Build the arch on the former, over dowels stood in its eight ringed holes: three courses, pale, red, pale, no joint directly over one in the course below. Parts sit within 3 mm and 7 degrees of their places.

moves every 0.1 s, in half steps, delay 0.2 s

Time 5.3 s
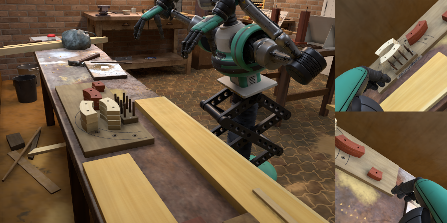C522 R483552590500600499405500469096t515488623i521606624m504606625r487607622l472604602e497527680 L531552509499600500595501531096t515512623i521394624m504394625r487393622l472396602e615556486

hold
R502490501 L502492501
R504474501499500502500e497496495 L504474501499500502500e504478501
R506454502e501484493 L506454502e509458502
R506444502e503472493 L506444502e510446503
R504458501e505474494 L504460501e509454502
R498468499e504476495 L498468499e509460502
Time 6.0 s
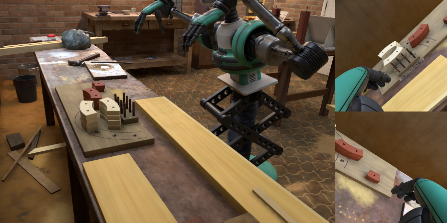C522 R484543591499600499405499469096t515488623i521606624m504606625r487607622l472604602e498524679 L532544509498600500595502530096t515512623i521394624m504394625r487393622l472396602e616548486

R496478499e504478498 L496476499e509466502
R497478500e504480498 L497476500e509468502
R500478500e504482498 L500478500e509468502
R498486499500500500500e503484500 L498484499e509472502
R497496497501500498500 L497496497501500498500
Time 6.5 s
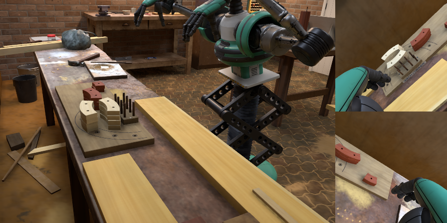C522 R483537590500600499405499469096t515488623i521606624m504606625r487607622l472604602e499518679 L531537509499600500595502530096t515512623i521394624m504394625r487393622l472396602e619539487

R497504500
hold
hold
hold
B501501501
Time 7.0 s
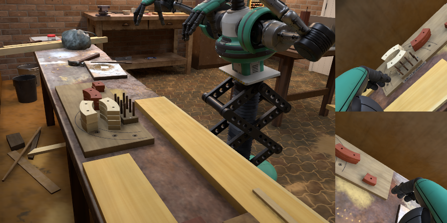C522 R483537590500600500405500469096t515488623i521606624m504606625r487607622l472604602e500518679 L531537508499600500595500530096t515512623i521394624m504394625r487393622l472396602e619537487

L502498501 B505503505
B511507512
B517511519
B523515526
B529518531
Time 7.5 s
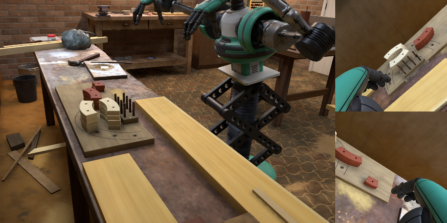C522 R481536584500600499406500466096t515488623i521606624m504606625r487607622l472604602e495517672 L532537503499600500594501533096t515512623i521394624m504394625r487393622l472396602e620536484

B533521536
B536524540
R500500497 B538526543
B540527544
B540527545
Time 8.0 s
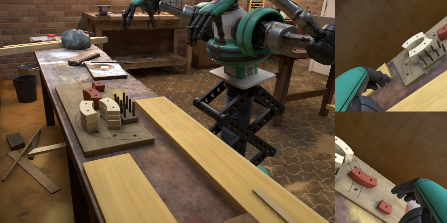C522 R474536551500600499411500454096t515488623i521606624m504606625r487607622l472604602e476517641 L534537479499600500589501545096t515512623i521394624m504394625r487393622l472396602e625536471

B540526544
B538525542
B535523539
B531521535
B527517529
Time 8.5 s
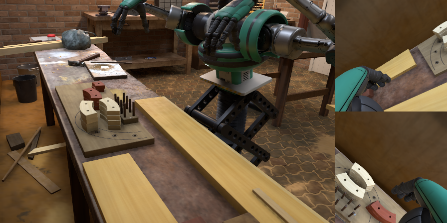C522 R471537513501600500419500441096t515488623i521606624m504606625r487607622l472604602e460517602 L542537450499600500581501558096t515512623i521394624m504394625r487393622l472396602e633537458

B522514523
B516510517
B509506511
hold
hold
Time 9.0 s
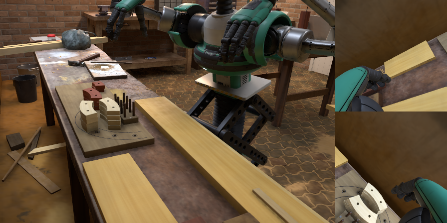C522 R472537493500600500424500435096t515488623i521606624m504606625r487607622l472604602e454517582 L548537436499600500576500565096t515512623i521394624m504394625r487393622l472396602e638537451

hold
hold
hold
hold
hold
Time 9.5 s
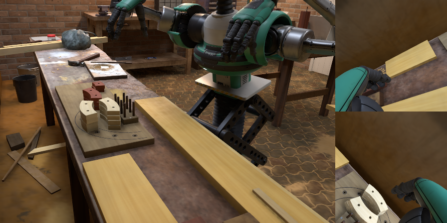C522 R472537494500600500424500435096t515488623i521606624m504606625r487607622l472604602e454517582 L548537437499600500576501565096t515512623i521394624m504394625r487393622l472396602e638536451

hold
E495504
E474521
E442548
E408576
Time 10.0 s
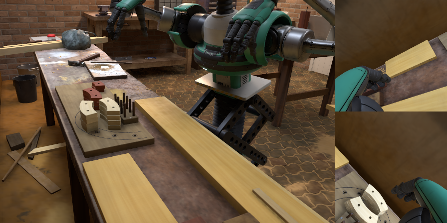C522 R472536494500600500424500435096t515488623i521606624m504606625r487607622l472604602e454517582 L548537437499600500576501565096t515512623i521394624m504394625r487393622l472396602e638536451

E384596
E376602
E388592
E416569
hold
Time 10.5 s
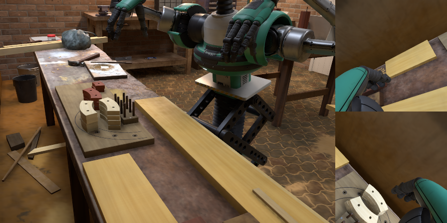C522 R472536494500600500424500435096t515488623i521606624m504606625r487607622l472604602e454517582 L548537437499600500576501565096t515512623i521394624m504394625r487393622l472396602e638536451

hold
hold
hold
hold
hold
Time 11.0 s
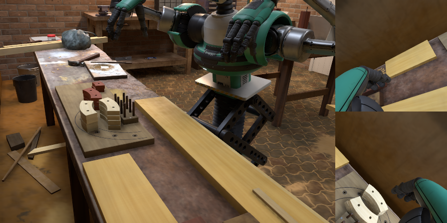C522 R472536494500600500424500435096t515488623i521606624m504606625r487607622l472604602e454517582 L548537437499600500576501565096t515512623i521394624m504394625r487393622l472396602e638536451

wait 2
R503502499499500497500
R508506494497502490500
R517510489495506483500e496502499
R522514485492508476500e499506497
R530518481490510469500e498506499
R536520477489514460500e497512497
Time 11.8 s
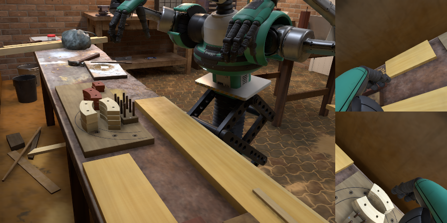C522 R476538492511599496422506437096t515488623i521606624m504606625r487607622l472604602e454518581 L548537437499600500576501565096t515512623i521394624m504394625r487393622l472396602e638536451

R543518473488518451500e496514499
R549516469489522441500e496514499
R554512468489528435500e496516499
R557508465492534427500e495522496
R558498463495540418500e495524496
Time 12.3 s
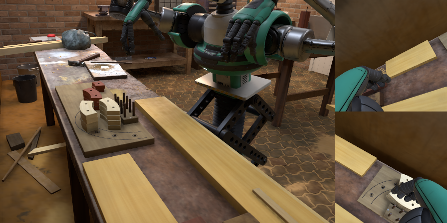C522 R491543483557580480424542451096t515488623i521606624m504606625r487607622l472604602e453522580 L548537437499600500576501565096t515512623i521394624m504394625r487393622l472396602e638536451

R554490460500544409500e495524496
R547480457505550402500e496522501
R538470454512556394500e496524499
R522460450518560388500e496528499
R504460446527560380500e496530499
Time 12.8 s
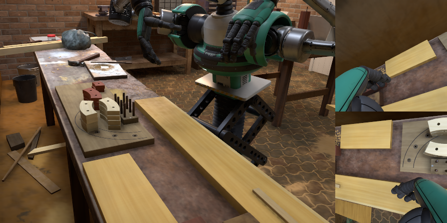C522 R504536473585525454462590478096t515488623i521606624m504606625r487607622l472604602e452527579 L548537437499600500576501565096t515512623i521394624m504394625r487393622l472396602e638536451

R484460443536562375500e497532497
R462464440544562369500e497534497
R442476441549560362500e497536497
R423488443552558357500e498536499
R407504446556556352500e499536502
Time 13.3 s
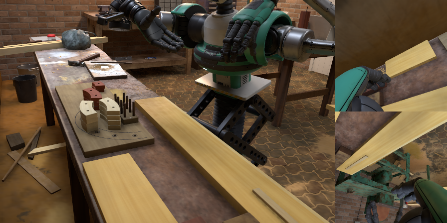C522 R497525456540473413564576506096t515488623i521606624m504606625r487607622l472604602e451535578 L548537437499600500576501565096t515512623i521394624m504394625r487393622l472396602e638537451

R394524452558552349500e500536500
R388548458556550346500
R383566465553550345500
R391560468540552362500
R409526470526556401500
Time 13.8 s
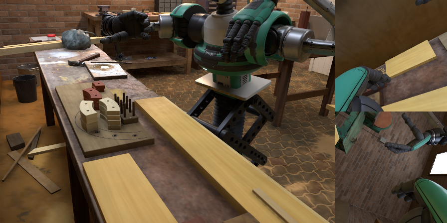C522 R468535443482518403587457476096t515488623i521606624m504606625r487607622l472604602e451543578 L548537437499600500576501565096t515512623i521394624m504394625r487393622l472396602e638537451

R426498474521558435500
R436492482521556452500e504456476
R441502494524556457500e505458479
R447512507525556460500e507460481
R455516520526554463500e509460482
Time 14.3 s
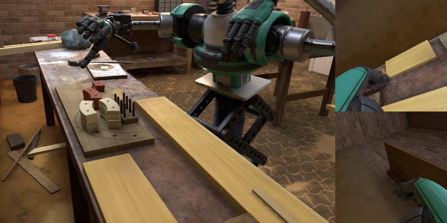C522 R447541438461559429518429431096t515488623i521606624m504606625r487607622l472604602e452537573 L548537437499600500576501565096t515512623i521394624m504394625r487393622l472396602e638537451

R464522530525552464500e509458486
R467536539525552460500e508464488
R466560549524556451500e507478487
R467574556521560446500e506486489
R474574561521560448500e505488491
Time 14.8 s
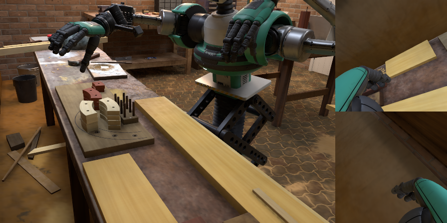C522 R437553448465586464458451423096t515488623i521606624m504606625r487607622l472604602e454529570 L548537437499600500576501565096t515512623i521394624m504394625r487393622l472396602e638536451

R484564562520556454500e505490491
R493554561518550462500e503492491
R499544557518546468500e504492495
R501538551516540474500e503494491
R504528544514534479500e504490495
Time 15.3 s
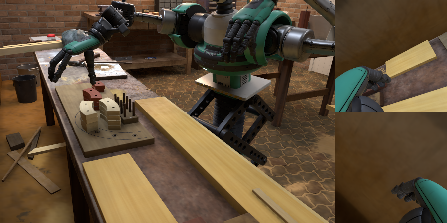C522 R435569464489599490416485448096t515488623i521606624m504606625r487607622l472604602e455527569 L548537437499600500576501565096t515512623i521394624m504394625r487393622l472396602e638537451

R504522537514528486500
R503514529510522489500
R503508520507516492500
R502506513504508495500
R501502504503504499500
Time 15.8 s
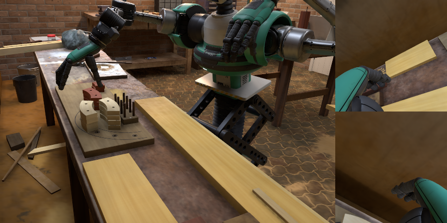C522 R436573472499600499406499465096t515488623i521606624m504606625r487607622l472604602e456526568 L548537437499600500576501565096t515512623i521394624m504394625r487393622l472396602e638536451

R499500502
hold
hold
R500506500t500505501i500495501m500494500r500494500l500496502e504494501 L513500492
R502516501t500511501i500489501m500489500r500489500l500492504e503498503 L525500483
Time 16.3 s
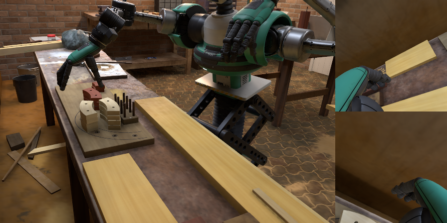C522 R436574473500600500406500467096t515488623i521606624m504606625r487607622l472604602e456526567 L548537437499600500576501565096t515512623i521394624m504394625r487393622l472396602e638536451

R504520501t500511501i500488501m500488500r500488500l500492504e501502504 L531498479
R503528503500498500500t500512500i500488500m500488500r500488500 L528504482
R499524502t500506500i500498500m500498500r500494500l501495502 L515500488
R497520503499500502500t500511501i500495500m500497500r500494500l501493503 L504498495
R501520504t500503500i500498500m500498500r500498500l500493502
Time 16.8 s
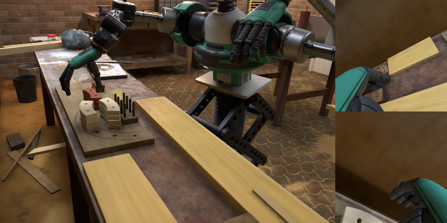C522 R436579473500600500406499466073t515503624i521590626m504591625r488591622l472595607e456527568 L554537433499600500576501565096t515512623i521394624m504394625r487393622l472396602e638543452

R503520503499500502500t500503500i500496500m500495500r500496500
R502522501i500497500m500495500
R500520500t500508500i500495500m500498500
R499512502t501522498i500489500m500495500
R499504502t500503500i500498500m500498500
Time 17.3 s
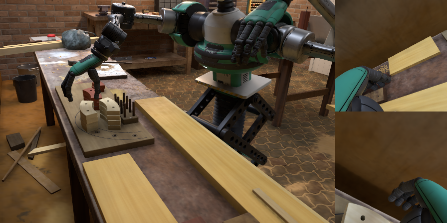C522 R436585474498600499406498466059t515512625i521584626m504587625r488586622l472588609e455530568 L554537433499600500576501565096t515512623i521394624m504394625r487393622l472396602e638543452

Rt500492500i500503500m500499500
hold
hold
hold
R501516504
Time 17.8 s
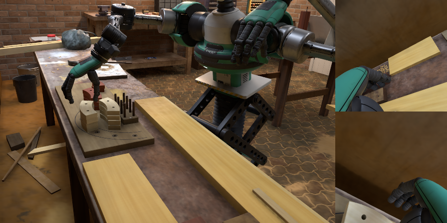C522 R436585474498600499406498466061t515509625i521585626m504585625r488586622l472588609e455530568 L554537433499600500576501565096t515512623i521394624m504394625r487393622l472396602e638543452

R500534506497500501500
R500546506
R501548503e499516496
R500550500e502514494
R500550500
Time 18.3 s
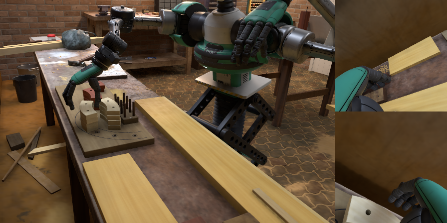C522 R436593475498600498406497466062t515508625i521585626m504585625r488586622l472588609e455534569 L554537433499600500576501565096t515512623i521394624m504394625r487393622l472396602e638543452

R502548501
R502542501
R500526500
hold
hold
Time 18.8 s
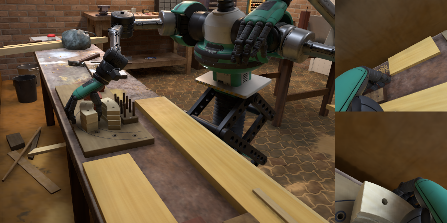C522 R436604474498600498406497466062t515508625i521585626m504585625r488586622l472588609e455538568 L554537433499600500576501565096t515512623i521394624m504394625r487393622l472396602e638543452

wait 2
Rt501507500i500493500m500493500
Rt502514500i501490501m499492502
Ri502493502
Rt501509500i501493502m499492502
Rt501509499i500493501m500490500
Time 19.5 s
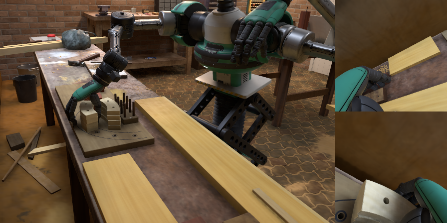C522 R436604474498600498406497466047t516516625i522578626m504579627r488586622l472588609e455538568 L554537433499600500576501565096t515512623i521394624m504394625r487393622l472396602e638543452

Rt501510499i499490500m500490500
Rt500509498i499489499m501489498
Ri499488498m501489498
Rt500510498
Rt500512498i500492499m501492498
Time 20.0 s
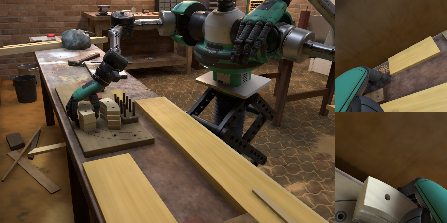C522 R436604474498600498406497466035t517521625i522571628m503570628r488586622l472588609e455538568 L554537433499600500576501565096t515512623i521394624m504394625r487393622l472396602e638543452

Rt500514498m500494498
hold
R502496501
R500482500
R500460500
R503430503
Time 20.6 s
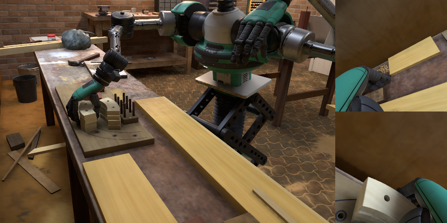C522 R436602474498600498406497466035t517520625i522570628m503569628r488586622l472588609e455538568 L554537433499600500576501565096t515512623i521394624m504394625r487393622l472396602e638543452

R513410507e497454514
R531408515500498500500
R549418528503496499500
R571438540503494499500
R583456546500492500500
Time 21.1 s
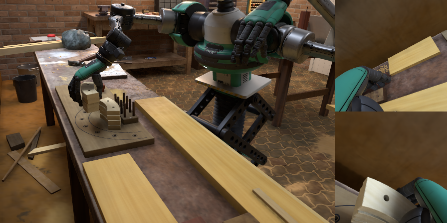C522 R442584478498600498406497465035t517520625i522570628m503569628r488586622l472588609e454529572 L554537433499600500576501565096t515512623i521394624m504394625r487393622l472396602e638543452

R593478550501492498500e495482532
R595492550501492498500e498484525
R595506550503492499500e498492518
R592516552503492499500e498500512
R590526551503492499500e499506504
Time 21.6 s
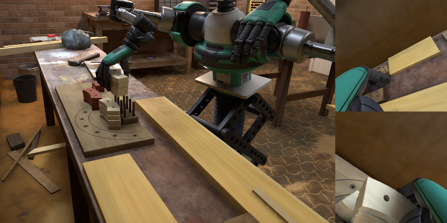C522 R464578490498600498409497459035t517520625i522570628m503569628r488586622l472588609e453524580 L554537433499600500576501565096t515512623i521394624m504394625r487393622l472396602e638543452

R589536548501494498500e499510496
R586546545501494498500e500516487
R578558542501494498500e500524481
R563568533503494499500e500530477
R544572524503496499500e502534475
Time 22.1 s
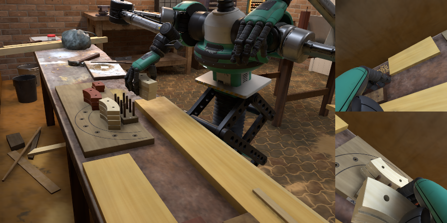C522 R486588503498600498412497453035t517520625i522570628m503569628r488586622l472588609e452528579 L554537433499600500576501565096t515512623i521394624m504394625r487393622l472396602e638543452

R525560513e502530482
R511542506e498522493
R501522503e502510494
hold
R500498500
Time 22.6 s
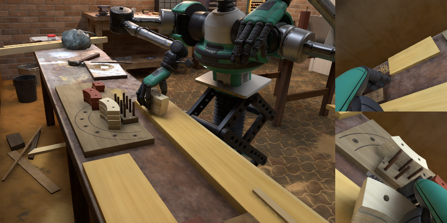C522 R492602507498600499412498452035t517520625i522570628m503569628r488586622l472588609e453534575 L554537433499600500576501565096t515512623i521394624m504394625r487393622l472396602e638543452

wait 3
R500500500
R500504500
R500506500
R500508500
R500508500
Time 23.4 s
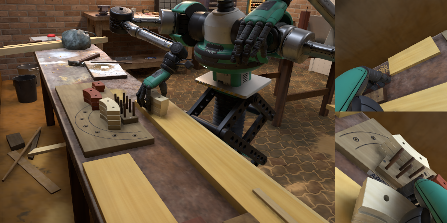C522 R492603506498600499412498452035t517520625i522570628m503569628r488586622l472588609e453535574 L554537433499600500576501565096t515512623i521394624m504394625r487393622l472396602e638543452

R500498500
hold
hold
hold
hold
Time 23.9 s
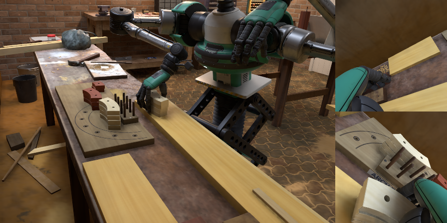C522 R492603506498600499412498452035t517520625i522570628m503569628r488586622l472588609e453535574 L554537433499600500576501565096t515512623i521394624m504394625r487393622l472396602e638543452

hold
Rt500512498i500493499m500494498
Rt500506499i500497499m500497499
Rt500499500i500501500m500501500
Rt500499500r500501500l500501500
Rt500498500i500502500m500502500r500502500
Rt500498500i500502500m500502500r500504500l500502500
Rt500496500i500504500m500504500r500505500
Rt499492500i499508498m501509498r500509500l500506498
Rt498488499i499514497m501512497r500513500l500510496
Rt498485499i499515497m501514497r500515500l501509496
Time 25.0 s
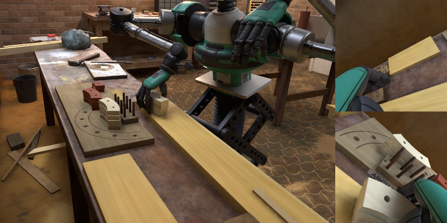C522 R492603506498600499412498452047t517514625i522575628m503575628r488592622l472591608e453535574 L554537433499600500576501565096t515512623i521394624m504394625r487393622l472396602e638543452

Rt499488500i499512499m500511499l500508496
Rt499494500i499505500l500506497
Rt499500500r500500499l500503498
Rt500503500r500498500l500501500
Rt500504500r500497500l500499501
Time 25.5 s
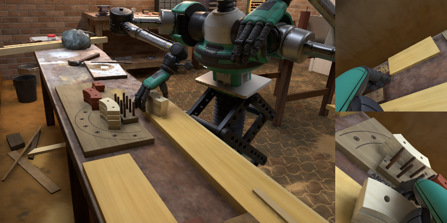C522 R492603506498600499412498452076t515500625i521591626m504590625r487606621l473602603e453535574 L554537433499600500576501565096t515512623i521394624m504394625r487393622l472396602e638543452

R502488501r500496500l500499501
R502472501r500496500l500497502
R500454500r500496500l500497502
R498440499r500496500l500497502
R500442500r500495500l500497502
R502454501r500495500l500496502e499474508
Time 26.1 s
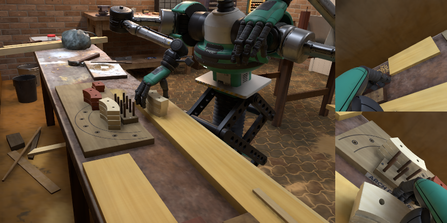C522 R492595506498600499412498452073t515503625i521590626m504590625r488600622l472599605e453531576 L554537433499600500576501565096t515512623i521394624m504394625r487393622l472396602e638543452

R500472500r500496500l500497502
Rr500496500l500497501
Rr500496500l500497501
hold
Rr500498500l500498501
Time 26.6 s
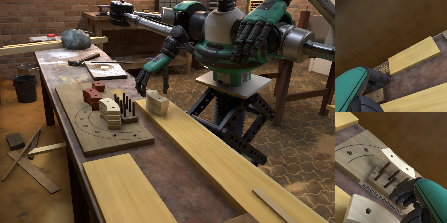C522 R492588506498600499412498452073t515503625i521590626m504590625r488593621l472593608e453528577 L554537433499600500576501565096t515512623i521394624m504394625r487393622l472396602e638543452

R488492504l500500501
R467484510
R438482519498498499500
R412486526
R396490531e496502607
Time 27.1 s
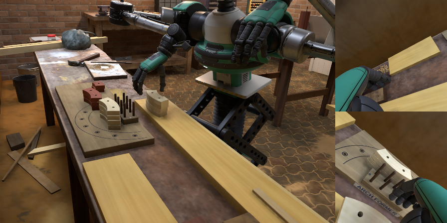C522 R485586508498600499413498451072t515503625i521590626m504590625r488591621l473591609e451527584 L554537433499600500576501565096t515512623i521394624m504394625r487393622l472396602e638543452

R391492532500498500500e505504601
R390494529e510506593
R391496532
R389500531
R391504532499498502500
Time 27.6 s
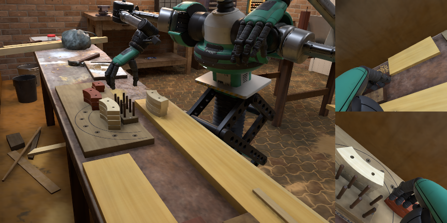C522 R457584515499600499413499450072t515503625i521590626m504590625r488591621l473591609e452529609 L554537433499600500576501565096t515512623i521394624m504394625r487393622l472396602e638543452

R401506529
R415508525
R443514516
R471520509
R490518503
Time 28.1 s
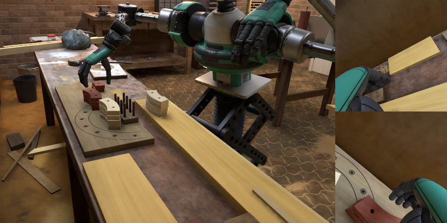C522 R433587521499600499414498449072t515503625i521590626m504590625r488591621l473591609e455533620 L554537433499600500576501565096t515512623i521394624m504394625r487393622l472396602e638543452

Re500496500
hold
hold
R503512497500498500500
R504526495
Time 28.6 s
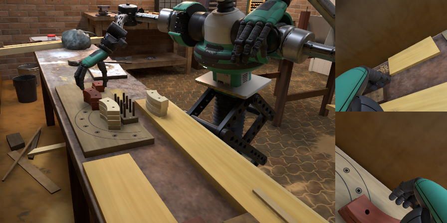C522 R433589522498600499414498449072t515503625i521590626m504590625r488591621l473591609e455533621 L554537433499600500576501565096t515512623i521394624m504394625r487393622l472396602e638543452

R501536496
R501540498
R500540500499500502500
R502540501
R502536501
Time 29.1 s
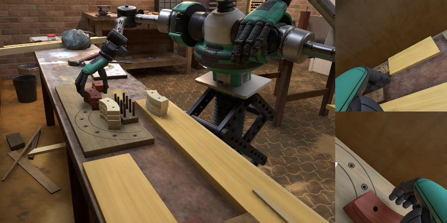C522 R433598521498600499414498448072t515503625i521590626m504590625r488591621l473591609e454535619 L554537433499600500576501565096t515512623i521394624m504394625r487393622l472396602e638543452

R502532501
R500518500
hold
hold
hold
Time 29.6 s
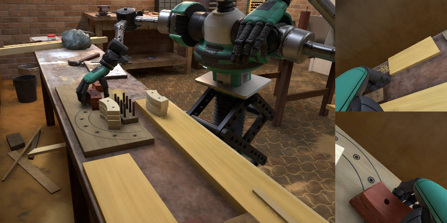C522 R433604521497600498414497448072t515503625i521590626m504590625r488591621l473591609e454538618 L554537433499600500576501565096t515512623i521394624m504394625r487393622l472396602e638543452

hold
Rt501506500i500492500m500493500
Rt503521500i501485500m500489501
Rt503523500i502489501
Ri501491501m500491501
Ri500492500m500490500
Rt501508499i499490500m500490500
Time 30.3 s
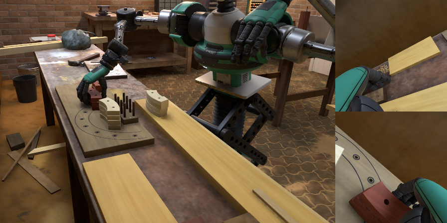C522 R433604521497600498414497448039t518524625i522577627m504578626r488591621l473591609e454538618 L554537433499600500576501565096t515512623i521394624m504394625r487393622l472396602e638543452

Rt501512497i499490499m500489499
Rt500513497i499490499m500489498
Ri500489499m501489498
Rt499516497i500489499
Rt499517496m501491498
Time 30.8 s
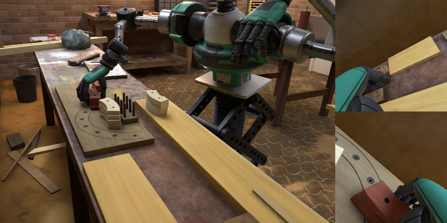C522 R433604521497600498414497448036t519522625i522573627m503572627r488591621l473591609e454538618 L554537433499600500576501565096t515512623i521394624m504394625r487393622l472396602e638543452

hold
hold
R499490502500498500500
R497482501500492500500
R492478504500480500500
R488484509501466498500e513490530
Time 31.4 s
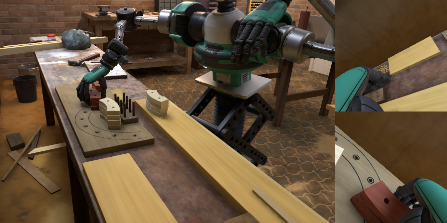C522 R433602521497600498416497447036t518522625i522573628m504572628r488591621l473591609e454537619 L554537433499600500576501565096t515512623i521394624m504394625r487393622l472396602e638543452

R483488511500452500500e516490538
R481490512498444499500
R481494512500440500500
R479494512500438500500
R479494512498438499500
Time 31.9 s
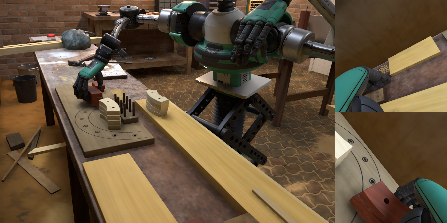C522 R429600523499600498440498420036t518522625i522572628m504572628r488591621l473591609e457536627 L554537433499600500576501565096t515512623i521394624m504394625r487393622l472396602e638543452

R478494514498440499500
R478496514500440500500
R479496512500438500500
R479498512500438500500
R479496512498438499500
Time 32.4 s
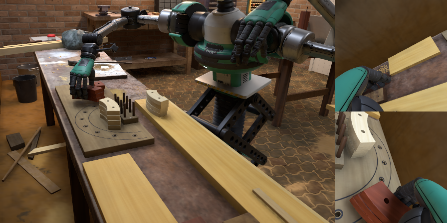C522 R423599526500600498496498400036t518522625i522572628m504572628r488591621l473591609e457537626 L554537433499600500576501565096t515512623i521394624m504394625r487393622l472396602e638543452

R479498512498438499500e483504458
R479498512500438500500e479502446
R479500512499438502500e480504442
R481502512499438502500
R479502512502440501500
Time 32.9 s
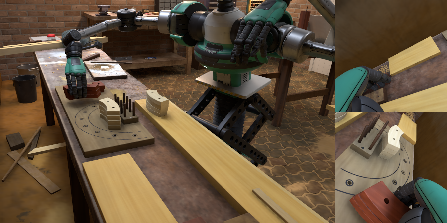C522 R418599529501600497549497413036t518522625i522572628m504572628r488591621l473591609e453539614 L554537433499600500576501565096t515512623i521394624m504394625r487393622l472396602e638543452

R479502512502440501500
R484504509502448501500
R487506508502458501500
R492514506502474501500
R497518503502488501500
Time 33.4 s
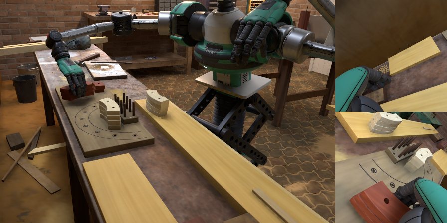C522 R414600532502600498582497442036t518522625i522572628m504572628r488591621l473591609e450541597 L554537433499600500576501565096t515512623i521394624m504394625r487393622l472396602e638543452

R499514502501496503500
R499504502
R499498502500500500500
hold
hold
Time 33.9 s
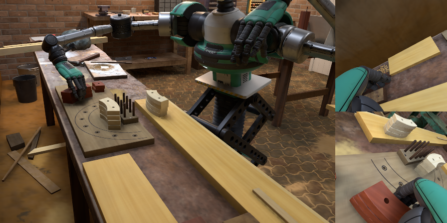C522 R413603532502600499587498450036t518522625i522572628m504572628r488591621l473591609e450543594 L554537433499600500576501565096t515512623i521394624m504394625r487393622l472396602e638543452

R500500500
R500502500
R500506500
R502508501
R502508501
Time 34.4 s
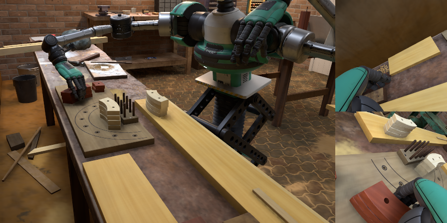C522 R413604532502600499587497450036t518522625i522572628m504572628r488591621l473591609e450543594 L554537433499600500576501565096t515512623i521394624m504394625r487393622l472396602e638543452

R500508500
R500498500
hold
hold
hold
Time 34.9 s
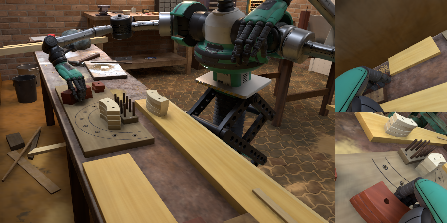C522 R413604532502600499587497450036t518522625i522572628m504572627r488591621l473591609e450543594 L554537433499600500576501565096t515512623i521394624m504394625r487393622l472396602e638543452

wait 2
Rt500510498i500495499m500495499l500501500
Rt500501500i500499500m500499500l500501500
Rt500499500i500501500m500501500r500501500
R500498500t500499500i500502500m500502500r500502500l500501500
R500484500t500498500i500502500m500502500r500503500l500502499
R500468500t500498500i500503500m500503500r500504500l500503499
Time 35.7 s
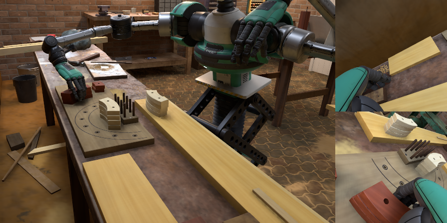C522 R413604532502600499587497450039t518520625i522573628m504573628r488591621l473591609e450543594 L554537433499600500576501565096t515512623i521394624m504394625r487393622l472396602e638543452

R500452500t499493499i499508498m500506498r500508500l500507497
R502444501t498489499i499511498m500510498r500511500l500510495
R500448500t497485499i499513498m500513498r500507500l500509496
R500462500t498488499i500510499m500511499r500506500l499507496
R500480500t498494500
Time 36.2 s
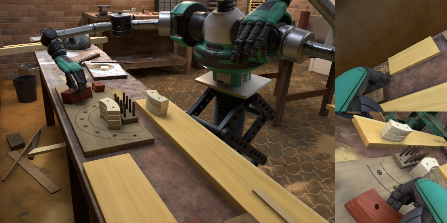C522 R413594532502600498587497450057t517511625i521583626m504582626r488603622l473599605e450539596 L554537433499600500576501565096t515512623i521394624m504394625r487393622l472396602e638543452

Rt499499500i500502500
Rl500500501
Ri500499500l501498501
R502500501500502500500r500499500l500497502
R504502506500512500500r500498500l500498501
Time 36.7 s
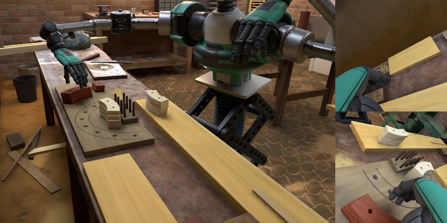C522 R413590532502600499587497450073t515503624i521591625m504591625r488607622l472605602e450539596 L554537433499600500576501565096t515512623i521394624m504394625r487393622l472396602e638543452

R508504513500524500500r500496500l500499500
R511504523500540500500r500496500l500498501e511494578
R515500531500554500500r500496500l500497502e519492598
R516498533498562499500r500496500e530494608
R518496532498564499500r500496500l500496502e534496601
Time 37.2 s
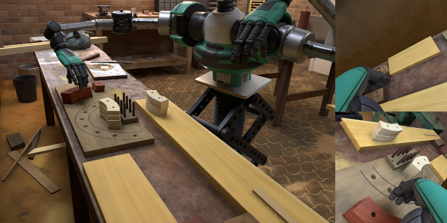C522 R415591536501600499570498429073t515503624i521590625m504591625r488602622l472600605e452538610 L554537433499600500576501565096t515512623i521394624m504394625r487393622l472396602e638543452

R518498532498564499500r500495500l500496502
R518496532498564499500r500495500l500497501
R518496534498564499500r500495500l500497501
R518496534500564500500r500496500
R518496532500564500500r500497500l500498501
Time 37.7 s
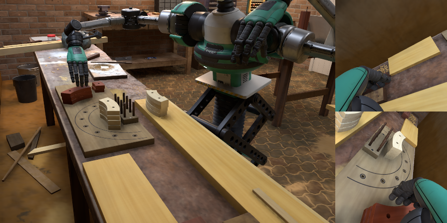C522 R418590544500600498526498403073t515503624i521590625m504591625r488595622l472594607e461538634 L554537433499600500576501565096t515512623i521394624m504394625r487393622l472396602e638543452

R518496532500562500500r500498500
R518496532498562499500l500499500
R518498532498564499500
R517498531501564498500l500501500
R517498531501564498500
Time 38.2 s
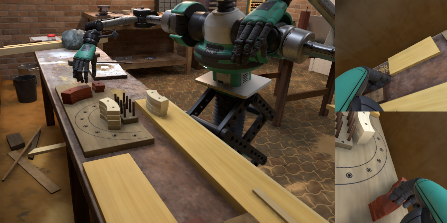C522 R423590553499600497464497407073t515503624i521590625m504591625r488591622l472591608e474538649 L554537433499600500576501565096t515512623i521394624m504394625r487393622l472396602e638543452

R517498531500564500500
R517500529500562500500e525506519
R516502527500556500500e517508512
R511504523500546500500
R507512515500530500500
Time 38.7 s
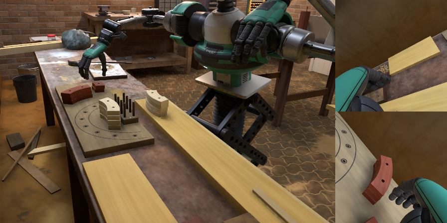C522 R427590561498600498421497439073t515503624i521590625m504591625r488591622l472592608e482539655 L554537433499600500576501565096t515512623i521394624m504394625r487393622l472396602e638543452

R504520508501516498500
R502514501
R500506500
hold
hold
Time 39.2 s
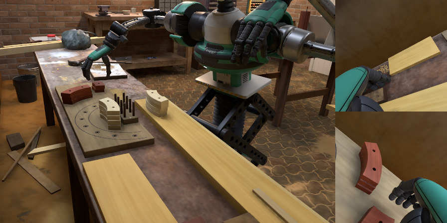C522 R428593563498600498413497451073t515503624i521590625m504591625r488591622l472592608e482539656 L554537433499600500576501565096t515512623i521394624m504394625r487393622l472396602e638543452

R499514502
R499530502
R500540500
R500538500
R500536500
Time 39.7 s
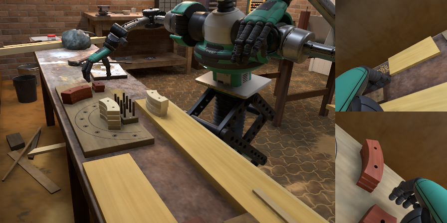C522 R428597563498600499413497451073t515503624i521590625m504591625r488591622l472592608e482539655 L554537433499600500576501565096t515512623i521394624m504394625r487393622l472396602e638543452

R500532500
R500518500
hold
hold
R500500500
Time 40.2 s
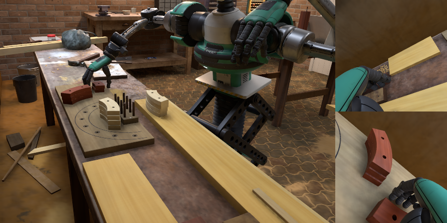C522 R428604563498600499413497451073t515503624i521590625m504591625r488591622l472592608e481539654 L554537433499600500576501565096t515512623i521394624m504394625r487393622l472396602e638543452

R500500500t501507500i500493500m500492500
Rt503523500i500487501m500489501
Rt503523500i501491501
Ri501492501m500491501
Ri500491501m500490501
Rt500503500m500490500
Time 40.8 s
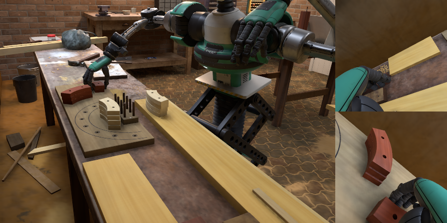C522 R428604563498600498413497451040t518525625i522579626m504579626r488591622l472592608e481539654 L554537433499600500576501565096t515512623i521394624m504394625r487393622l472396602e638543452

Rt500506499i500490500m500489499
Rt500510498i500489499m500488498
Rm500487497
Rt500512498i500492499m501488496
Rt500514497i500494499
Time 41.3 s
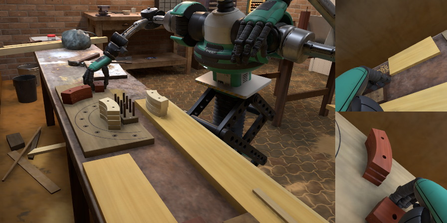C522 R428604563498600498413497451036t518521625i522572627m503571627r488591622l472592608e481539654 L554537433499600500576501565096t515512623i521394624m504394625r487393622l472396602e638543452

hold
hold
R502480501502496501500
R503462499502490501500
R503458497500472500500
R504466495500456500500
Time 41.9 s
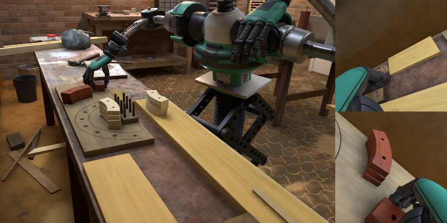C522 R428601563498600499414498448036t519520625i522572627m504570627r488591622l472592608e481538655 L554537433499600500576501565096t515512623i521394624m504394625r487393622l472396602e638543452

R504474495500444500500e515504512
R505482493498436499500
R505490493498434499500
R504494495500434500500
R505498493500436500500
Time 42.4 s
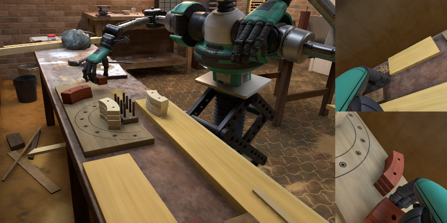C522 R429595562499600498449498414036t519520625i522572627m504570627r488591622l472592608e483539656 L554537433499600500576501565096t515512623i521394624m504394625r487393622l472396602e638543452

R505500493498434499500
R506502494498434499500
R506502494500434500500
R506504494500434500500
R505504491500434500500
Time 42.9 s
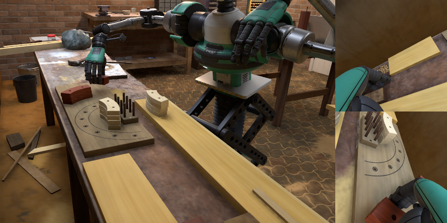C522 R431595560500600498505498400036t519520625i522572627m504570627r488591622l472592608e477538651 L554537433499600500576501565096t515512623i521394624m504394625r487393622l472396602e638543452

R505506491500436500500
R505508493500436500500
R506510494500434500500
R506510494500434500500e457496449
R506510494500436500500e461494448
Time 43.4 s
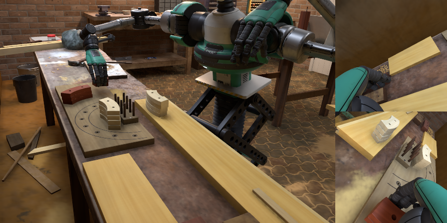C522 R432597558501600498559497419036t519520625i522572627m504570627r488591622l472592608e466539641 L554537433499600500576501565096t515512623i521394624m504394625r487393622l472396602e638543452

R505510493500436500500
R506514494502442501500
R505514493502452501500
R503518497500468500500
R503520499500484500500
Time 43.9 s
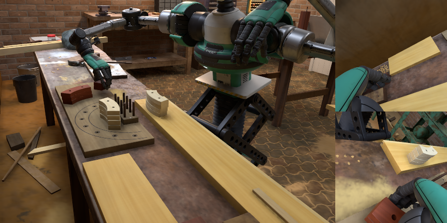C522 R434600557502600499592498460036t519520625i522572627m504570627r488591622l472592608e458538628 L554537433499600500576501565096t515512623i521394624m504394625r487393622l472396602e638543452

R502514501
R500504500
R500500500500500500500
hold
hold
R500502500
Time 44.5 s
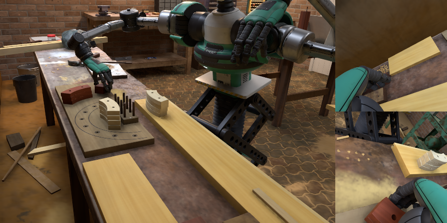C522 R434603556502600499594497467036t519520625i522572627m504570627r488591622l472592608e457539626 L554537433499600500576501565096t515512623i521394624m504394625r487393622l472396602e638543452

R499506502
R499508502
R500508500
R500508500
R500498500
R500498500
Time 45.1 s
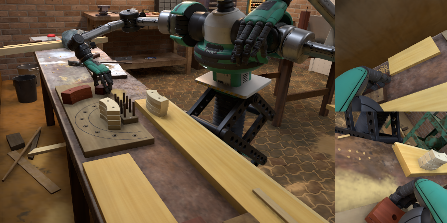C522 R434604556502600499594498467036t519520625i522572627m504570627r488591622l472592608e457540625 L554537433499600500576501565096t515512623i521394624m504394625r487393622l472396602e638543452

hold
hold
hold
hold
Rt499511498i500496499m500493497
Rt500504500i500499500m500498500
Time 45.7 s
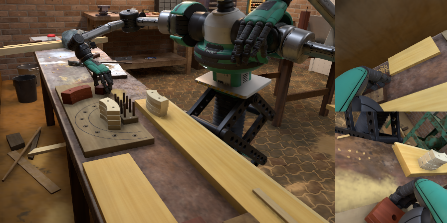C522 R434604556502600499594498467036t519520625i522572627m504570626r488591622l472592608e457540625 L554537433499600500576501565096t515512623i521394624m504394625r487393622l472396602e638543452

Rt500499500i500501500m500501500r500501500
R500498500t500499500i500501500m500501500r500502500l500501499
R500486500t500498500i500502500m500502500r500503500l500502499
R500468500t500498500i500502500m500502500r500503500l500503499
R500450500t499495499i500506499m500506499r500506500l500503499
R502442501t498490499i499511498m500511499r500510500l500507497
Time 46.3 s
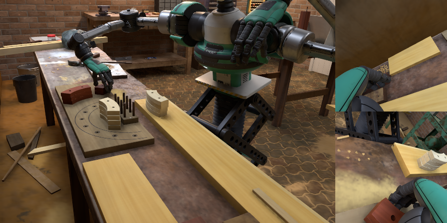C522 R434601556502600499594498467041t519518625i522574627m504572627r488594622l472595607e457539626 L554537433499600500576501565096t515512623i521394624m504394625r487393622l472396602e638543452

R502450501t497486499i499514498m500514499l500508496
R500464500t497487500i499512499m500513499r500507500
R500480500t498493500r500504500l500505497
Rt498499500i500502500r500503500l500501499
R500498500
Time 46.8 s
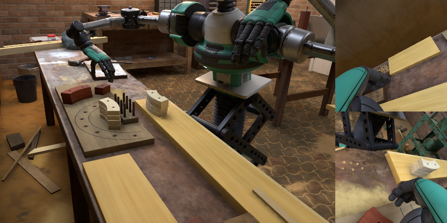C522 R434591556502600499594498467074t516502625i521590625m504589625r487606622l472603603e457537627 L554537433499600500576501565096t515512623i521394624m504394625r487393622l472396602e638543452

Rr500499500l500499501
R501500498500502500500t500502500i500497500m500497500r500497500l500497502
R505496487500512500500t500504500i500496500m500496500r500492500l500493503
R508494471500526500500t500501500i500499500m501500500r500488500l500490504
R514490450500542500500t500509500i500495500m500498500r500484500l500492503
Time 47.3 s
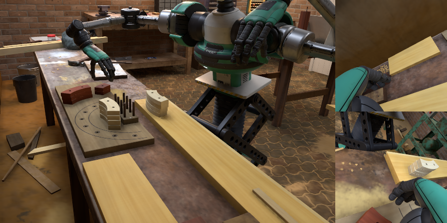C522 R434590555502600499593497464069t515504624i521588625m504588625r488603622l473597606e457537627 L554537433499600500576501565096t515512623i521394624m504394625r487393622l472396602e638543452

R518490436500556500500t500501500i500499500r500499500l499498501
R521490429500564500500t500505500i500496500r500499500l499501500
R522490427499566502500t500498500i500501500r500496500e508492513
R522490425497566501500e504488508
R522488425497566501500
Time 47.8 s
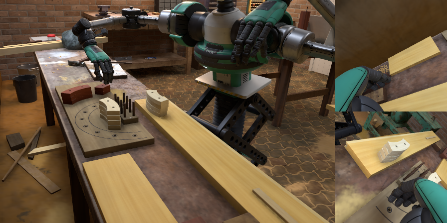C522 R440588538501600499562499421062t515509625i521585625m504586625r488590622l472589609e458537629 L554537433499600500576501565096t515512623i521394624m504394625r487393622l472396602e638543452

R522492427498566499500
R522488425497566501500
R522490425499566502500
R522490425499566502500
R522490425497566501500
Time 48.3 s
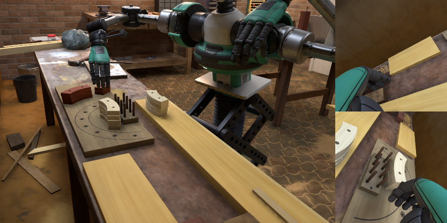C522 R445586521501600499514499401064t515507625i521586625m504586625r488587622l472589609e457534627 L554537433499600500576501565096t515512623i521394624m504394625r487393622l472396602e638543452

R522492425497566501500
R522492425499566502500
R520492424499566502500e478472407
R520492424499566502500e482472394
R520492424499566502500e490472384
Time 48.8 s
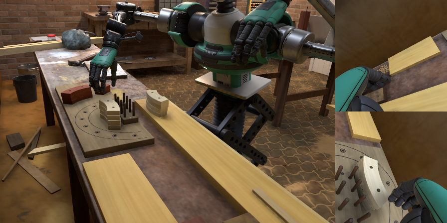C522 R451584502500600499457499410064t515507625i521586625m504586625r488587622l472589609e452529609 L554537433499600500576501565096t515512623i521394624m504394625r487393622l472396602e638543452

R520494424499566502500
R518492424499566504500
R520496424501566503500
R520496424501564503500e533492365
R520498433501558503500e540494381
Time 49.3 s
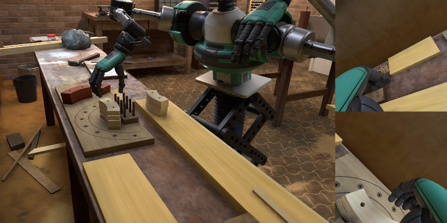C522 R456582483499600499414499449064t515507625i521586625m504586625r488587622l472589609e453524578 L554537433499600500576501565096t515512623i521394624m504394625r487393622l472396602e639543452

R517502447499548502500e540498404
R510508465499532502500e528508440
R503514484499516502500e515508469
R501514496e503510491
Re501502498
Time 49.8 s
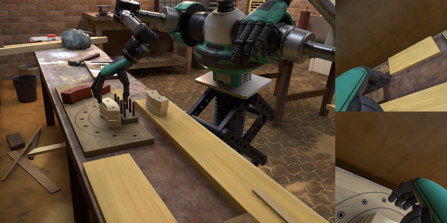C522 R460584471498600500402498483064t515507625i521586625m504586625r488587622l472589609e461525557 L554537433499600500576501565096t515512623i521394624m504394625r487393622l472396602e638543452

hold
hold
R498516499
R497536501500502500500
R497548501
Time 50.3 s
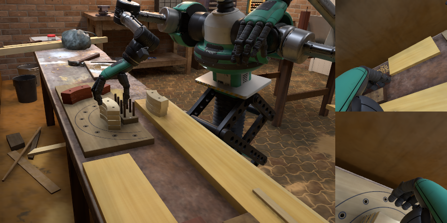C522 R460586471498600499402498483064t515507625i521586625m504586625r488587622l472589609e462526557 L554537433499600500576501565096t515512623i521394624m504394625r487393622l472396602e638543452

R500548500
R500548500
R502548501
R500546500e503518492
R500540500e505512493
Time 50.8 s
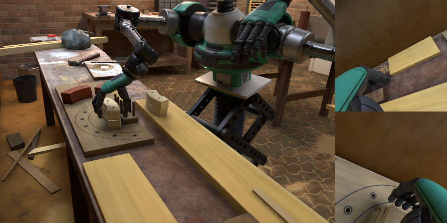C522 R460598471498600500401498484064t515507625i521586625m504586625r488587622l472589609e462532555 L554537433499600500576501565096t515512623i521394624m504394625r487393622l472396602e638543452

R500522500
hold
hold
hold
R500500500t501507500i500493500m500493500
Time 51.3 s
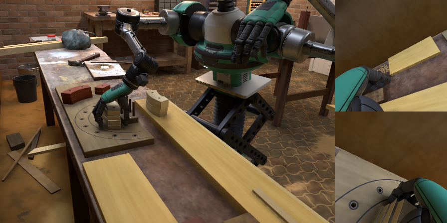C522 R460604471498600499401498484064t515507625i521586625m504586625r488587622l472589609e462534554 L554537433499600500576501565096t515512623i521394624m504394625r487393622l472396602e638543452

Rt502516500i501490501m500491502
Ri502493502
Ri501493502m500492502
Rt501509499i500493501m500490500
Rt501509499i499491500m500489499
Rt501510498i499489499m500489498
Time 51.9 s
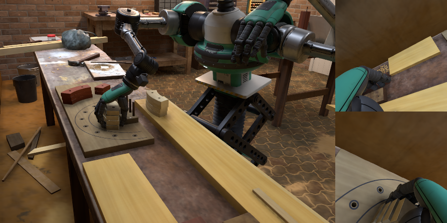C522 R460604471498600499401498484039t517522625i522576627m504575627r488587622l472589609e462534554 L554537433499600500576501565096t515512623i521394624m504394625r487393622l472396602e638543452

Ri499489499m500488498
Rt500510498m500487497
Rm500486496
Rt499513498m501486495
Rt499516497m501487495
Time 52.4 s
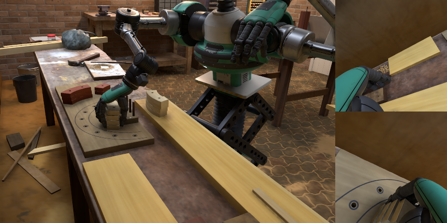C522 R460604471498600499401498484035t517520625i522570628m503569628r488587622l472589609e462534555 L554537433499600500576501565096t515512623i521394624m504394625r487393622l472396602e638543452

R500500500
R491500497
R480498491
R474498489
R474498489
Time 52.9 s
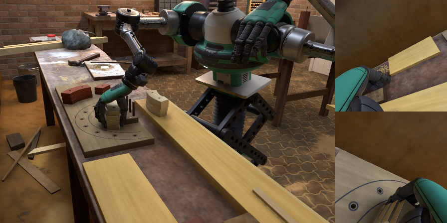C522 R458604470498600500401498484035t517519625i522569628m503568627r488587622l472589609e462534554 L554537433499600500576501565096t515512623i521394624m504394625r487393622l472396602e638543452

R474498489
R476498489
R486498493
hold
hold
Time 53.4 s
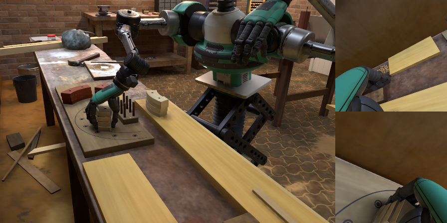C522 R452604467498600500401498484035t517519625i522569628m503568627r488587622l472589609e463535553 L554537433499600500576501565096t515512623i521394624m504394625r487393622l472396602e638543452

hold
hold
Rt498504499i500495499m501491496
Rt499501500i500498500m500497499
Rt500501500i500501500m500501500r500501500
Rt500501500i500503500m500502500r500502500l500501499
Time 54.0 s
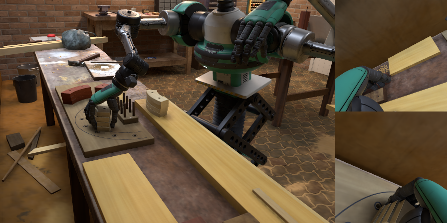C522 R452604467498600499401498484037t517516625i522568628m503567627r488587622l472589609e463535553 L554537433499600500576501565096t515512623i521394624m504394625r487393622l472396602e638543452

Rt501500500i500503500m500503500r500503500l500502499
Rt500499500i500503500m500503500r500503500l500504499
Rt500495500i500505499m500506500r500506500l499507498
Rt499490500i499512498m500512499r500510500l500509497
Rt498486499i499515498m501514498r500511500l500511495
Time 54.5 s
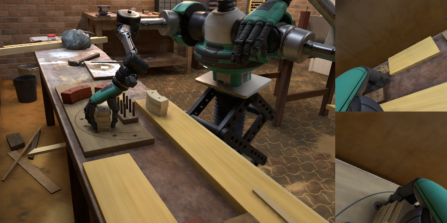C522 R452604467498600499401498484043t517515625i522573628m503572627r487592622l473591609e463535553 L554537433499600500576501565096t515512623i521394624m504394625r487393622l472396602e638543452

Rt498491499i500511498r500509500l500508496
Rt499497499i500504499l499506497
Rt499502500r500500499
Rt500504500r500497499l500501500
Rt500504500i500499500r500496500l500498501
Rr500496500
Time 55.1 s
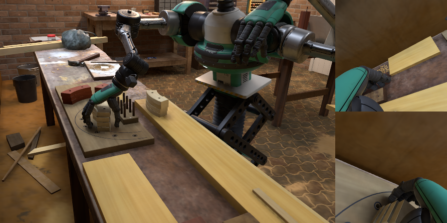C522 R452604467498600499401498484066t515506624i521587625m504586625r487601621l472602604e463535553 L554537433499600500576501565096t515512623i521394624m504394625r487393622l472396602e638543452

Rr500496500l500497502
R499498502r500496500l500497502
R500498511r500496500l500496502
R501496522r500496500l500496502
R500496525500498500500r500495500l500496502
R499496521500492500500r500495500l500496501
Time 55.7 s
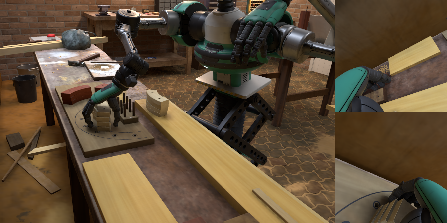C522 R452604469498600499401498484064t515508624i521586625m504586625r488594621l472596607e462535555 L554537433499600500576501565096t515512623i521394624m504394625r487393622l472396602e638543452

R498498518500488500500r500495500l500497501
R496500518500486500500r500496500l500497501
R496502518500486500500r500497500l500497501
R496502518500486500500e489488524
R496502518500488500500e489490524
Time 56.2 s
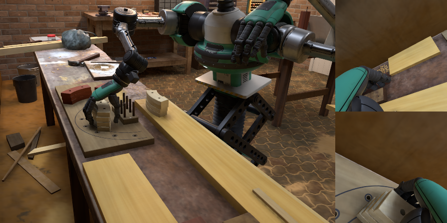C522 R451603474498600499403497474063t515508624i521586625m504586625r488588621l472590609e458534562 L554537433499600500576501565096t515512623i521394624m504394625r487393622l472396602e638543452

R496502518500488500500
R496504518501488498500
R495502513500488500500
R497502508
R499500504
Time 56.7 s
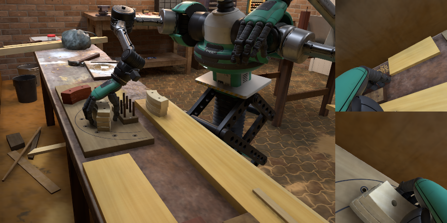C522 R450604478498600499407497464063t515508624i521586625m504586625r488587621l472589609e455532568 L554537433499600500576501565096t515512623i521394624m504394625r487393622l472396602e638543452

hold
hold
Rt501508500i500493500m500493500
Rt501514500i501491501m499491501
Rt501513500i502493502m499493503
Ri501493501m499493502
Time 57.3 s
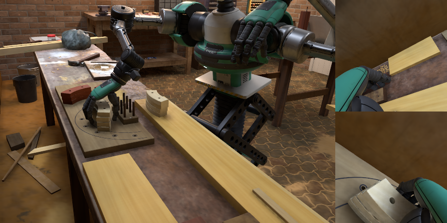C522 R450604478497600499407497463051t516514624i521580625m504580626r488587621l472589609e455532569 L554537433499600500576501565096t515512623i521394624m504394625r487393622l472396602e638543452

Rt501505500i500493501m500491501
Rt501505500i500493501m500489499
Rt501506500i500493501m501489499
Rt501508499i500493500m501488498
Rt500510498i499493500
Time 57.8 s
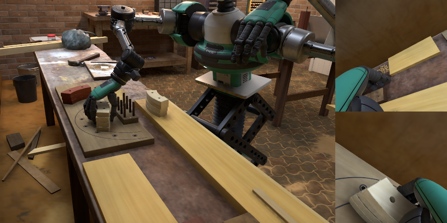C522 R450604478497600499407497463037t517520625i522572628m503571628r488587621l472589609e455532569 L554537433499600500576501565096t515512623i521394624m504394625r487393622l472396602e638543452

Ri499491499
Rt499511498
Rt498512497
R502496501
R500480500
R499458502500498500500
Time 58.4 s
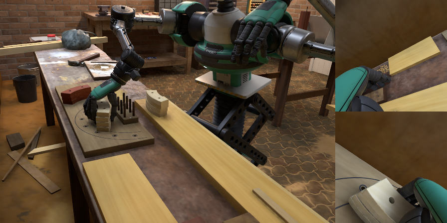C522 R450604478497600499407497463036t517518625i522569628m504569628r488587621l472589609e455532569 L554537433499600500576501565096t515512623i521394624m504394625r487393622l472396602e638543452

R495438509500494500500
R488430521500484500500e491466543
R472438549501466498500e483468590
R459450573501448498500e483478627
R452464589500440500500
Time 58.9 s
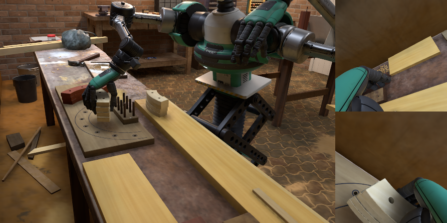C522 R448592481497600499411497455036t516518624i522569628m504569628r488587621l472589609e453526578 L554537433499600500576501565096t515512623i521394624m504394625r487393622l472396602e638543452

R451474591500436500500
R451484591501436498500
R452488589501436498500
R452492589499436497500
R450494588499436497500
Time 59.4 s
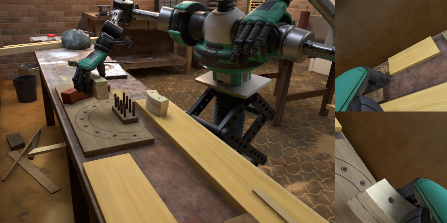C522 R434585505499600499451498413036t516518624i522569628m504569628r488587621l472589609e453528612 L554537433499600500576501565096t515512623i521394624m504394625r487393622l472396602e638543452

R447498590498436499500
R449502590500436500500
R449506590501436498500
R450508588501436498500e502508505
R450512588501436498500e495504490
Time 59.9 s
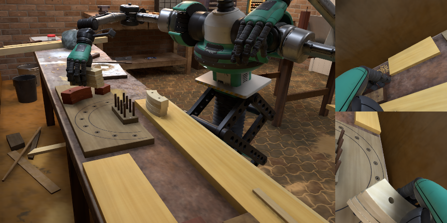C522 R422585526499600498500498400036t516518624i522569628m504569628r488587621l472589609e457534626 L554537433499600500576501565096t515512623i521394624m504394625r487393622l472396602e638543452

R452516589501434498500e488506474
R452526589501434498500e482510462
R452534587501436498500e479512450
R458550578503444499500e478518443
R465558564503452499500e481520440
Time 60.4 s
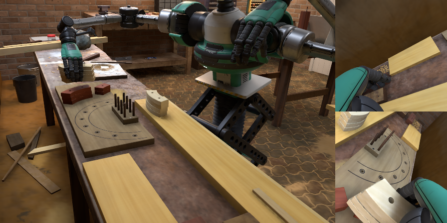C522 R409589548501600497555497416036t516518624i522569628m504569628r488587621l472589609e454536620 L554537433499600500576501565096t515512623i521394624m504394625r487393622l472396602e638543452

R480558539503470499500
R492546516
R501526503
R502508501502498501500
hold
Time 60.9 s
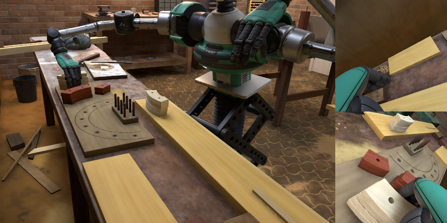C522 R402603560502600497576497435036t516518624i522569628m504569628r488587621l472589609e452541611 L554537433499600500576501565096t515512623i521394624m504394625r487393622l472396602e638543452

R501498498502500501500
hold
hold
R501500503
R501502503
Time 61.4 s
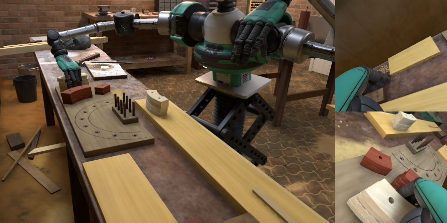C522 R402603559502600498576498435036t516518624i522569628m504569628r488587621l472589609e452541611 L554537433499600500576501565096t515512623i521394624m504394625r487393622l472396602e638543452

R500504500
R501506498
R500508500
R502508501
R500496500
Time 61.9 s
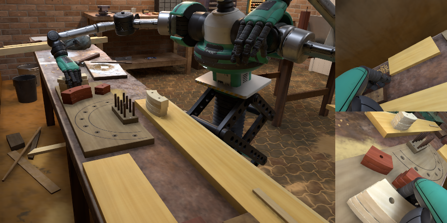C522 R403604559502600498576498435036t516518624i522568628m504569628r488587621l472589609e452542611 L554537433499600500576501565096t515512623i521394624m504394625r487393622l472396602e638543452

hold
hold
hold
R502498501
hold
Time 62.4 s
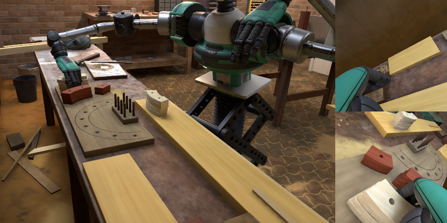C522 R402604559502600498576498435036t516518624i522568628m504568628r488587621l472589609e452542611 L554537433499600500576501565096t515512623i521394624m504394625r487393622l472396602e638543452

Rt500508499i500496500m500495499
Rt500501500i500499500m500499500
Rt500499500i500501500m500501500r500501500l500501500
Rt500499500i500502500m500502500r500502500
R500494500t500498500r500503500l500501500
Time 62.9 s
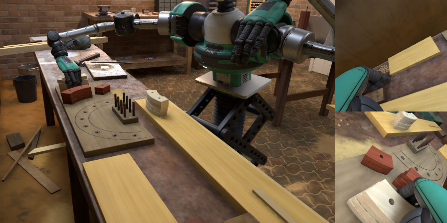C522 R403604559502600498576498435039t516516624i522569628m504570629r488587621l472590609e452542611 L554537433499600500576501565096t515512623i521394624m504394625r487393622l472396602e638543452

R500476500t500498500i500503499m500503499r500503500l500503499
R502456501t500493500i499506498m500508498r500507500l500506498
R501440503t499488500i499514498m500513498r500512500l500509496
R500434500t499486500i499516498m500514498r500511500l500508496
R500444500t499492500i500511499r500508500l500507497
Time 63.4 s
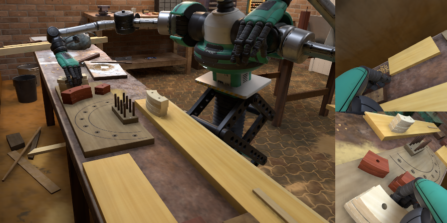C522 R403595560501600498576498435059t516506625i521580627m503581627r487598622l472596607e452539613 L554537433499600500576501565096t515512623i521394624m504394625r487393622l472396602e638543452

R500462500t500498500i500504499m501503499r500502500l500504498
R500480500t500503500r500499500l500502499
Rt500504500i500499500r500496500l500498501
Rt500505500r500496500l500497502
Rt500504500r500496500l500496502
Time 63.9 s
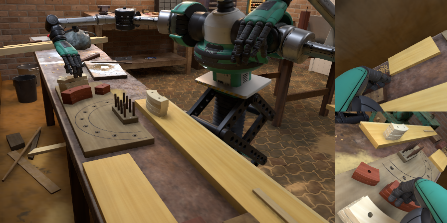C522 R403588559502600498576498435068t515503625i521587625m504586625r487601622l472600605e452537613 L554537433499600500576501565096t515512623i521394624m504394625r487393622l472396602e638543452

Rr500497500
Rt500498500i499505500m500490497r500493500
Rt500491500i497512500m500473485r500475495l501486504
Rt500484499i495514499m501464467r501452476l505457497
Rt500484498i495513498m502470457r502451452l507444472
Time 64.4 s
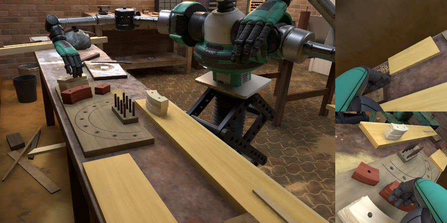C522 R403588559502600498576498435064t515501625i519595626m504566616r487580619l473587609e452537613 L554537433499600500576501565096t515512623i521394624m504394625r487393622l472396602e638543452

Ri497508498m502485469r503472454l505461452
Rm501495486r502492471l502486461
Rm500499493l500500481
Ri500501500r500500496l500502495
Rr500500498l500501497
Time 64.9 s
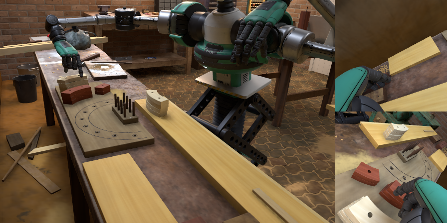C522 R403588559502600498576498435071t515488623i515605624m506544578r490540569l479538564e452537613 L554537433499600500576501565096t515512623i521394624m504394625r487393622l472396602e638543452

Rl500501497
Rr500500499
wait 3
R503500499500502500500t500502501i500499500
R513498488500508500500t500512502i500494502
R527496471500518500500t500516501i500489502
R541494457500528500500t500514498i500485499e514492543
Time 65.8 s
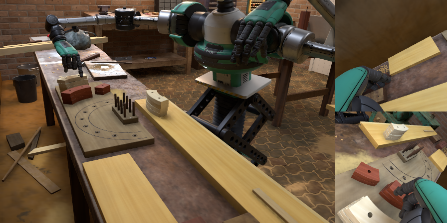C522 R403588559502600499575498434071t515489623i515605624m506544575r490540566l479539560e452537614 L554537433499600500576501565096t515512623i521394624m504394625r487393622l472396602e638543452

R548492447500534500500t500509493i500488496e519490547
R554492443500538500500t500509487i500491490
R555494441497538501500t501510485i501490484
R555496441497538501500t501510489i501489487
R553496440500538500500t501512494i501489492
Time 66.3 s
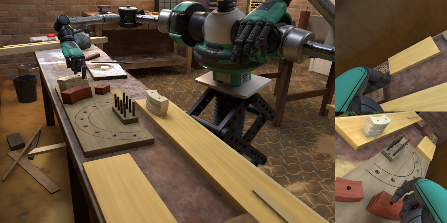C522 R414587547501600499555499416039t515511615i515585618m506544575r490540566l479539560e456535625 L554537433499600500576501565096t515512623i521394624m504394625r487393622l472396602e638543452

R553496440500538500500t501510498i501490498
R554496443500538500500t501511499i501489500
R554496443500538500500i501495500
R554498443500538500500i501495500e500488500
R553498440499538502500t500501500i500497500
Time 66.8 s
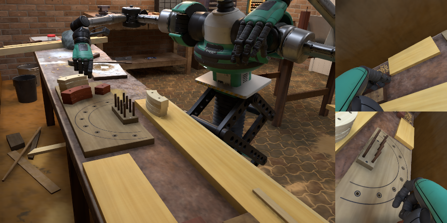C522 R428586532500600500524500403014t517527607i517567608m506544575r490540566l479539560e458535629 L554537433499600500576501565096t515512623i521394624m504394625r487393622l472396602e638543452

R552498442499538502500t500498500
R554498443500538500500t500501500
R554500443500538500500t500500499i500497499
R552500442500540500500t500504498i501494497m500500498r500500498l500500498
R552502442500538500500t500500499i500499500m500500499r499500500l500499500e481478447
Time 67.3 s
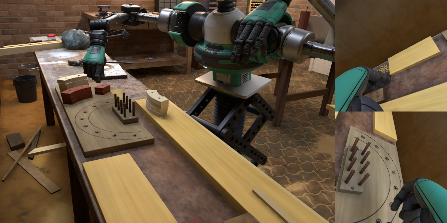C522 R442586518499600500491500400010t517529607i518564608m506544574r490540566l479539560e456532624 L554537433499600500576501565096t515512623i521394624m504394625r487393622l472396602e638543452

R548504447500536500500t500501501i500502501m500500501r500500501
R542508453500532500500m500500501r500500501
R527514471500522500500t500500501
R513518488
R503514497
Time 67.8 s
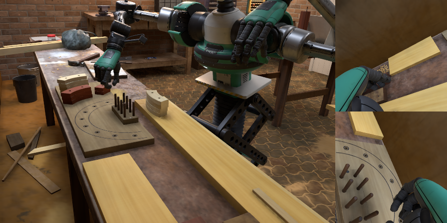C522 R455587504499600501460501408007t517531607i518563608m506543574r490540566l478539559e452529610 L554537433499600500576501565096t515512623i521394624m504394625r487393622l472396602e638543452

hold
hold
hold
R503512503498502499500
R503524503497502501500
R503530503
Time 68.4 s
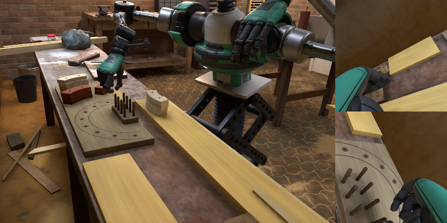C522 R455590504499600500459500409008t517531607i518563608m506543574r490540566l478538559e452530610 L554537433499600500576501565096t515512623i521394624m504394625r487393622l472396602e638543452

R502526501
R500518500
hold
hold
hold
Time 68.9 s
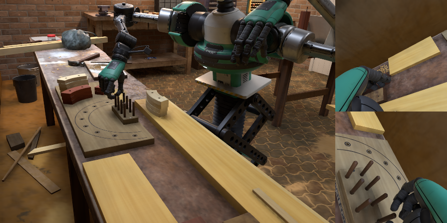C522 R456596504499600500458499409008t517531607i518563608m506543574r490540566l478538559e452532609 L554537433499600500576501565096t515512623i521394624m504394625r487393622l472396602e638543452

Rt500505500i500495500
hold
Ri500495500
Ri501495500
Rt500501500i501495500
Rt500501500i501494500
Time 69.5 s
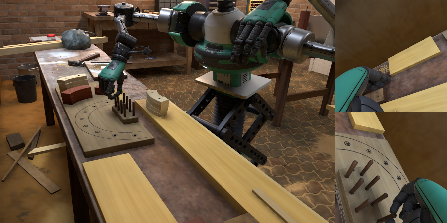C522 R456596504499600500458499409000t517536607i518558608m506543574r490540566l478538559e452532609 L554537433499600500576501565096t515512623i521394624m504394625r487393622l472396602e638543452

Rt500499499i500499499
Rt501502497i500498497m500500498r500500498l501501498
Rt501503497i500497497m500500497r500500497
Rt501505498i501495498m500500497r500500497l501501497
R502490501m500500497r500500497
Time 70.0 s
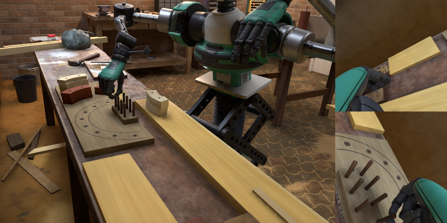C522 R456596504499600500458499409000t518536605i519555607m506543572r490540564l479539558e452532609 L554537433499600500576501565096t515512623i521394624m504394625r487393622l472396602e638543452

R502472501m500500497r500500497l500500498
R498460506m500500497r500500497l500500498
R493462513497502501500m500500497r500500497l500500498
R484474533497506501500e511494540
R471484558496510501500t500505498m500500497r500501497l500501498e522500565
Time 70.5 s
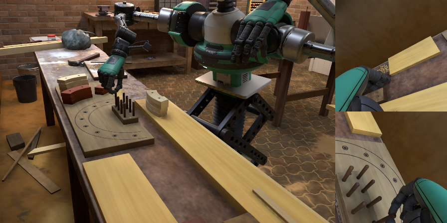C522 R455589505498600499458498409000t518536606i519554608m506544568r490540560l479540555e452530612 L554537433499600500576501565096t515512623i521394624m504394625r487393622l472396602e638543452

R460494577495514502500
R456500584493516502500m500500497l500501498
R461510575495514502500m500501498r499501499
R472514556497510501500
R484514533499506502500
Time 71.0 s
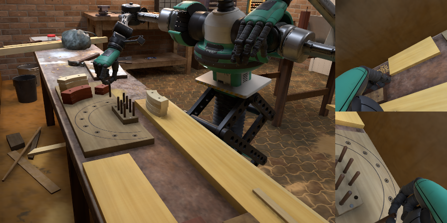C522 R445588523496600494448493415000t517536606i519554608m506544564r490541557l478541552e460534631 L554537433499600500576501565096t515512623i521394624m504394625r487393622l472396602e638543452

R493508513m500501499r500501499l500501499
R499502504500502500500
hold
hold
R500502500
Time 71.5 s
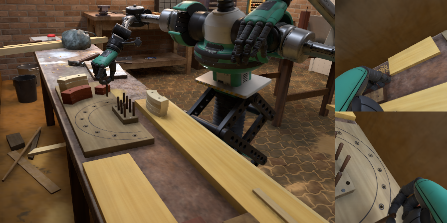C522 R443590527496600494445492417000t517536606i519554608m506545562r490542556l478542551e462535635 L554537433499600500576501565096t515512623i521394624m504394625r487393622l472396602e638543452

R500506500
R499510502
R499512502
R499512504
R499512502
R499510502
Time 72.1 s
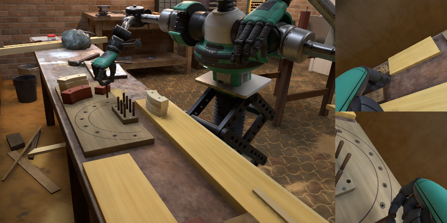C522 R443592527496600494445492417000t517536606i519554608m506545562r490542556l478542551e462536635 L554537433499600500576501565096t515512623i521394624m504394625r487393622l472396602e638543452

R500510500
R500512500
R500512500
R500510500
hold
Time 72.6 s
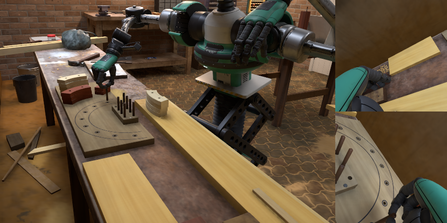C522 R443595527496600494445492417000t517536606i519554608m506545562r490542556l478542551e462536635 L554537433499600500576501565096t515512623i521394624m504394625r487393622l472396602e638543452

R500502500
R500502500
R500504500
R500504500
R500506500t501504498i501495497r500501500
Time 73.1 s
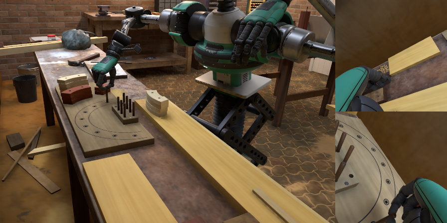C522 R443597527496600494445492417000t517536606i519554608m506545562r490542556l478542551e462537635 L554537433499600500576501565096t515512623i521394624m504394625r487393622l472396602e638543452

R500510500
R502512501
R502512501
R500510500
R499510502
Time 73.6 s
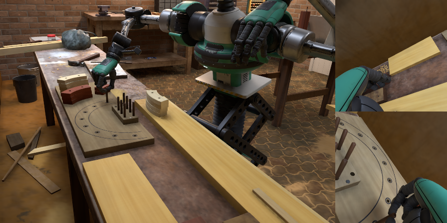C522 R443599527496600494445492417000t518536606i519554608m506545562r490543556l478542551e462537635 L554537433499600500576501565096t515512623i521394624m504394625r487393622l472396602e638543452

hold
R500502500501500498500
hold
R500500500
Rt500503499i500496498
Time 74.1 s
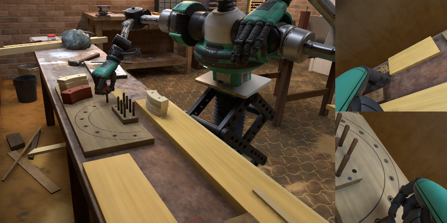C522 R443601527496600494445493417000t518536606i519554608m506545562r490543556l478542551e461537634 L554537433499600500576501565096t515512623i521394624m504394625r487393622l472396602e638543452

Rt500501499i500499499
Rt500499500i500501500
Rt500499500
Rt500498500i500502500
Rt500497501i500502500
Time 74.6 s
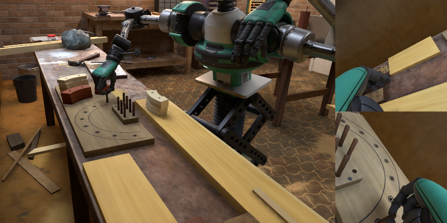C522 R443601527496600494445493417001t518535606i519556608m506545562r490543556l478542551e462537634 L554537433499600500576501565096t515512623i521394624m504394625r487393622l472396602e638543452

Rt500494502i499507500m500499502r500499501l500499501
Rt500496500m500499505r500500503
Rt500499500m500499506r500498506l501498505
Rm500500506r500499504l501499503
R500496500m500500506r500497504l501499506
R503484499m500499505r500498503
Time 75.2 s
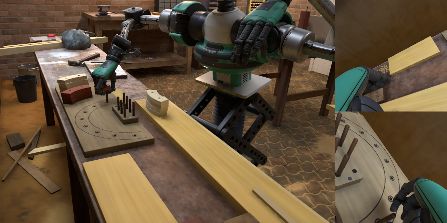C522 R443601527496600494445493417009t517530607i518563608m506544568r490542560l478540554e462537634 L554537433499600500576501565096t515512623i521394624m504394625r487393622l472396602e638543452

R506470494500502500500r500499503l500499504
R523460478502508501500m500500502r500500502
R542456458503516499500r500500502e470476451
R560456438505522498500r500501502
R568458428506526496500
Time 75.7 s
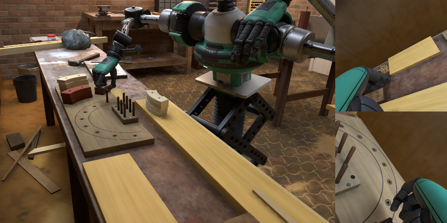C522 R446595525496600495442494419008t518531607i518563608m506543574r490540565l478539559e459535630 L554537433499600500576501565096t515512623i521394624m504394625r487393622l472396602e638543452

R567466430504526495500
R557480442503522497500
R536500464503514499500
R517514483501506498500e495494466
R504514495
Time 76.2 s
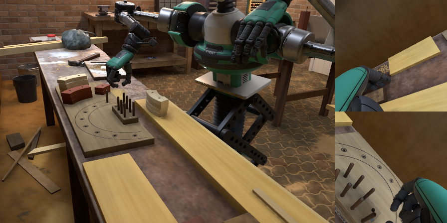C522 R462587508499600499426498433008t518531607i518563608m506544574r490540566l478539559e451529606 L554537433499600500576501565096t515512623i521394624m504394625r487393622l472396602e638543452

hold
hold
R500500500
R500502500
R501514503502500501500
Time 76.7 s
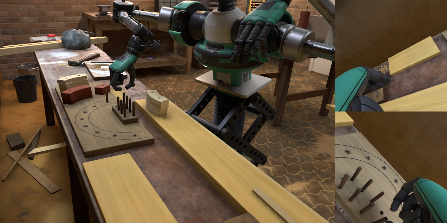C522 R463589507500600498425499433008t518531607i518563608m506544574r490540566l478539559e451528604 L554537433499600500576501565096t515512623i521394624m504394625r487393622l472396602e639543452

R501524503
R500530500501502503500
R500528500
R500518500
hold
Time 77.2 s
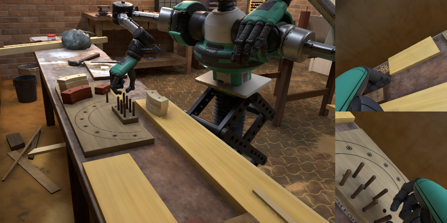C522 R463594508498600499425498434008t518531607i518563608m506544574r490540566l478539559e451531603 L554537433499600500576501565096t515512623i521394624m504394625r487393622l472396602e639543452

hold
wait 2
Rt500503500i500497500
Rt500505500i500495500
Ri500495500
Ri501494500
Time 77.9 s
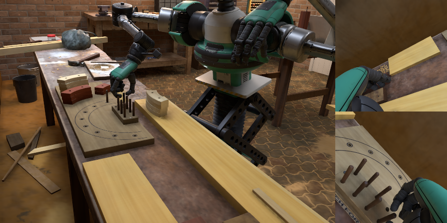C522 R463596508498600499425498434005t518533607i518561608m506544574r490540566l478539559e451531603 L554537433499600500576501565096t515512623i521394624m504394625r487393622l472396602e639543452

Rt500502500i501494500
Ri501494500
Rt500499499i500499499r500500499
Rt500502497i500498497m500500498r500500498l501501499
R500498500t501504497i501497497m500500497r500500497l501501497
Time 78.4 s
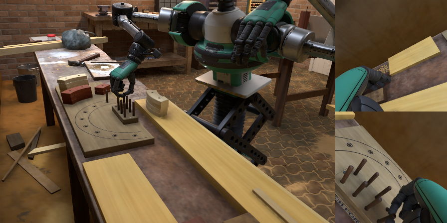C522 R463595508498600499425498434000t517535607i519554609m506544574r490541566l478539559e451531603 L554537433499600500576501565096t515512623i521394624m504394625r487393622l472396602e639543452

R500480500m500500497r500500497
R499462502t501504499i501496499m500500497r500500497l501500497
R488460504m500500497r500500497
R471470509i500495498m500500497r500500497l500500498
R439480517497502501500t500504498m500500497r500500497l500500498
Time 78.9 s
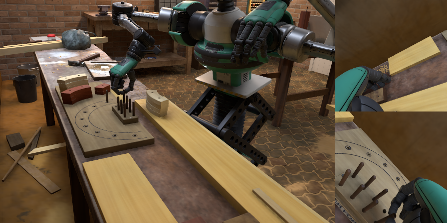C522 R462590508498600499425498434000t518536606i520554608m506544570r490540562l479540556e451529604 L554537433499600500576501565096t515512623i521394624m504394625r487393622l472396602e639543452

R412490526497504503500e511502548
R396498531494506504500m500500497r500501497l500501498e513506553
R396504529494506504500e512510549
R415510523496504505500t501505498m500500497l500501498
R443516518499502504500m500501498r499501498
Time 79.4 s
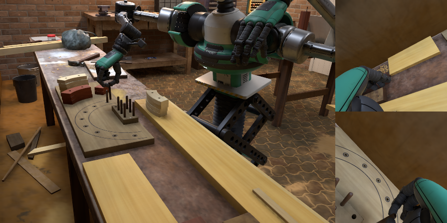C522 R443588513496600497423495436000t518536606i519554608m507544566r490541558l479540553e453530616 L554537433499600500576501565096t515512623i521394624m504394625r487393622l472396602e638543452

R471512509
hold
R500500500499500502500
hold
hold
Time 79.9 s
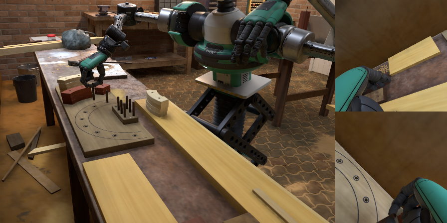C522 R432590515494600496422493437000t518536606i519554608m507545563r490542556l478541551e454532618 L554537433499600500576501565096t515512623i521394624m504394625r487393622l472396602e638543452

R500500500
R500506500
R500510500498500499500
R500512500
R502512501499500497500
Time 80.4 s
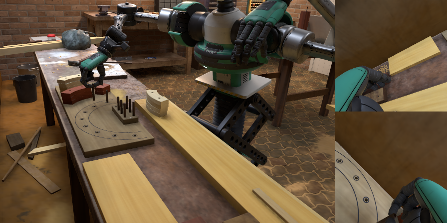C522 R432591515494600495422492437000t518536606i519554608m507545563r490542556l478541551e454532618 L554537433499600500576501565096t515512623i521394624m504394625r487393622l472396602e638543452

R501512503
R499510502498500499500
R500510500
R500512500
R500512500
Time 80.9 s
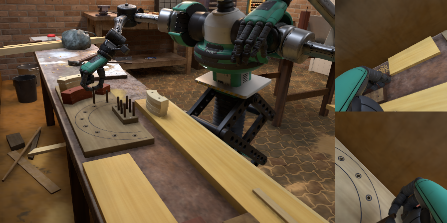C522 R432594516495600494422492438000t518536606i519554608m507545563r490542556l478541551e454533619 L554537433499600500576501565096t515512623i521394624m504394625r487393622l472396602e638543452

R500510500
R500506500
R500504500i501494497m500500499r500501499l500501499
R500502500
R500504500
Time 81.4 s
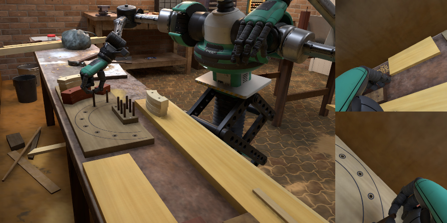C522 R432596515495600494422492438000t518536606i519554608m507545563r490542556l478541551e454534619 L554537433499600500576501565096t515512623i521394624m504394625r487393622l472396602e638543452

hold
R502506501
R502508501
R502510501
R500512500
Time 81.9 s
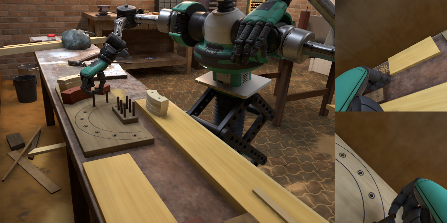C522 R433598516495600494422492438000t518535606i519554608m507545562r490543555l478542550e454535618 L554537433499600500576501565096t515512623i521394624m504394625r487393622l472396602e638543452

R500512500
R500512500
hold
R500502500
hold
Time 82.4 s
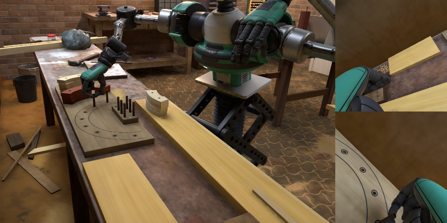C522 R433601515495600494422492438000t518536606i519554608m507545562r490543555l478542550e454536618 L554537433499600500576501565096t515512623i521394624m504394625r487393622l472396602e638543452

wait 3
Rt500504499
hold
Rt500503499i501496497
Rt500501499i500499499
Rt500500499i500501500
Rt501499500i500502500
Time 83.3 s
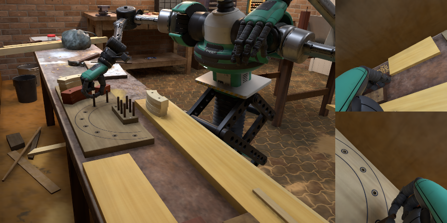C522 R433601515495600494422492438000t517535606i519554608m507545562r490543555l478542550e454536618 L554537433499600500576501565096t515512623i521394624m504394625r487393622l472396602e638543452

Rt501498500i500502500
Rt500497501i499502500
Rt500494500i499507500m500500502r500499502l500499501
Rt499496500m500499506l501497503
Rt500499500m500498507r500498506l500499504
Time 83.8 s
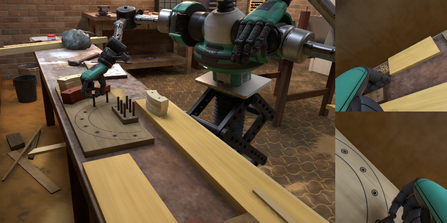C522 R432601515495600494422492438005t518531606i518558608m507545563r490542556l478542551e454536618 L554537433499600500576501565096t515512623i521394624m504394625r487393622l472396602e638543452

Rm500499507r500499504l501498504
R500496500m500500506l501499505
R502486501t500501500r500500505
R504472499500498500500l500500503
R519466488503492499500r500500504l500500502
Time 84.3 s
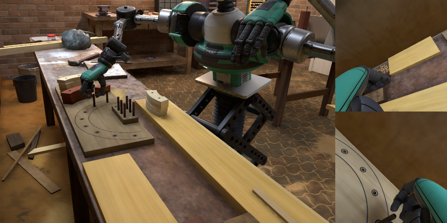C522 R432600515495600494422492438008t518530606i518563608m507543572r490541561l479539557e454535618 L554537433499600500576501565096t515512623i521394624m504394625r487393622l472396602e638543452

R537464473503484499500
R556466456505474498500m500500501
R568464446505468498500
R577466438505464498500e488476449
R578470441505464498500e490474444
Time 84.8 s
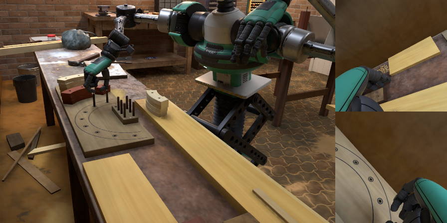C522 R441592509497600496432495427008t518531606i518563608m507543574r490540566l479539559e452532613 L554537433499600500576501565096t515512623i521394624m504394625r487393622l472396602e638543452

R567480447505470498500
R553492459503476497500
R532506475503486499500
R514516490500494500500
hold
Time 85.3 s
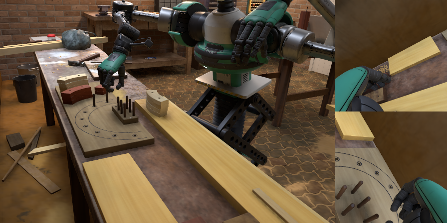C522 R459587496499600499453499412008t518531606i518563608m507543574r490540566l479539559e451529601 L554537433499600500576501565096t515512623i521394624m504394625r487393622l472396602e638543452

R502504501
hold
hold
R499514502
R499528502
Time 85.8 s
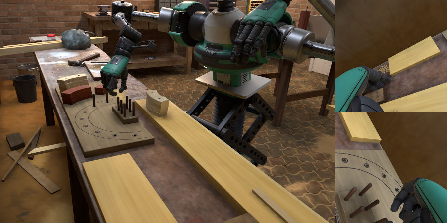C522 R460589496499600499454499411008t518531606i518563608m507543574r490540566l479539559e451529601 L554537433499600500576501565096t515512623i521394624m504394625r487393622l472396602e638543452

R499532502
R499528502
R501518503
hold
hold
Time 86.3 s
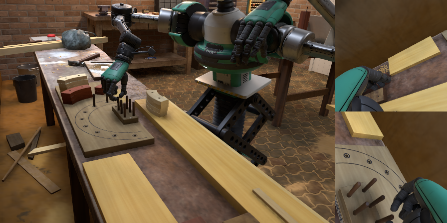C522 R459596496499600499454499411008t518531606i518563608m507543574r490540566l479539559e450532600 L554537433499600500576501565096t515512623i521394624m504394625r487393622l472396602e638543452

hold
Rt500505500i501494500
hold
Ri501494500
Ri501494500
Rt500501500i501494499
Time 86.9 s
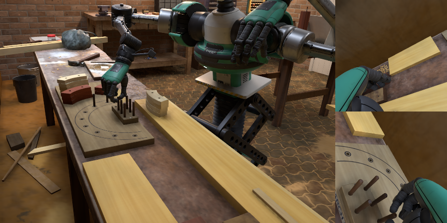C522 R460596496499600499454499411001t518535606i519558608m507543574r490540566l479539559e450532600 L554537433499600500576501565096t515512623i521394624m504394625r487393622l472396602e638543452

Rt500498500i500499499
Rt500501498i500498498m500500498r500500499l500501499
Rt500503497i500497497m500500497r500500497l501500497
R500488500i500497498m500500497l501501497
R500468500t501505498i501495498m500500497r500500497e502484501
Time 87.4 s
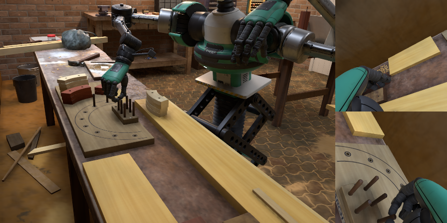C522 R460596496499600499454499411000t518535606i519554608m507544573r490540565l479539558e450532600 L554537433499600500576501565096t515512623i521394624m504394625r487393622l472396602e638543452

R491458501m500500497r500500497l501501498e502480505
R478464503498502499500m500500497l500500498e503486510
R451476508497506501500m500500497r500500497l500500498e503492520
R419486512495508502500m500500497l500500498
R398496517495510502500m500500497r500501497l500501498
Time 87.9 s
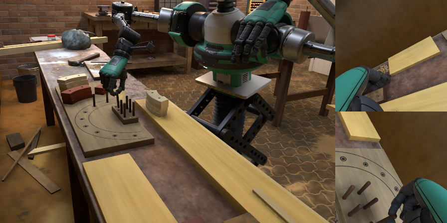C522 R457588496499600498453498412000t518535605i519554608m507544568r490540561l479540555e451529603 L554537433499600500576501565096t515512623i521394624m504394625r487393622l472396602e638543452

R390504518495510502500
R402508514494508504500m500500497r500501498l500501498
R426514512495506502500
R457514508497504503500
R480506503m500501499r499501499l500501499
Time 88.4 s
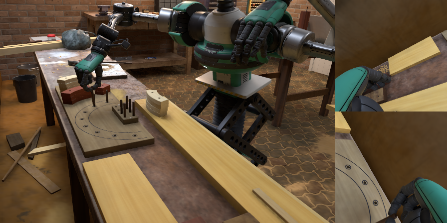C522 R432589500496600494447493416000t518535606i519554608m507544564r490541557l478541552e451532608 L554537433499600500576501565096t515512623i521394624m504394625r487393622l472396602e638543452

hold
hold
hold
hold
hold
R502504501
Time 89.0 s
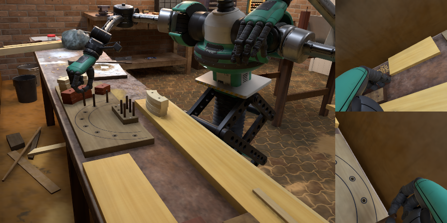C522 R428590500495600494446492417000t518535606i519554608m507545563r490542556l478542551e451533608 L554537433499600500576501565096t515512623i521394624m504394625r487393622l472396602e638543452

R502508501
R502512501
R500512500501500503500
R500510500e500496500
R500510500
R500510500
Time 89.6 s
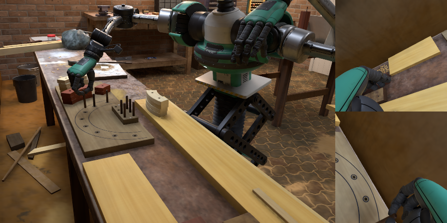C522 R428593500494600494446492416000t518535606i519554608m507545563r490542556l478542551e451533608 L554537433499600500576501565096t515512623i521394624m504394625r487393622l472396602e638543452

R502512501
R499512502
R500510500
R500508500
hold
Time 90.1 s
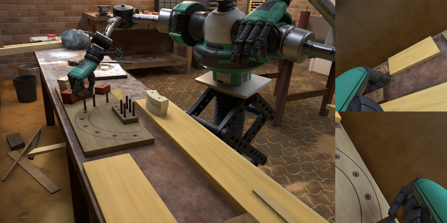C522 R428596500494600494446492416000t518535606i519554608m507545563r490542556l478542551e451534607 L554537433499600500576501565096t515512623i521394624m504394625r487393622l472396602e638543452

R499504502
hold
R500504500
R502506501
R502508501
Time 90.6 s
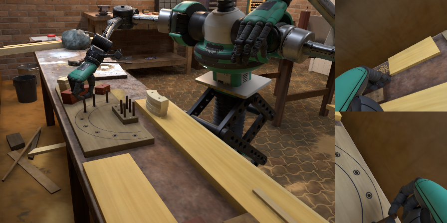C522 R428597500494600494446492416000t518535606i519554608m507545563r490542556l478542551e451534607 L554537433499600500576501565096t515512623i521394624m504394625r487393622l472396602e638543452

R500510500
R500510500
R500512500
R500512500
R500508500
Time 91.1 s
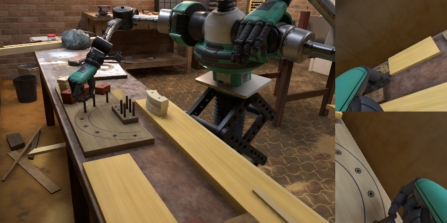C522 R428600500494600494446492416000t518535606i519554608m507545563r490542556l478542551e451535607 L554537433499600500576501565096t515512623i521394624m504394625r487393622l472396602e638543452

hold
hold
Rt500503499i500496498
Rt500501500i500499500
Rt500499500i500501500
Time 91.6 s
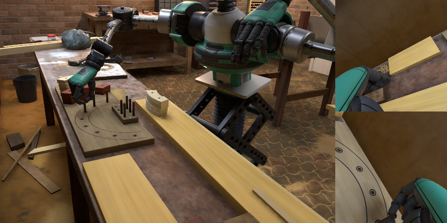C522 R428601500494600494446492416000t518535606i519554608m507545563r490542556l478542551e451536607 L554537433499600500576501565096t515512623i521394624m504394625r487393622l472396602e638543452

Rt500498500i500502500
Rt500498500i500502499
Rt500497500i500502500
Rt500495500i499507500m500499502r500499502l500499501
Rt500497500m500499506r500500504l500498504
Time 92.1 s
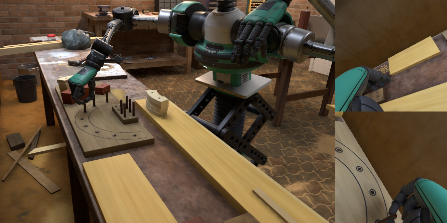C522 R428601500494600494446492416003t518533606i519556608m507545563r490542556l478542551e451536607 L554537433499600500576501565096t515512623i521394624m504394625r487393622l472396602e638543452

Rt500500501m500498507r500499503l501497504
Rm500499507r500499506l501499505
R500496500m499500506
R504484501r500499505l500500503
R510472501500502500500r500500502
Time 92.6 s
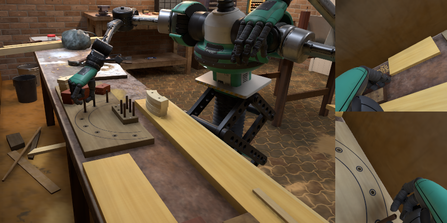C522 R428601500494600494446492416007t518531607i518563608m507542571r490541562l478539556e451536607 L554537433499600500576501565096t515512623i521394624m504394625r487393622l472396602e638543452

R534464499501506498500r500500502l500500502
R560464498503512499500e500478494
R586464496503516497500l501500501
R602464494504520495500
R608468494504522495500
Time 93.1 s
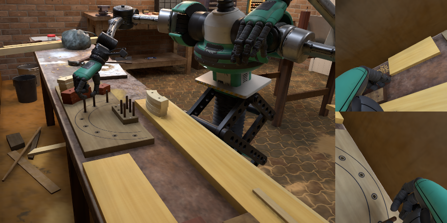C522 R436594500494600495441493420007t518531607i518563608m506543574r490540566l478540559e451532607 L554537433499600500576501565096t515512623i521394624m504394625r487393622l472396602e638543452

R608472496506520496500
R597482496506518496500e496480450
R578490496504516495500
R547506498
R522516499
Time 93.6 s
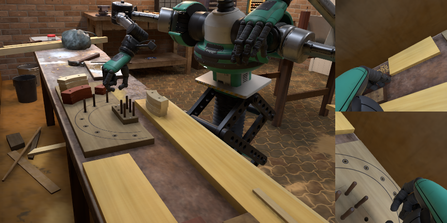C522 R462587500498600499427497431007t518531607i518563608m506543574r490540566l479539559e451528596 L554537433499600500576501565096t515512623i521394624m504394625r487393622l472396602e638543452

R506514502
hold
R500500500500502500500
hold
R501500498500500500500
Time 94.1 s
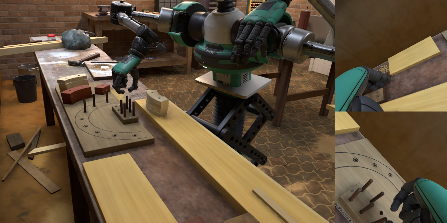C522 R467589500499600499426499433007t518531607i518563608m506543574r490540566l479539559e450529594 L554537433499600500576501565096t515512623i521394624m504394625r487393622l472396602e638543452

R500502500
R501514503500500500500
R501526503
R502532501
R500528500
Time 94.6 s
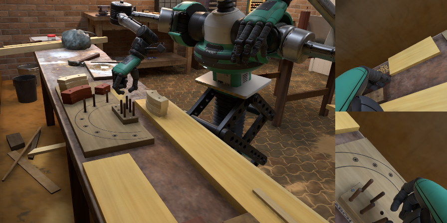C522 R467592500499600500425499434007t518531607i518563608m506543574r490540566l479539559e450530594 L554537433499600500576501565096t515512623i521394624m504394625r487393622l472396602e638543452

R500516500
hold
hold
Ri500499500
Rt500505500i501494500
hold
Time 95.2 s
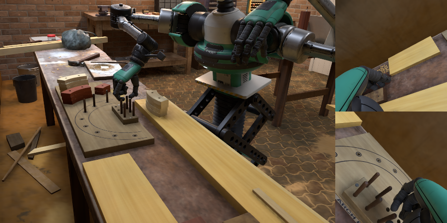C522 R467596500499600499425499434007t518531607i518563608m506543574r490540566l479539559e450532593 L554537433499600500576501565096t515512623i521394624m504394625r487393622l472396602e638543452

Ri501494500
Ri500494500
Ri500494500
Rt500498499i500499499
Rt501501498i501498497m500501499r500500498l500500499
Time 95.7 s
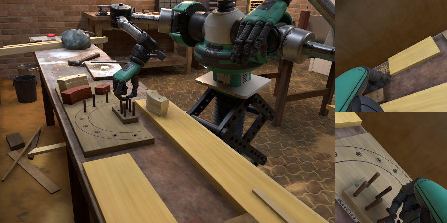C522 R467596500499600499425499434000t517535607i519555609m506543574r490540566l479539559e450532593 L554537433499600500576501565096t515512623i521394624m504394625r487393622l472396602e638543452

Rt501503497i501497497m500500497r500500497l500500497
R500488500
R500468500t500504499i500496499m500500497r500500497l501501497e501480503
R494460498500502500500m500500497r500500497
R485466495t500504499i501496498m500500497l501501498
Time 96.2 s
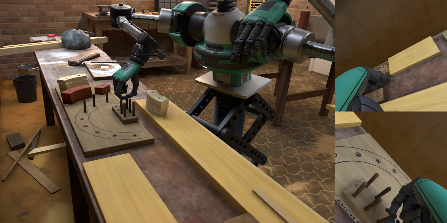C522 R467593500499600499425499434000t518535605i519554608m506543570r490540563l479540556e450530594 L554537433499600500576501565096t515512623i521394624m504394625r487393622l472396602e638543452

R459476485499502502500t500505499i501495498m500500497r500500497l500500498
R431484473497502503500t500505498m500500497l500500498
R408492465497502503500e500502494
R399498462496504505500m500500497r500501497l500501498e500502487
R397500461496504505500e500504483
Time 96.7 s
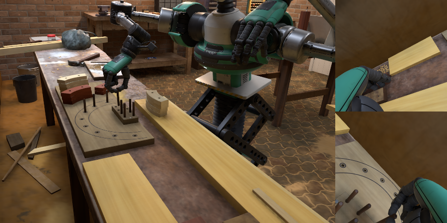C522 R454587495498600498424497435000t518536606i519554608m506543566r490540559l479540553e450529594 L554537433499600500576501565096t515512623i521394624m504394625r487393622l472396602e638543452

R398506464496504505500e500510477
R411510469496502505500i501495497m500501499r500501499l500501499e500512477
R434514477e500510481
R462512487497502503500e500508489
Rm500501499r500502499e499504496
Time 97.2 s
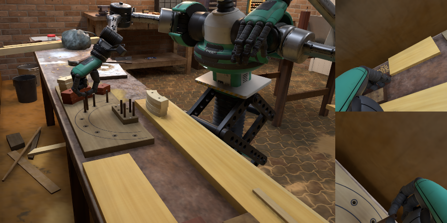C522 R431589486495600496423494437000t518536606i519554608m506544563r490542556l478542551e450531588 L554537433499600500576501565096t515512623i521394624m504394625r487393622l472396602e638543452

hold
R500498500
hold
R500504500
R502508501
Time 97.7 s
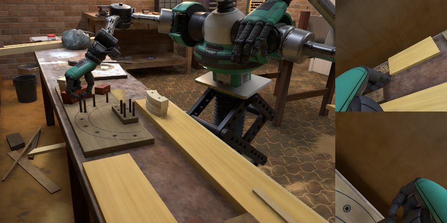C522 R429590485494600495422492438000t518536606i519554608m506545562r490543556l478542551e450531588 L554537433499600500576501565096t515512623i521394624m504394625r487393622l472396602e638543452

R502510501
R502510501
R500510500
R499512502
R499512502
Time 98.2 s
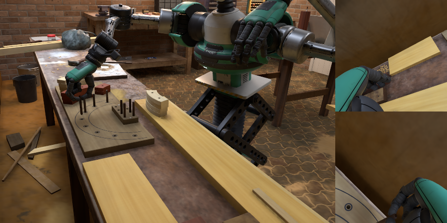C522 R429592485494600495422492438000t518536606i519554608m506545562r490543556l478542551e450532587 L554537433499600500576501565096t515512623i521394624m504394625r487393622l472396602e638543452

R500512500
R500512500
R502510501
R502508501
R500504500
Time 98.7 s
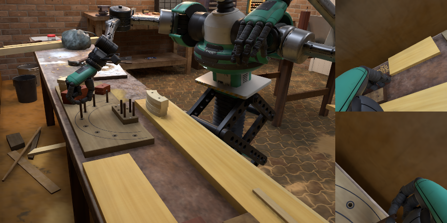C522 R429596485494600495422492438000t518536606i519554608m506545562r490543556l478542551e450534587 L554537433499600500576501565096t515512623i521394624m504394625r487393622l472396602e638543452

R500504500
R500502500
R500504500
R500504500
R500508500
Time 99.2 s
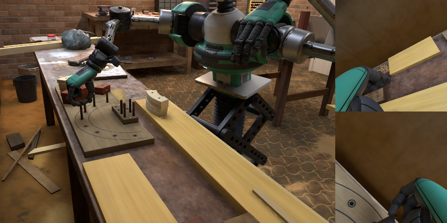C522 R429597485494600495422492438000t518536606i519554608m506545562r490543556l478542551e450534587 L554537433499600500576501565096t515512623i521394624m504394625r487393622l472396602e638543452

R500510500
R502512501
R502512501
R500512500
R499508502
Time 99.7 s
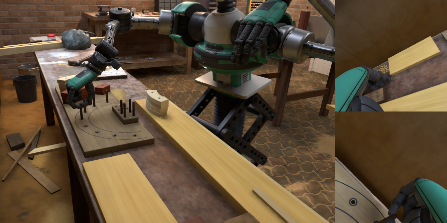C522 R429599485494600495422492438000t518536606i519554608m506545562r490543556l478542551e450536587 L554537433499600500576501565096t515512623i521394624m504394625r487393622l472396602e638543452

R499504502
hold
hold
Rt500503499i500496498
Rt500501500i500499500
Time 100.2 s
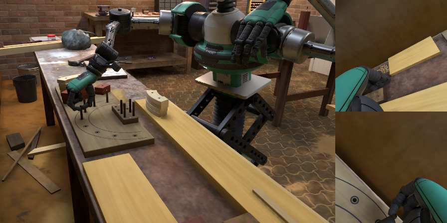C522 R429601485494600495422492438000t518536606i519554608m506545562r490543556l478542551e450536587 L554537433499600500576501565096t515512623i521394624m504394625r487393622l472396602e638543452

Rt500499500i500501500
Rt500498500i500502500
Rt500497500i500502499
Rt500497500i500503500
Rt500495500i499508500m500499503r500498502l500499502
Rt500497500i499507500m500498507r500499504l500499503
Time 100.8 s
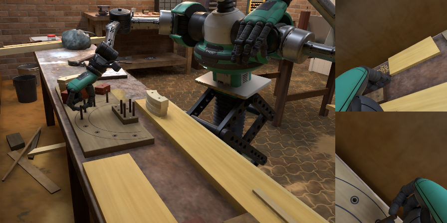C522 R429601485494600495422492438003t517533606i519556608m506545562r490543556l478542551e450536587 L554537433499600500576501565096t515512623i521394624m504394625r487393622l472396602e638543452

Rt500499500i499504499m500498508r500498507l501498506
Rt500501500m500499507l500499503
R502494501m500500505r500500504l501498503
R502480501m500500502r500500502l501499503e501486503
R512468502500496500500m500501502r500500502l501499503e501480504
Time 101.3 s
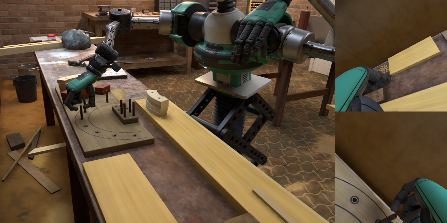C522 R429601485494600495422492438008t517530606i518563608m506543571r490541563l478540556e450536587 L554537433499600500576501565096t515512623i521394624m504394625r487393622l472396602e638543452

R533464503503488499500
R557468505503480497500r500499502l500500501
R577464504503472497500
R594466505503468497500
R599466507504464495500e502482513
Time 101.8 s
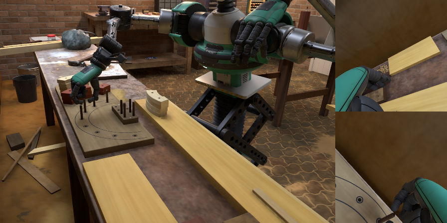C522 R437593486495600496428494430008t517531606i518563608m506543574r490540566l479539559e450532590 L554537433499600500576501565096t515512623i521394624m504394625r487393622l472396602e638543452

R597472507506466496500e502480507
R583482506506470496500e502488501
R562496505503478497500e501492503
R535510504501488498500
R515516501
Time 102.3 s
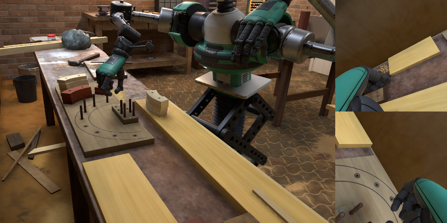C522 R462587488498600499452498412008t517531606i518563608m506543574r490540566l479539559e451528592 L554537433499600500576501565096t515512623i521394624m504394625r487393622l472396602e638543452

R504512499501498498500
R500504500
hold
hold
R499512502
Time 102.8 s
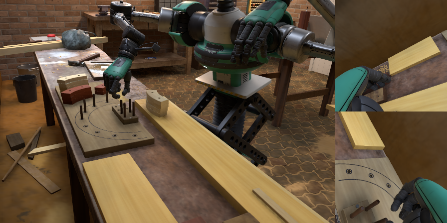C522 R463589488499600499454499411008t517531606i518563608m506543574r490540566l479539559e450529592 L554537433499600500576501565096t515512623i521394624m504394625r487393622l472396602e638543452

R499526502
R499534502500502500500
R500528500
R502518501
hold
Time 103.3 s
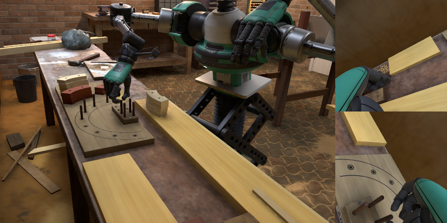C522 R463595489499600499453499412008t517531606i518563608m506543574r490540566l479539559e450532592 L554537433499600500576501565096t515512623i521394624m504394625r487393622l472396602e638543452

hold
hold
Rt500505500i501495500
hold
Ri500495500
Ri500495500
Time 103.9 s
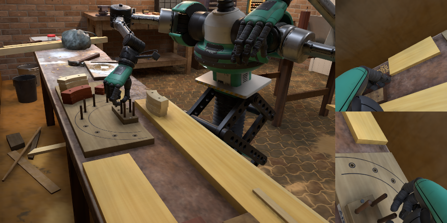C522 R463596489499600499453499412003t517534606i518560608m506544574r490540566l479539559e450532592 L554537433499600500576501565096t515512623i521394624m504394625r487393622l472396602e638543452

Rt500501500i500495500
Rt500501500i501495500
Rt500499499i500499499
Rt501502498i501498498m500500498r500500498l500500499
Rt501503497i501497497m500500497r500500497l501500497
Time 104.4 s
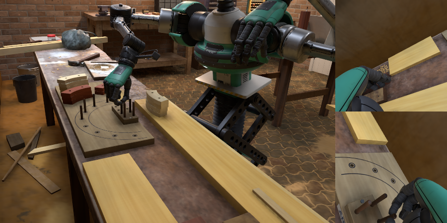C522 R463596489499600499453499412000t517535607i519555608m506544574r490540566l479539559e450532592 L554537433499600500576501565096t515512623i521394624m504394625r487393622l472396602e638543452

Rm500500497
R500490500t500504499i500496499m500500497r500500497l501501497
R500472500i500496499m500500497r500500497l500500497
R498462499m500500497
R492466497i501495498m500500497r500500497l500500498
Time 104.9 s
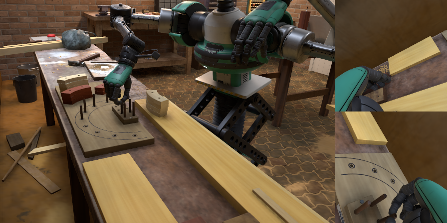C522 R463592488499600499453498412000t518536606i519555608m506544569r491540561l479539555e450531592 L554537433499600500576501565096t515512623i521394624m504394625r487393622l472396602e638543452

R477476488500502500500
R455482471497504501500t501504498m500500497r500501497l500501498e501490485
R436488458495506502500e502494471
R424494452495508502500e501502466
R420502451495510502500m500501498r499501499l500501499e503508463
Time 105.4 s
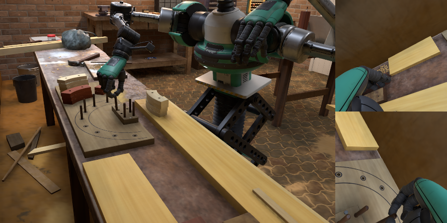C522 R455587483498600497451497413000t518536606i519554608m506544565r491541558l479540552e451529589 L554537433499600500576501565096t515512623i521394624m504394625r487393622l472396602e638543452

R420506451494508504500e504510459
R432508459494506504500
R451514470497506503500r500501499l500501499
R471512481
R488506492497502501500
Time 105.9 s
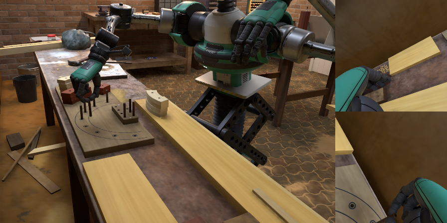C522 R437589471496600495446493416000t518536606i519554608m506545563r490542556l478542551e452531580 L554537433499600500576501565096t515512623i521394624m504394625r487393622l472396602e638543452

hold
R501500503
hold
hold
R500500500
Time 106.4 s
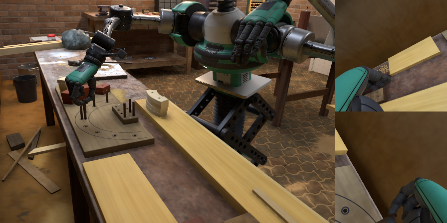C522 R436590471496600493445492417000t518536606i519554608m506545563r490542556l478542551e452532579 L554537433499600500576501565096t515512623i521394624m504394625r487393622l472396602e638543452

R500504500
R499508502
R499512502499500502500
R499512502
R499510502
R499510502
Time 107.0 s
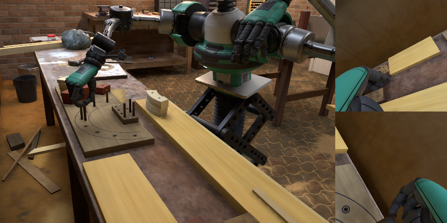C522 R436592471495600493445491417000t518536606i519554608m506545563r490542556l478542551e452533579 L554537433499600500576501565096t515512623i521394624m504394625r487393622l472396602e638543452

R499512502
R502512501
R502512501
R502510501
R500508500i501495497r500501499
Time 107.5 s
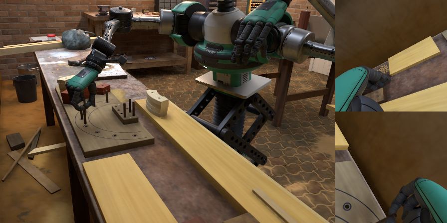C522 R436595471495600493445491417000t518536606i519554608m506545563r490542556l478542551e452535579 L554537433499600500576501565096t515512623i521394624m504394625r487393622l472396602e638543452

hold
R500502500
R500504500
hold
R500504500
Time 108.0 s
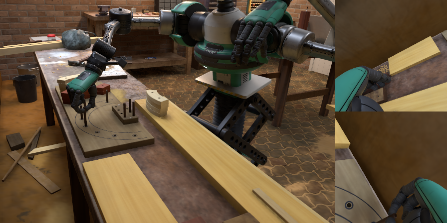C522 R436597471495600493445492417000t518536606i519554608m506545563r490543555l478542551e452536579 L554537433499600500576501565096t515512623i521394624m504394625r487393622l472396602e638543452

R500508500
R500512500
R499512502
R499510502
R501510503
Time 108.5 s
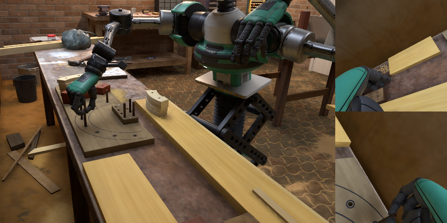C522 R436599471495600493445491417000t518536606i519554608m506545563r490543555l478542551e452537579 L554537433499600500576501565096t515512623i521394624m504394625r487393622l472396602e638543452

R502508501
hold
hold
hold
hold
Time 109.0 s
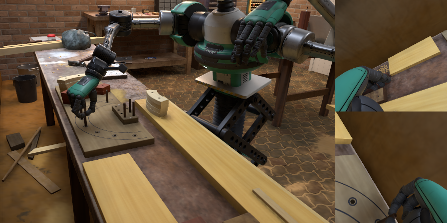C522 R436601471495600493445491417000t518536606i519554608m506545563r490543555l478542550e452538579 L554537433499600500576501565096t515512623i521394624m504394625r487393622l472396602e638543452

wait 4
Rt500503499i500497498
Rt500501500i500499500
Rt500499500i500501500
Rt500498500i500502500
Rt500497501i500502500
Rt500497501i500503500
Rt500495500i499507500m500499503r500498502l500499502
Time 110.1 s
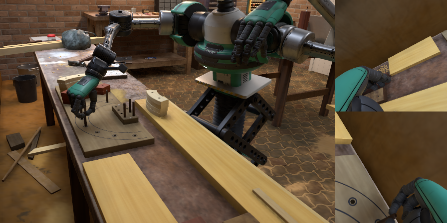C522 R436601471495600493445492417002t518534606i519556608m506545563r490543555l478542551e452538579 L554537433499600500576501565096t515512623i521394624m504394625r487393622l472396602e638543452

Rt500498500m500499507r500499503l500499503
Rm500498507r500498507l501498506
Rm500500506l501499503
R500494500m500500505l500500502
R502480501500498500500r500500502l500500502
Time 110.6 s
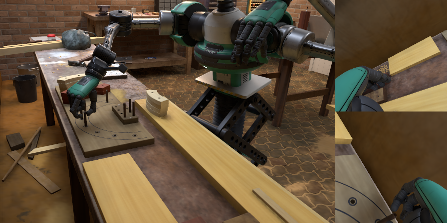C522 R436601471495600493445492417008t518531607i518563608m506543571r490540562l479540556e452538579 L554537433499600500576501565096t515512623i521394624m504394625r487393622l472396602e638543452

R511468504500492500500r500500502
R533464509502480501500r500500502
R556464516504464499500r500500502l500500502
R576464520505450498500
R585464524508442496500
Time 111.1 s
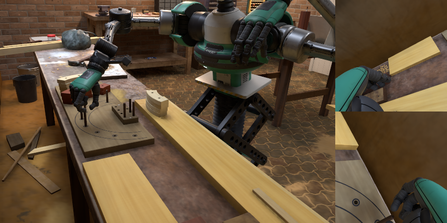C522 R442594473495600494457493410008t518531607i518563608m506543574r490540565l478540558e451535582 L554537433499600500576501565096t515512623i521394624m504394625r487393622l472396602e638543452

R591470524508440496500l501499501e498486523
R586474522507442498500e499488515
R574484518505450498500e500496506
R557494514504462499500
R533508509503478499500
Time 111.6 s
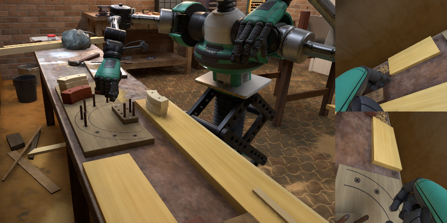C522 R463587479498600498505498400008t518531607i518563608m506543574r490540566l479539560e450532587 L554537433499600500576501565096t515512623i521394624m504394625r487393622l472396602e638543452

R515518505503490499500
hold
hold
hold
R499512502498502499500
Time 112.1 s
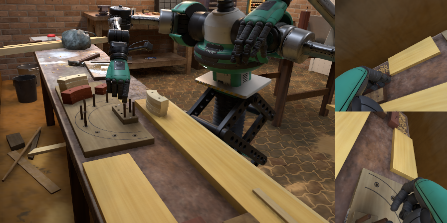C522 R467589480499600499515500401008t518531607i518563608m506543574r490540566l479539560e450533587 L554537433499600500576501565096t515512623i521394624m504394625r487393622l472396602e638543452

R497526503
R499534504
R499528502
R500518500
hold
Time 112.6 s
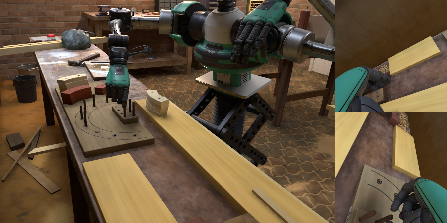C522 R467595481499600499514499401008t518531607i518563608m506543574r490540566l479539560e450536588 L554537433499600500576501565096t515512623i521394624m504394625r487393622l472396602e638543452

hold
hold
Rt500505500i501494500
hold
Ri501494500
Ri500494500
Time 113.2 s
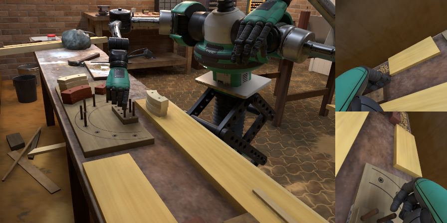C522 R467596481499600499514499401002t518534607i519559609m506543574r490540566l479539560e450536588 L554537433499600500576501565096t515512623i521394624m504394625r487393622l472396602e638543452

Rt500501500i500494500
Rt500497499i500499499
Rt500500498i500498497m500500499l500500499
Rt501504497i501497497m500500497r500500497l500500497
R500488500
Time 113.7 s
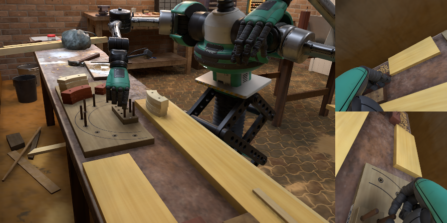C522 R467596481499600499514499401001t518533606i519555608m506543574r490540566l479539559e450536588 L554537433499600500576501565096t515512623i521394624m504394625r487393622l472396602e638543452

R502470501t500504499m500500497r500500497l501500497
R497460497498502499500i501496499m500500497r500500497l501501497
R489464490499504497500t500504499m500500497
R471476473498510499500i500495498m500500497r500500497l500500498e502486482
R450484449496518501500i500495498m500500497r500500497l500500498e504490463
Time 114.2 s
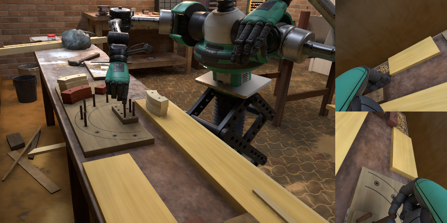C522 R466589480499600498513498401000t518535606i520554608m507543569r491540561l479540555e450535588 L554537433499600500576501565096t515512623i521394624m504394625r487393622l472396602e638543452

R435494432494524500500e507496450
R429502426494526500500t501505498m500500497r499501498l500501498
R438510436494524500500
R453514452494518500500
R472514471496512501500m500501498r500501499l500501499
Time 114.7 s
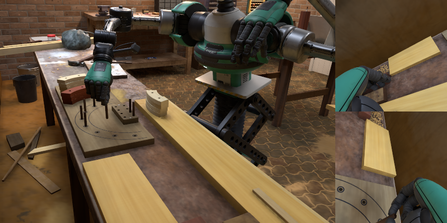C522 R452588464500600494494494400000t518535606i519554608m507543564r490541558l479540552e453534575 L554537433499600500576501565096t515512623i521394624m504394625r487393622l472396602e638543452

R487508489
hold
R499500502499500502500m500501500r500501499
hold
R500502500
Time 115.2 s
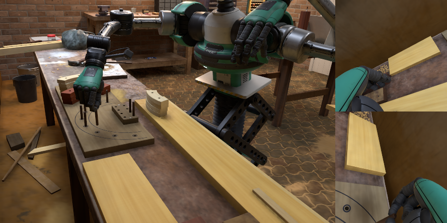C522 R448590460499600492489492401000t518535606i519554608m507545563r490542557l478541551e454536572 L554537433499600500576501565096t515512623i521394624m504394625r487393622l472396602e638543452

R500506500
R500510500499500502500
R499512502
R499512502
R499512502
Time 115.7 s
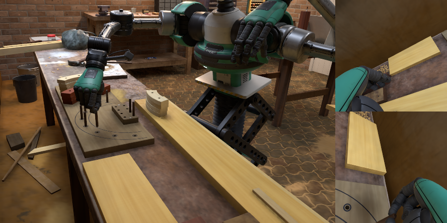C522 R448592460498600492489492401000t518535606i519554608m507545563r490542556l478541551e454537572 L554537433499600500576501565096t515512623i521394624m504394625r487393622l472396602e638543452

R500510500
R502510501
R502512501
R499512502
R500508500
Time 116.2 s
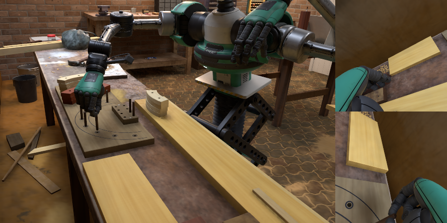C522 R448595460498600492489492401000t518535606i519554608m507545563r490542556l478541551e454538572 L554537433499600500576501565096t515512623i521394624m504394625r487393622l472396602e638543452

R500504500
R500502500
R500502500
R500502500
R500504500
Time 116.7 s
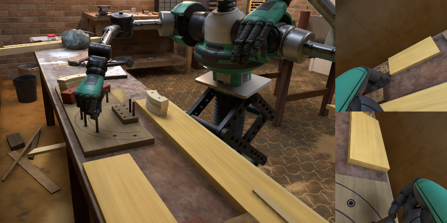C522 R448597460498600492489492401000t518535606i519554608m507545563r490542556l478541551e454539572 L554537433499600500576501565096t515512623i521394624m504394625r487393622l472396602e638543452

R500508500t500505498i501495496r500501500
R500510500
R502512501e500498500
R502512501
R502510501
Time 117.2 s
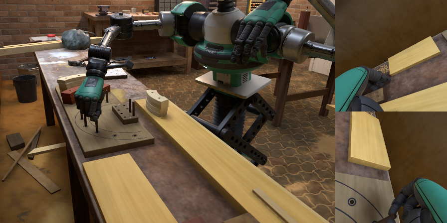C522 R448599460498600492489492401000t517535606i519554608m507545563r490543556l478541551e454539571 L554537433499600500576501565096t515512623i521394624m504394625r487393622l472396602e638543452

R500508500
hold
hold
hold
Rt501503499i501497498
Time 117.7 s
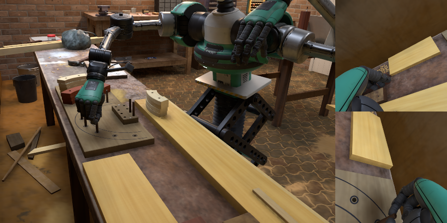C522 R448601460498600492489492401000t517535606i519554608m507545563r490543556l478541551e454540571 L554537433499600500576501565096t515512623i521394624m504394625r487393622l472396602e638543452

Rt500501500i500499500
Rt500499500i500501500
Rt500498500i500502500
Rt500497500
Rt500497500i500502500
Rt500495501i499507500m500499503r500499502l500499501
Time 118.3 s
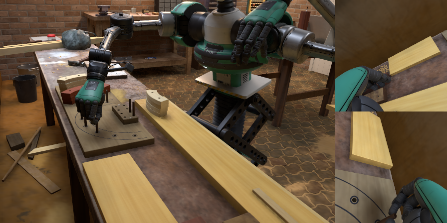C522 R448601460498600492489492401002t517534606i519556608m507545563r490543556l478541551e454540571 L554537433499600500576501565096t515512623i521394624m504394625r487393622l472396602e638543452

Rt500498500m500499506r500497504l500499503
Rr500498506l501497504
Rt500501500m500500506r500499503l501499505
R499494502m500500505r500500502
R501482503m500500505r500500502l500500502
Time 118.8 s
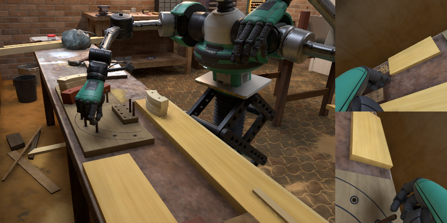C522 R448601460498600492489492401009t517530606i518563608m507544568r490540561l479539554e454540571 L554537433499600500576501565096t515512623i521394624m504394625r487393622l472396602e638543452

R509470510500504500500l500500502
R526464524502508501500r500500502
R544464539503514499500r500500502l500500502
R564464554505520498500r500500502e492462540
R575466565505524498500r500500502e494462540
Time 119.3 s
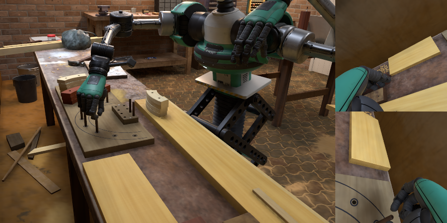C522 R451595463498600493486493401008t517530607i518563608m507544574r490540564l479539558e452535576 L554537433499600500576501565096t515512623i521394624m504394625r487393622l472396602e638543452

R580468568507526498500e497466539
R577476565508526496500e498476529
R565482555506522496500e500482517
R549496543505516498500e500488511
R527510525504510499500e499500502
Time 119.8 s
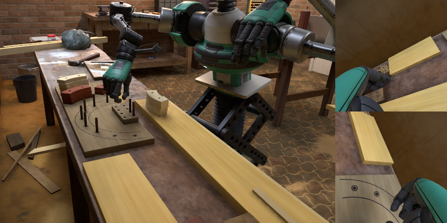C522 R471587481499600497463497407008t517531607i518563608m507544574r490540566l479539559e451528585 L554537433499600500576501565096t515512623i521394624m504394625r487393622l472396602e638543452

R511516510503504499500e501502498
Re499508497
hold
R502502501
hold
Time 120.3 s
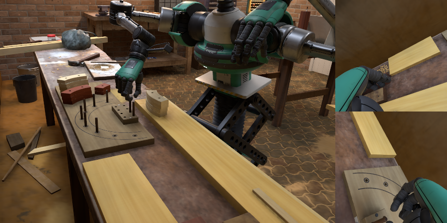C522 R474589484499600499459499409008t517531607i518563608m507544574r490540566l479539559e451529586 L554537433499600500576501565096t515512623i521394624m504394625r487393622l472396602e638543452

R502504501
R500516500
R500528500501502503500
R500532500
R500524500500500500500
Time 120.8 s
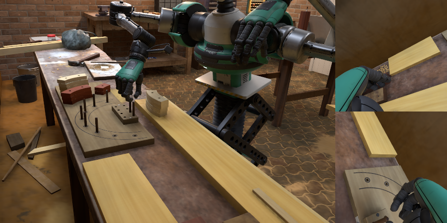C522 R474591484499600499459499409008t517531607i518563608m507544574r490540566l479539559e451530585 L554537433499600500576501565096t515512623i521394624m504394625r487393622l472396602e638543452

R500512500
hold
hold
hold
Rt500505500i500495500
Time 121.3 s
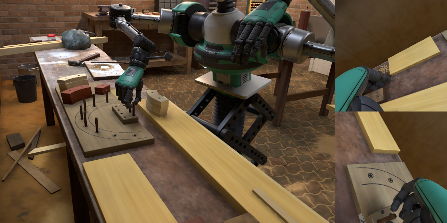C522 R474595484499600499459499409008t517531607i518563608m507544574r490540566l479539559e451532584 L554537433499600500576501565096t515512623i521394624m504394625r487393622l472396602e638543452

hold
Ri500495500
Rt500502500i501494500
Ri501494500
Rt500502500i501494500
Rt500500498i500499498
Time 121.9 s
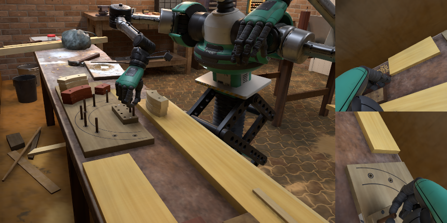C522 R474595484499600499459499409000t517535607i519555609m507544574r490540566l479539559e451532584 L554537433499600500576501565096t515512623i521394624m504394625r487393622l472396602e638543452

Rt501503497i501498497m500500497r500500497l500500498
R499492502i501497497l501500497
R499474502t501505498i501496498m500500497
R499460496m500500497r500500497l501501497e504474499
R495462483499502502500i500495498m500500497e504478489
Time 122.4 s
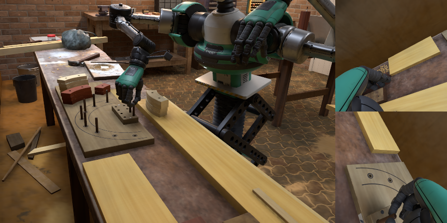C522 R474593484499600499458499409000t518535605i519555608m507544571r491540563l479539557e451531585 L554537433499600500576501565096t515512623i521394624m504394625r487393622l472396602e638543452

R484472462497506501500m500500497r500500497l500500498e506486470
R472488435497512501500m500500497r500500497l500500498
R460490409495514502500
R457502400493514502500m500500497r499501497l500501498
R459506407492514504500e523514423
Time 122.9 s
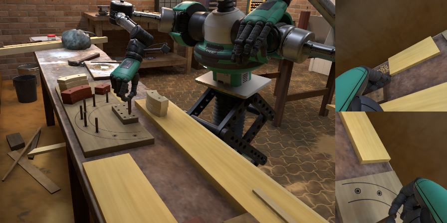C522 R469587472498600497453497412000t518536606i519554608m507544567r491540559l479540553e453528575 L554537433499600500576501565096t515512623i521394624m504394625r487393622l472396602e638543452

R468512427494512504500m500500497l500501498e522512438
R481514453495508502500e517510459
R490510480m500501498r500501499l500501499
hold
hold
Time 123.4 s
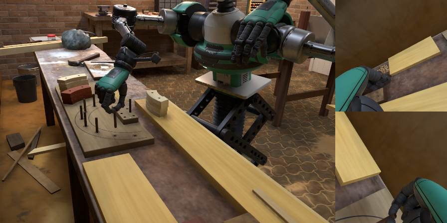C522 R463590455496600494445493417000t518536606i519554608m507544563r490541557l478541551e458531562 L554537433499600500576501565096t515512623i521394624m504394625r487393622l472396602e638543452

Rr500502499
R500502500
R500506500
R500510500
R502510501
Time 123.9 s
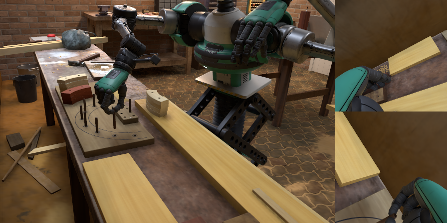C522 R463590455496600494445492417000t518536606i519554608m507545562r490543556l478542551e458531562 L554537433499600500576501565096t515512623i521394624m504394625r487393622l472396602e638543452

R501510503497500501500
R499512502
R499512502
R500512500
R502510501
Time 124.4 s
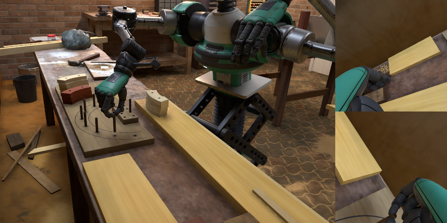C522 R462594456496600492445491417000t518536606i519554608m507545562r490543556l478542551e458533562 L554537433499600500576501565096t515512623i521394624m504394625r487393622l472396602e638543452

R500512500
R500508500
R500506500
R500502500
R500504500
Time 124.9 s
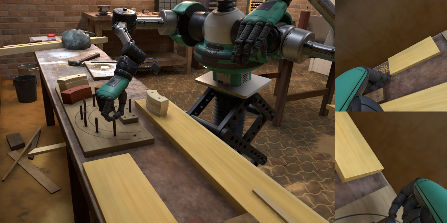C522 R462596456496600492445491417000t518536606i519554608m507545562r490543556l478542551e458534562 L554537433499600500576501565096t515512623i521394624m504394625r487393622l472396602e638543452

R500504500
R500504500
R500506500
R500508500
R499510502
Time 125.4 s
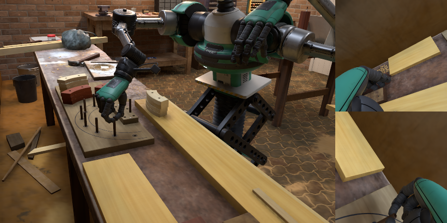C522 R462597455496600492445491417000t518536606i519554608m507545562r490543556l478542551e458535562 L554537433499600500576501565096t515512623i521394624m504394625r487393622l472396602e638543452

R499512502
R501512503
R502510501
R500506500
hold
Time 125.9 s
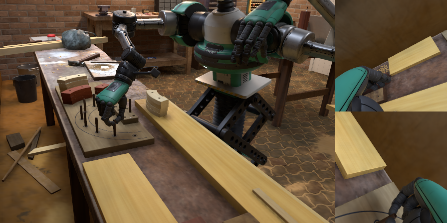C522 R463601456496600492445491417000t518536606i519554608m507545562r490543556l478542551e458537562 L554537433499600500576501565096t515512623i521394624m504394625r487393622l472396602e638543452

Rt500504499i501494497
hold
Rt500503499i501496498
Rt500501499i500499499
Rt500499500i500501500
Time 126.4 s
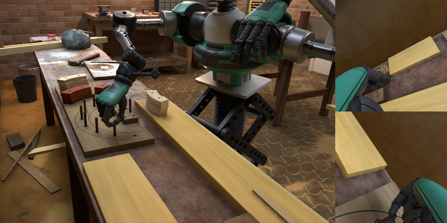C522 R462601456496600492445491417000t518536606i519554608m507545562r490543556l478542551e458537562 L554537433499600500576501565096t515512623i521394624m504394625r487393622l472396602e638543452

Ri499502500
Rt501498500i500502500
Rt501497501i500503500
Rt500494502i499507500m500499502r500499502l500499501
Rt499496500m500499507r500498504l500498504
Rt499499499m500498507r500496505l501497504
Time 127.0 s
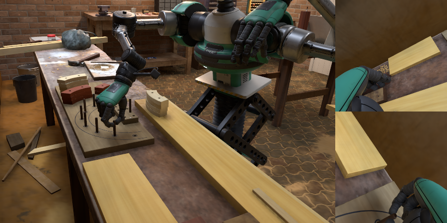C522 R462601456496600492445491417006t518531607i518559608m507545563r490543556l478542551e458537562 L554537433499600500576501565096t515512623i521394624m504394625r487393622l472396602e638543452

Rm500499507r500498506l501499505
R502496501m499500505r500500504
R501484503t500501500m499500504r500501503l500500503
R503470510i500500499r500500502e497478508
R508464531503500499500r500500502l500500502
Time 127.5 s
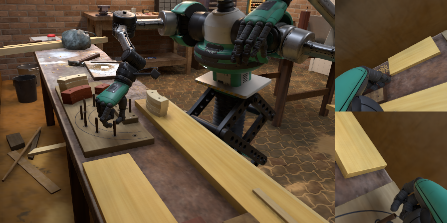C522 R463600456496600492445491417008t517530606i518563608m506543572r490540563l479539557e458536562 L554537433499600500576501565096t515512623i521394624m504394625r487393622l472396602e638543452

R515466554503500497500m500501501r500500502
R519466579505500498500
R524466595506500496500
R525468604506500496500e481476584
R525472602506500496500e488474583
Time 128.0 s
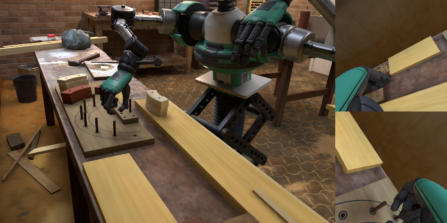C522 R466591471497600495445494417008t517531606i518564608m506544574r490541566l478539559e453530574 L554537433499600500576501565096t515512623i521394624m504394625r487393622l472396602e638543452

R523482591508500496500
R519492572
R512508544505500498500
R506516519
R501514504
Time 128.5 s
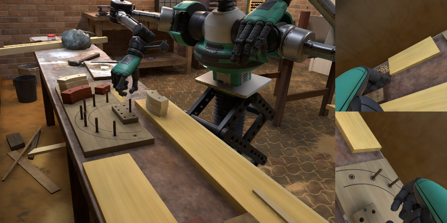C522 R470587491499600498445497417008t517531606i518564608m506544574r490541566l478539559e451527591 L554537433499600500576501565096t515512623i521394624m504394625r487393622l472396602e639543452

R500506500
R500500500
hold
R499502502
R499514502
R501526503499500502500
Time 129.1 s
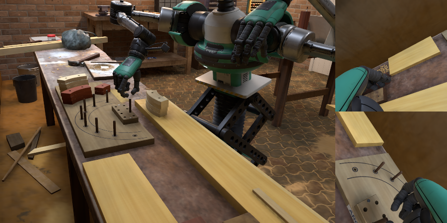C522 R471589492499600499445499417008t517531606i518564608m506544574r490541566l478539559e451528591 L554537433499600500576501565096t515512623i521394624m504394625r487393622l472396602e639543452

R502532501
R502528501
R500516500
hold
hold
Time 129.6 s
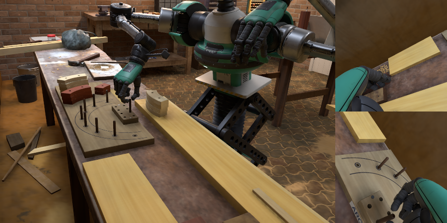C522 R471595492499600499445498417008t517531606i518564608m506544574r490541566l478539559e450531591 L554537433499600500576501565096t515512623i521394624m504394625r487393622l472396602e639543452

hold
Rt500505500i500495500
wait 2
Ri500495500
Ri500495500
Rt500501500i501495500
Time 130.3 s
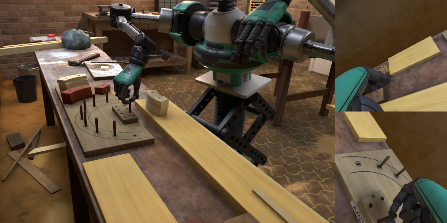C522 R471596492498600499445498417001t517536606i518559608m506544574r490541566l478539559e450531591 L554537433499600500576501565096t515512623i521394624m504394625r487393622l472396602e639543452

Rt500498500i500499499
Rt501501499i501498498m500500499r500500499l501500499
Rt501503498i501497498m500500497r500500497l501500497
hold
R500488500t500504499i500497499m500500497r500500497
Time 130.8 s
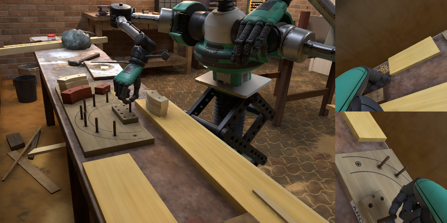C522 R471596492498600499445498417000t518535606i519555607m506544574r490541565l479539559e450531591 L554537433499600500576501565096t515512623i521394624m504394625r487393622l472396602e639543452

R500470500i500496499m500500497r500500497l500500498
R501462496m500500497l500500498e503474497
R504466489500502500500t501504498m500500497r500500497l500501498e503480486
R508476465500504500500t501505498i501495498m500500497r500500497l501501498e503490463
R512484436497506501500m500500497l500501498e506496434
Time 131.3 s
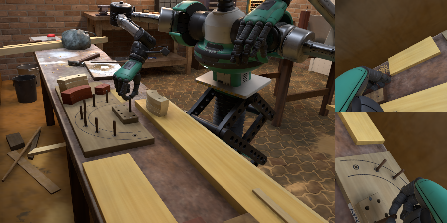C522 R471590492498600499445498417000t517536606i519555608m506544569r490540561l479539555e451528590 L554537433499600500576501565096t515512623i521394624m504394625r487393622l472396602e638543452

R516490412497506503500m500500497r500501497l500501498e514494412
R518496402497508503500e522498402
R520500401494508504500m500501498l500501498e528504402
R520506401494508504500m500501498r499501499e533510408
R517510417495506502500e531514424
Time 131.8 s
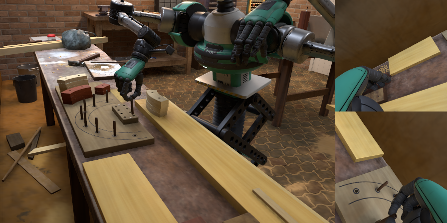C522 R475587470497600497440496420000t518536606i519554608m506544564r490541557l478541552e455527569 L554537433499600500576501565096t515512623i521394624m504394625r487393622l472396602e638543452

R511514438495504502500e525514447
R506512466e514512471
R503506486e506504489
Re500502500
hold
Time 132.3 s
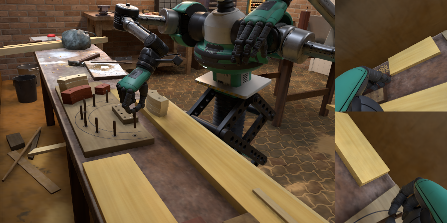C522 R478590456495600494437493423000t518536606i519554608m506545563r490542556l478542551e461530556 L554537433499600500576501565096t515512623i521394624m504394625r487393622l472396602e638543452

hold
R499502502r500501499
R499508502i501495497
R499510502
R499512502
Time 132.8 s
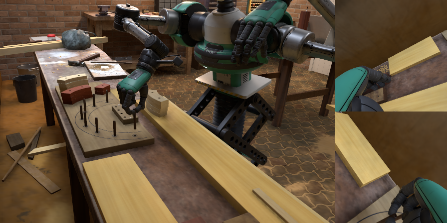C522 R478591456495600494437492423000t518536606i519554608m506545563r490543556l478542551e461530556 L554537433499600500576501565096t515512623i521394624m504394625r487393622l472396602e638543452

R499512502
R500512500499500502500
R500510500
R500510500
R499512502
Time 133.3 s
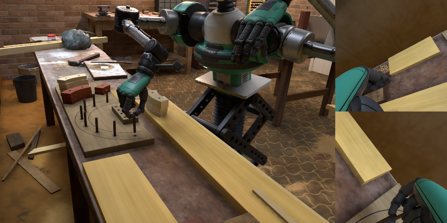C522 R478594457494600494437491423000t518536606i519554608m506545563r490543556l478542551e461532556 L554537433499600500576501565096t515512623i521394624m504394625r487393622l472396602e638543452

R500512500
R500508500
R500504500
R500504500
hold
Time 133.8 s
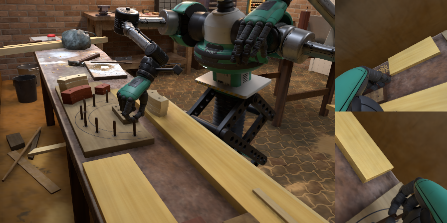C522 R478596457494600494437492423000t518536606i519554608m506545563r490543556l478542551e461533556 L554537433499600500576501565096t515512623i521394624m504394625r487393622l472396602e638543452

R502504501
R502504501
R499508502
R500510500e503496497
R500512500e504496495
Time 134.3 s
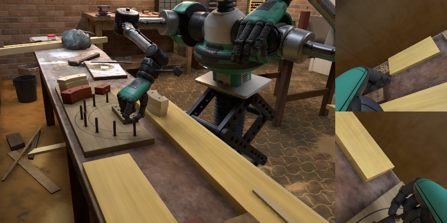C522 R478598457494600494437492423000t518536606i519554608m506545563r490543556l478542551e461534556 L554537433499600500576501565096t515512623i521394624m504394625r487393622l472396602e638543452

R500510500e501502498
R499512502
R500508500
R500504500
hold
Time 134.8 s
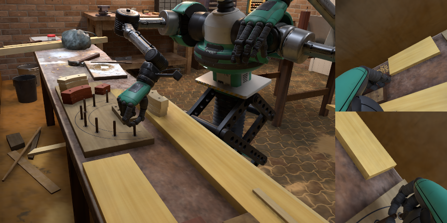C522 R478600457494600494437492423000t518536606i519554608m506545563r490543556l478542551e462535555 L554537433499600500576501565096t515512623i521394624m504394625r487393622l472396602e638543452

R500498500
R500498500
hold
hold
hold
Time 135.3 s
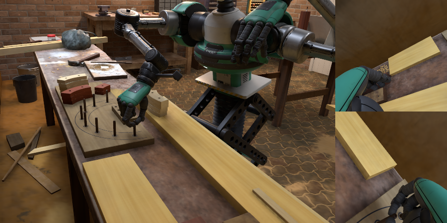C522 R478600457494600494437492423000t518536606i519554608m506545563r490543556l478542551e462535555 L554537433499600500576501565096t515512623i521394624m504394625r487393622l472396602e638543452

hold
Rt501503499i500497499
Rt500501500i500499500
Rt500499500i500501500
Rt500498500i500502500
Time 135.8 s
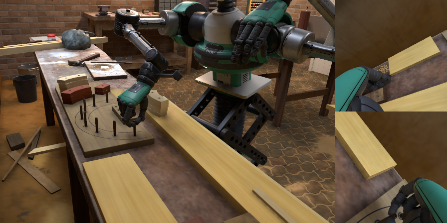C522 R478600457494600494437491423000t518536606i519555609m506545563r490543556l478542551e462535555 L554537433499600500576501565096t515512623i521394624m504394625r487393622l472396602e638543452

Rt500497500i500502499
Rt500497500i500503499
Rt500495500i499507500m500499504r500499502l500499501
Rt500498500i499506500m500498507r500498506l501498506
Rt500499500i499504500m500498508r500499504l500499504
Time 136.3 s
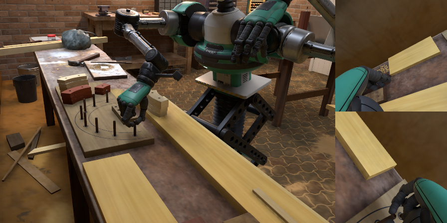C522 R478600457494600494437491423005t518532606i519559608m506545563r490542556l478542551e462535555 L554537433499600500576501565096t515512623i521394624m504394625r487393622l472396602e638543452

Rm500500506r500498504l500499503
R500490500m500501505r500499505l501498503
R500470500
R499454502
R499452502r500500502l500500501
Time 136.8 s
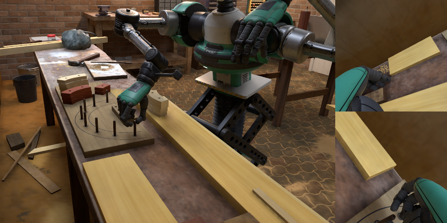C522 R478597456494600494437491423008t517531606i518563608m506544574r490540565l479538558e461534555 L554537433499600500576501565096t515512623i521394624m504394625r487393622l472396602e638543452

R500462500
R500480500l500501501
hold
Rl500501501
hold
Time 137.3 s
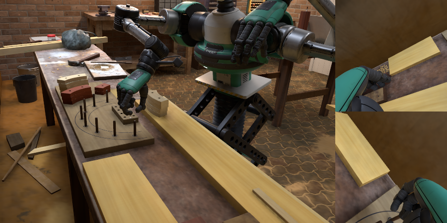C522 R478590457494600494437491423008t517531606i518563608m506544574r490540566l478539559e461531556 L554537433499600500576501565096t515512623i521394624m504394625r487393622l472396602e638543452

Rt500499501i499501502m500500501
Rt501494508i499508510m499501507
Rt501481517i500523517m498511532
Rt499466516i504535513m498540547
Rt497465508i504529506m499553541
Rt498476500i506519499m502549519
Rt498489498m503528503
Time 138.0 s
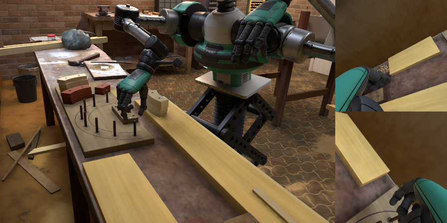C522 R478590457494600494437491423060t518505625i519594626m504566616r490540566l478539560e461531556 L554537433499600500576501565096t515512623i521394624m504394625r487393622l472396602e638543452

Rm502513499
hold
hold
hold
hold
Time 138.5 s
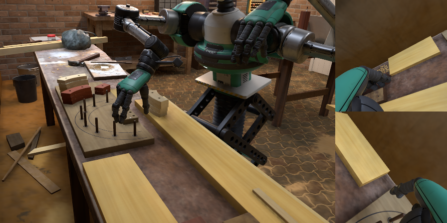C522 R478590457494600494437491423096t515488623i523603625m507606625r490540566l478539560e461531556 L554537433499600500576501565096t515512623i521394624m504394625r487393622l472396602e638543452

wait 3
R490496516500508500500t500506501i500499500m500498500
R475492536501516498500t500510501i500494500m500493500e487490525
R458490559501526498500t500509501i500492500m500488500e482482538
R445490578503534499500t500507500m500489500
R439490589503540499500t500507501i500502500m500498500r500501499
R436492592501542498500t500502500i500500499m500499500r500501500
R436492592501542498500i500498499m500499500e482490564
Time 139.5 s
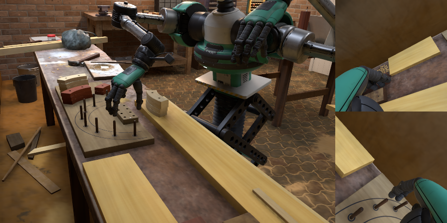C522 R468589470494600495423493437080t515499624i523594626m506594625r490540566l478539560e456528567 L554537433499600500576501565096t515512623i521394624m504394625r487393622l472396602e638543452

R436492592503542499500
R436492592503542499500
R434492591503542499500
R434492591503542499500e493498563
R434494591503542499500e496498560
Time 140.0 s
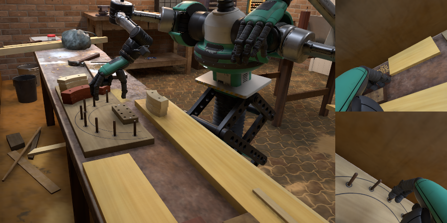C522 R450586495494600498404494473078t515500624i523593625m506594625r490541566l478539560e451527584 L554537433499600500576501565096t515512623i521394624m504394625r487393622l472396602e638543452

R436494592503542499500e498500559
R436492592501540498500e501502562
R436492592500540500500e504502561
R436494592500542500500e506504555
R436496592501542498500e507508551
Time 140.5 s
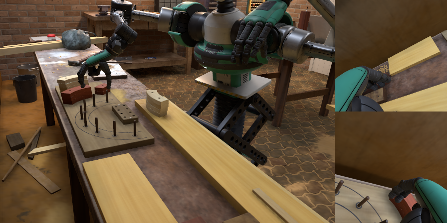C522 R434585516496600500400496505078t515500624i523593625m506594625r490541566l478539560e451527601 L554537433499600500576501565096t515512623i521394624m504394625r487393622l472396602e638543452

R435494589501542498500e509506548
R434496591501542498500e510504544
R436494592500542500500
R436496592500540500500
R437498588500540500500
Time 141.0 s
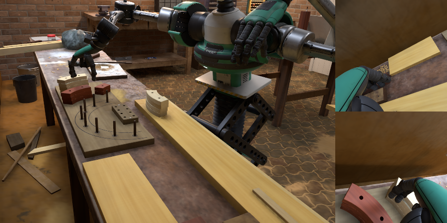C522 R417584539497600501409497542078t515500624i523593625m506594625r490541566l478539560e453529614 L554537433499600500576501565096t515512623i521394624m504394625r487393622l472396602e638543452

R445500578500536500500
R457504563500528500500
R473512539502518501500
R487516519
R496512505
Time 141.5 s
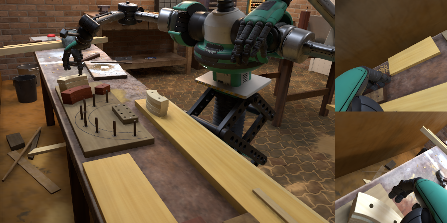C522 R402585559498600501427498568078t515500624i523593625m506594625r490541566l478539560e455531620 L554537433499600500576501565096t515512623i521394624m504394625r487393622l472396602e638543452

R499506502500500500500
hold
hold
R497512501500498500500t500504500i500495500m500497500
R493526502500494500500t500510500i500489500m500492500
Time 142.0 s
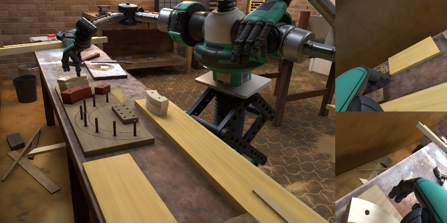C522 R402586560498600501427498568078t515500624i523593625m506594625r490541566l478539560e455532620 L554537433499600500576501565096t515512623i521394624m504394625r487393622l472396602e638543452

R493530502t500513500i500486500m500488500e500498500
R497520501t500513500i500486500m500488500e499498497
R501508498t500511500i500487500m500488500
Rt500510500i500490500m500488500
Rt500509500i500496500m500490500
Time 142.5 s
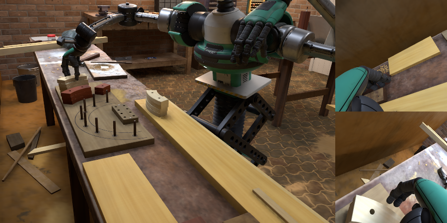C522 R400592560498600502425498566049t515515624i523577625m506581625r490541566l478539560e455533620 L554537433499600500576501565096t515512623i521394624m504394625r487393622l472396602e638543452

Rt500497500i500501500m500495500
Rt500501500i500499500m500500499
R500498500t501508498i500495499m500497498r500500498l501500498
R501490498t501516497i499492499m500494498r500500497
R506480494t501516497i499492499m500493498l501500497
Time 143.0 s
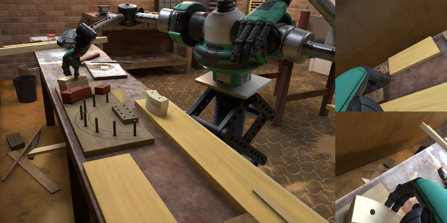C522 R401592560498600501425498566036t515520624i524571625m507571625r490541565l479539559e455533620 L554537433499600500576501565096t515512623i521394624m504394625r487393622l472396602e638543452

R523478478t501516497i499490498m499491498r500500497
R540482459t501516497r500500497l501500498
R555488441l500500498
R565490430r500500497l500500498
R571494425500498500500e486488444
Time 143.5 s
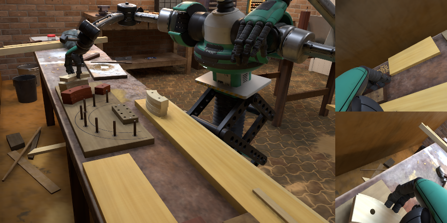C522 R408588553498600501425497567035t515520624i524570625m506570625r490540561l479539555e453531616 L554537433499600500576501565096t515512623i521394624m504394625r487393622l472396602e638543452

R572496423t501517496r500501497l500501498e487488440
R571498425e489488435
R571500425e493478430
R570502427r500501498l500501498e499458423
R564504432e506452424
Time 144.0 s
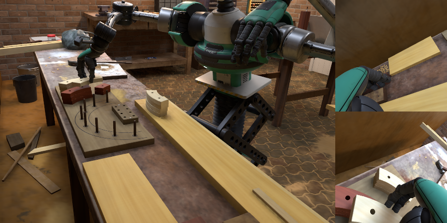C522 R427587533497600501425497566035t515520624i524570625m506570625r490541558l479540553e451528600 L554537433499600500576501565096t515512623i521394624m504394625r487393622l472396602e638543452

R550506448e507468437
R535508466m500492498r499501499l500501499
R519508483
hold
hold
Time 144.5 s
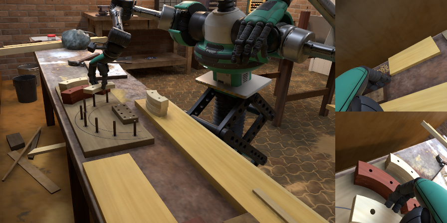C522 R439589522497600501425497566035t515521624i524570625m506570625r490542556l478542551e452522586 L554537433499600500576501565096t515512623i521394624m504394625r487393622l472396602e638543452

hold
R500500500
R499502502
R499504504500502500500
R499508502
R500510500
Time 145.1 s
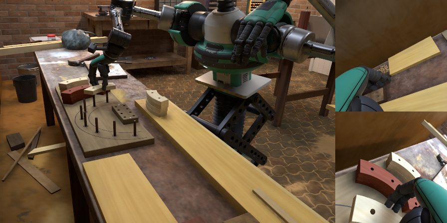C522 R438590522498600501425498566035t515521624i524570625m506570625r490542556l478542551e452522586 L554537433499600500576501565096t515512623i521394624m504394625r487393622l472396602e638543452

R500510500
R500510500
R500510500
R500510500
R499512502
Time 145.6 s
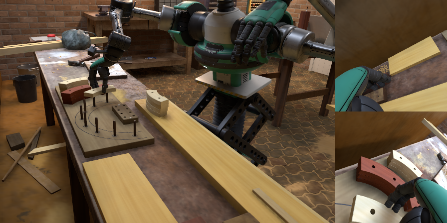C522 R438592522498600501425498566035t515521624i524570625m506570625r490542556l478542551e452524586 L554537433499600500576501565096t515512623i521394624m504394625r487393622l472396602e638543452

R499512502
R502512501
R502510501
R500510500
R500510500
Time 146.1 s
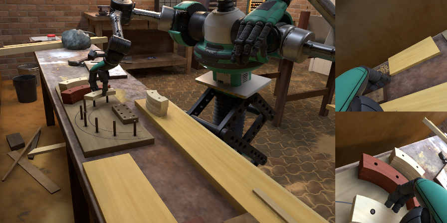C522 R438596522498600501425497566035t515521624i524570625m506570625r490542556l478542551e452525585 L554537433499600500576501565096t515512623i521394624m504394625r487393622l472396602e638543452

R500512500
R500512500
R500512500
R500510500
R500510500
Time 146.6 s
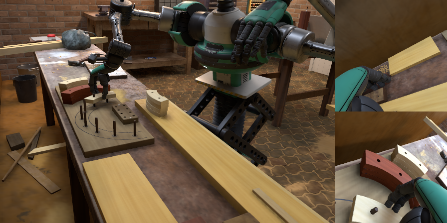C522 R438599522498600501425498566035t515521624i524570625m506570625r490542556l478542551e451527585 L554537433499600500576501565096t515512623i521394624m504394625r487393622l472396602e638543452

R500510500
R502510501
R502512501e501500492
R500512500
R500510500
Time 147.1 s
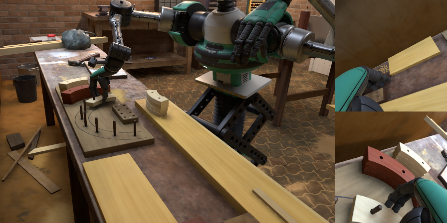C522 R438602522498600501425497566035t515521624i524570625m506570625r490542556l478542551e451528584 L554537433499600500576501565096t515512623i521394624m504394625r487393622l472396602e638543452

R499508502
R499506502
hold
R500500500
hold
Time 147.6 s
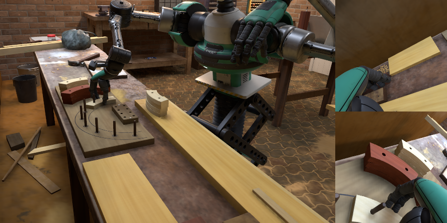C522 R438604522498600501425497566035t515521624i524570625m506570625r490542556l478542551e451528584 L554537433499600500576501565096t515512623i521394624m504394625r487393622l472396602e638543452

hold
Rt500508499i499495499m500496499
Rt500499500i500499500m500499500
Ri500501500m500501500
Rt500499500i500502500m500502500
Rt500499500i500503500m500503500
Rt500498500i500503500m500503500
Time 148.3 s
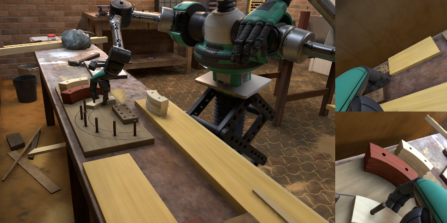C522 R438604522498600501425498566039t515518624i524571625m506572625r490542556l478542551e451528584 L554537433499600500576501565096t515512623i521394624m504394625r487393622l472396602e638543452

Rt500493500i500509500m500509500r500500503l500498503
R500500500t500488500i500514500m500514500r500499504l500499503
Rt500484500i500517500m500517500r500498507l501498506
Ri500513500m500513500l501500504
Rr500500504l500500503
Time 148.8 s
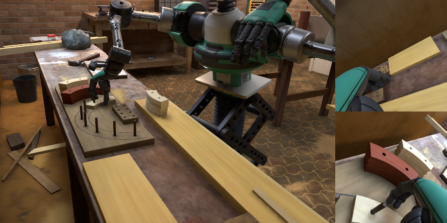C522 R438604522498600501425498566065t515507625i524586626m506586626r490541560l478540554e451528584 L554537433499600500576501565096t515512623i521394624m504394625r487393622l472396602e638543452

Rr500500502l500500502
R499488502r500500503
R499466504r500500503
R486446516r500500502l501500501
R466436537
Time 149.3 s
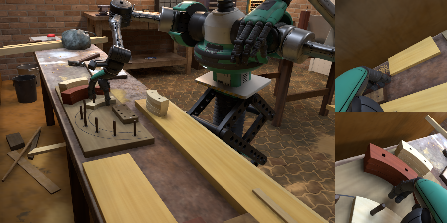C522 R438600522498600501425498566079t515500624i524593625m506593626r490541566l478540558e451527584 L554537433499600500576501565096t515512623i521394624m504394625r487393622l472396602e638543452

R447442560l500499501e502476566
R434456574500498500500l500499501e505480576
R427470580
R425478582
R425486582
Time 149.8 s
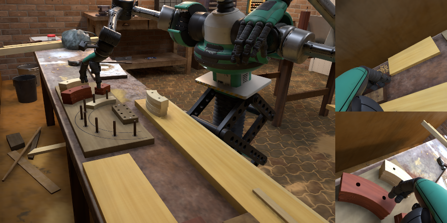C522 R422588539498600501425498566079t515500624i524593625m506593626r490541566l478539560e452522602 L554537433499600500576501565096t515512623i521394624m504394625r487393622l472396602e638543452

R425494582502500501500e513508564
R430500577e514506556
R440504568500500500500
R457512550
R475520527
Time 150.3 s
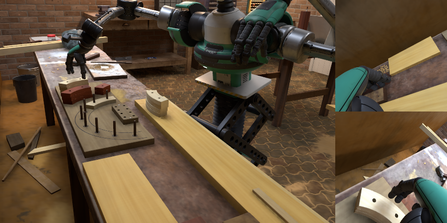C522 R405587556499600501425498566079t515500624i524593625m506593626r490541566l478539560e455525618 L554537433499600500576501565096t515512623i521394624m504394625r487393622l472396602e638543452

R490520509
hold
hold
hold
hold
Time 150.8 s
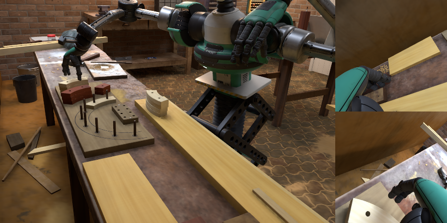C522 R402591560498600501425498566079t515500624i524593625m506593626r490541566l478539560e455527620 L554537433499600500576501565096t515512623i521394624m504394625r487393622l472396602e638543452

R500514500t500506500i500495500m500495500
R500526500t500511500i500489500m500489500
R499528502t500512500i500488500m500488500
R498520499t500511500i500489500m500488500
R500510500t500511500i500488500m500488500
Rt500510500i500488500m500488500
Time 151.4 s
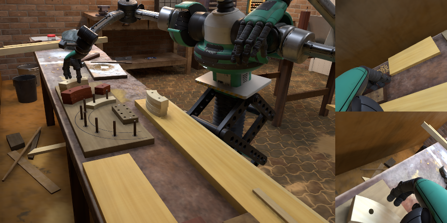C522 R402595560498600501425498566057t515511624i524582626m506582626r490541566l478539560e455528619 L554537433499600500576501565096t515512623i521394624m504394625r487393622l472396602e638543452

Rt500509500i500495500m500494500
Rt500499500i500499500
R500500500t501505499i500497499m500497498r500500498l501500499
R500498500t501511497i499493498m500494497r500500497l501500497
R502486494500498500500t501516496i499492498m500492497
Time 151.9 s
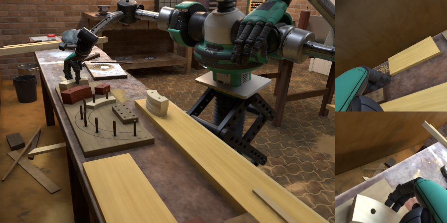C522 R402596560498600501425498566038t515519625i524571626m506571626r490541566l479539559e455528619 L554537433499600500576501565096t515512623i521394624m504394625r487393622l472396602e638543452

R505472485500494500500t501515497m500493498r500500497l501500497
R517468459500486500500t501516497i499491498m500492498r500500497l501501497
R527472431500478500500e491478465
R535478408500470500500r500500497l500500498e489474452
R538482399500466500500l500500498
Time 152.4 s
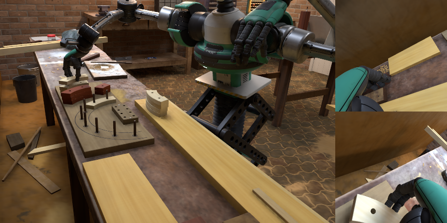C522 R405591552498600501419498559035t515520624i524570625m507570625r490540561l479540555e454526616 L554537433499600500576501565096t515512623i521394624m504394625r487393622l472396602e638543452

R540488398500464500500
R540492398500464500500r500501497l500501498
R539494397500466500500e494486434
R539494395500466500500
R539496395498466499500
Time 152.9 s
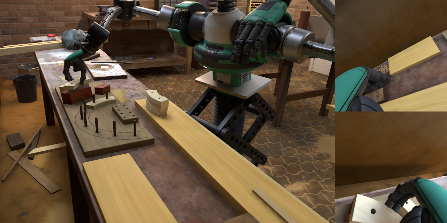C522 R415588526498600501405497531035t515520624i524570625m507570625r490541558l479540552e452522600 L554537433499600500576501565096t515512623i521394624m504394625r487393622l472396602e638543452

R539498397498464499500r500501499l500501499
R537500401497466501500e504496434
R536504404497468501500e507496437
R529506423498474499500r499501499
R521508448500482500500
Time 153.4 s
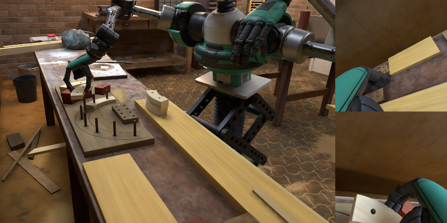C522 R426588499497600500400497501035t515520624i524570625m507570625r490542556l478542551e453521583 L554537433499600500576501565096t515512623i521394624m504394625r487393622l472396602e638543452

R511508476499490502500
hold
R499498502498500499500
hold
R500498500
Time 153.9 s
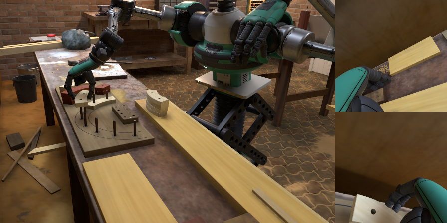C522 R429589492497600500400497493035t515520624i524570625m507570625r489542556l478542551e454522578 L554537433499600500576501565096t515512623i521394624m504394625r487393622l472396602e638543452

hold
R498502499
R497504501499500497500
R499508502
R499510502
R500512500
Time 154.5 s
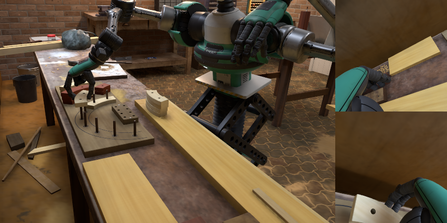C522 R428590492499600499400499493035t515520624i524570625m507570625r489542556l478542551e453523579 L554537433499600500576501565096t515512623i521394624m504394625r487393622l472396602e638543452

R500510500
R500510500
R500512500
R500512500
R502510501
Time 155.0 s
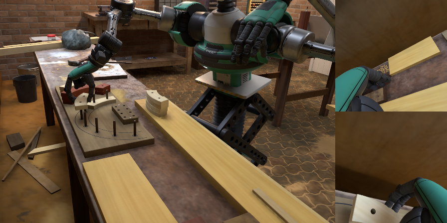C522 R428593492499600499400499493035t515520624i524570625m507570625r489542556l478542551e453524578 L554537433499600500576501565096t515512623i521394624m504394625r487393622l472396602e638543452

R502510501
R500512500
R500512500
R500512500
R500510500500498500500
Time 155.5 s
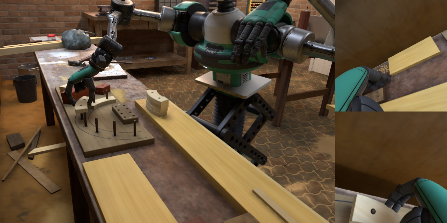C522 R428596492499600499400499493035t515520624i524570625m507570625r489542556l478542551e453526578 L554537433499600500576501565096t515512623i521394624m504394625r487393622l472396602e638543452

R500510500
R499510502e501498498
R500512500
R500510500
R500510500
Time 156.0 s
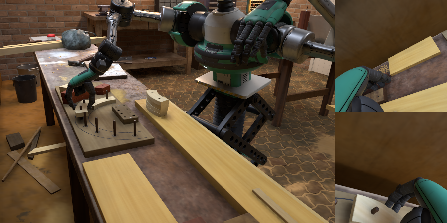C522 R428599492499600499400499492035t515520624i524570625m507570625r489542556l478542551e453526577 L554537433499600500576501565096t515512623i521394624m504394625r487393622l472396602e638543452

R499510502
R500512500
R501512503
R502510501
R500510500
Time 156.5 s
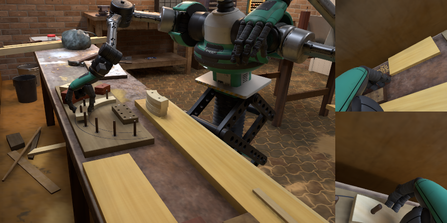C522 R428602492499600499400499492035t515520624i524570625m507570625r489542556l478542551e453528577 L554537433499600500576501565096t515512623i521394624m504394625r487393622l472396602e638543452

R500506500
hold
hold
Ri500492499m499493499r500501500
Rt500508499i500496500m500497500
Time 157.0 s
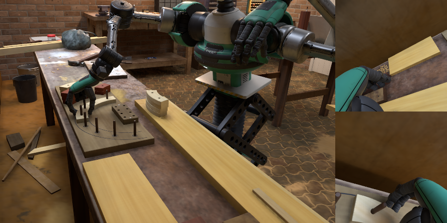C522 R428604492499600499400499492035t515520624i524570625m507570625r489542556l478542551e453529576 L554537433499600500576501565096t515512623i521394624m504394625r487393622l472396602e638543452

Rt500499500i499500500m500500499r500499500
Ri499501499m500501499r500499500
Rt500499500i500502500m500502500
Rt500498500i500502500m500502500
R500500500t500497500i500503500m500503500
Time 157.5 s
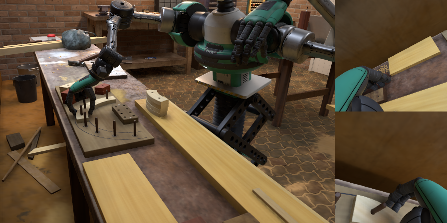C522 R428604492499600499400499492039t515518624i524572625m506572625r490542556l478542551e453528576 L554537433499600500576501565096t515512623i521394624m504394625r487393622l472396602e638543452

Rt500492500i500510500m500510500r500498502l500499501
Rt500487500i500515500m500515500r500499506l501498505
Rt500484500i500518500m500518500r500500505l500499504
Rt501489500r500500504l500500504
Rr500500502l500499504
Rr500500502l501499504
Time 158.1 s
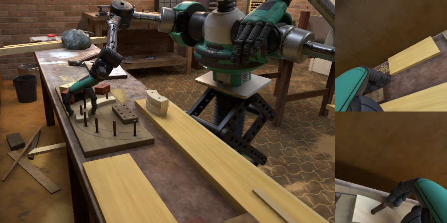C522 R428604492499600499400499492076t515501624i523592625m507592625r490541561l478540555e453529576 L554537433499600500576501565096t515512623i521394624m504394625r487393622l472396602e638543452

Rr500500502
Rr500500502
R499486502r500500502
R498466506500502500500r500500502
R492450523500508500500
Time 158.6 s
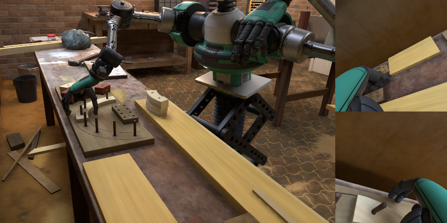C522 R428604492499600499400499492079t515500624i523593625m507593625r490541565l479539559e453528576 L554537433499600500576501565096t515512623i521394624m504394625r487393622l472396602e638543452

R484448552500518500500r500499501e497474539
R473454575500526500500e496472558
R467464592500530500500e496482564
R465478600503532499500e497494569
R464484602502534501500e499498568
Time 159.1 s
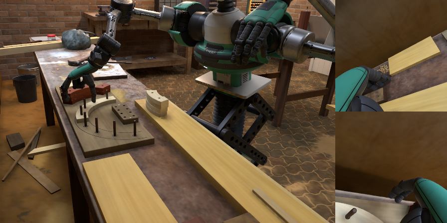C522 R423592506498600499400498508079t515500624i523593625m507593625r490540566l479539559e452523588 L554537433499600500576501565096t515512623i521394624m504394625r487393622l472396602e638543452

R462490603502536501500e503498565
R461494603502536501500
R463498604503534499500
R464500602501534498500
R462502601500534500500e511510559
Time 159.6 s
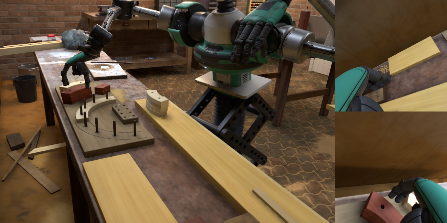C522 R414589530498600500407498535079t515500624i523593625m507593625r490540566l479539559e452523605 L554537433499600500576501565096t515512623i521394624m504394625r487393622l472396602e638543452

R462506601502534501500e513506553
R467508592502532501500
R473510577502526501500
R481516553502518501500
R491522526
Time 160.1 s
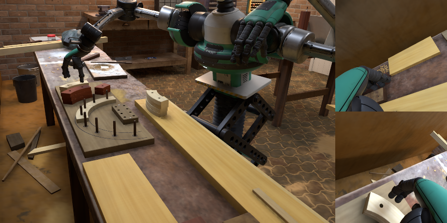C522 R404591555498600501421498561079t515500624i523593625m507593625r490540566l479539559e455526618 L554537433499600500576501565096t515512623i521394624m504394625r487393622l472396602e638543452

R497518509500504500500
R499508502
hold
hold
R500514500t500504500i500496500m500496500
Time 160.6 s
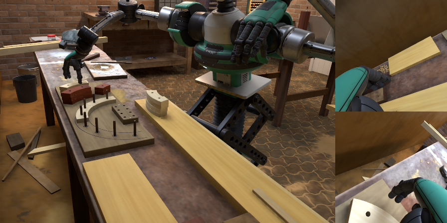C522 R402594560498600501425498566079t515500624i523593625m507593625r490540566l479539559e455528620 L554537433499600500576501565096t515512623i521394624m504394625r487393622l472396602e638543452

R500526500502500501500t500510500i500490500m500491500
R500528500t500513500i500487500m500488500
R500520500t499512500i500487500m500488500
Rt499511500i500488500m500488500
R501504503t500510500i500488500m500488500
Rt500509500i500495500m500494500
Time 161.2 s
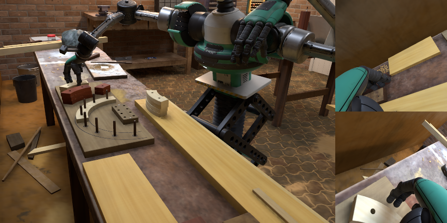C522 R402600560498600502425497566051t515513624i523578625m506580625r490540566l479539559e454529618 L554537433499600500576501565096t515512623i521394624m504394625r487393622l472396602e638543452

Rt500504500i500496500m500495500
Rt500501500i500498500m500499500
R500496500t501508498i499495499m500496499r500501498l500500498
R502482494500498500500t501515497i499492498m500493498r500500497
R505464485500494500500t501516497i499492498r500500497l501500497
R517454459500480500500t501517496i499490498m499491497r500500497e500480494
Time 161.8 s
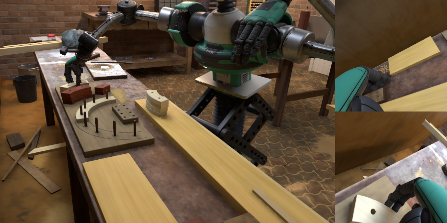C522 R402600560498600502425497566036t515520624i523571625m507571625r490540565l479539558e454529619 L554537433499600500576501565096t515512623i521394624m504394625r487393622l472396602e638543452

R528454432500468500500i499490498r500500497l501501498e497476480
R535464413500458500500r500500497l501501498e494478470
R538472403500454500500r500500497l500500498e492482463
R539482401500454500500m500492498l500500498e491484459
R540486399500454500500r500501497l500500498e492486457
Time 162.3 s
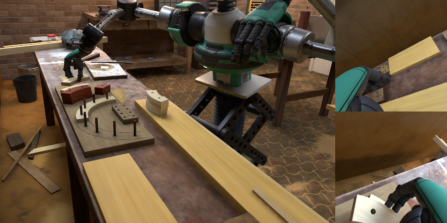C522 R408590545498600501411497545035t515521624i523570625m506570625r490540561l479540555e454524613 L554537433499600500576501565096t515512623i521394624m504394625r487393622l472396602e638543452

R540488399498452499500e493486453
R542492400498452499500
R541492402498452499500r500501498l500501499
R541496402500452500500
R539496401500452500500e498492444
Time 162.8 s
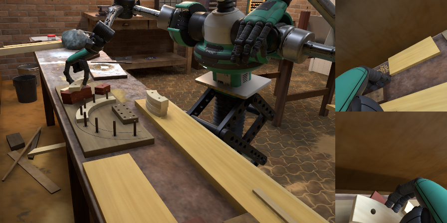C522 R419587520497600501400497505035t515521624i523570625m506570625r490541558l479540552e452521601 L554537433499600500576501565096t515512623i521394624m504394625r487393622l472396602e638543452

R540498399498452499500r499502499l500501499e500494445
R540500399498454499500e502498448
R540502399498454499500e503502444
R540502399498452499500e505506444
R539504401498452499500e506512441
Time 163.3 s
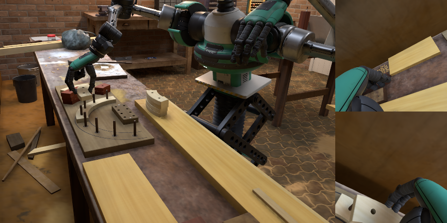C522 R431586491498600500409498460035t515521624i523570625m506570625r490543556l478542551e452520586 L554537433499600500576501565096t515512623i521394624m504394625r487393622l472396602e638543452

R538504403497454501500e511508440
R536510409497458501500
R528508427497466501500
R517512451498476499500
R506506477498488499500
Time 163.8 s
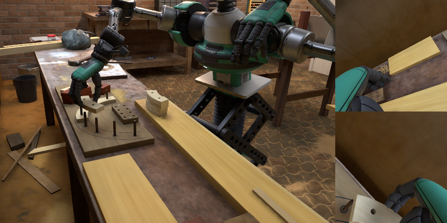C522 R442588468498600499431498428035t515521624i523570625m506570625r490543556l478542551e455523571 L554537433499600500576501565096t515512623i521394624m504394625r487393622l472396602e638543452

hold
hold
hold
R500500500
hold
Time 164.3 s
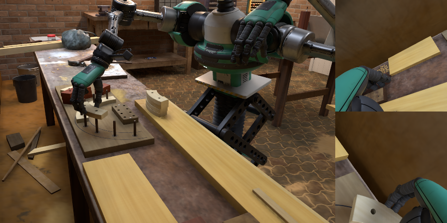C522 R443589465498600498435497424035t515521624i523570625m506570625r490543556l478542551e456525569 L554537433499600500576501565096t515512623i521394624m504394625r487393622l472396602e638543452

hold
R500502500497500501500
R499504502497502501500
R499508502
R500510500
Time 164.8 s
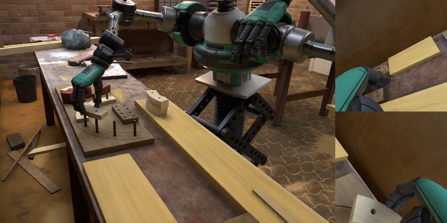C522 R442590465498600497434496425035t515521624i523570625m506570625r490543556l478542551e456525569 L554537433499600500576501565096t515512623i521394624m504394625r487393622l472396602e638543452

R502512501
R502512501
R500512500
R500512500
R500510500
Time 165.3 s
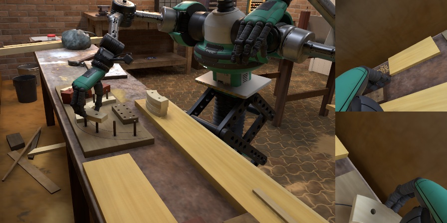C522 R443593465498600497434496425035t515521624i523570625m506570625r490543556l478542551e456527569 L554537433499600500576501565096t515512623i521394624m504394625r487393622l472396602e638543452

R500510500500498500500
R500510500
R500512500
R500512500
R502512501e501498496
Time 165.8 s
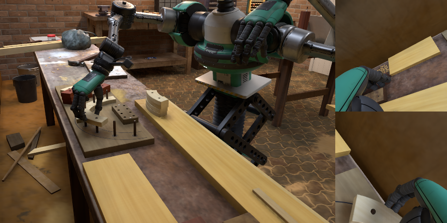C522 R442596465498600497434496425035t515521624i523570625m506570625r490543556l478542551e456528568 L554537433499600500576501565096t515512623i521394624m504394625r487393622l472396602e638543452

R500510500
R500508500
R500510500
R502512501
R502512501
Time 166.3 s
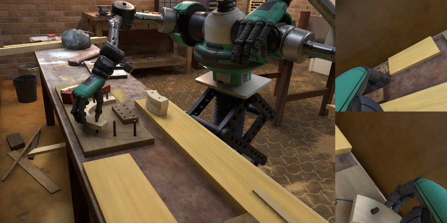C522 R442599465498600497434496425035t515521624i523570625m506570625r490543556l478542551e456529568 L554537433499600500576501565096t515512623i521394624m504394625r487393622l472396602e638543452

R500510500
R500510500
R499510502
R499512502
R499510502
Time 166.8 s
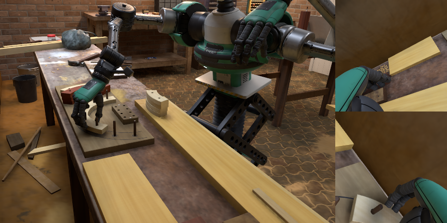C522 R442602465498600497434496425035t515521624i523570625m506570625r490543556l478542551e456530567 L554537433499600500576501565096t515512623i521394624m504394625r487393622l472396602e638543452

R500508500
R500504500
hold
hold
Rt500512498i500493499m500494498
Rt500503500i500498500m500498500
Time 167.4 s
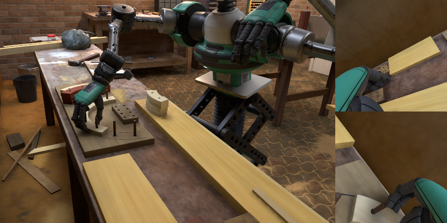C522 R442604465498600497434496425036t515520624i524570626m506570625r490543556l478542551e456531567 L554537433499600500576501565096t515512623i521394624m504394625r487393622l472396602e638543452

Rt500499500i500501500m500501500
Rt500499500i500501500m500501500
Rt500498500i500502500m500502500
Rt500498500i500502500m500503500
Rt500494500i500508500m500508500r500499502l500499501
Rt500489500i500512500m500512500r500498504l500499504
Rt500485500i500516500m500516500r501497505l500499503
Rt500487500i500514500m500514500r500499506l501499505
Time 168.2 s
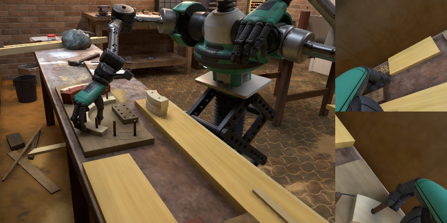C522 R442604465498600497434496425052t515513624i524579626m506579626r490542558l478541552e456532567 L554537433499600500576501565096t515512623i521394624m504394625r487393622l472396602e638543452

hold
Rr500500504l500500503
R502496501l500500502
R501480504r500500503
R495464513500506500500r500500502
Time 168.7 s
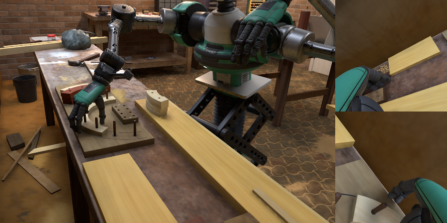C522 R442604465498600497434496425078t514500624i524593626m506593626r490540564l478540558e456531567 L554537433499600500576501565096t515512623i521394624m504394625r487393622l472396602e638543452

R483458541500520500500l501500501e493468532
R473462569500532500500
R465468592500542500500l500499501
R460474602503548499500l500499501
R458482606503550499500e492484565
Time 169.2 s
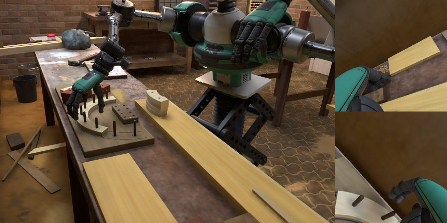C522 R437595477497600497421496439078t514500624i524593626m506593626r490540566l479540559e453525577 L554537433499600500576501565096t515512623i521394624m504394625r487393622l472396602e638543452

R458486606503550499500e494488564
R459488609503552499500e498488561
R458490608503552499500e499496563
R458492608503552499500e501496562
R458496608503552499500e503502558
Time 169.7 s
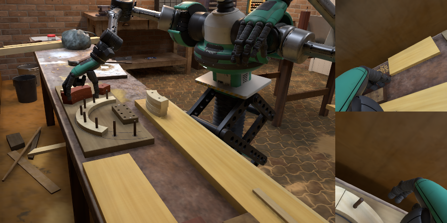C522 R425591507497600499401497484078t514500624i524593626m506593626r490540566l479539560e451523594 L554537433499600500576501565096t515512623i521394624m504394625r487393622l472396602e638543452

R458496608502552501500e505506559
R457498610502552501500e506508555
R459502611503552499500e509506554
R458504608501552498500e509510548
R458506608501552498500e511510548
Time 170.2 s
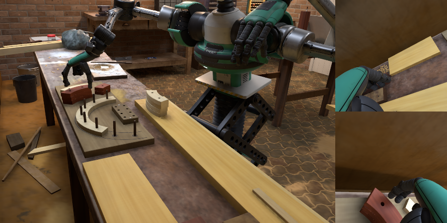C522 R414590534497600500404497529078t514500624i524593626m506593626r490540566l479539560e452524608 L554537433499600500576501565096t515512623i521394624m504394625r487393622l472396602e638543452

R460512607503550499500e509514539
R460516601502546501500e509514535
R466524585502540501500
R478534556500528500500
R489532526500514500500
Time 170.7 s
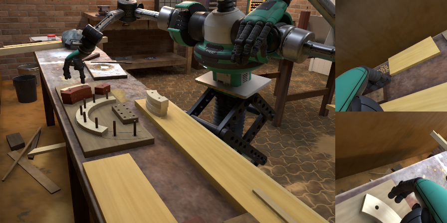C522 R404594557498600501422498562078t514500624i524593626m506593626r490540566l479539560e455528619 L554537433499600500576501565096t515512623i521394624m504394625r487393622l472396602e638543452

R497520509
hold
hold
hold
R500514500t501503500i500498500m500497500
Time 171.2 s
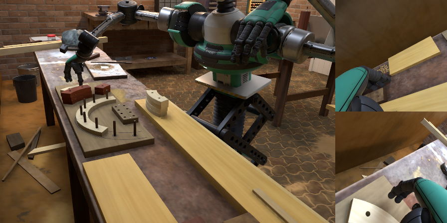C522 R403598561498600501426498567078t514500624i524593626m506593626r490540566l479539560e455529620 L554537433499600500576501565096t515512623i521394624m504394625r487393622l472396602e638543452

R500528500t501509500i500493500m500491500
R499530502t500512500i500490500m500488500
R500520500t500512500i500490500m500488500
R500510500t500511500i500489500m500488500
Rt500510500i500489500m500488500
Rt500509500i500488500m500494500
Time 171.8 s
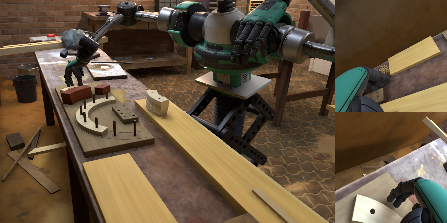C522 R402604561498600501426498567050t515514624i524580626m506578626r490540566l479539560e454531618 L554537433499600500576501565096t515512623i521394624m504394625r487393622l472396602e638543452

Rt500508500i500494500m500494500
Rt500499499i500498499m500498499
R500496500t500505499i499497499m500495499r500500498l500500499
R503478499t501512497i499493498m500493497r500500497l501500497
R505454493500496500500t501517496i499493498m500492497
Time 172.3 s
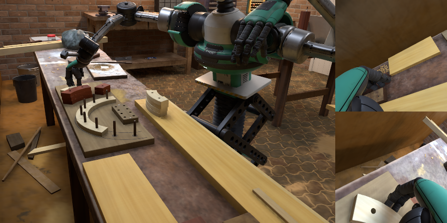C522 R402604561498600501426498567038t515519624i524571626m506571626r490540566l479539560e454531618 L554537433499600500576501565096t515512623i521394624m504394625r487393622l472396602e638543452

R518436472500482500500t501516497r500500497l501501497e504476501
R533430448500466500500t501517497i499492499m499491498r500500497l501501497
R547438427502454501500r500500497
R555456417503448499500r500500497l500500498
R555468409500442500500m500491497r500500497l500500498
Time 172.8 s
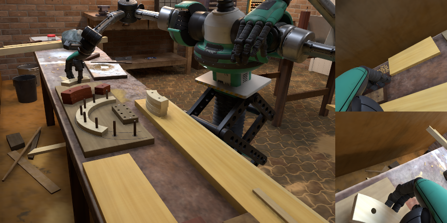C522 R407591554498600501416498554035t515521624i523570625m506570625r490540562l479540555e455526619 L554537433499600500576501565096t515512623i521394624m504394625r487393622l472396602e639543452

R556476407498440499500e495482479
R558482408498440499500r500501497l500501498e497480471
R560484407500440500500e495480466
R560492407500440500500
R559494406498440499500
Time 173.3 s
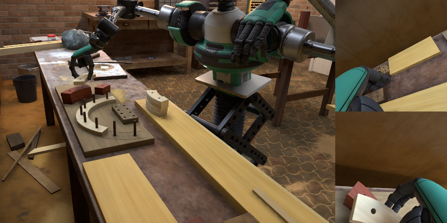C522 R422584531497600501400497505035t515520624i523570626m506569626r490541558l479540552e454522613 L554537433499600500576501565096t515512623i521394624m504394625r487393622l472396602e638543452

R559496406499440497500r499501499l500501499
R559496406498440499500e495490454
R559500406498440499500e496488452
R559502406498440499500r500502499
R557504405498440499500
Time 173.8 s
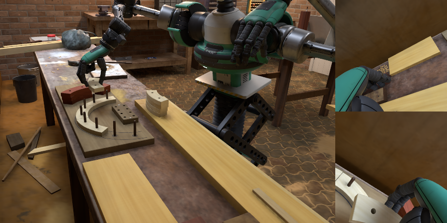C522 R440583504497600500414497449035t515520624i523570626m506569626r490542556l478542551e452519601 L554537433499600500576501565096t515512623i521394624m504394625r487393622l472396602e638543452

R557504405498440499500
R557506405498438499500e500504441
R559508406499440497500e504502436
R557508405498440499500e506510428
R557512405496440499500e508524424
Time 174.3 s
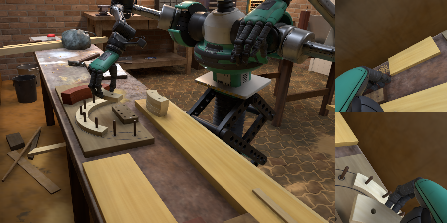C522 R455584480498600499453498412035t515520624i523570626m506569626r490543556l478542551e453520585 L554537433499600500576501565096t515512623i521394624m504394625r487393622l472396602e638543452

R556516407496442499500e511528426
R552514412498446499500
R542514430498456499500
R527514452498470499500
R512510477498484499500
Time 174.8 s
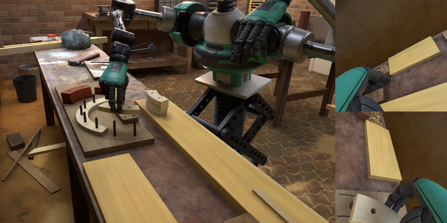C522 R469587460499600498497498400035t515520624i523570626m506569626r490543556l478542551e457527566 L554537433499600500576501565096t515512623i521394624m504394625r487393622l472396602e638543452

hold
R500500500
Rt500517496i500492498
hold
R500502500498498499500
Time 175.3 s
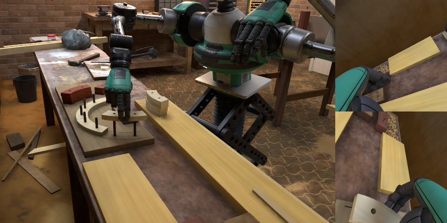C522 R472589455500600497508497400035t515520624i524570626m506569626r490543556l478542551e457530563 L554537433499600500576501565096t515512623i521394624m504394625r487393622l472396602e638543452

R499504502
R499508502498498499500
R499510502500498500500
R500510500
R500510500
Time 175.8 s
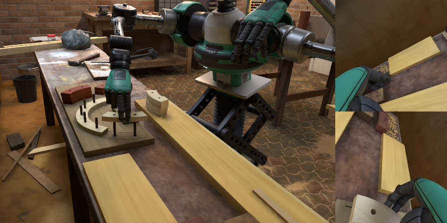C522 R472591455500600496509496400035t514520624i524569625m506570626r490543556l478542551e457531564 L554537433499600500576501565096t515512623i521394624m504394625r487393622l472396602e638543452

R500510500
R500512500
R500512500
R500512500
R500510500
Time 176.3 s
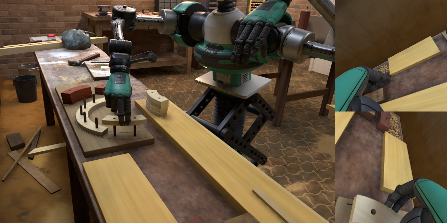C522 R472594455500600497509497401035t514520624i524569625m506570626r490543556l478542551e457533563 L554537433499600500576501565096t515512623i521394624m504394625r487393622l472396602e638543452

R502510501
R502510501
R502510501t502517496
R500512500e501498498
R500512500
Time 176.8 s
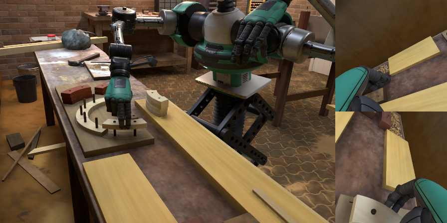C522 R472597455500600497509497400035t514520624i524569625m506570626r490543556l478542551e457534563 L554537433499600500576501565096t515512623i521394624m504394625r487393622l472396602e638543452

R500510500
R500510500
R500510500
R502510501
R500510500
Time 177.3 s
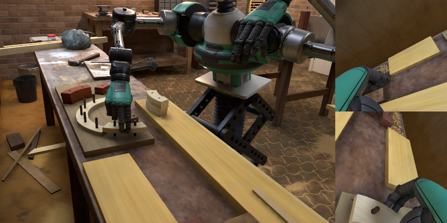C522 R472600455500600497509497400035t515520624i524569625m506569626r490543556l478542551e457535562 L554537433499600500576501565096t515512623i521394624m504394625r487393622l472396602e638543452

R500512500
R498512499
R499510502
R499510502
hold
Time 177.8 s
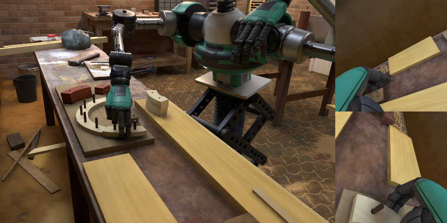C522 R472603455500600497509497400035t515520624i524569625m506569625r490543556l478542551e458536562 L554537433499600500576501565096t515512623i521394624m504394625r487393622l472396602e638543452

hold
R500500500t502517497
Rt501508499i499496499m500496499
Rt500499500i500501500m500501500
hold
Rt500499500i500502500m500502500
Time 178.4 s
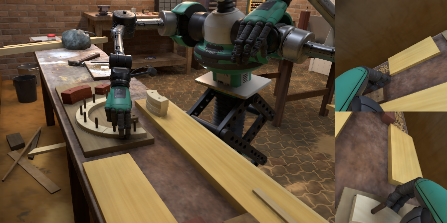C522 R471604455500600497509497400038t515518624i524571626m506571626r490543556l478542551e458537562 L554537433499600500576501565096t515512623i521394624m504394625r487393622l472396602e638543452

Rt500498500i500502500m500502500
Rt500497500i500503500m500503500
Rt500492500i500510500m500510500r500499502l500499501
Rt500487500i500514500m500515500r500498506l501498506
Rt500484500i500517500m500518500r500498504l500498504
Rt500489500i500513500r500498507
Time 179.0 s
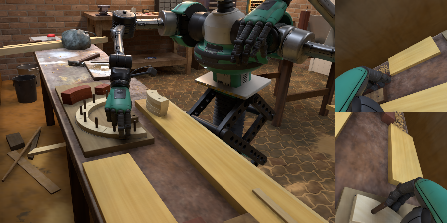C522 R471604455500600497509497400056t515511624i524581626m506581626r490542558l478541552e458537562 L554537433499600500576501565096t515512623i521394624m504394625r487393622l472396602e638543452

Rt500495500l501499503
Rr500499505l501499503
R501486503r500500502
R501466504500502500500r500500502l500500502
R492446523500512500500r500500501
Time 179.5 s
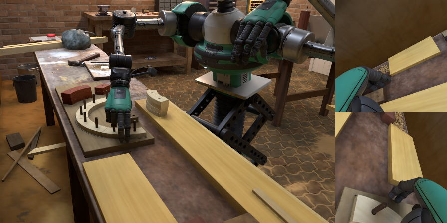C522 R472603455500600497509497400079t515500624i524594626m507593626r490540566l479539558e457536562 L554537433499600500576501565096t515512623i521394624m504394625r487393622l472396602e638543452

R483436549500528500500e485444548
R473442575500544500500e484434571
R471454589500552500500
R468466597501558498500
R467476601503560499500
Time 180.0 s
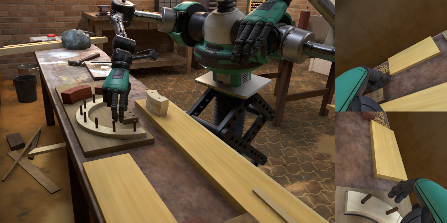C522 R466590469499600496482496402079t515500624i524594626m506593626r490540566l479539559e454524576 L554537433499600500576501565096t515512623i521394624m504394625r487393622l472396602e638543452

R464482602503560499500e496478577
R463486604503560499500
R463488604503562499500
R465492604503562499500
R466496603503562499500e508496560
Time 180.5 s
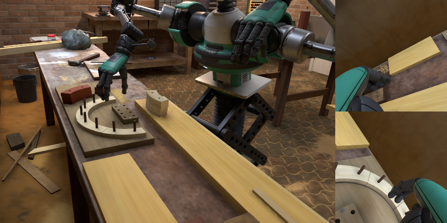C522 R456585497498600497430496429079t515500624i524594626m506593626r490540566l479539559e452520596 L554537433499600500576501565096t515512623i521394624m504394625r487393622l472396602e638543452

R463498604504562501500
R463500604504562499500
R463502604503562499500
R463506604503562499500
R463508604504562499500e513514547
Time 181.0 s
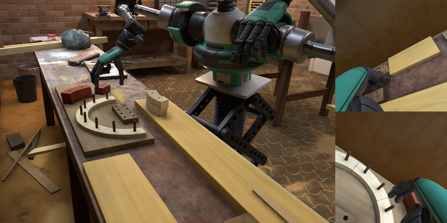C522 R446584523498600498403497475079t515500624i524594626m506593626r490540566l479539559e454522612 L554537433499600500576501565096t515512623i521394624m504394625r487393622l472396602e638543452

R465512604504562499500e515510548
R465514604502562501500
R467522599503558499500
R468528591503554499500
R477534566503540499500
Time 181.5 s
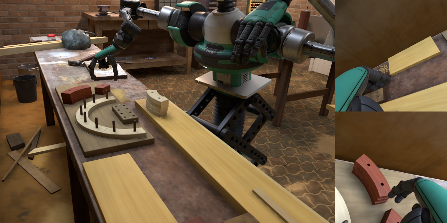C522 R438587546497600499403498523079t515500624i524594626m506593626r490540566l479539559e458527626 L554537433499600500576501565096t515512623i521394624m504394625r487393622l472396602e638543452

R487538538503522499500
R495528513
R499514504502502501500
hold
hold
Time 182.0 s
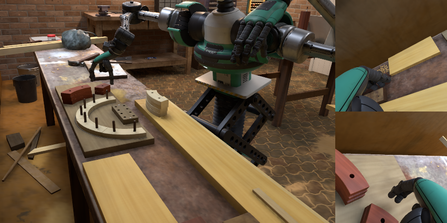C522 R434594556498600501409498541079t515500624i524594626m506593626r490540566l479539559e459530629 L554537433499600500576501565096t515512623i521394624m504394625r487393622l472396602e638543452

R500502500i500501500
R499514502t500506500i500495500m500494500
R499526504t500512500i500489500m500489500
R499528504t500512500m500489500
R497520501t500511500i500490500m500488500
R500510500t500510500i500489500m500487500
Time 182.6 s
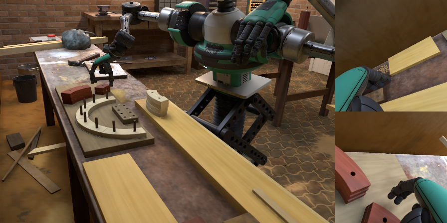C522 R434598556498600501409498541063t515508624i524586626m506585626r490540566l479539559e458532628 L554537433499600500576501565096t515512623i521394624m504394625r487393622l472396602e638543452

Rt500510500i500488500m500488500
Rt500509500i500492500m500494500
Rt500498500i500494500
Rt501503499i499498499m500496498r500500499
R500498500500502500500t501511497i499495498m500492497r500500497l500501498
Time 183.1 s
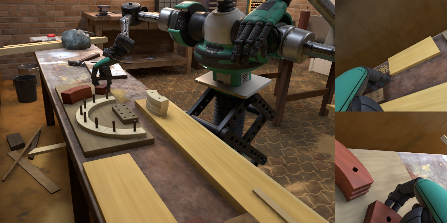C522 R433600556498600501409498541037t515520625i524572626m506572626r490540566l479539559e458532628 L554537433499600500576501565096t515512623i521394624m504394625r487393622l472396602e638543452

R501486496t502518496i499494498m500492497l501500497
R504476489500504500500r500500497l501501497e494482487
R511468470500514500500t501517497i499492499m499490498r500500497l501501498
R516466448500526500500r500500497l500500498
R522466425500534500500t500516497m499490497r500500497l500500498
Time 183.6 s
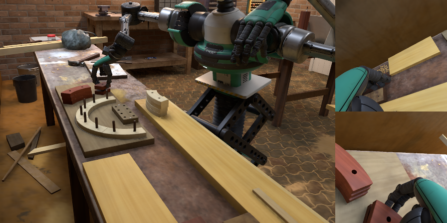C522 R434597555498600501410498543035t515521624i524571625m507570625r490540563l479539556e457529625 L554537433499600500576501565096t515512623i521394624m504394625r487393622l472396602e638543452

R528470414500540500500r500500497l500500498
R532474409500542500500e481472373
R530480415501540498500t500517496m500491497r500501497l500501498e495466375
R523490434500530500500e505462406
R515500457500520500500e509474433
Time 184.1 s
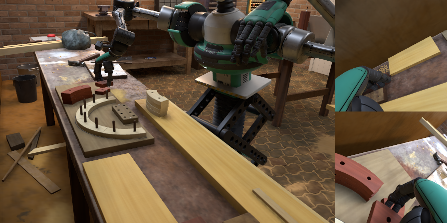C522 R441589535498600501429498570035t515520624i523570625m506569626r490540559l479540553e452521595 L554537433499600500576501565096t515512623i521394624m504394625r487393622l472396602e638543452

R505502479498510499500e506482470
R502502494r499501499l500501499e501494490
hold
R500498500500500500500
R500498500r500502499
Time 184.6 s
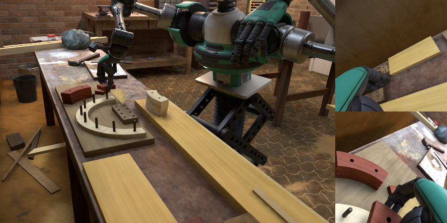C522 R444589527499600501438498579035t515520624i523570625m506569626r490541557l478541551e453517586 L554537433499600500576501565096t515512623i521394624m504394625r487393622l472396602e638543452

hold
R499502504500496500500
R498506506498494499500
R499508504
R499510502
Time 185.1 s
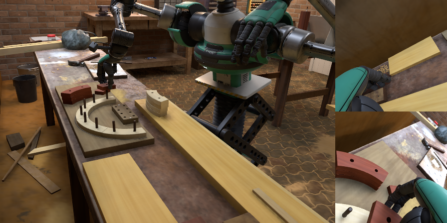C522 R444590527499600501437499578035t515520624i523570625m506569626r490543556l478542551e453517587 L554537433499600500576501565096t515512623i521394624m504394625r487393622l472396602e638543452

R500512500
R500512500
R500512500
R499510502499500502500
R500510500
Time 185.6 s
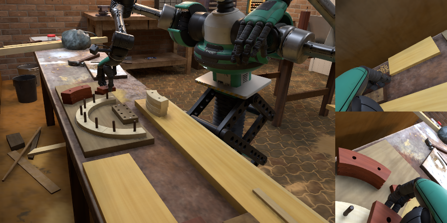C522 R444593527499600501437499577035t515520624i523570625m506569626r490543556l478542551e453519587 L554537433499600500576501565096t515512623i521394624m504394625r487393622l472396602e638543452

R500510500
R500512500
R500512500
R500512500
R500510500
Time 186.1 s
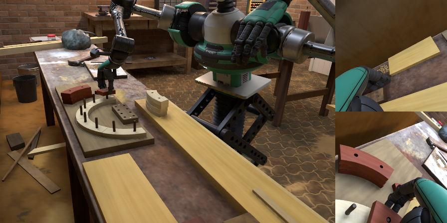C522 R444596527498600500437499577035t515520624i523570625m506569626r490543556l478542551e452520586 L554537433499600500576501565096t515512623i521394624m504394625r487393622l472396602e638543452

R500510500
R500510500
R500512500
R500512500
R502510501
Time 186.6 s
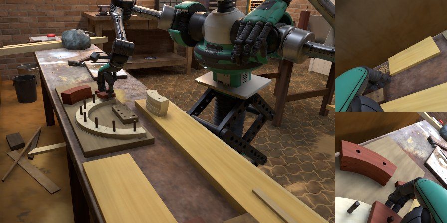C522 R444599527498600501437499577035t515520624i523570625m506569626r490543556l478542551e452522585 L554537433499600500576501565096t515512623i521394624m504394625r487393622l472396602e638543452

hold
hold
hold
Rt500509499i500497500m500495499
Rt500501500i500499500m500499500
Rt500499500i500501500m500501500
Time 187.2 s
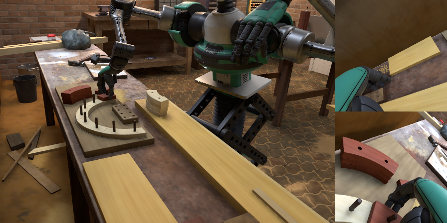C522 R444600527498600500437499577035t514520624i524570626m506569626r490543556l478542551e452522585 L554537433499600500576501565096t515512623i521394624m504394625r487393622l472396602e638543452

Rt500499500i500502500m500502500
Rt500498500i500503500m500502500
Rt500498500i500503500m500503500
Rt500492500i500509500m500510500r500498504l500499503
Rt500488500i500513500m500514500r500499504
Rt501484500i500517500m500517499r500498507l501498506
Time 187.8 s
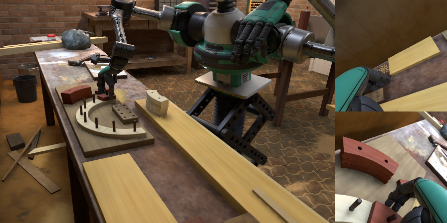C522 R444600527498600500437499577045t514515624i524575626m506575626r490542557l478541551e452522585 L554537433499600500576501565096t515512623i521394624m504394625r487393622l472396602e638543452

Ri500513499m500513499l500499503
Rt500494500r500500503l500500503
Rt500499500r500500502l500500502
R500492500i500501500r500500502
R497480501
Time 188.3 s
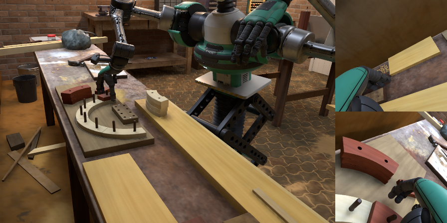C522 R444600527498600500437499577079t515500624i524593625m506593625r490541564l478540557e452522585 L554537433499600500576501565096t515512623i521394624m504394625r487393622l472396602e638543452

R487470502500496500500r500500502l501500501
R469468504500492500500
R446468509500484500500e503480529
R424468511501478498500l500499501
R411470513500474500500
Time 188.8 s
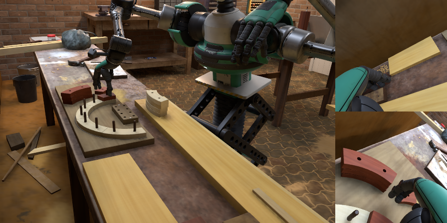C522 R438594528498600500432499573078t515500624i524594625m506593625r490541566l479540559e452519589 L554537433499600500576501565096t515512623i521394624m504394625r487393622l472396602e638543452

R405474515502474501500
R412480514501474503500
R426488512499478502500
R449502507499486502500
R473514503500492500500e500502500
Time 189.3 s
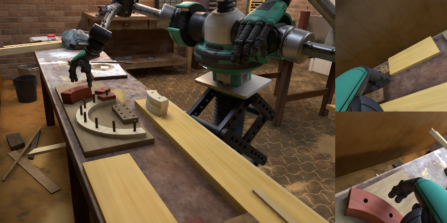C522 R416588531499600501418499557078t515500624i524594625m506593625r490541566l479539560e452519597 L554537433499600500576501565096t515512623i521394624m504394625r487393622l472396602e638543452

R491518501
hold
R502504501
hold
hold
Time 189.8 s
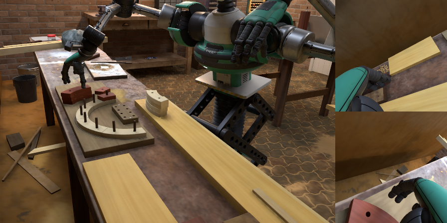C522 R412591531499600501416499554078t515500624i524594625m506593625r490541566l479539560e452519597 L554537433499600500576501565096t515512623i521394624m504394625r487393622l472396602e638543452

R500514500t500505500i500493500m500494500
R499526502t500511500i500488500m500489500
R499528502t500511500i500487500m500488500
R499520502499502502500t500511500i500487500m500488500
R502510501t500510500i500488500m500488500
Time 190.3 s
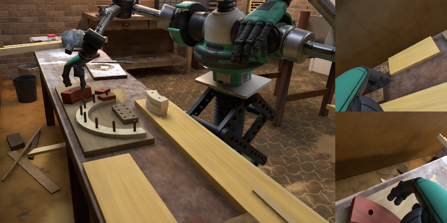C522 R412595531499600501416498554056t515511625i524581625m506582625r490541566l479539560e452521597 L554537433499600500576501565096t515512623i521394624m504394625r487393622l472396602e638543452

Rt500510500i500489500m500488500
Rt500509500i500495500m500495500
R500500500t500503500i500497500m500496500
Rt500504499m500498499r500500499l500500499
R500498500t501510498i499494499m500495498r500500497l501500498
R503488499500498500500t502516496i499492498m500492497l501500497
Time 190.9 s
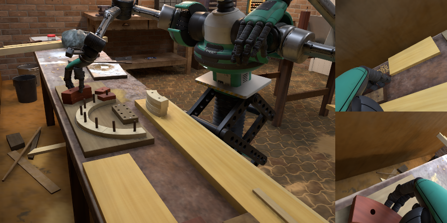C522 R412596531498600501416498555037t515519625i524571626m506571625r490541566l479539560e452521596 L554537433499600500576501565096t515512623i521394624m504394625r487393622l472396602e638543452

R505478493r500500497
R517472476500492500500t501517496i499490498m500491498r500500497l501500497
R532474458500488500500r500500497e502482475
R547476440500482500500r500500497l501501498e504480463
R552480429502478501500r500500497l500500498e505484455
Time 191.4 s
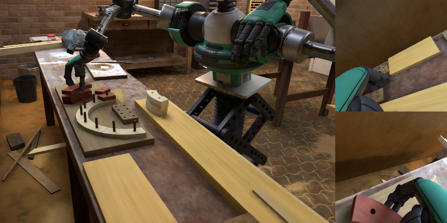C522 R417591525498600500413498549035t515520624i524570625m507570625r490540561l480539555e452519595 L554537433499600500576501565096t515512623i521394624m504394625r487393622l472396602e638543452

R556484426500476500500e504492453
R554492432500478500500m499491497r500501497l500500498e506492453
R540498446500484500500
R528504463500490500500
R514506484498494499500r499501499l500501499
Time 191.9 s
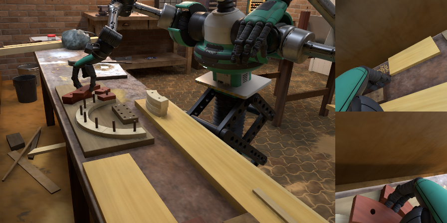C522 R430589509497600501406497533035t515520624i524569625m506570625r490541557l479539552e454516583 L554537433499600500576501565096t515512623i521394624m504394625r487393622l472396602e638543452

R504502495
hold
Rr500501499l500501499
R500500500
R499502502499502502500
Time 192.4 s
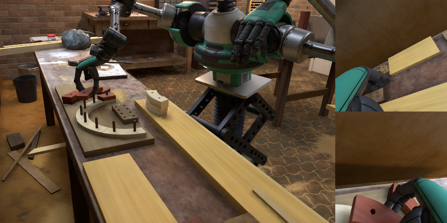C522 R431589508498600500405498531035t515520624i524569625m506570625r490542556l478541551e454517582 L554537433499600500576501565096t515512623i521394624m504394625r487393622l472396602e638543452

R499504504
R501508504
R501510503499500502500
R500510500
R500510500
R500512500
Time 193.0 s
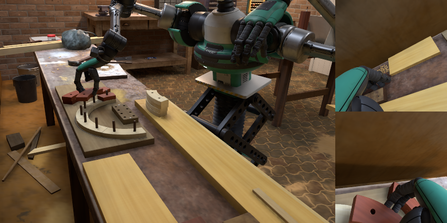C522 R431591508496600500405496532035t515520624i524569625m506570625r490543556l478541551e454518582 L554537433499600500576501565096t515512623i521394624m504394625r487393622l472396602e638543452

R500512500
R500512500
R500510500
R500510500
R498510499
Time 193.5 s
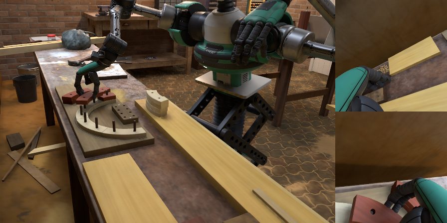C522 R430594508496600500405496532035t515520624i524569625m506570625r490543556l478541551e454519581 L554537433499600500576501565096t515512623i521394624m504394625r487393622l472396602e638543452

R500512500
R500512500
R500512500
R500510500
R502510501
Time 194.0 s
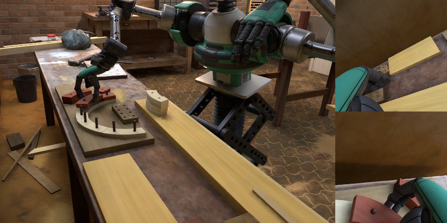C522 R430597508496600500405496532035t515520624i524569625m506570625r490543556l478541551e453521580 L554537433499600500576501565096t515512623i521394624m504394625r487393622l472396602e638543452

R502510501
R501510503e501496496
Re501496496
R500500500
hold
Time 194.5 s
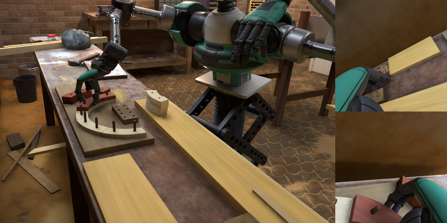C522 R430600508496600500405496532035t515520624i524569625m506570625r490543556l478541551e453521580 L554537433499600500576501565096t515512623i521394624m504394625r487393622l472396602e638543452

hold
Rt500513498i499493498m500494498l500501500
Rt500504499i500498499m500498499l500501500
Rt500499500i500501500m500501500l500499500
Rt500499500i500501500m500501500l500499500
Rt500499500i500502500m500502500
Rt500498500i500503500m500502500
Rt500495500i500507500m500507500r500499501l501500501
Rt500490500i500512500m500512500r500497503l501498503
Rt500486500i500516500m500516500r500498506l501499505
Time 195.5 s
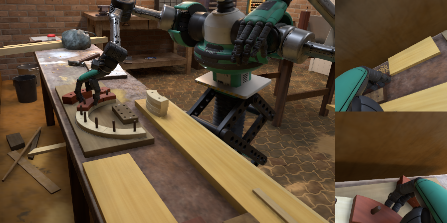C522 R430600508496600500405496532043t515516624i524574625m506574625r490542556l478541551e453521580 L554537433499600500576501565096t515512623i521394624m504394625r487393622l472396602e638543452

Rt500486500i500515500m500515500r500499504
Rt500492500r500500503l500500502
Rr500500502l500500503
Rr500500502
Rr500500502
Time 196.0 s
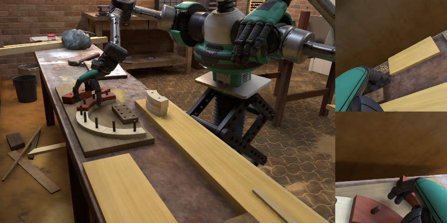C522 R430600508496600500405496532077t515501624i524592625m506592625r490540562l478539556e453521580 L554537433499600500576501565096t515512623i521394624m504394625r487393622l472396602e638543452

R500496500r500500502l501500502
R499478502r500500502
R495458509502502501500r500500502
R480450531503508499500
R462454554501516498500
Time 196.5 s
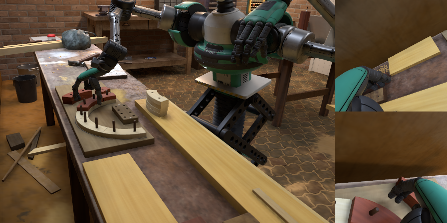C522 R430595509496600500406496533078t515501624i524593625m506593625r490540566l479539559e453520581 L554537433499600500576501565096t515512623i521394624m504394625r487393622l472396602e638543452

R446470574499520497500e496490560
R439488582499522497500e501496558
R442504579501522498500
R453514566503520499500
R471520541502512501500
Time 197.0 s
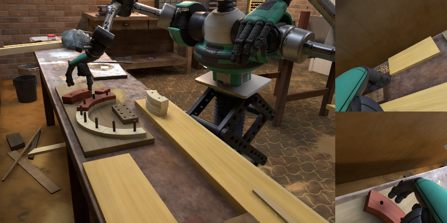C522 R417590526498600500412498548078t515501624i524593625m506593625r490540566l479539560e452518595 L554537433499600500576501565096t515512623i521394624m504394625r487393622l472396602e638543452

R486526521500506500500
R495518507
hold
hold
hold
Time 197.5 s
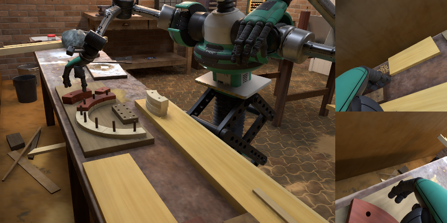C522 R412595532498600501415498553078t515501624i524593625m506593625r490540566l479539560e452521598 L554537433499600500576501565096t515512623i521394624m504394625r487393622l472396602e638543452

R502514501t500506500i500495500m500494500
R502526501502502501500t500512500i500489500m500489500
R499528502t500512500i500488500m500488500
R500520500t500512500i500488500m500488500
Rt500511500i500488500m500488500
R500502500t500510500i500488500m500488500
Rt500509500i500494500m500495500
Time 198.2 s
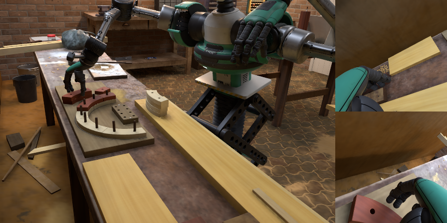C522 R413600532498600502416497554045t515517624i524576626m506576625r490540566l479539560e451523596 L554537433499600500576501565096t515512623i521394624m504394625r487393622l472396602e638543452

Rt500498500i500499500m500499500
Rt501505499i499497499m500498499r500500499l500500499
R500498500t501511497i499494498m500494497r500500497l500500497
R501488496500498500500t502517496i499492498m500492497e499508508
R506476489500494500500r500500497
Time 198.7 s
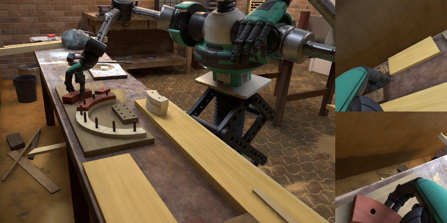C522 R413600532498600502416497554035t515520624i524571625m506571625r490540564l479539558e451523596 L554537433499600500576501565096t515512623i521394624m504394625r487393622l472396602e638543452

R514472467500482500500t501517496i499491498m500492498r500500497l501501498
R521472440500468500500l501501498
R529472417500454500500t501516497r500500497l501501498
R534472404500448500500r500500497l500500498e504484465
R536474398498444499500e506480460
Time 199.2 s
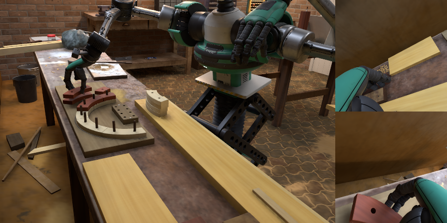C522 R417594521498600501406497535035t515521624i524570625m506571625r490540560l479540555e451522593 L554537433499600500576501565096t515512623i521394624m504394625r487393622l472396602e638543452

R537476396498444499500r500501498l500500498
R537478396499444502500
R535482396499444502500
R534488397498444499500r499501499l500501499e508500454
R534494404498448499500e509502457
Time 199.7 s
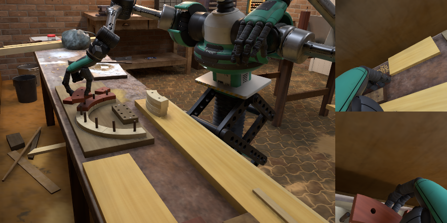C522 R427588494497600500401497486035t515521624i524570625m506570625r490541558l479540552e453520581 L554537433499600500576501565096t515512623i521394624m504394625r487393622l472396602e638543452

R527504425498458499500e507508462
R518512449498472499500r500501499l500501499e504510476
R509512475498486499500
hold
hold
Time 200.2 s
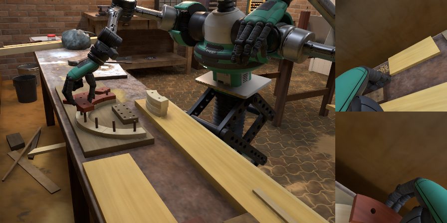C522 R433589477498600500411498455035t515521624i524570625m506570625r490542556l478542551e455521573 L554537433499600500576501565096t515512623i521394624m504394625r487393622l472396602e638543452

R499498502497500501500
hold
hold
hold
R499502502
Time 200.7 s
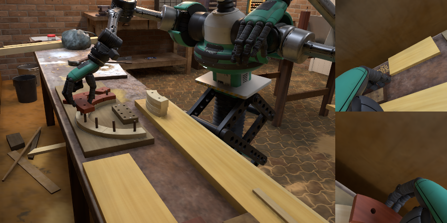C522 R433589477497600498411497455035t515521624i524570625m506570625r490542556l478542551e455521573 L554537433499600500576501565096t515512623i521394624m504394625r487393622l472396602e638543452

R499506502
R499510502
R500510500
R500510500
R500510500
R500512500
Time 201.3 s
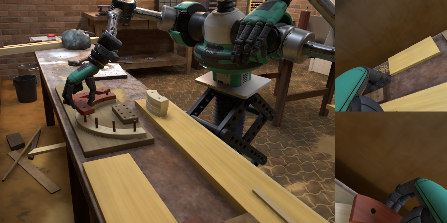C522 R433591477497600498411497455035t515521624i524570625m506570625r490542556l478542551e455523573 L554537433499600500576501565096t515512623i521394624m504394625r487393622l472396602e638543452

R500512500
R500512500
R500510500
R500510500
R500510500
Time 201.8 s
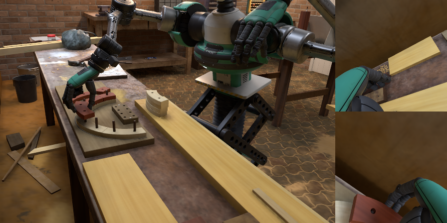C522 R433595477497600498411497455035t515521624i524570625m506570625r490542556l478542551e455524572 L554537433499600500576501565096t515512623i521394624m504394625r487393622l472396602e638543452

R502512501
R502512501
R500512500
R499510502
R499510502
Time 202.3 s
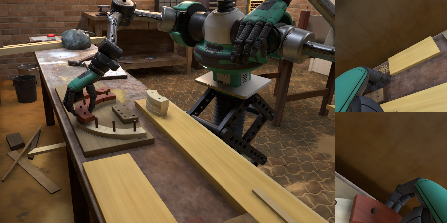C522 R433598477497600498411497455035t515521624i524570625m506570625r490542556l478542551e454526572 L554537433499600500576501565096t515512623i521394624m504394625r487393622l472396602e638543452

R499510502
R499508502
R500504500
Rt500517496i499492499r500501500
hold
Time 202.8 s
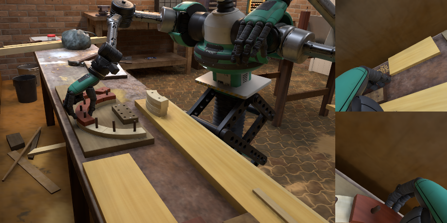C522 R432600477497600498411497455035t515521624i524570625m506570625r490542556l478542551e454527572 L554537433499600500576501565096t515512623i521394624m504394625r487393622l472396602e638543452

hold
Rt500508499i500496499m500496499
Rt501500500i500500499m500499500r500499500
Rt500499500i500501500m500501500
Rt500499500i500502500m500502500
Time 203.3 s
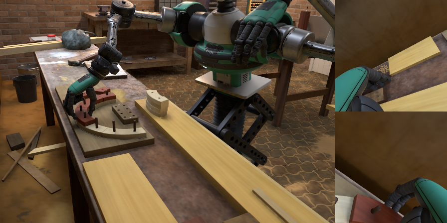C522 R433600477497600498411497455037t515520624i524571625m507571625r490542556l478542551e454527572 L554537433499600500576501565096t515512623i521394624m504394625r487393622l472396602e638543452

Rt500498500i500502500m500502500
Rt500497500i500503500m500503500
Rt500492500i500509500m500509500r500500503l500498503
Rt500488500i500514500m500514500r500499504l500499503
Rt500484500i500517500m500517500r500497505l501498505
Rr500499506l500500503
Rl500500503
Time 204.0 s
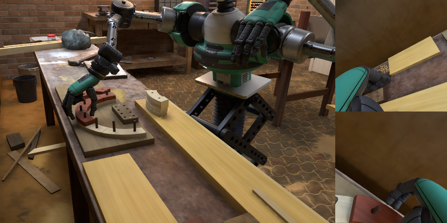C522 R433600477497600498411497455065t515507624i524587626m507587626r490541560l478541554e454527572 L554537433499600500576501565096t515512623i521394624m504394625r487393622l472396602e638543452

Rr500501503l500500502
Ri500501500m500501500r500500502
Rl500500501
R501494503l500500501e502488501
R501482503
R498472512502506501500l501499502
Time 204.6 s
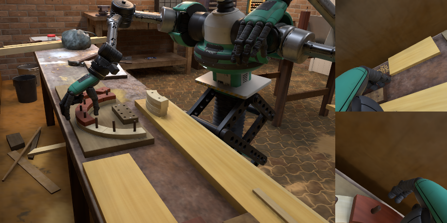C522 R433600478497600498411497455079t515500624i524593625m507593625r490540566l478540558e454526572 L554537433499600500576501565096t515512623i521394624m504394625r487393622l472396602e638543452

R491474533502518501500
R482480557500530500500l501499501
R472484579498542499500
R469488593501550498500e493486549
R467490601501554498500t500501500e495488545
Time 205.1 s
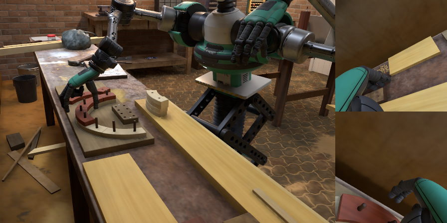C522 R430595486497600499405497469079t515500624i524593625m507593625r490540566l479539560e453523578 L554537433499600500576501565096t515512623i521394624m504394625r487393622l472396602e638543452

R467490601502556501500e496492547
R467494601503556499500e497496545
R467496601501556498500
R468504603501556498500
R468508597502552501500
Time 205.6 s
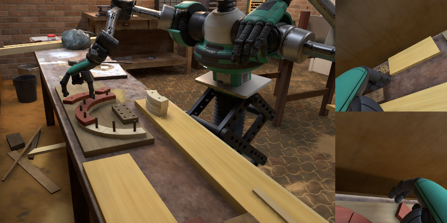C522 R420593513498600500402498521078t515500624i524593625m507593625r490540566l479539560e452521591 L554537433499600500576501565096t515512623i521394624m504394625r487393622l472396602e638543452

R471514587502546501500e499510534
R479522565503536499500e500506519
R489528536501520498500
R495522513
R499512504502502501500
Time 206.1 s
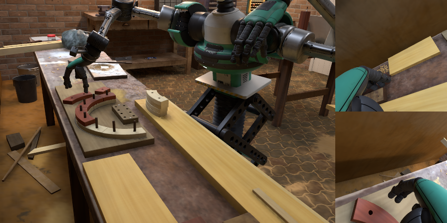C522 R414596532498600501415498553078t515500624i524593625m507593625r490540566l479539560e451524598 L554537433499600500576501565096t515512623i521394624m504394625r487393622l472396602e638543452

hold
R500500500
hold
R500508500t500506500i500495500m500495500
R500520500t500512500i500489500m500489500
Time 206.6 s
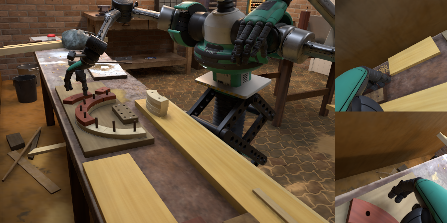C522 R413599533498600501416498554078t515500624i524593625m507593625r490540566l479539560e451525598 L554537433499600500576501565096t515512623i521394624m504394625r487393622l472396602e638543452

R499528502t500513500i500488500m500488500
R499524502t500512500i500488500m500488500
R500516500t500511500i500488500m500488500
Rt500510500i500488500m500488500
Rt500508500i500494500m500495500
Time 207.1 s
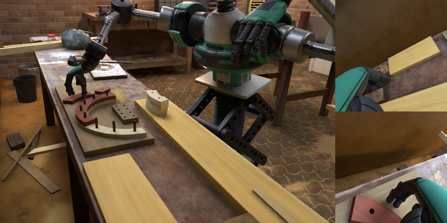C522 R413604533498600501416498554049t515515624i524578626m507579626r490540566l479539560e451527597 L554537433499600500576501565096t515512623i521394624m504394625r487393622l472396602e638543452

Rt500498500i499499500
Rt501504499i499497499m500497499l500500499
Rt501511498i499493499m499494498r500500497l500500497
R500488500t502517496i499492498m499492497l501500497
R503466497500498500500r500500497
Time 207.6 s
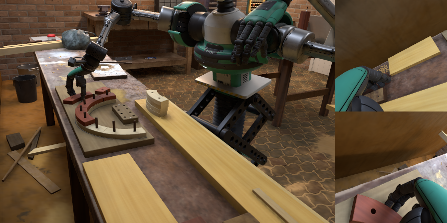C522 R413604533498600501416498554036t515520624i524571626m506571625r490540564l479539558e451527597 L554537433499600500576501565096t515512623i521394624m504394625r487393622l472396602e638543452

R512446479500486500500t501518496i499490498m500491498r500500497l501501497
R526438452500468500500e505472498
R539442431500452500500r500500497e506468489
R546454417500442500500r500500497l500500498e505472485
R548468413500440500500e504482478
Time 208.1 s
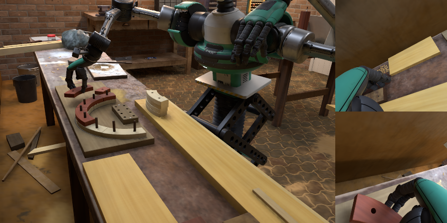C522 R419591522498600501405497532035t515521624i524570626m506570626r490540560l479540554e452522597 L554537433499600500576501565096t515512623i521394624m504394625r487393622l472396602e638543452

R548478411500438500500r500501498l500500498e503486473
R548484411498438499500e503490473
R548488411498438499500e503494473
R548492411498438499500r499501499l500501499e502500471
R548494411498438499500e502504465
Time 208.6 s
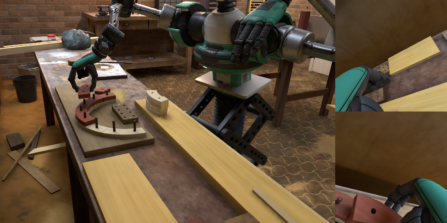C522 R431587502497600500402497482035t515521624i524570626m506570626r491541558l479540552e453518590 L554537433499600500576501565096t515512623i521394624m504394625r487393622l472396602e638543452

R548498411498438499500e503504461
R548500411498438499500r500501499l500501499e504506459
R548500411498438499500e505510457
R548504411498438499500e506514453
R546506410498440499500
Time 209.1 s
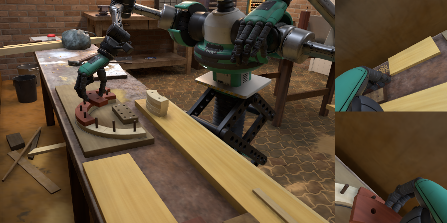C522 R445586476498600499429498429035t515521624i524570626m506570626r490542556l478542551e454519579 L554537433499600500576501565096t515512623i521394624m504394625r487393622l472396602e638543452

R546508412498442499500
R539510425498448499500
R528512444498460499500
R518512468496476499500
R507506486
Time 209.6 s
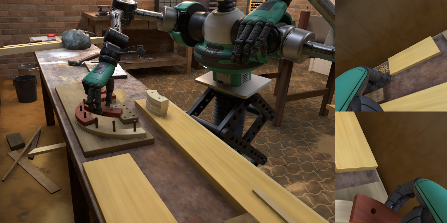C522 R455588459499600498465498406035t515521624i524570626m506570626r490542556l478542551e457525566 L554537433499600500576501565096t515512623i521394624m504394625r487393622l472396602e638543452

hold
hold
hold
R499500502
R499504504497502501500
R497506503
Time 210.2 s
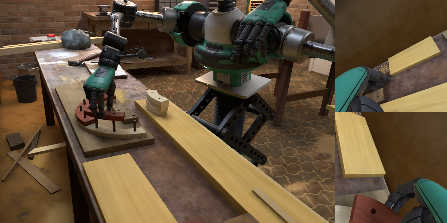C522 R456589457499600497469497405035t515521624i524570626m506570626r490542556l478542551e457527565 L554537433499600500576501565096t515512623i521394624m504394625r487393622l472396602e638543452

R497510501t500517496m500491497r500501499e501498498
R500510500
R502510501
R502510501
R502512501500498500500
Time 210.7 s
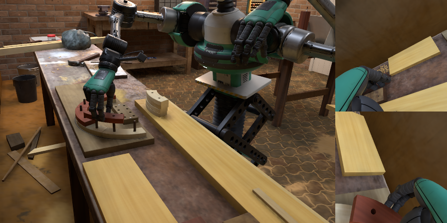C522 R456592457499600496468496405034t514521624i524570626m507570626r490543556l478542551e457527566 L554537433499600500576501565096t515512623i521394624m504394625r487393622l472396602e638543452

R502512501
R502512501
R503510499
R503510499
R502510501
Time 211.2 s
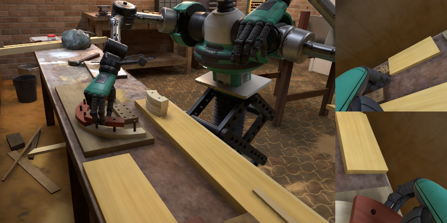C522 R456595457499600496469496405034t514521624i524570626m507570626r490543556l478542551e457528565 L554537433499600500576501565096t515512623i521394624m504394625r487393622l472396602e638543452

R502512501
R500512500
R497512501
R497510501t503517497i499491498
R497510501
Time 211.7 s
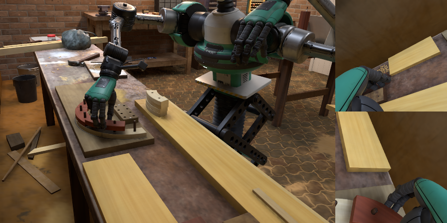C522 R456598457499600496469496405034t514521624i524570626m507570626r490543556l478542551e457530565 L554537433499600500576501565096t515512623i521394624m504394625r487393622l472396602e638543452

R499510502
R499508502
hold
hold
Rt501515497i499493499m499493498
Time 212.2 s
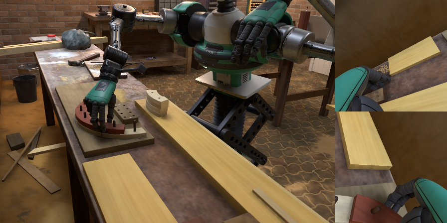C522 R456600457499600496469496405035t515521624i524570626m507570625r490543556l478542551e457531565 L554537433499600500576501565096t515512623i521394624m504394625r487393622l472396602e638543452

Rt500506499i500497499m500497499
Rt500499500i500501500m500501500
hold
Rt500498500i500502500m500502500
Rt500498500i500502500m500502500
Rt500496500i500505500m500505500r500500501
Rt500491500i500510500m500510500r500499502l500499501
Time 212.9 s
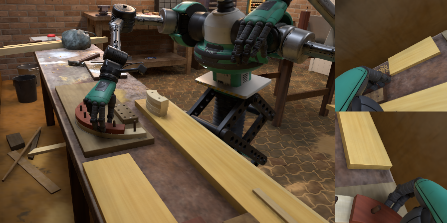C522 R456600457499600496469496405041t515518624i524573626m507573626r490543556l478542551e457531565 L554537433499600500576501565096t515512623i521394624m504394625r487393622l472396602e638543452

Rt500487500i500514500m500514500r500498506l500498505
Rt500484500i500516500m500516500r500499504l500498504
Rt500490500r500499506l501499506
Rr500499505
Rl501500504
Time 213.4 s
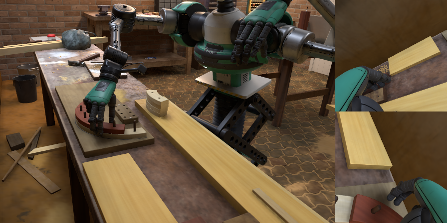C522 R456600457499600496469496405076t515501625i524591626m507591626r490541561l478539555e457531565 L554537433499600500576501565096t515512623i521394624m504394625r487393622l472396602e638543452

R501484503l500500502
R499464508500502500500r500500501e499476510
R494452534500516500500
R487456566500532500500
R482466593500544500500
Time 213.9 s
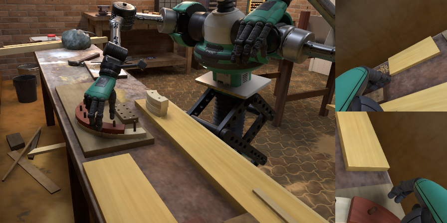C522 R455594460499600496465496406078t514500624i524593626m507593626r490540566l479539559e456527568 L554537433499600500576501565096t515512623i521394624m504394625r487393622l472396602e638543452

R479478607502550501500
R478488611503554499500e491478573
R478494611503556499500e494484570
R478498611503556499500e497488569
R477502613503556499500e499496563
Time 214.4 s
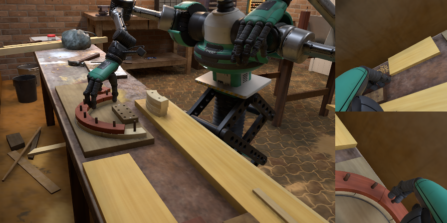C522 R449589486497600496428495430078t514500624i524593626m507593626r490540566l479539559e452521587 L554537433499600500576501565096t515512623i521394624m504394625r487393622l472396602e638543452

R477504613503556499500e501500562
R477506613503556499500e503504565
R477506613503556499500e505506563
R479510613503556499500e506510561
R477512613503554499500e510516563
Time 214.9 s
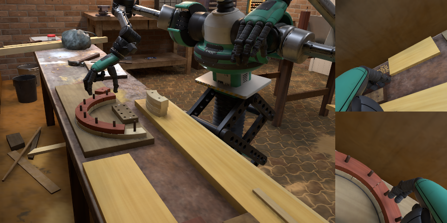C522 R442590517497600498403497477078t515500624i524593626m507593626r490540566l479539559e452521604 L554537433499600500576501565096t515512623i521394624m504394625r487393622l472396602e638543452

R475512612503554499500e512518562
R477514613503556499500
R478516611503556499500
R481518602503550499500
R483518585502542501500
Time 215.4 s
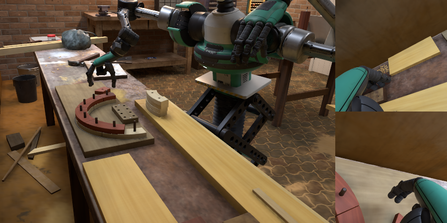C522 R436593543497600499402498521078t515500624i524593626m507593626r490540566l479539559e456527621 L554537433499600500576501565096t515512623i521394624m504394625r487393622l472396602e638543452

R489522555502528501500
R494524528503514499500
R499518510
hold
hold
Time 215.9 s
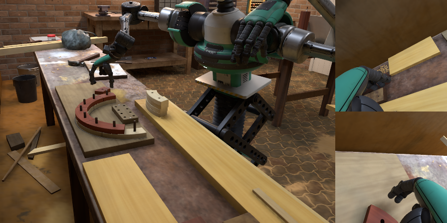C522 R434598556498600501409498541078t515500624i524593626m507593626r490540566l479539559e458531628 L554537433499600500576501565096t515512623i521394624m504394625r487393622l472396602e638543452

hold
R500512500499500502500t500504500i500497500m500496500
R500526500t500510500i500492500m500490500e497502497
R499528502t500511500i500490500m500489500e497498497
R499520502500498500500t500511500i500490500m500488500
R500510500t500510500i500489500m500487500
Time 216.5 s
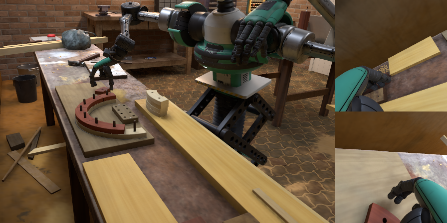C522 R434602556497600501409497541066t515506625i524587626m507586626r490540566l479539559e458531627 L554537433499600500576501565096t515512623i521394624m504394625r487393622l472396602e638543452

Rt500510500i500489500m500487500
Rt500509500i500489500m500494500
Rt500508500m500496500
Rt501501499i499498499m500497498
R500496500t501508498i499497498m499493497r500500498l500500498
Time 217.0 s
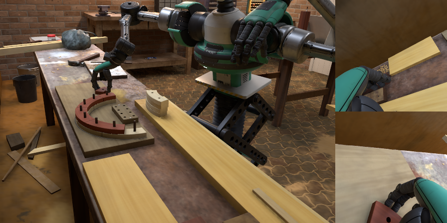C522 R434604556497600501408497540037t515519625i524571626m507571626r490540566l479539559e458531627 L554537433499600500576501565096t515512623i521394624m504394625r487393622l472396602e638543452

R501478496500498500500t502514497i499493498m499491497r500500497
R506458489500492500500t501516497l501500497
R516444465500476500500t501517497i499492499m500491498r500500497
R528442438500460500500t500517496m500490497r500500497l501501498
R536452415500448500500l500501498
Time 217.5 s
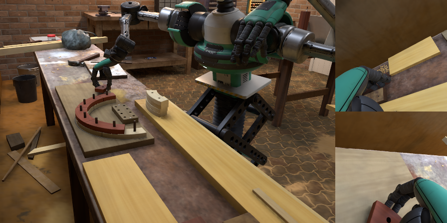C522 R434598554497600501407497537035t515520624i524570625m506569625r490540563l479539557e458530627 L554537433499600500576501565096t515512623i521394624m504394625r487393622l472396602e638543452

R539466408500442500500r500500497l500500498e485472459
R540476406500438500500l500500498e488472456
R542480406498438499500r500501497l500501498e489474458
R542486406498438499500e489482458
R540488406498438499500e490486456
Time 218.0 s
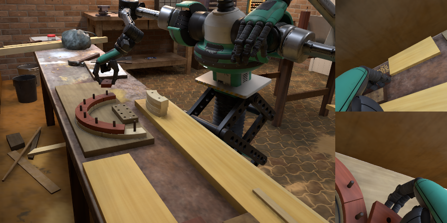C522 R444588532497600500401497489035t515520624i523570625m506569625r491540559l479540553e455523617 L554537433499600500576501565096t515512623i521394624m504394625r487393622l472396602e638543452

R540492406500438500500r499501499l500501498e489488452
R542494406498438499500e493490449
R541494406498438499500e493492449
R542498406498438499500r500501499e494494445
R540496404498438499500e495494441
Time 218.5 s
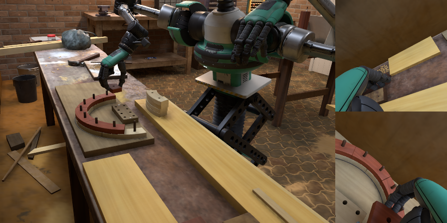C522 R456586508498600499421497438035t515520624i523570625m506569625r490542557l478542551e453520604 L554537433499600500576501565096t515512623i521394624m504394625r487393622l472396602e638543452

R540500406498438499500e497496435
R540502406498438499500
R540502406498438499500
R540504404498438499500
R538506403496440499500
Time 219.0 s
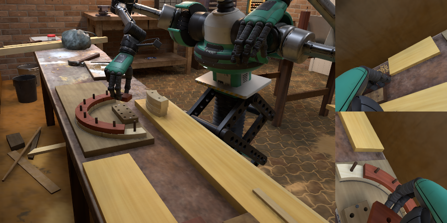C522 R467586484498600499465498406035t515520624i523570625m506569625r490542556l478542551e453519586 L554537433499600500576501565096t515512623i521394624m504394625r487393622l472396602e638543452

R537508407498442499500
R535510413498444499500e516538419
R529512430498454499500e517536434
R520512450496468499500
R511508476498484499500
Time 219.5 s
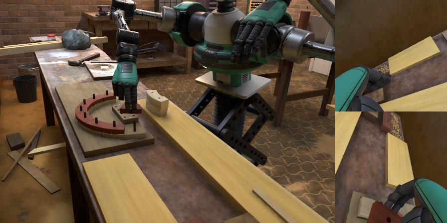C522 R478588460500600498520498402035t515520624i523570625m506569625r490542556l478542551e457527566 L554537433499600500576501565096t515512623i521394624m504394625r487393622l472396602e638543452

hold
R500500500
hold
Rt499517496r500501500
R500502500498496499500
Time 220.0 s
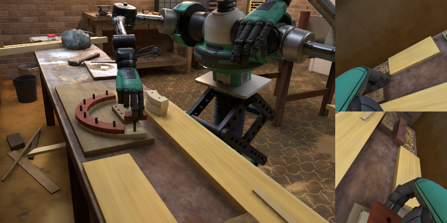C522 R480589457501600497527497404035t515520624i523570625m506569625r490542556l478542551e458530563 L554537433499600500576501565096t515512623i521394624m504394625r487393622l472396602e638543452

R498504499500494500500
R498508499500496500500
R500508500
R502510501
R502512501t502517496
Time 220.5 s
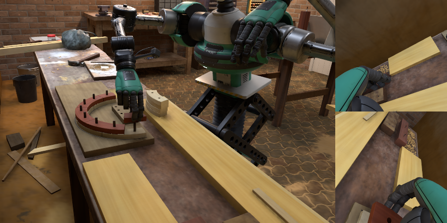C522 R479591456501600497529497404035t513520624i523569625m506569625r490543556l478542551e458531562 L554537433499600500576501565096t515512623i521394624m504394625r487393622l472396602e638543452

R502512501
R502512501
R502510501
R502512501
R499510502
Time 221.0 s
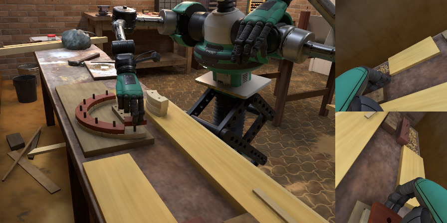C522 R480594456501600497529497404035t513520624i523569625m506569625r490543556l478542551e458533562 L554537433499600500576501565096t515512623i521394624m504394625r487393622l472396602e638543452

R499512502
R500512500
R500512500
R500510500
R497510501
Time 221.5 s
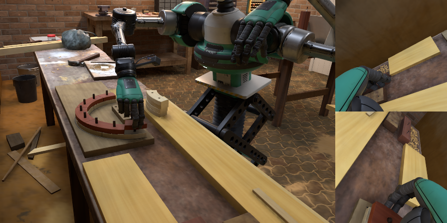C522 R480597456501600497529497404035t513520624i523569625m506569625r490543556l478542551e458534562 L554537433499600500576501565096t515512623i521394624m504394625r487393622l472396602e638543452

R498510499
R498510499
R500510500
Rt502517497
hold
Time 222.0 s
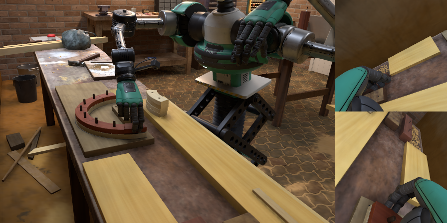C522 R479600456501600497529497404035t514520624i523569625m506569625r490543556l478542551e458536562 L554537433499600500576501565096t515512623i521394624m504394625r487393622l472396602e638543452

hold
Rt501510498i500496499m500495498
Rt500501500i500499500m500499500
Rt500499500i500501500m500501500
Rt500499500i500502500m500502500
Rt500498500i500502500m500502500
Rt500498500i500503500m500503500
Rt500493500i500509500m500509500r500499502l500499501
Rt501488500i500514500m500514500r500500504l501498505
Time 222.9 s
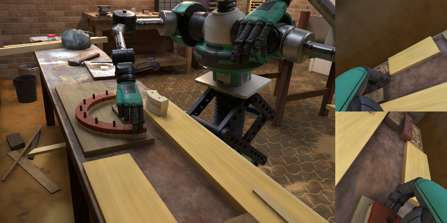C522 R479600456501600497529497404040t514517624i524572625m506572626r490543556l478542551e458536562 L554537433499600500576501565096t515512623i521394624m504394625r487393622l472396602e638543452

Rt501484500i500517500m500517500r500499504l500498504
Ri500513500m500513500r500497505l501498504
Rt501494500i500508500r500497504l500499504
Rr500499504
Rr500501503l500500503
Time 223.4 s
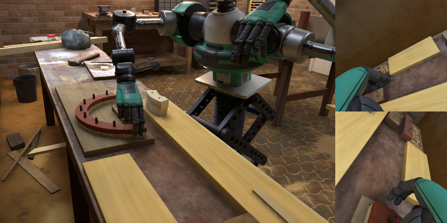C522 R479600456501600497529497404078t515500624i524592626m506592626r490540563l479539556e458536562 L554537433499600500576501565096t515512623i521394624m504394625r487393622l472396602e638543452

Rr500500502
R501492503
R501476504500502500500r500500501e499480504
R504464514500512500500
R511460534500528500500
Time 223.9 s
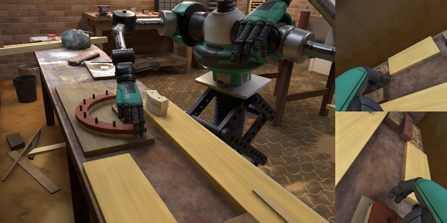C522 R479599457501600497529497404079t515500624i524593626m506593626r490540566l478539559e457535562 L554537433499600500576501565096t515512623i521394624m504394625r487393622l472396602e638543452

R517464555500544500500
R521466567500554500500
R522472571500558500500
R522476571503560499500
R522480571503562499500
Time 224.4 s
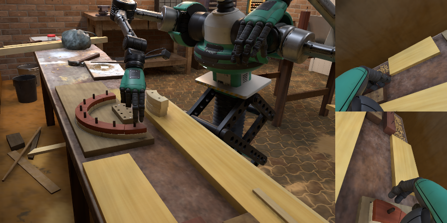C522 R483590468499600496497496400079t515500624i524593626m506593626r490540566l478539559e456519573 L554537433499600500576501565096t515512623i521394624m504394625r487393622l472396602e638543452

R522480571502562501500e506466519
R523484574502562501500e509466510
R523486574502562501500
R522486571502560501500
R522488571502560501500
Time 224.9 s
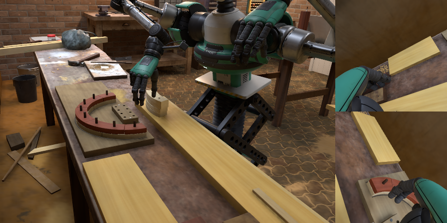C522 R488585487499600497446496416079t515500624i524593626m506593626r490540566l478539559e457512578 L554537433499600500576501565096t515512623i521394624m504394625r487393622l472396602e638543452

R519492566503556499500
R518496557503548499500e510486482
R513504543504536501500e509488480
R508514524504520501500e507496479
R503518510504508499500
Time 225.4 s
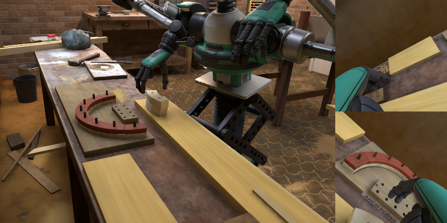C522 R492583503498600497413497450079t515500624i524593626m506593626r490540566l478539559e459508575 L554537433499600500576501565096t515512623i521394624m504394625r487393622l472396602e638543452

R501510503
R500504500
R500500500500500500500
hold
R500506500t500506500i500496500m500495500
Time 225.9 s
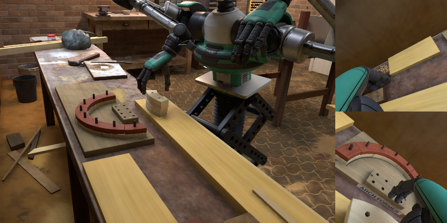C522 R493586505498600499410497456079t515500624i524593626m506593626r490540566l478539559e459509573 L554537433499600500576501565096t515512623i521394624m504394625r487393622l472396602e638543452

R500520500500502500500t500512500i500491500m500490500
R500528500t500513500i500489500m500488500
R500526500t500512500i500489500m500488500
R500516500t500511500i500489500m500488500
R500506500t500510500i500488500m500488500
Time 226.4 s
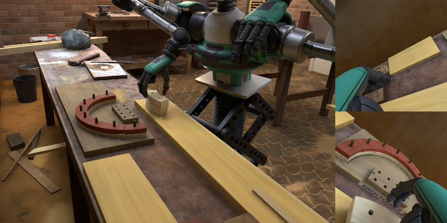C522 R493590505498600499410497456053t515513624i524582626m506580626r490540566l478539559e459511571 L554537433499600500576501565096t515512623i521394624m504394625r487393622l472396602e638543452

R502502501t500509500i500493500m500494500
Rt500498500i500494500m500499500
Rt500503499i500498499m500496498r500500499
Rt500509498i499495498m500492497r500500497l501501498
R497494501t501517496i499494498m500491497
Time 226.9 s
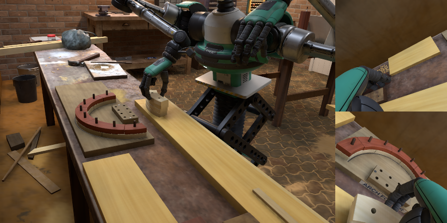C522 R493591505498600499410497456037t515519624i524571625m506571625r490540566l479539559e459512571 L554537433499600500576501565096t515512623i521394624m504394625r487393622l472396602e638543452

R495484502500504500500i499494499r500500497l501500497
R481478506500512500500t501517497i499493499m499491498r500500497l500500498
R457480514500528500500i499492499l500500498
R431486522500542500500r500500497l500500498e493496532
R412490528500554500500m500491497r500500497l500501498e492498535
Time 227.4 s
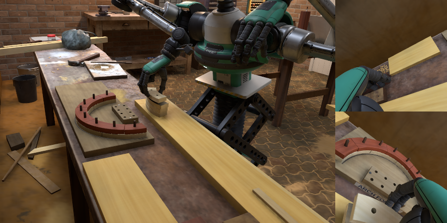C522 R487588507498600499405497469035t515521624i523570625m506570626r490540561l479540555e458511574 L554537433499600500576501565096t515512623i521394624m504394625r487393622l472396602e638543452

R402492531500560500500e492502533
R399494532500562500500r500501497l500501498
R399498532501562503500
R399500532502564501500
R401504533502562501500r499501499l500501498
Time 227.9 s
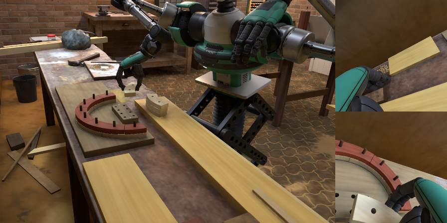C522 R464587514498600500401498516035t515521624i523570625m506570625r491541557l479541553e455512583 L554537433499600500576501565096t515512623i521394624m504394625r487393622l472396602e638543452

R402506531500560500500e494514511
R413506529499554502500
R435508522499542502500r500502499
R459510513499526502500
hold
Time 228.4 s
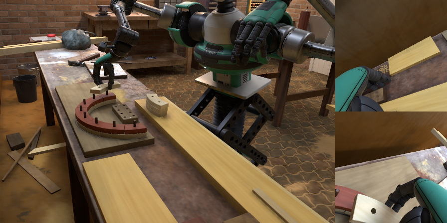C522 R441588521499600501421498561035t515521624i523570625m506570625r490542556l478542551e454516586 L554537433499600500576501565096t515512623i521394624m504394625r487393622l472396602e638543452

hold
R502498501502500501500
hold
R500500500500500500500
R500502500
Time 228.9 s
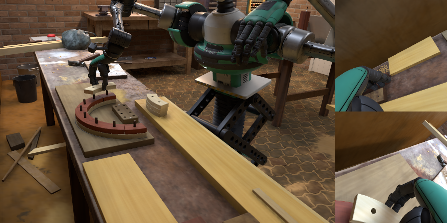C522 R439589522498600502424498565035t515521624i523570625m506570625r490543556l478542551e453517585 L554537433499600500576501565096t515512623i521394624m504394625r487393622l472396602e638543452

R499504502499496502500
R499506502
R499508502
R500510500
R500512500
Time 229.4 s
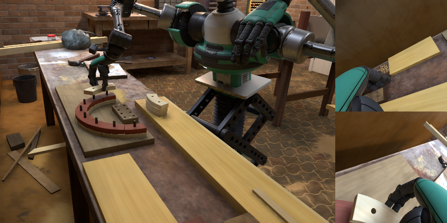C522 R438590522497600501423497564035t515521624i523570625m506570625r490543556l478542551e453518585 L554537433499600500576501565096t515512623i521394624m504394625r487393622l472396602e638543452

R500512500
R500512500
R500510500
R500510500
R502510501
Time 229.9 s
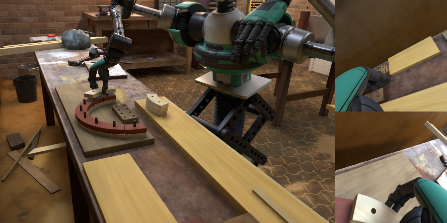C522 R438594522497600501423497564035t515521624i523570625m506570625r490543556l478542551e453519585 L554537433499600500576501565096t515512623i521394624m504394625r487393622l472396602e638543452

R502512501
R500510500
hold
R500500500
hold
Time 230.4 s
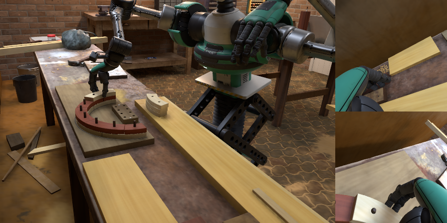C522 R438596522497600501423497564036t515520624i524571626m506571626r490543556l478542551e453520584 L554537433499600500576501565096t515512623i521394624m504394625r487393622l472396602e638543452

hold
Rt500510498i500496499m500495498
Rt500502500i500499500m500499500
Rt500499500i500501500m500501500
Rt500498500i500501500m500501500
Rt500498500i500502500m500502500
Rt500498500i500503500m500503500
Rt500494500i500508500m500508500r500498502l500499502
Rt500489500i500512500m500513500r500499504l500499503
Rt500485500i500516500m500516500r500498507l501498506
Rt500487500i500514500m500514500l500499504
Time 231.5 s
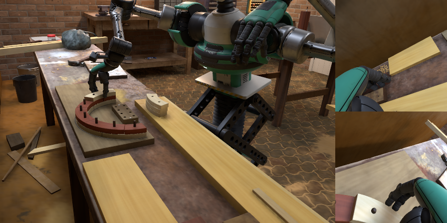C522 R438596522497600501423497564052t515513624i524580626m506580626r490542558l478541552e453521584 L554537433499600500576501565096t515512623i521394624m504394625r487393622l472396602e638543452

Rr500500504
Rt500497500r500500502l500500502
R500496500r500500502
R502484501e503486503
R511474498500494500500r500499501l501500501
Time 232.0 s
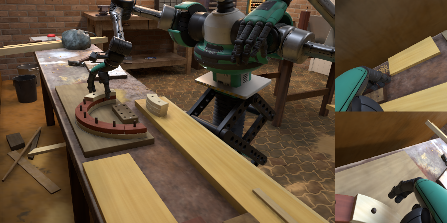C522 R438596522497600501423497564079t515500625i524593626m506593626r490541564l478540558e453520584 L554537433499600500576501565096t515512623i521394624m504394625r487393622l472396602e638543452

R531472492500482500500r500499501
R555478483503468499500l500500501
R578480477500452500500r500500501
R593484471500442500500l500499501e509476493
R600486470500440500500
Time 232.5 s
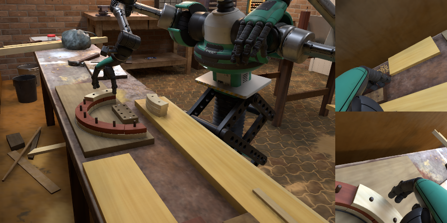C522 R449590519497600501411497546079t515500625i524593626m506593626r490540566l478540559e454516585 L554537433499600500576501565096t515512623i521394624m504394625r487393622l472396602e638543452

R600488469501440498500
R600488470501440498500
R600492470501440498500e512482472
R600494470501440498500
R593496471498442499500
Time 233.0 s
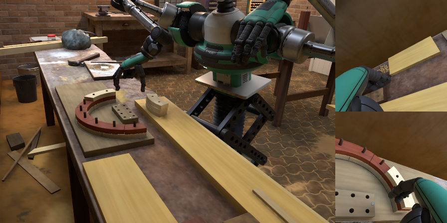C522 R475587511497600500400497494079t515500625i524593626m506593626r490540566l479539560e457511579 L554537433499600500576501565096t515512623i521394624m504394625r487393622l472396602e638543452

R580502477498450499500
R559506483501464498500
R534516489501480498500
R513518494
R504512499498498499500
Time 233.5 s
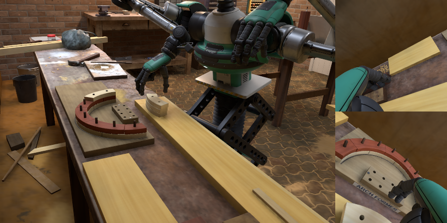C522 R493588506497600499410497457079t515500625i524593626m506593626r490540566l479539560e459510572 L554537433499600500576501565096t515512623i521394624m504394625r487393622l472396602e638543452

hold
hold
R497514501t500501500m500499500e501500496
R497526503t500506500i500494500m500493500
R497528501t500511500i500489500m500488500
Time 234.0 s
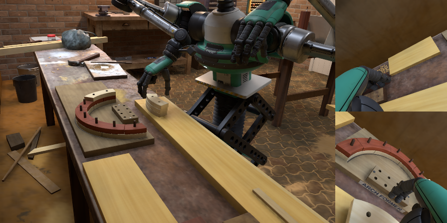C522 R493591506497600498410497456078t515500625i524593626m506593626r490540566l479539560e459511571 L554537433499600500576501565096t515512623i521394624m504394625r487393622l472396602e638543452

R499520502t500511500i500489500m500488500
Rt500510500i500489500m500488500
R500502500t500510500i500489500m500487500
Rt500509500i500488500m500489500
R500500500t500509500i500494500
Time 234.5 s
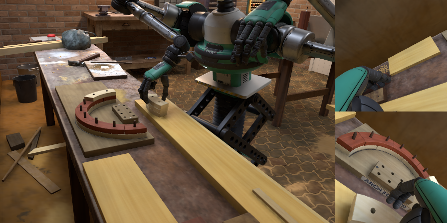C522 R493595506497600498410497456047t515515625i524577626m506575626r490540566l479539560e459513570 L554537433499600500576501565096t515512623i521394624m504394625r487393622l472396602e638543452

Rt500499499i500499499m500499499
R500498500t500504499i500498499m500496498r500500499l500500499
R498490499500502500500t501511497i499494498m500493497r500500497l501500497
R492480499t501516497i499492499m500492498
R470476494502506501500r500500497l501501497
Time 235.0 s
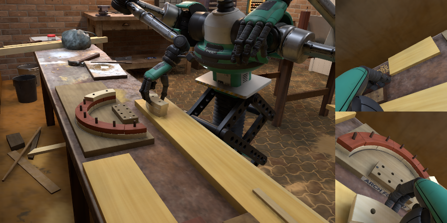C522 R493595506497600498410497457036t515519624i523570625m506570625r490540565l479539558e459513570 L554537433499600500576501565096t515512623i521394624m504394625r487393622l472396602e638543452

R445480489503510499500t501516497i499492499m500491498r500500497l501501497
R421484485502514501500m500490497r500500497e492494533
R405486481502516501500t501517497r500500497l500500498e493496532
R399486479502516501500r500500497l500500498e492502529
R397488480502516501500e492508523
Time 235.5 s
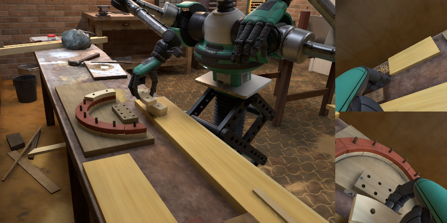C522 R477590503497600500406497465035t516520624i523569625m507569625r490540560l479540554e457512577 L554537433499600500576501565096t515512623i521394624m504394625r487393622l472396602e638543452

R397492480501518503500i500492498m499491497r500501498l500501498e494510511
R397492480501518503500e498508499
R397494479502518501500e499504497
R397494479502518501500t500517496r499501499l500501499
R401496480501516503500
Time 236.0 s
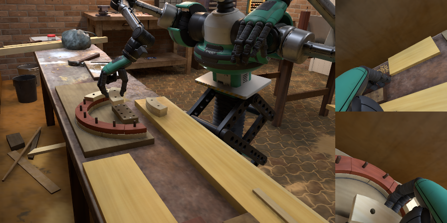C522 R451588497497600503402498480035t516520624i524569625m506569625r491541558l479541552e456514580 L554537433499600500576501565096t515512623i521394624m504394625r487393622l472396602e638543452

R407498482501514503500
R427504485501512503500r500501499
R451506489499508502500
R477506494499504502500
hold
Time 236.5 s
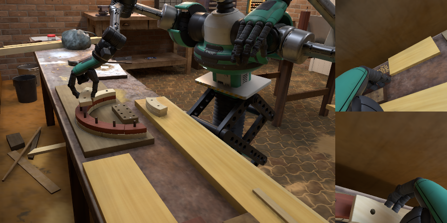C522 R430589492498600505400498492035t515520624i524569625m506569625r490542556l478542551e455518575 L554537433499600500576501565096t515512623i521394624m504394625r487393622l472396602e638543452

hold
R502498501
hold
hold
R499500502
R499504504497500501500e501494503
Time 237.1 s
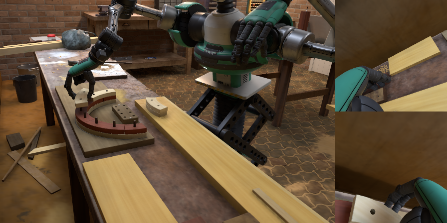C522 R429589492497600505400497492035t515520624i524569625m506569625r490542556l478542551e455518575 L554537433499600500576501565096t515512623i521394624m504394625r487393622l472396602e638543452

R497508503
R499510502
R501514503t502517496r500501499
R500510500498500499500
R498508499
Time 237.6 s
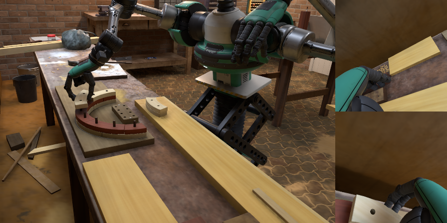C522 R428591493496600504400497492035t515520624i524569625m506569625r490543556l478542551e455518575 L554537433499600500576501565096t515512623i521394624m504394625r487393622l472396602e638543452

R501506498
R501506498
R501506498
R499508502498500499500
R501510504494500500500
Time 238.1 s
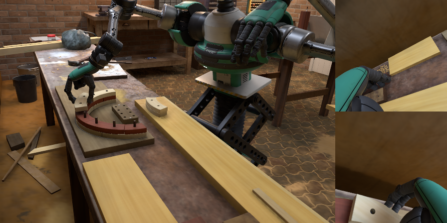C522 R428593492497600503400497492035t515520624i524569625m506569625r490543556l478542551e455519575 L554537433499600500576501565096t515512623i521394624m504394625r487393622l472396602e638543452

R500510506491500501500
R501510504492500499500
R499508502
R500506500
hold
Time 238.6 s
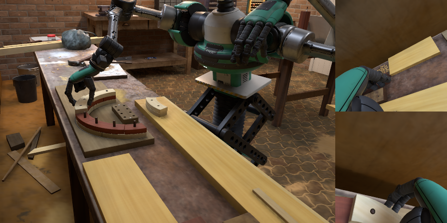C522 R428596493497600498400497493035t515520624i524569625m506569625r490543556l478542551e454521577 L554537433499600500576501565096t515512623i521394624m504394625r487393622l472396602e638543452

hold
Rt501515497i499493498m500493498
Rt500507499i499497499m500497499
Rt500499500i500501500m500501500
Rt500499500
Rt500498500i500502500m500502500
Rt500498500i500502500m500502500
Rt500496500i500504500m500504500
Rt500492500i500510500m500511500r500498504l500500503
Rt500487500i500515500m500516500r500499504l500499503
Rt500485500i500518500m500518500r500498507l501498506
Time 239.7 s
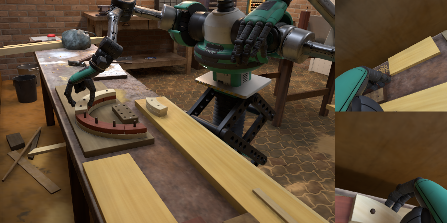C522 R428596493497600498400497493044t515515624i524574625m506574626r490543556l478542551e454521577 L554537433499600500576501565096t515512623i521394624m504394625r487393622l472396602e638543452

Rt500490500r500500504l500499504
Rt500496500r500500503l500500503
Rr500500502l500500502
Rr500500502
hold
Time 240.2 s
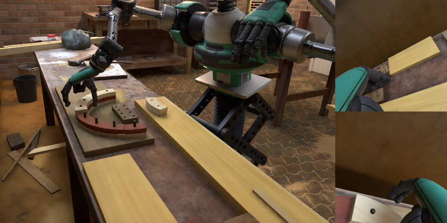C522 R428596493497600498400497493078t515500624i524593625m506593626r490541564l478540558e454521577 L554537433499600500576501565096t515512623i521394624m504394625r487393622l472396602e638543452

R502490501r500499502l500500501
R506478502
R524472504500496500500
R549478511502492501500l501499501e503476516
R579486517502488501500
R599490520502484501500
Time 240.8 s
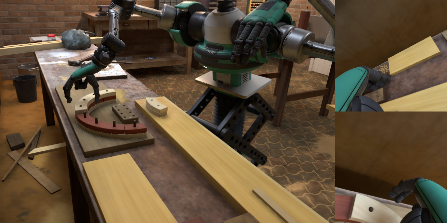C522 R433592494497600498401497490078t515500624i524593625m506593626r490540566l478540559e454518579 L554537433499600500576501565096t515512623i521394624m504394625r487393622l472396602e638543452

R612490520501480498500
R615494522501480498500e504484508
R615496522503480499500e508478496
R617496522503480499500e509482486
R617502522503480499500e507490481
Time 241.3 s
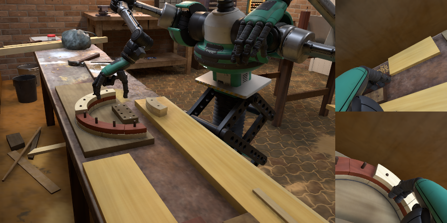C522 R460590500497600497404496474078t515500624i524593625m506593626r490540566l479539560e455513582 L554537433499600500576501565096t515512623i521394624m504394625r487393622l472396602e639543452

R613500521500480500500e509490474
R605504520503482499500e513490462
R593508518503484499500e511492462
R564514512501490498500
R534520506501494498500
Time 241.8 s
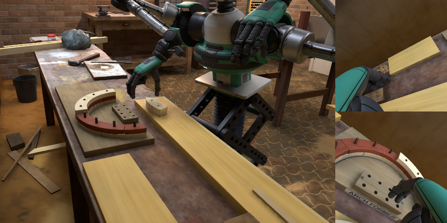C522 R488591506497600498409496458078t515500624i524593625m506593626r490540566l479539560e458511574 L554537433499600500576501565096t515512623i521394624m504394625r487393622l472396602e638543452

R510518501
R502508501
hold
hold
R500514500t500505500i500495500m500496500
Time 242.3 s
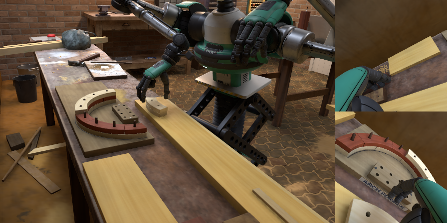C522 R492594507498600498410497456078t515500624i524593625m506593626r490540566l479539560e458512571 L554537433499600500576501565096t515512623i521394624m504394625r487393622l472396602e638543452

R500526500500502500500t500510500i500490500m500491500
R499528502t500512500i500487500m500488500
R499520502t500512500i500488500m500488500
R500512500t500511500i500488500m500488500
Rt500510500i500488500m500488500
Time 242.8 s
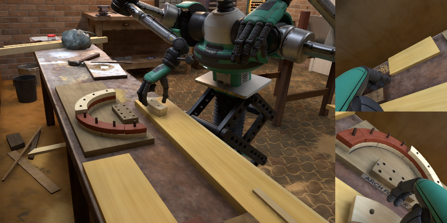C522 R492599507498600499410497457054t515512624i524580625m506581626r490540566l479539560e458515569 L554537433499600500576501565096t515512623i521394624m504394625r487393622l472396602e638543452

Rt500509500i500495500m500494500
Rt500502500i500496500m500495500
Ri499498500m500498499
R500496500t501508498i499494499m500495498r500500498l500500498
R498488499t501516496i499492498m500493497r500500497
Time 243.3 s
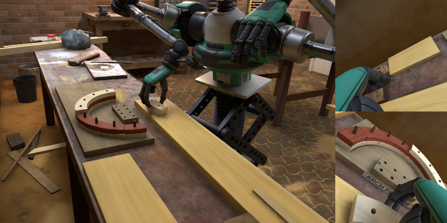C522 R492599507498600498410497457037t515519625i524571626m506571626r490540566l479539560e458515569 L554537433499600500576501565096t515512623i521394624m504394625r487393622l472396602e638543452

R493480495500498500500t501517496l501500497
R477476481500494500500t501518496i499491498m500491498r500500497e500486517
R457476466502490501500r500500497l501501497e498482523
R437478450502486501500i499490498r500500497e496492524
R426480440502482501500r500500497l500500498e495498521
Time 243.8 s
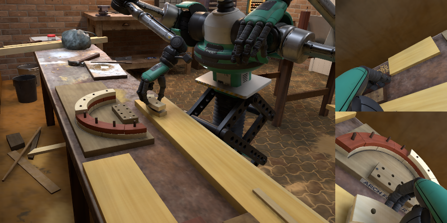C522 R488595503498600499412497453035t515521624i524570625m507570625r490540562l480539556e458513572 L554537433499600500576501565096t515512623i521394624m504394625r487393622l472396602e638543452

R421482436501482503500r500500497l500500498e495500515
R419482435501480503500e495506509
R419484435501480503500e498506499
R419486435499480502500i499491498r499501498l500501498e498510495
R420488433499482502500e499514485
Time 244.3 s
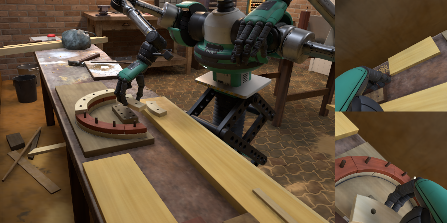C522 R466590485496600501422498438035t515521624i524570625m507570626r491540558l479540553e457513575 L554537433499600500576501565096t515512623i521394624m504394625r487393622l472396602e638543452

R418488433499482502500e503512480
R421492436501480503500r500502499l500501499
R426494440501482503500
R443500452499486502500
R461504467497490501500
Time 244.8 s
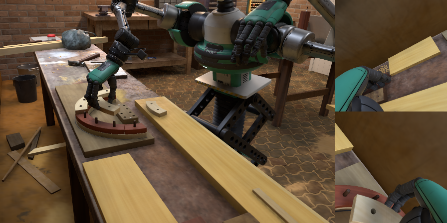C522 R448588469495600502432498427035t515521624i524570625m507570626r490542556l478541551e458517569 L554537433499600500576501565096t515512623i521394624m504394625r487393622l472396602e638543452

R480504484
hold
hold
hold
hold
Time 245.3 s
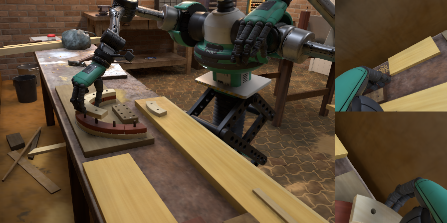C522 R443589465495600501435497424035t515521624i524570625m507570626r490542556l478541551e458520567 L554537433499600500576501565096t515512623i521394624m504394625r487393622l472396602e638543452

R500504500499502502500
R499508502
R501510503499502502500
R502510501
R500510500
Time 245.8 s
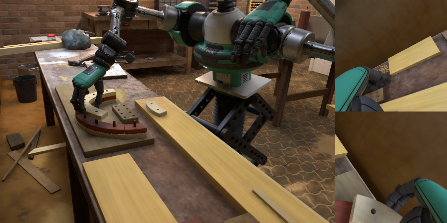C522 R443590465494600501434496425035t515521624i524570625m507570626r490542556l478541551e458521566 L554537433499600500576501565096t515512623i521394624m504394625r487393622l472396602e638543452

R500510500
R501508498
R503506499
R503506499
R500506500499500497500e501498496
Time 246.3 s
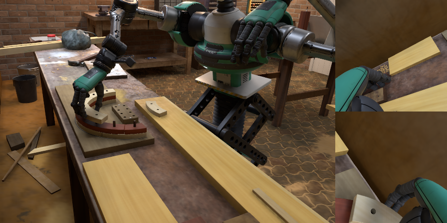C522 R443593465493600500434496425035t515521624i524570625m507570626r490542556l478541551e458522566 L554537433499600500576501565096t515512623i521394624m504394625r487393622l472396602e638543452

R497508501498500495500
R497508503494500494500
R496512505494500494500
R499510504
R499508502
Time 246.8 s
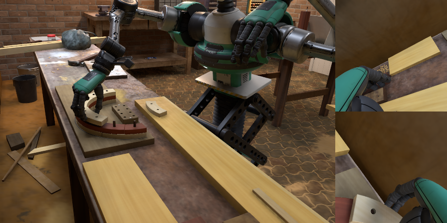C522 R442595465497600497434496425035t515521624i524570625m507570626r490542556l478541551e457523567 L554537433499600500576501565096t515512623i521394624m504394625r487393622l472396602e638543452

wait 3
R500500500t502515497i499492498m499492497r500501500
Rt501507499i500496499m500496499
Rt500499500i500501500m500501500r500499500
Rr500499500
Rt500499500i500502500m500502500
Rt500498500i500502500m500502500
Rt500496500i500504500m500504500
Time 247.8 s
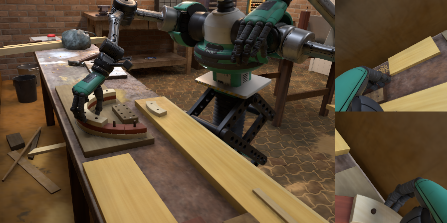C522 R442596465498600497434496425040t515518624i524572625m507572626r490542556l478541551e457524567 L554537433499600500576501565096t515512623i521394624m504394625r487393622l472396602e638543452

Rt500491500i500510500m500510500r500500503l500500503
Rt500487500i500515500m500515500r500499504l500499503
Rt500484500i500517500m500517500r500499507l501498506
Rt500490500l500499504
Rr500499504l500500503
Rr500500502l500500502
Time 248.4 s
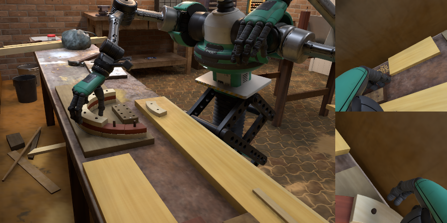C522 R442596465498600497434496425077t515501624i524592626m507593626r490541563l478540557e457524567 L554537433499600500576501565096t515512623i521394624m504394625r487393622l472396602e638543452

R502490501r500500502
R503478503
R518472515500504500500l500500501
R538478530500508500500
R559486548500514500500e498470531
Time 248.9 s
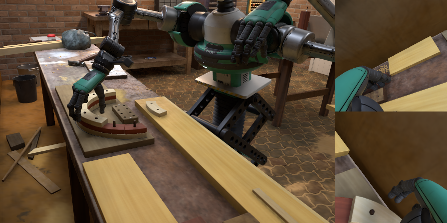C522 R444593466498600497433496426078t515500624i524593626m507593626r490540566l478540558e457522569 L554537433499600500576501565096t515512623i521394624m504394625r487393622l472396602e638543452

R575490563500518500500e499466534
R588494569503520499500l501499501e499470527
R591498572503520499500e501478522
R589500572503520499500e504480514
R589500572503520499500e503482510
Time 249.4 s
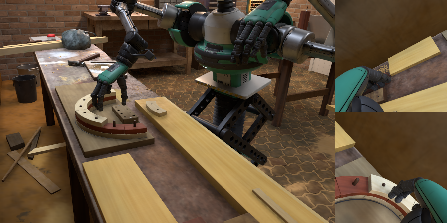C522 R462591482497600497423496437078t515500624i524593626m507593626r490540566l479539560e456515576 L554537433499600500576501565096t515512623i521394624m504394625r487393622l472396602e638543452

R590506574503520499500e506490496
R589508574503520499500e505492491
R584514568503520499500e508494477
R578522561503518499500e510502465
R557524543503512499500
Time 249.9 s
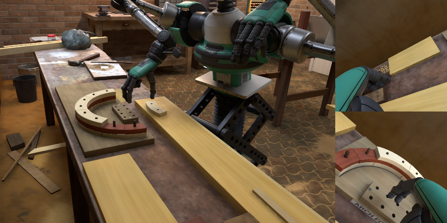C522 R484592501497600497413496451078t515500624i524593626m507593626r490540566l479539560e457512575 L554537433499600500576501565096t515512623i521394624m504394625r487393622l472396602e638543452

R531532526503506499500
R511526510
hold
hold
R500498500500500500500
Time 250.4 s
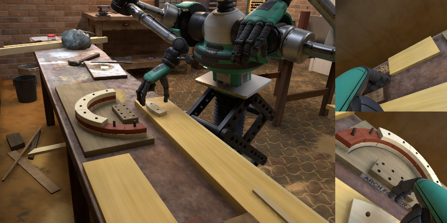C522 R492598507498600498410497457078t515500624i524593626m507593626r490540566l479539560e458514570 L554537433499600500576501565096t515512623i521394624m504394625r487393622l472396602e638543452

hold
R500500500
R500504500t500505500i499497500m500497500
R500518500500502500500t500510500i499491500m500491500
R499528502t500512500i500489500m500489500
R499526502t500512500i500489500m500488500
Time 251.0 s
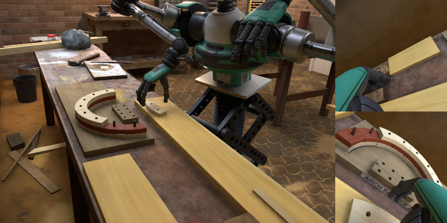C522 R492598507498600498410497457074t515503624i524591626m507592626r490540566l479539560e458515570 L554537433499600500576501565096t515512623i521394624m504394625r487393622l472396602e638543452

R500518500t500511500i500489500m500488500
Rt500510500i500488500m500487499
Rt500509500i500493500m500494499
Rt500502500i500494500m500494500
Ri500498499m500498499
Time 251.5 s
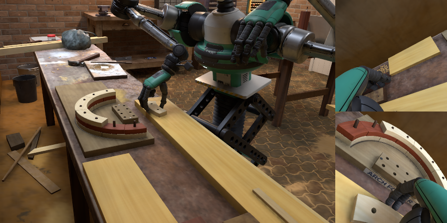C522 R492603507498600498410497458038t515520624i524573626m507573625r490540566l479539560e458518568 L554537433499600500576501565096t515512623i521394624m504394625r487393622l472396602e638543452

Rt501508498i499495498m499494498r500500498l500501498
R498496499t501516496i499493498m499493497r500500497l500500497
R498486495500498500500t501517496l501500497
R493474485500490500500t501517496i499492499m500492498r500500497l501500497e506478508
R484470461502472501500t501516497i499491499r500500497
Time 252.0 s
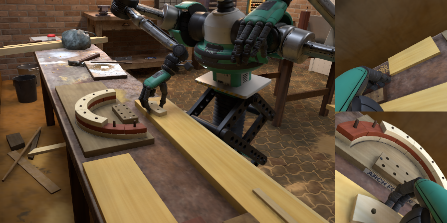C522 R492603507498600499410497457035t515521624i523571625m506570625r490540564l479539558e458517569 L554537433499600500576501565096t515512623i521394624m504394625r487393622l472396602e638543452

R474470436502456501500l500500498
R468470417502444501500r500500497l500500498
R462470408501438503500e498490516
R459472405499436502500r499501497l500501498e499496510
R459474405499436502500
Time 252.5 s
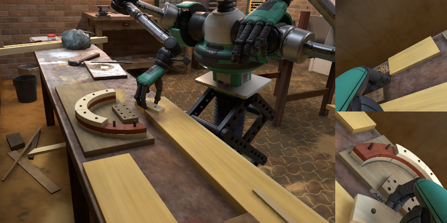C522 R486595490497600500433498426035t515521624i523570626m506570625r491540559l479539554e458513573 L554537433499600500576501565096t515512623i521394624m504394625r487393622l472396602e638543452

R461476406499434502500
R461478406499434502500r500501498l500501499
R461482406499436502500
R465484413497442501500e506530458
R473492431497454501500r500502499l500501499e506536460
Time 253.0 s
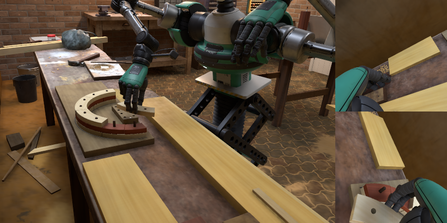C522 R477590468495600499478498402035t515521624i523570626m506570625r490541557l478541552e458516568 L554537433499600500576501565096t515512623i521394624m504394625r487393622l472396602e638543452

R482498454497470501500e503534473
R493504478497484501500e500522487
hold
R499500502498500499500
hold
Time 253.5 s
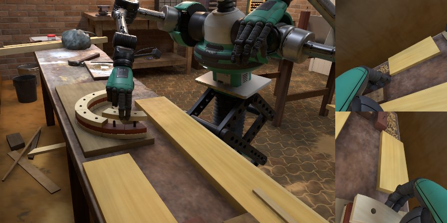C522 R472589455495600497508498400035t515521624i523570626m506570625r490543556l478542551e459522562 L554537433499600500576501565096t515512623i521394624m504394625r487393622l472396602e638543452

R500500500
R500504500499498497500t500517496
R500508500498498495500
R500510500
R500510500
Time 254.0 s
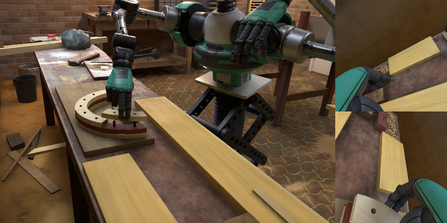C522 R472590455497600496509496400035t514521624i523570626m506570625r490543556l478542551e459523563 L554537433499600500576501565096t515512623i521394624m504394625r487393622l472396602e638543452

R500510500
R502510501
R502508501
R502506501500498500500
R502506501
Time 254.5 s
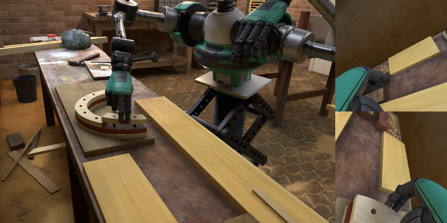C522 R472592455497600496508496400035t514521624i523570626m506570625r490543556l478542551e458525563 L554537433499600500576501565096t515512623i521394624m504394625r487393622l472396602e638543452

R500506500501500498500
R497508501499500496500
R496510501501500492500
R496510501501500492500
R498510499
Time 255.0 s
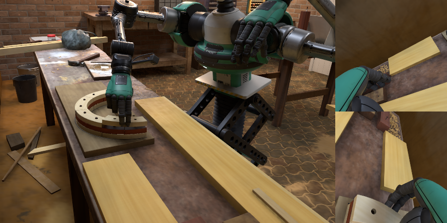C522 R472594455499600496509496401035t514521624i523570626m506570625r490543556l478542551e458527563 L554537433499600500576501565096t515512623i521394624m504394625r487393622l472396602e638543452

R500508500
hold
hold
Rt501509499i500495499m500496499
Rt500501500i500499500m500499500
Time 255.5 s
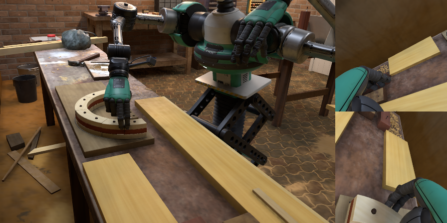C522 R472596455502600496509496400035t514521624i523570626m506570625r490543556l478542551e458529562 L554537433499600500576501565096t515512623i521394624m504394625r487393622l472396602e638543452

Rt500499500i500501500m500501500
Rt500499500i500502500m500502500
Rt500498500i500502500m500502500
Rt500498500i500503500m500503500
Rt501493500i500509500m500508500r500499502l500499501
Rm500508500r500498506l501498505
Rt501496500r500498504l500499504
Rr500497504l501498504
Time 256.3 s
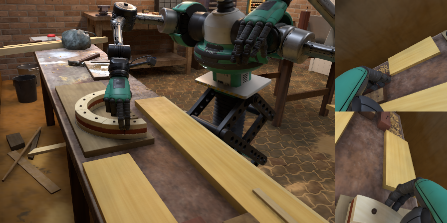C522 R472596455502600496509496400051t515513624i524579626m506579626r490542558l478541552e458529562 L554537433499600500576501565096t515512623i521394624m504394625r487393622l472396602e638543452

Rr500498504l501498503
Rl501499503
R500490500
R500470500r500500502l500500502
R501444503500502500500e502468507
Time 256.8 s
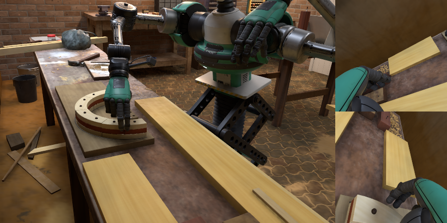C522 R472596455502600496509496400054t515512624i524581626m506581626r490539564l479539558e458529563 L554537433499600500576501565096t515512623i521394624m504394625r487393622l472396602e638543452

R504422508500508500500r500501501l500500501e504450514
R507414517502518501500r500501501e506438519
R510416527502528501500e508432526
R510428533504534501500e511434529
R511438536504536501500e516434527
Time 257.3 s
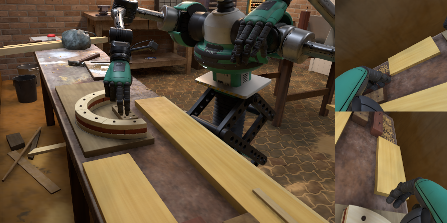C522 R472580457502600496500496400054t515512624i524581626m506581626r490540566l479539559e459516567 L554537433499600500576501565096t515512623i521394624m504394625r487393622l472396602e638543452

R511446536504536501500
R511448536504536501500
R511450536504536499500
R511450534503534499500
R511452529503530499500
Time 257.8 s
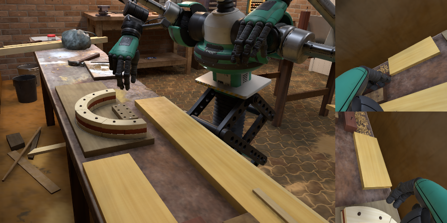C522 R475565467500600498469498405054t515512624i524581626m506581626r490540566l479539559e463502574 L554537433499600500576501565096t515512623i521394624m504394625r487393622l472396602e638543452

R508454520502522501500
R504464512502514501500e516476503
R502482505
hold
hold
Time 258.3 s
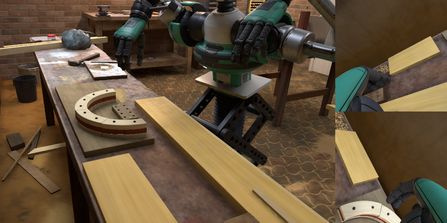C522 R477554473500600499450499414054t515512624i524581626m506581626r490540566l479539559e466495577 L554537433499600500576501565096t515512623i521394624m504394625r487393622l472396602e638543452

hold
hold
hold
hold
hold
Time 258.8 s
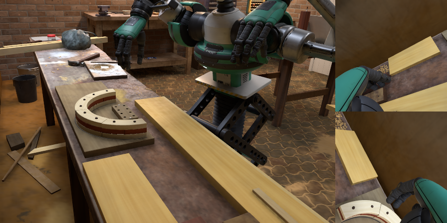C522 R477554473500600500450500413054t515512624i524581626m506581626r490540566l479539559e466495576 L554537433499600500576501565096t515512623i521394624m504394625r487393622l472396602e638543452

hold
hold
hold
hold
hold
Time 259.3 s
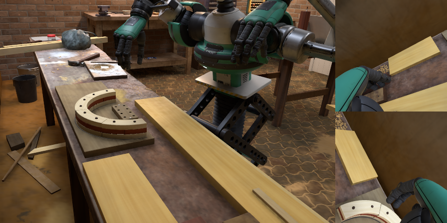C522 R477554472500600500450500413054t515512624i524581626m506581626r490540566l479539559e466495576 L554537433499600500576501565096t515512623i521394624m504394625r487393622l472396602e638543452

done
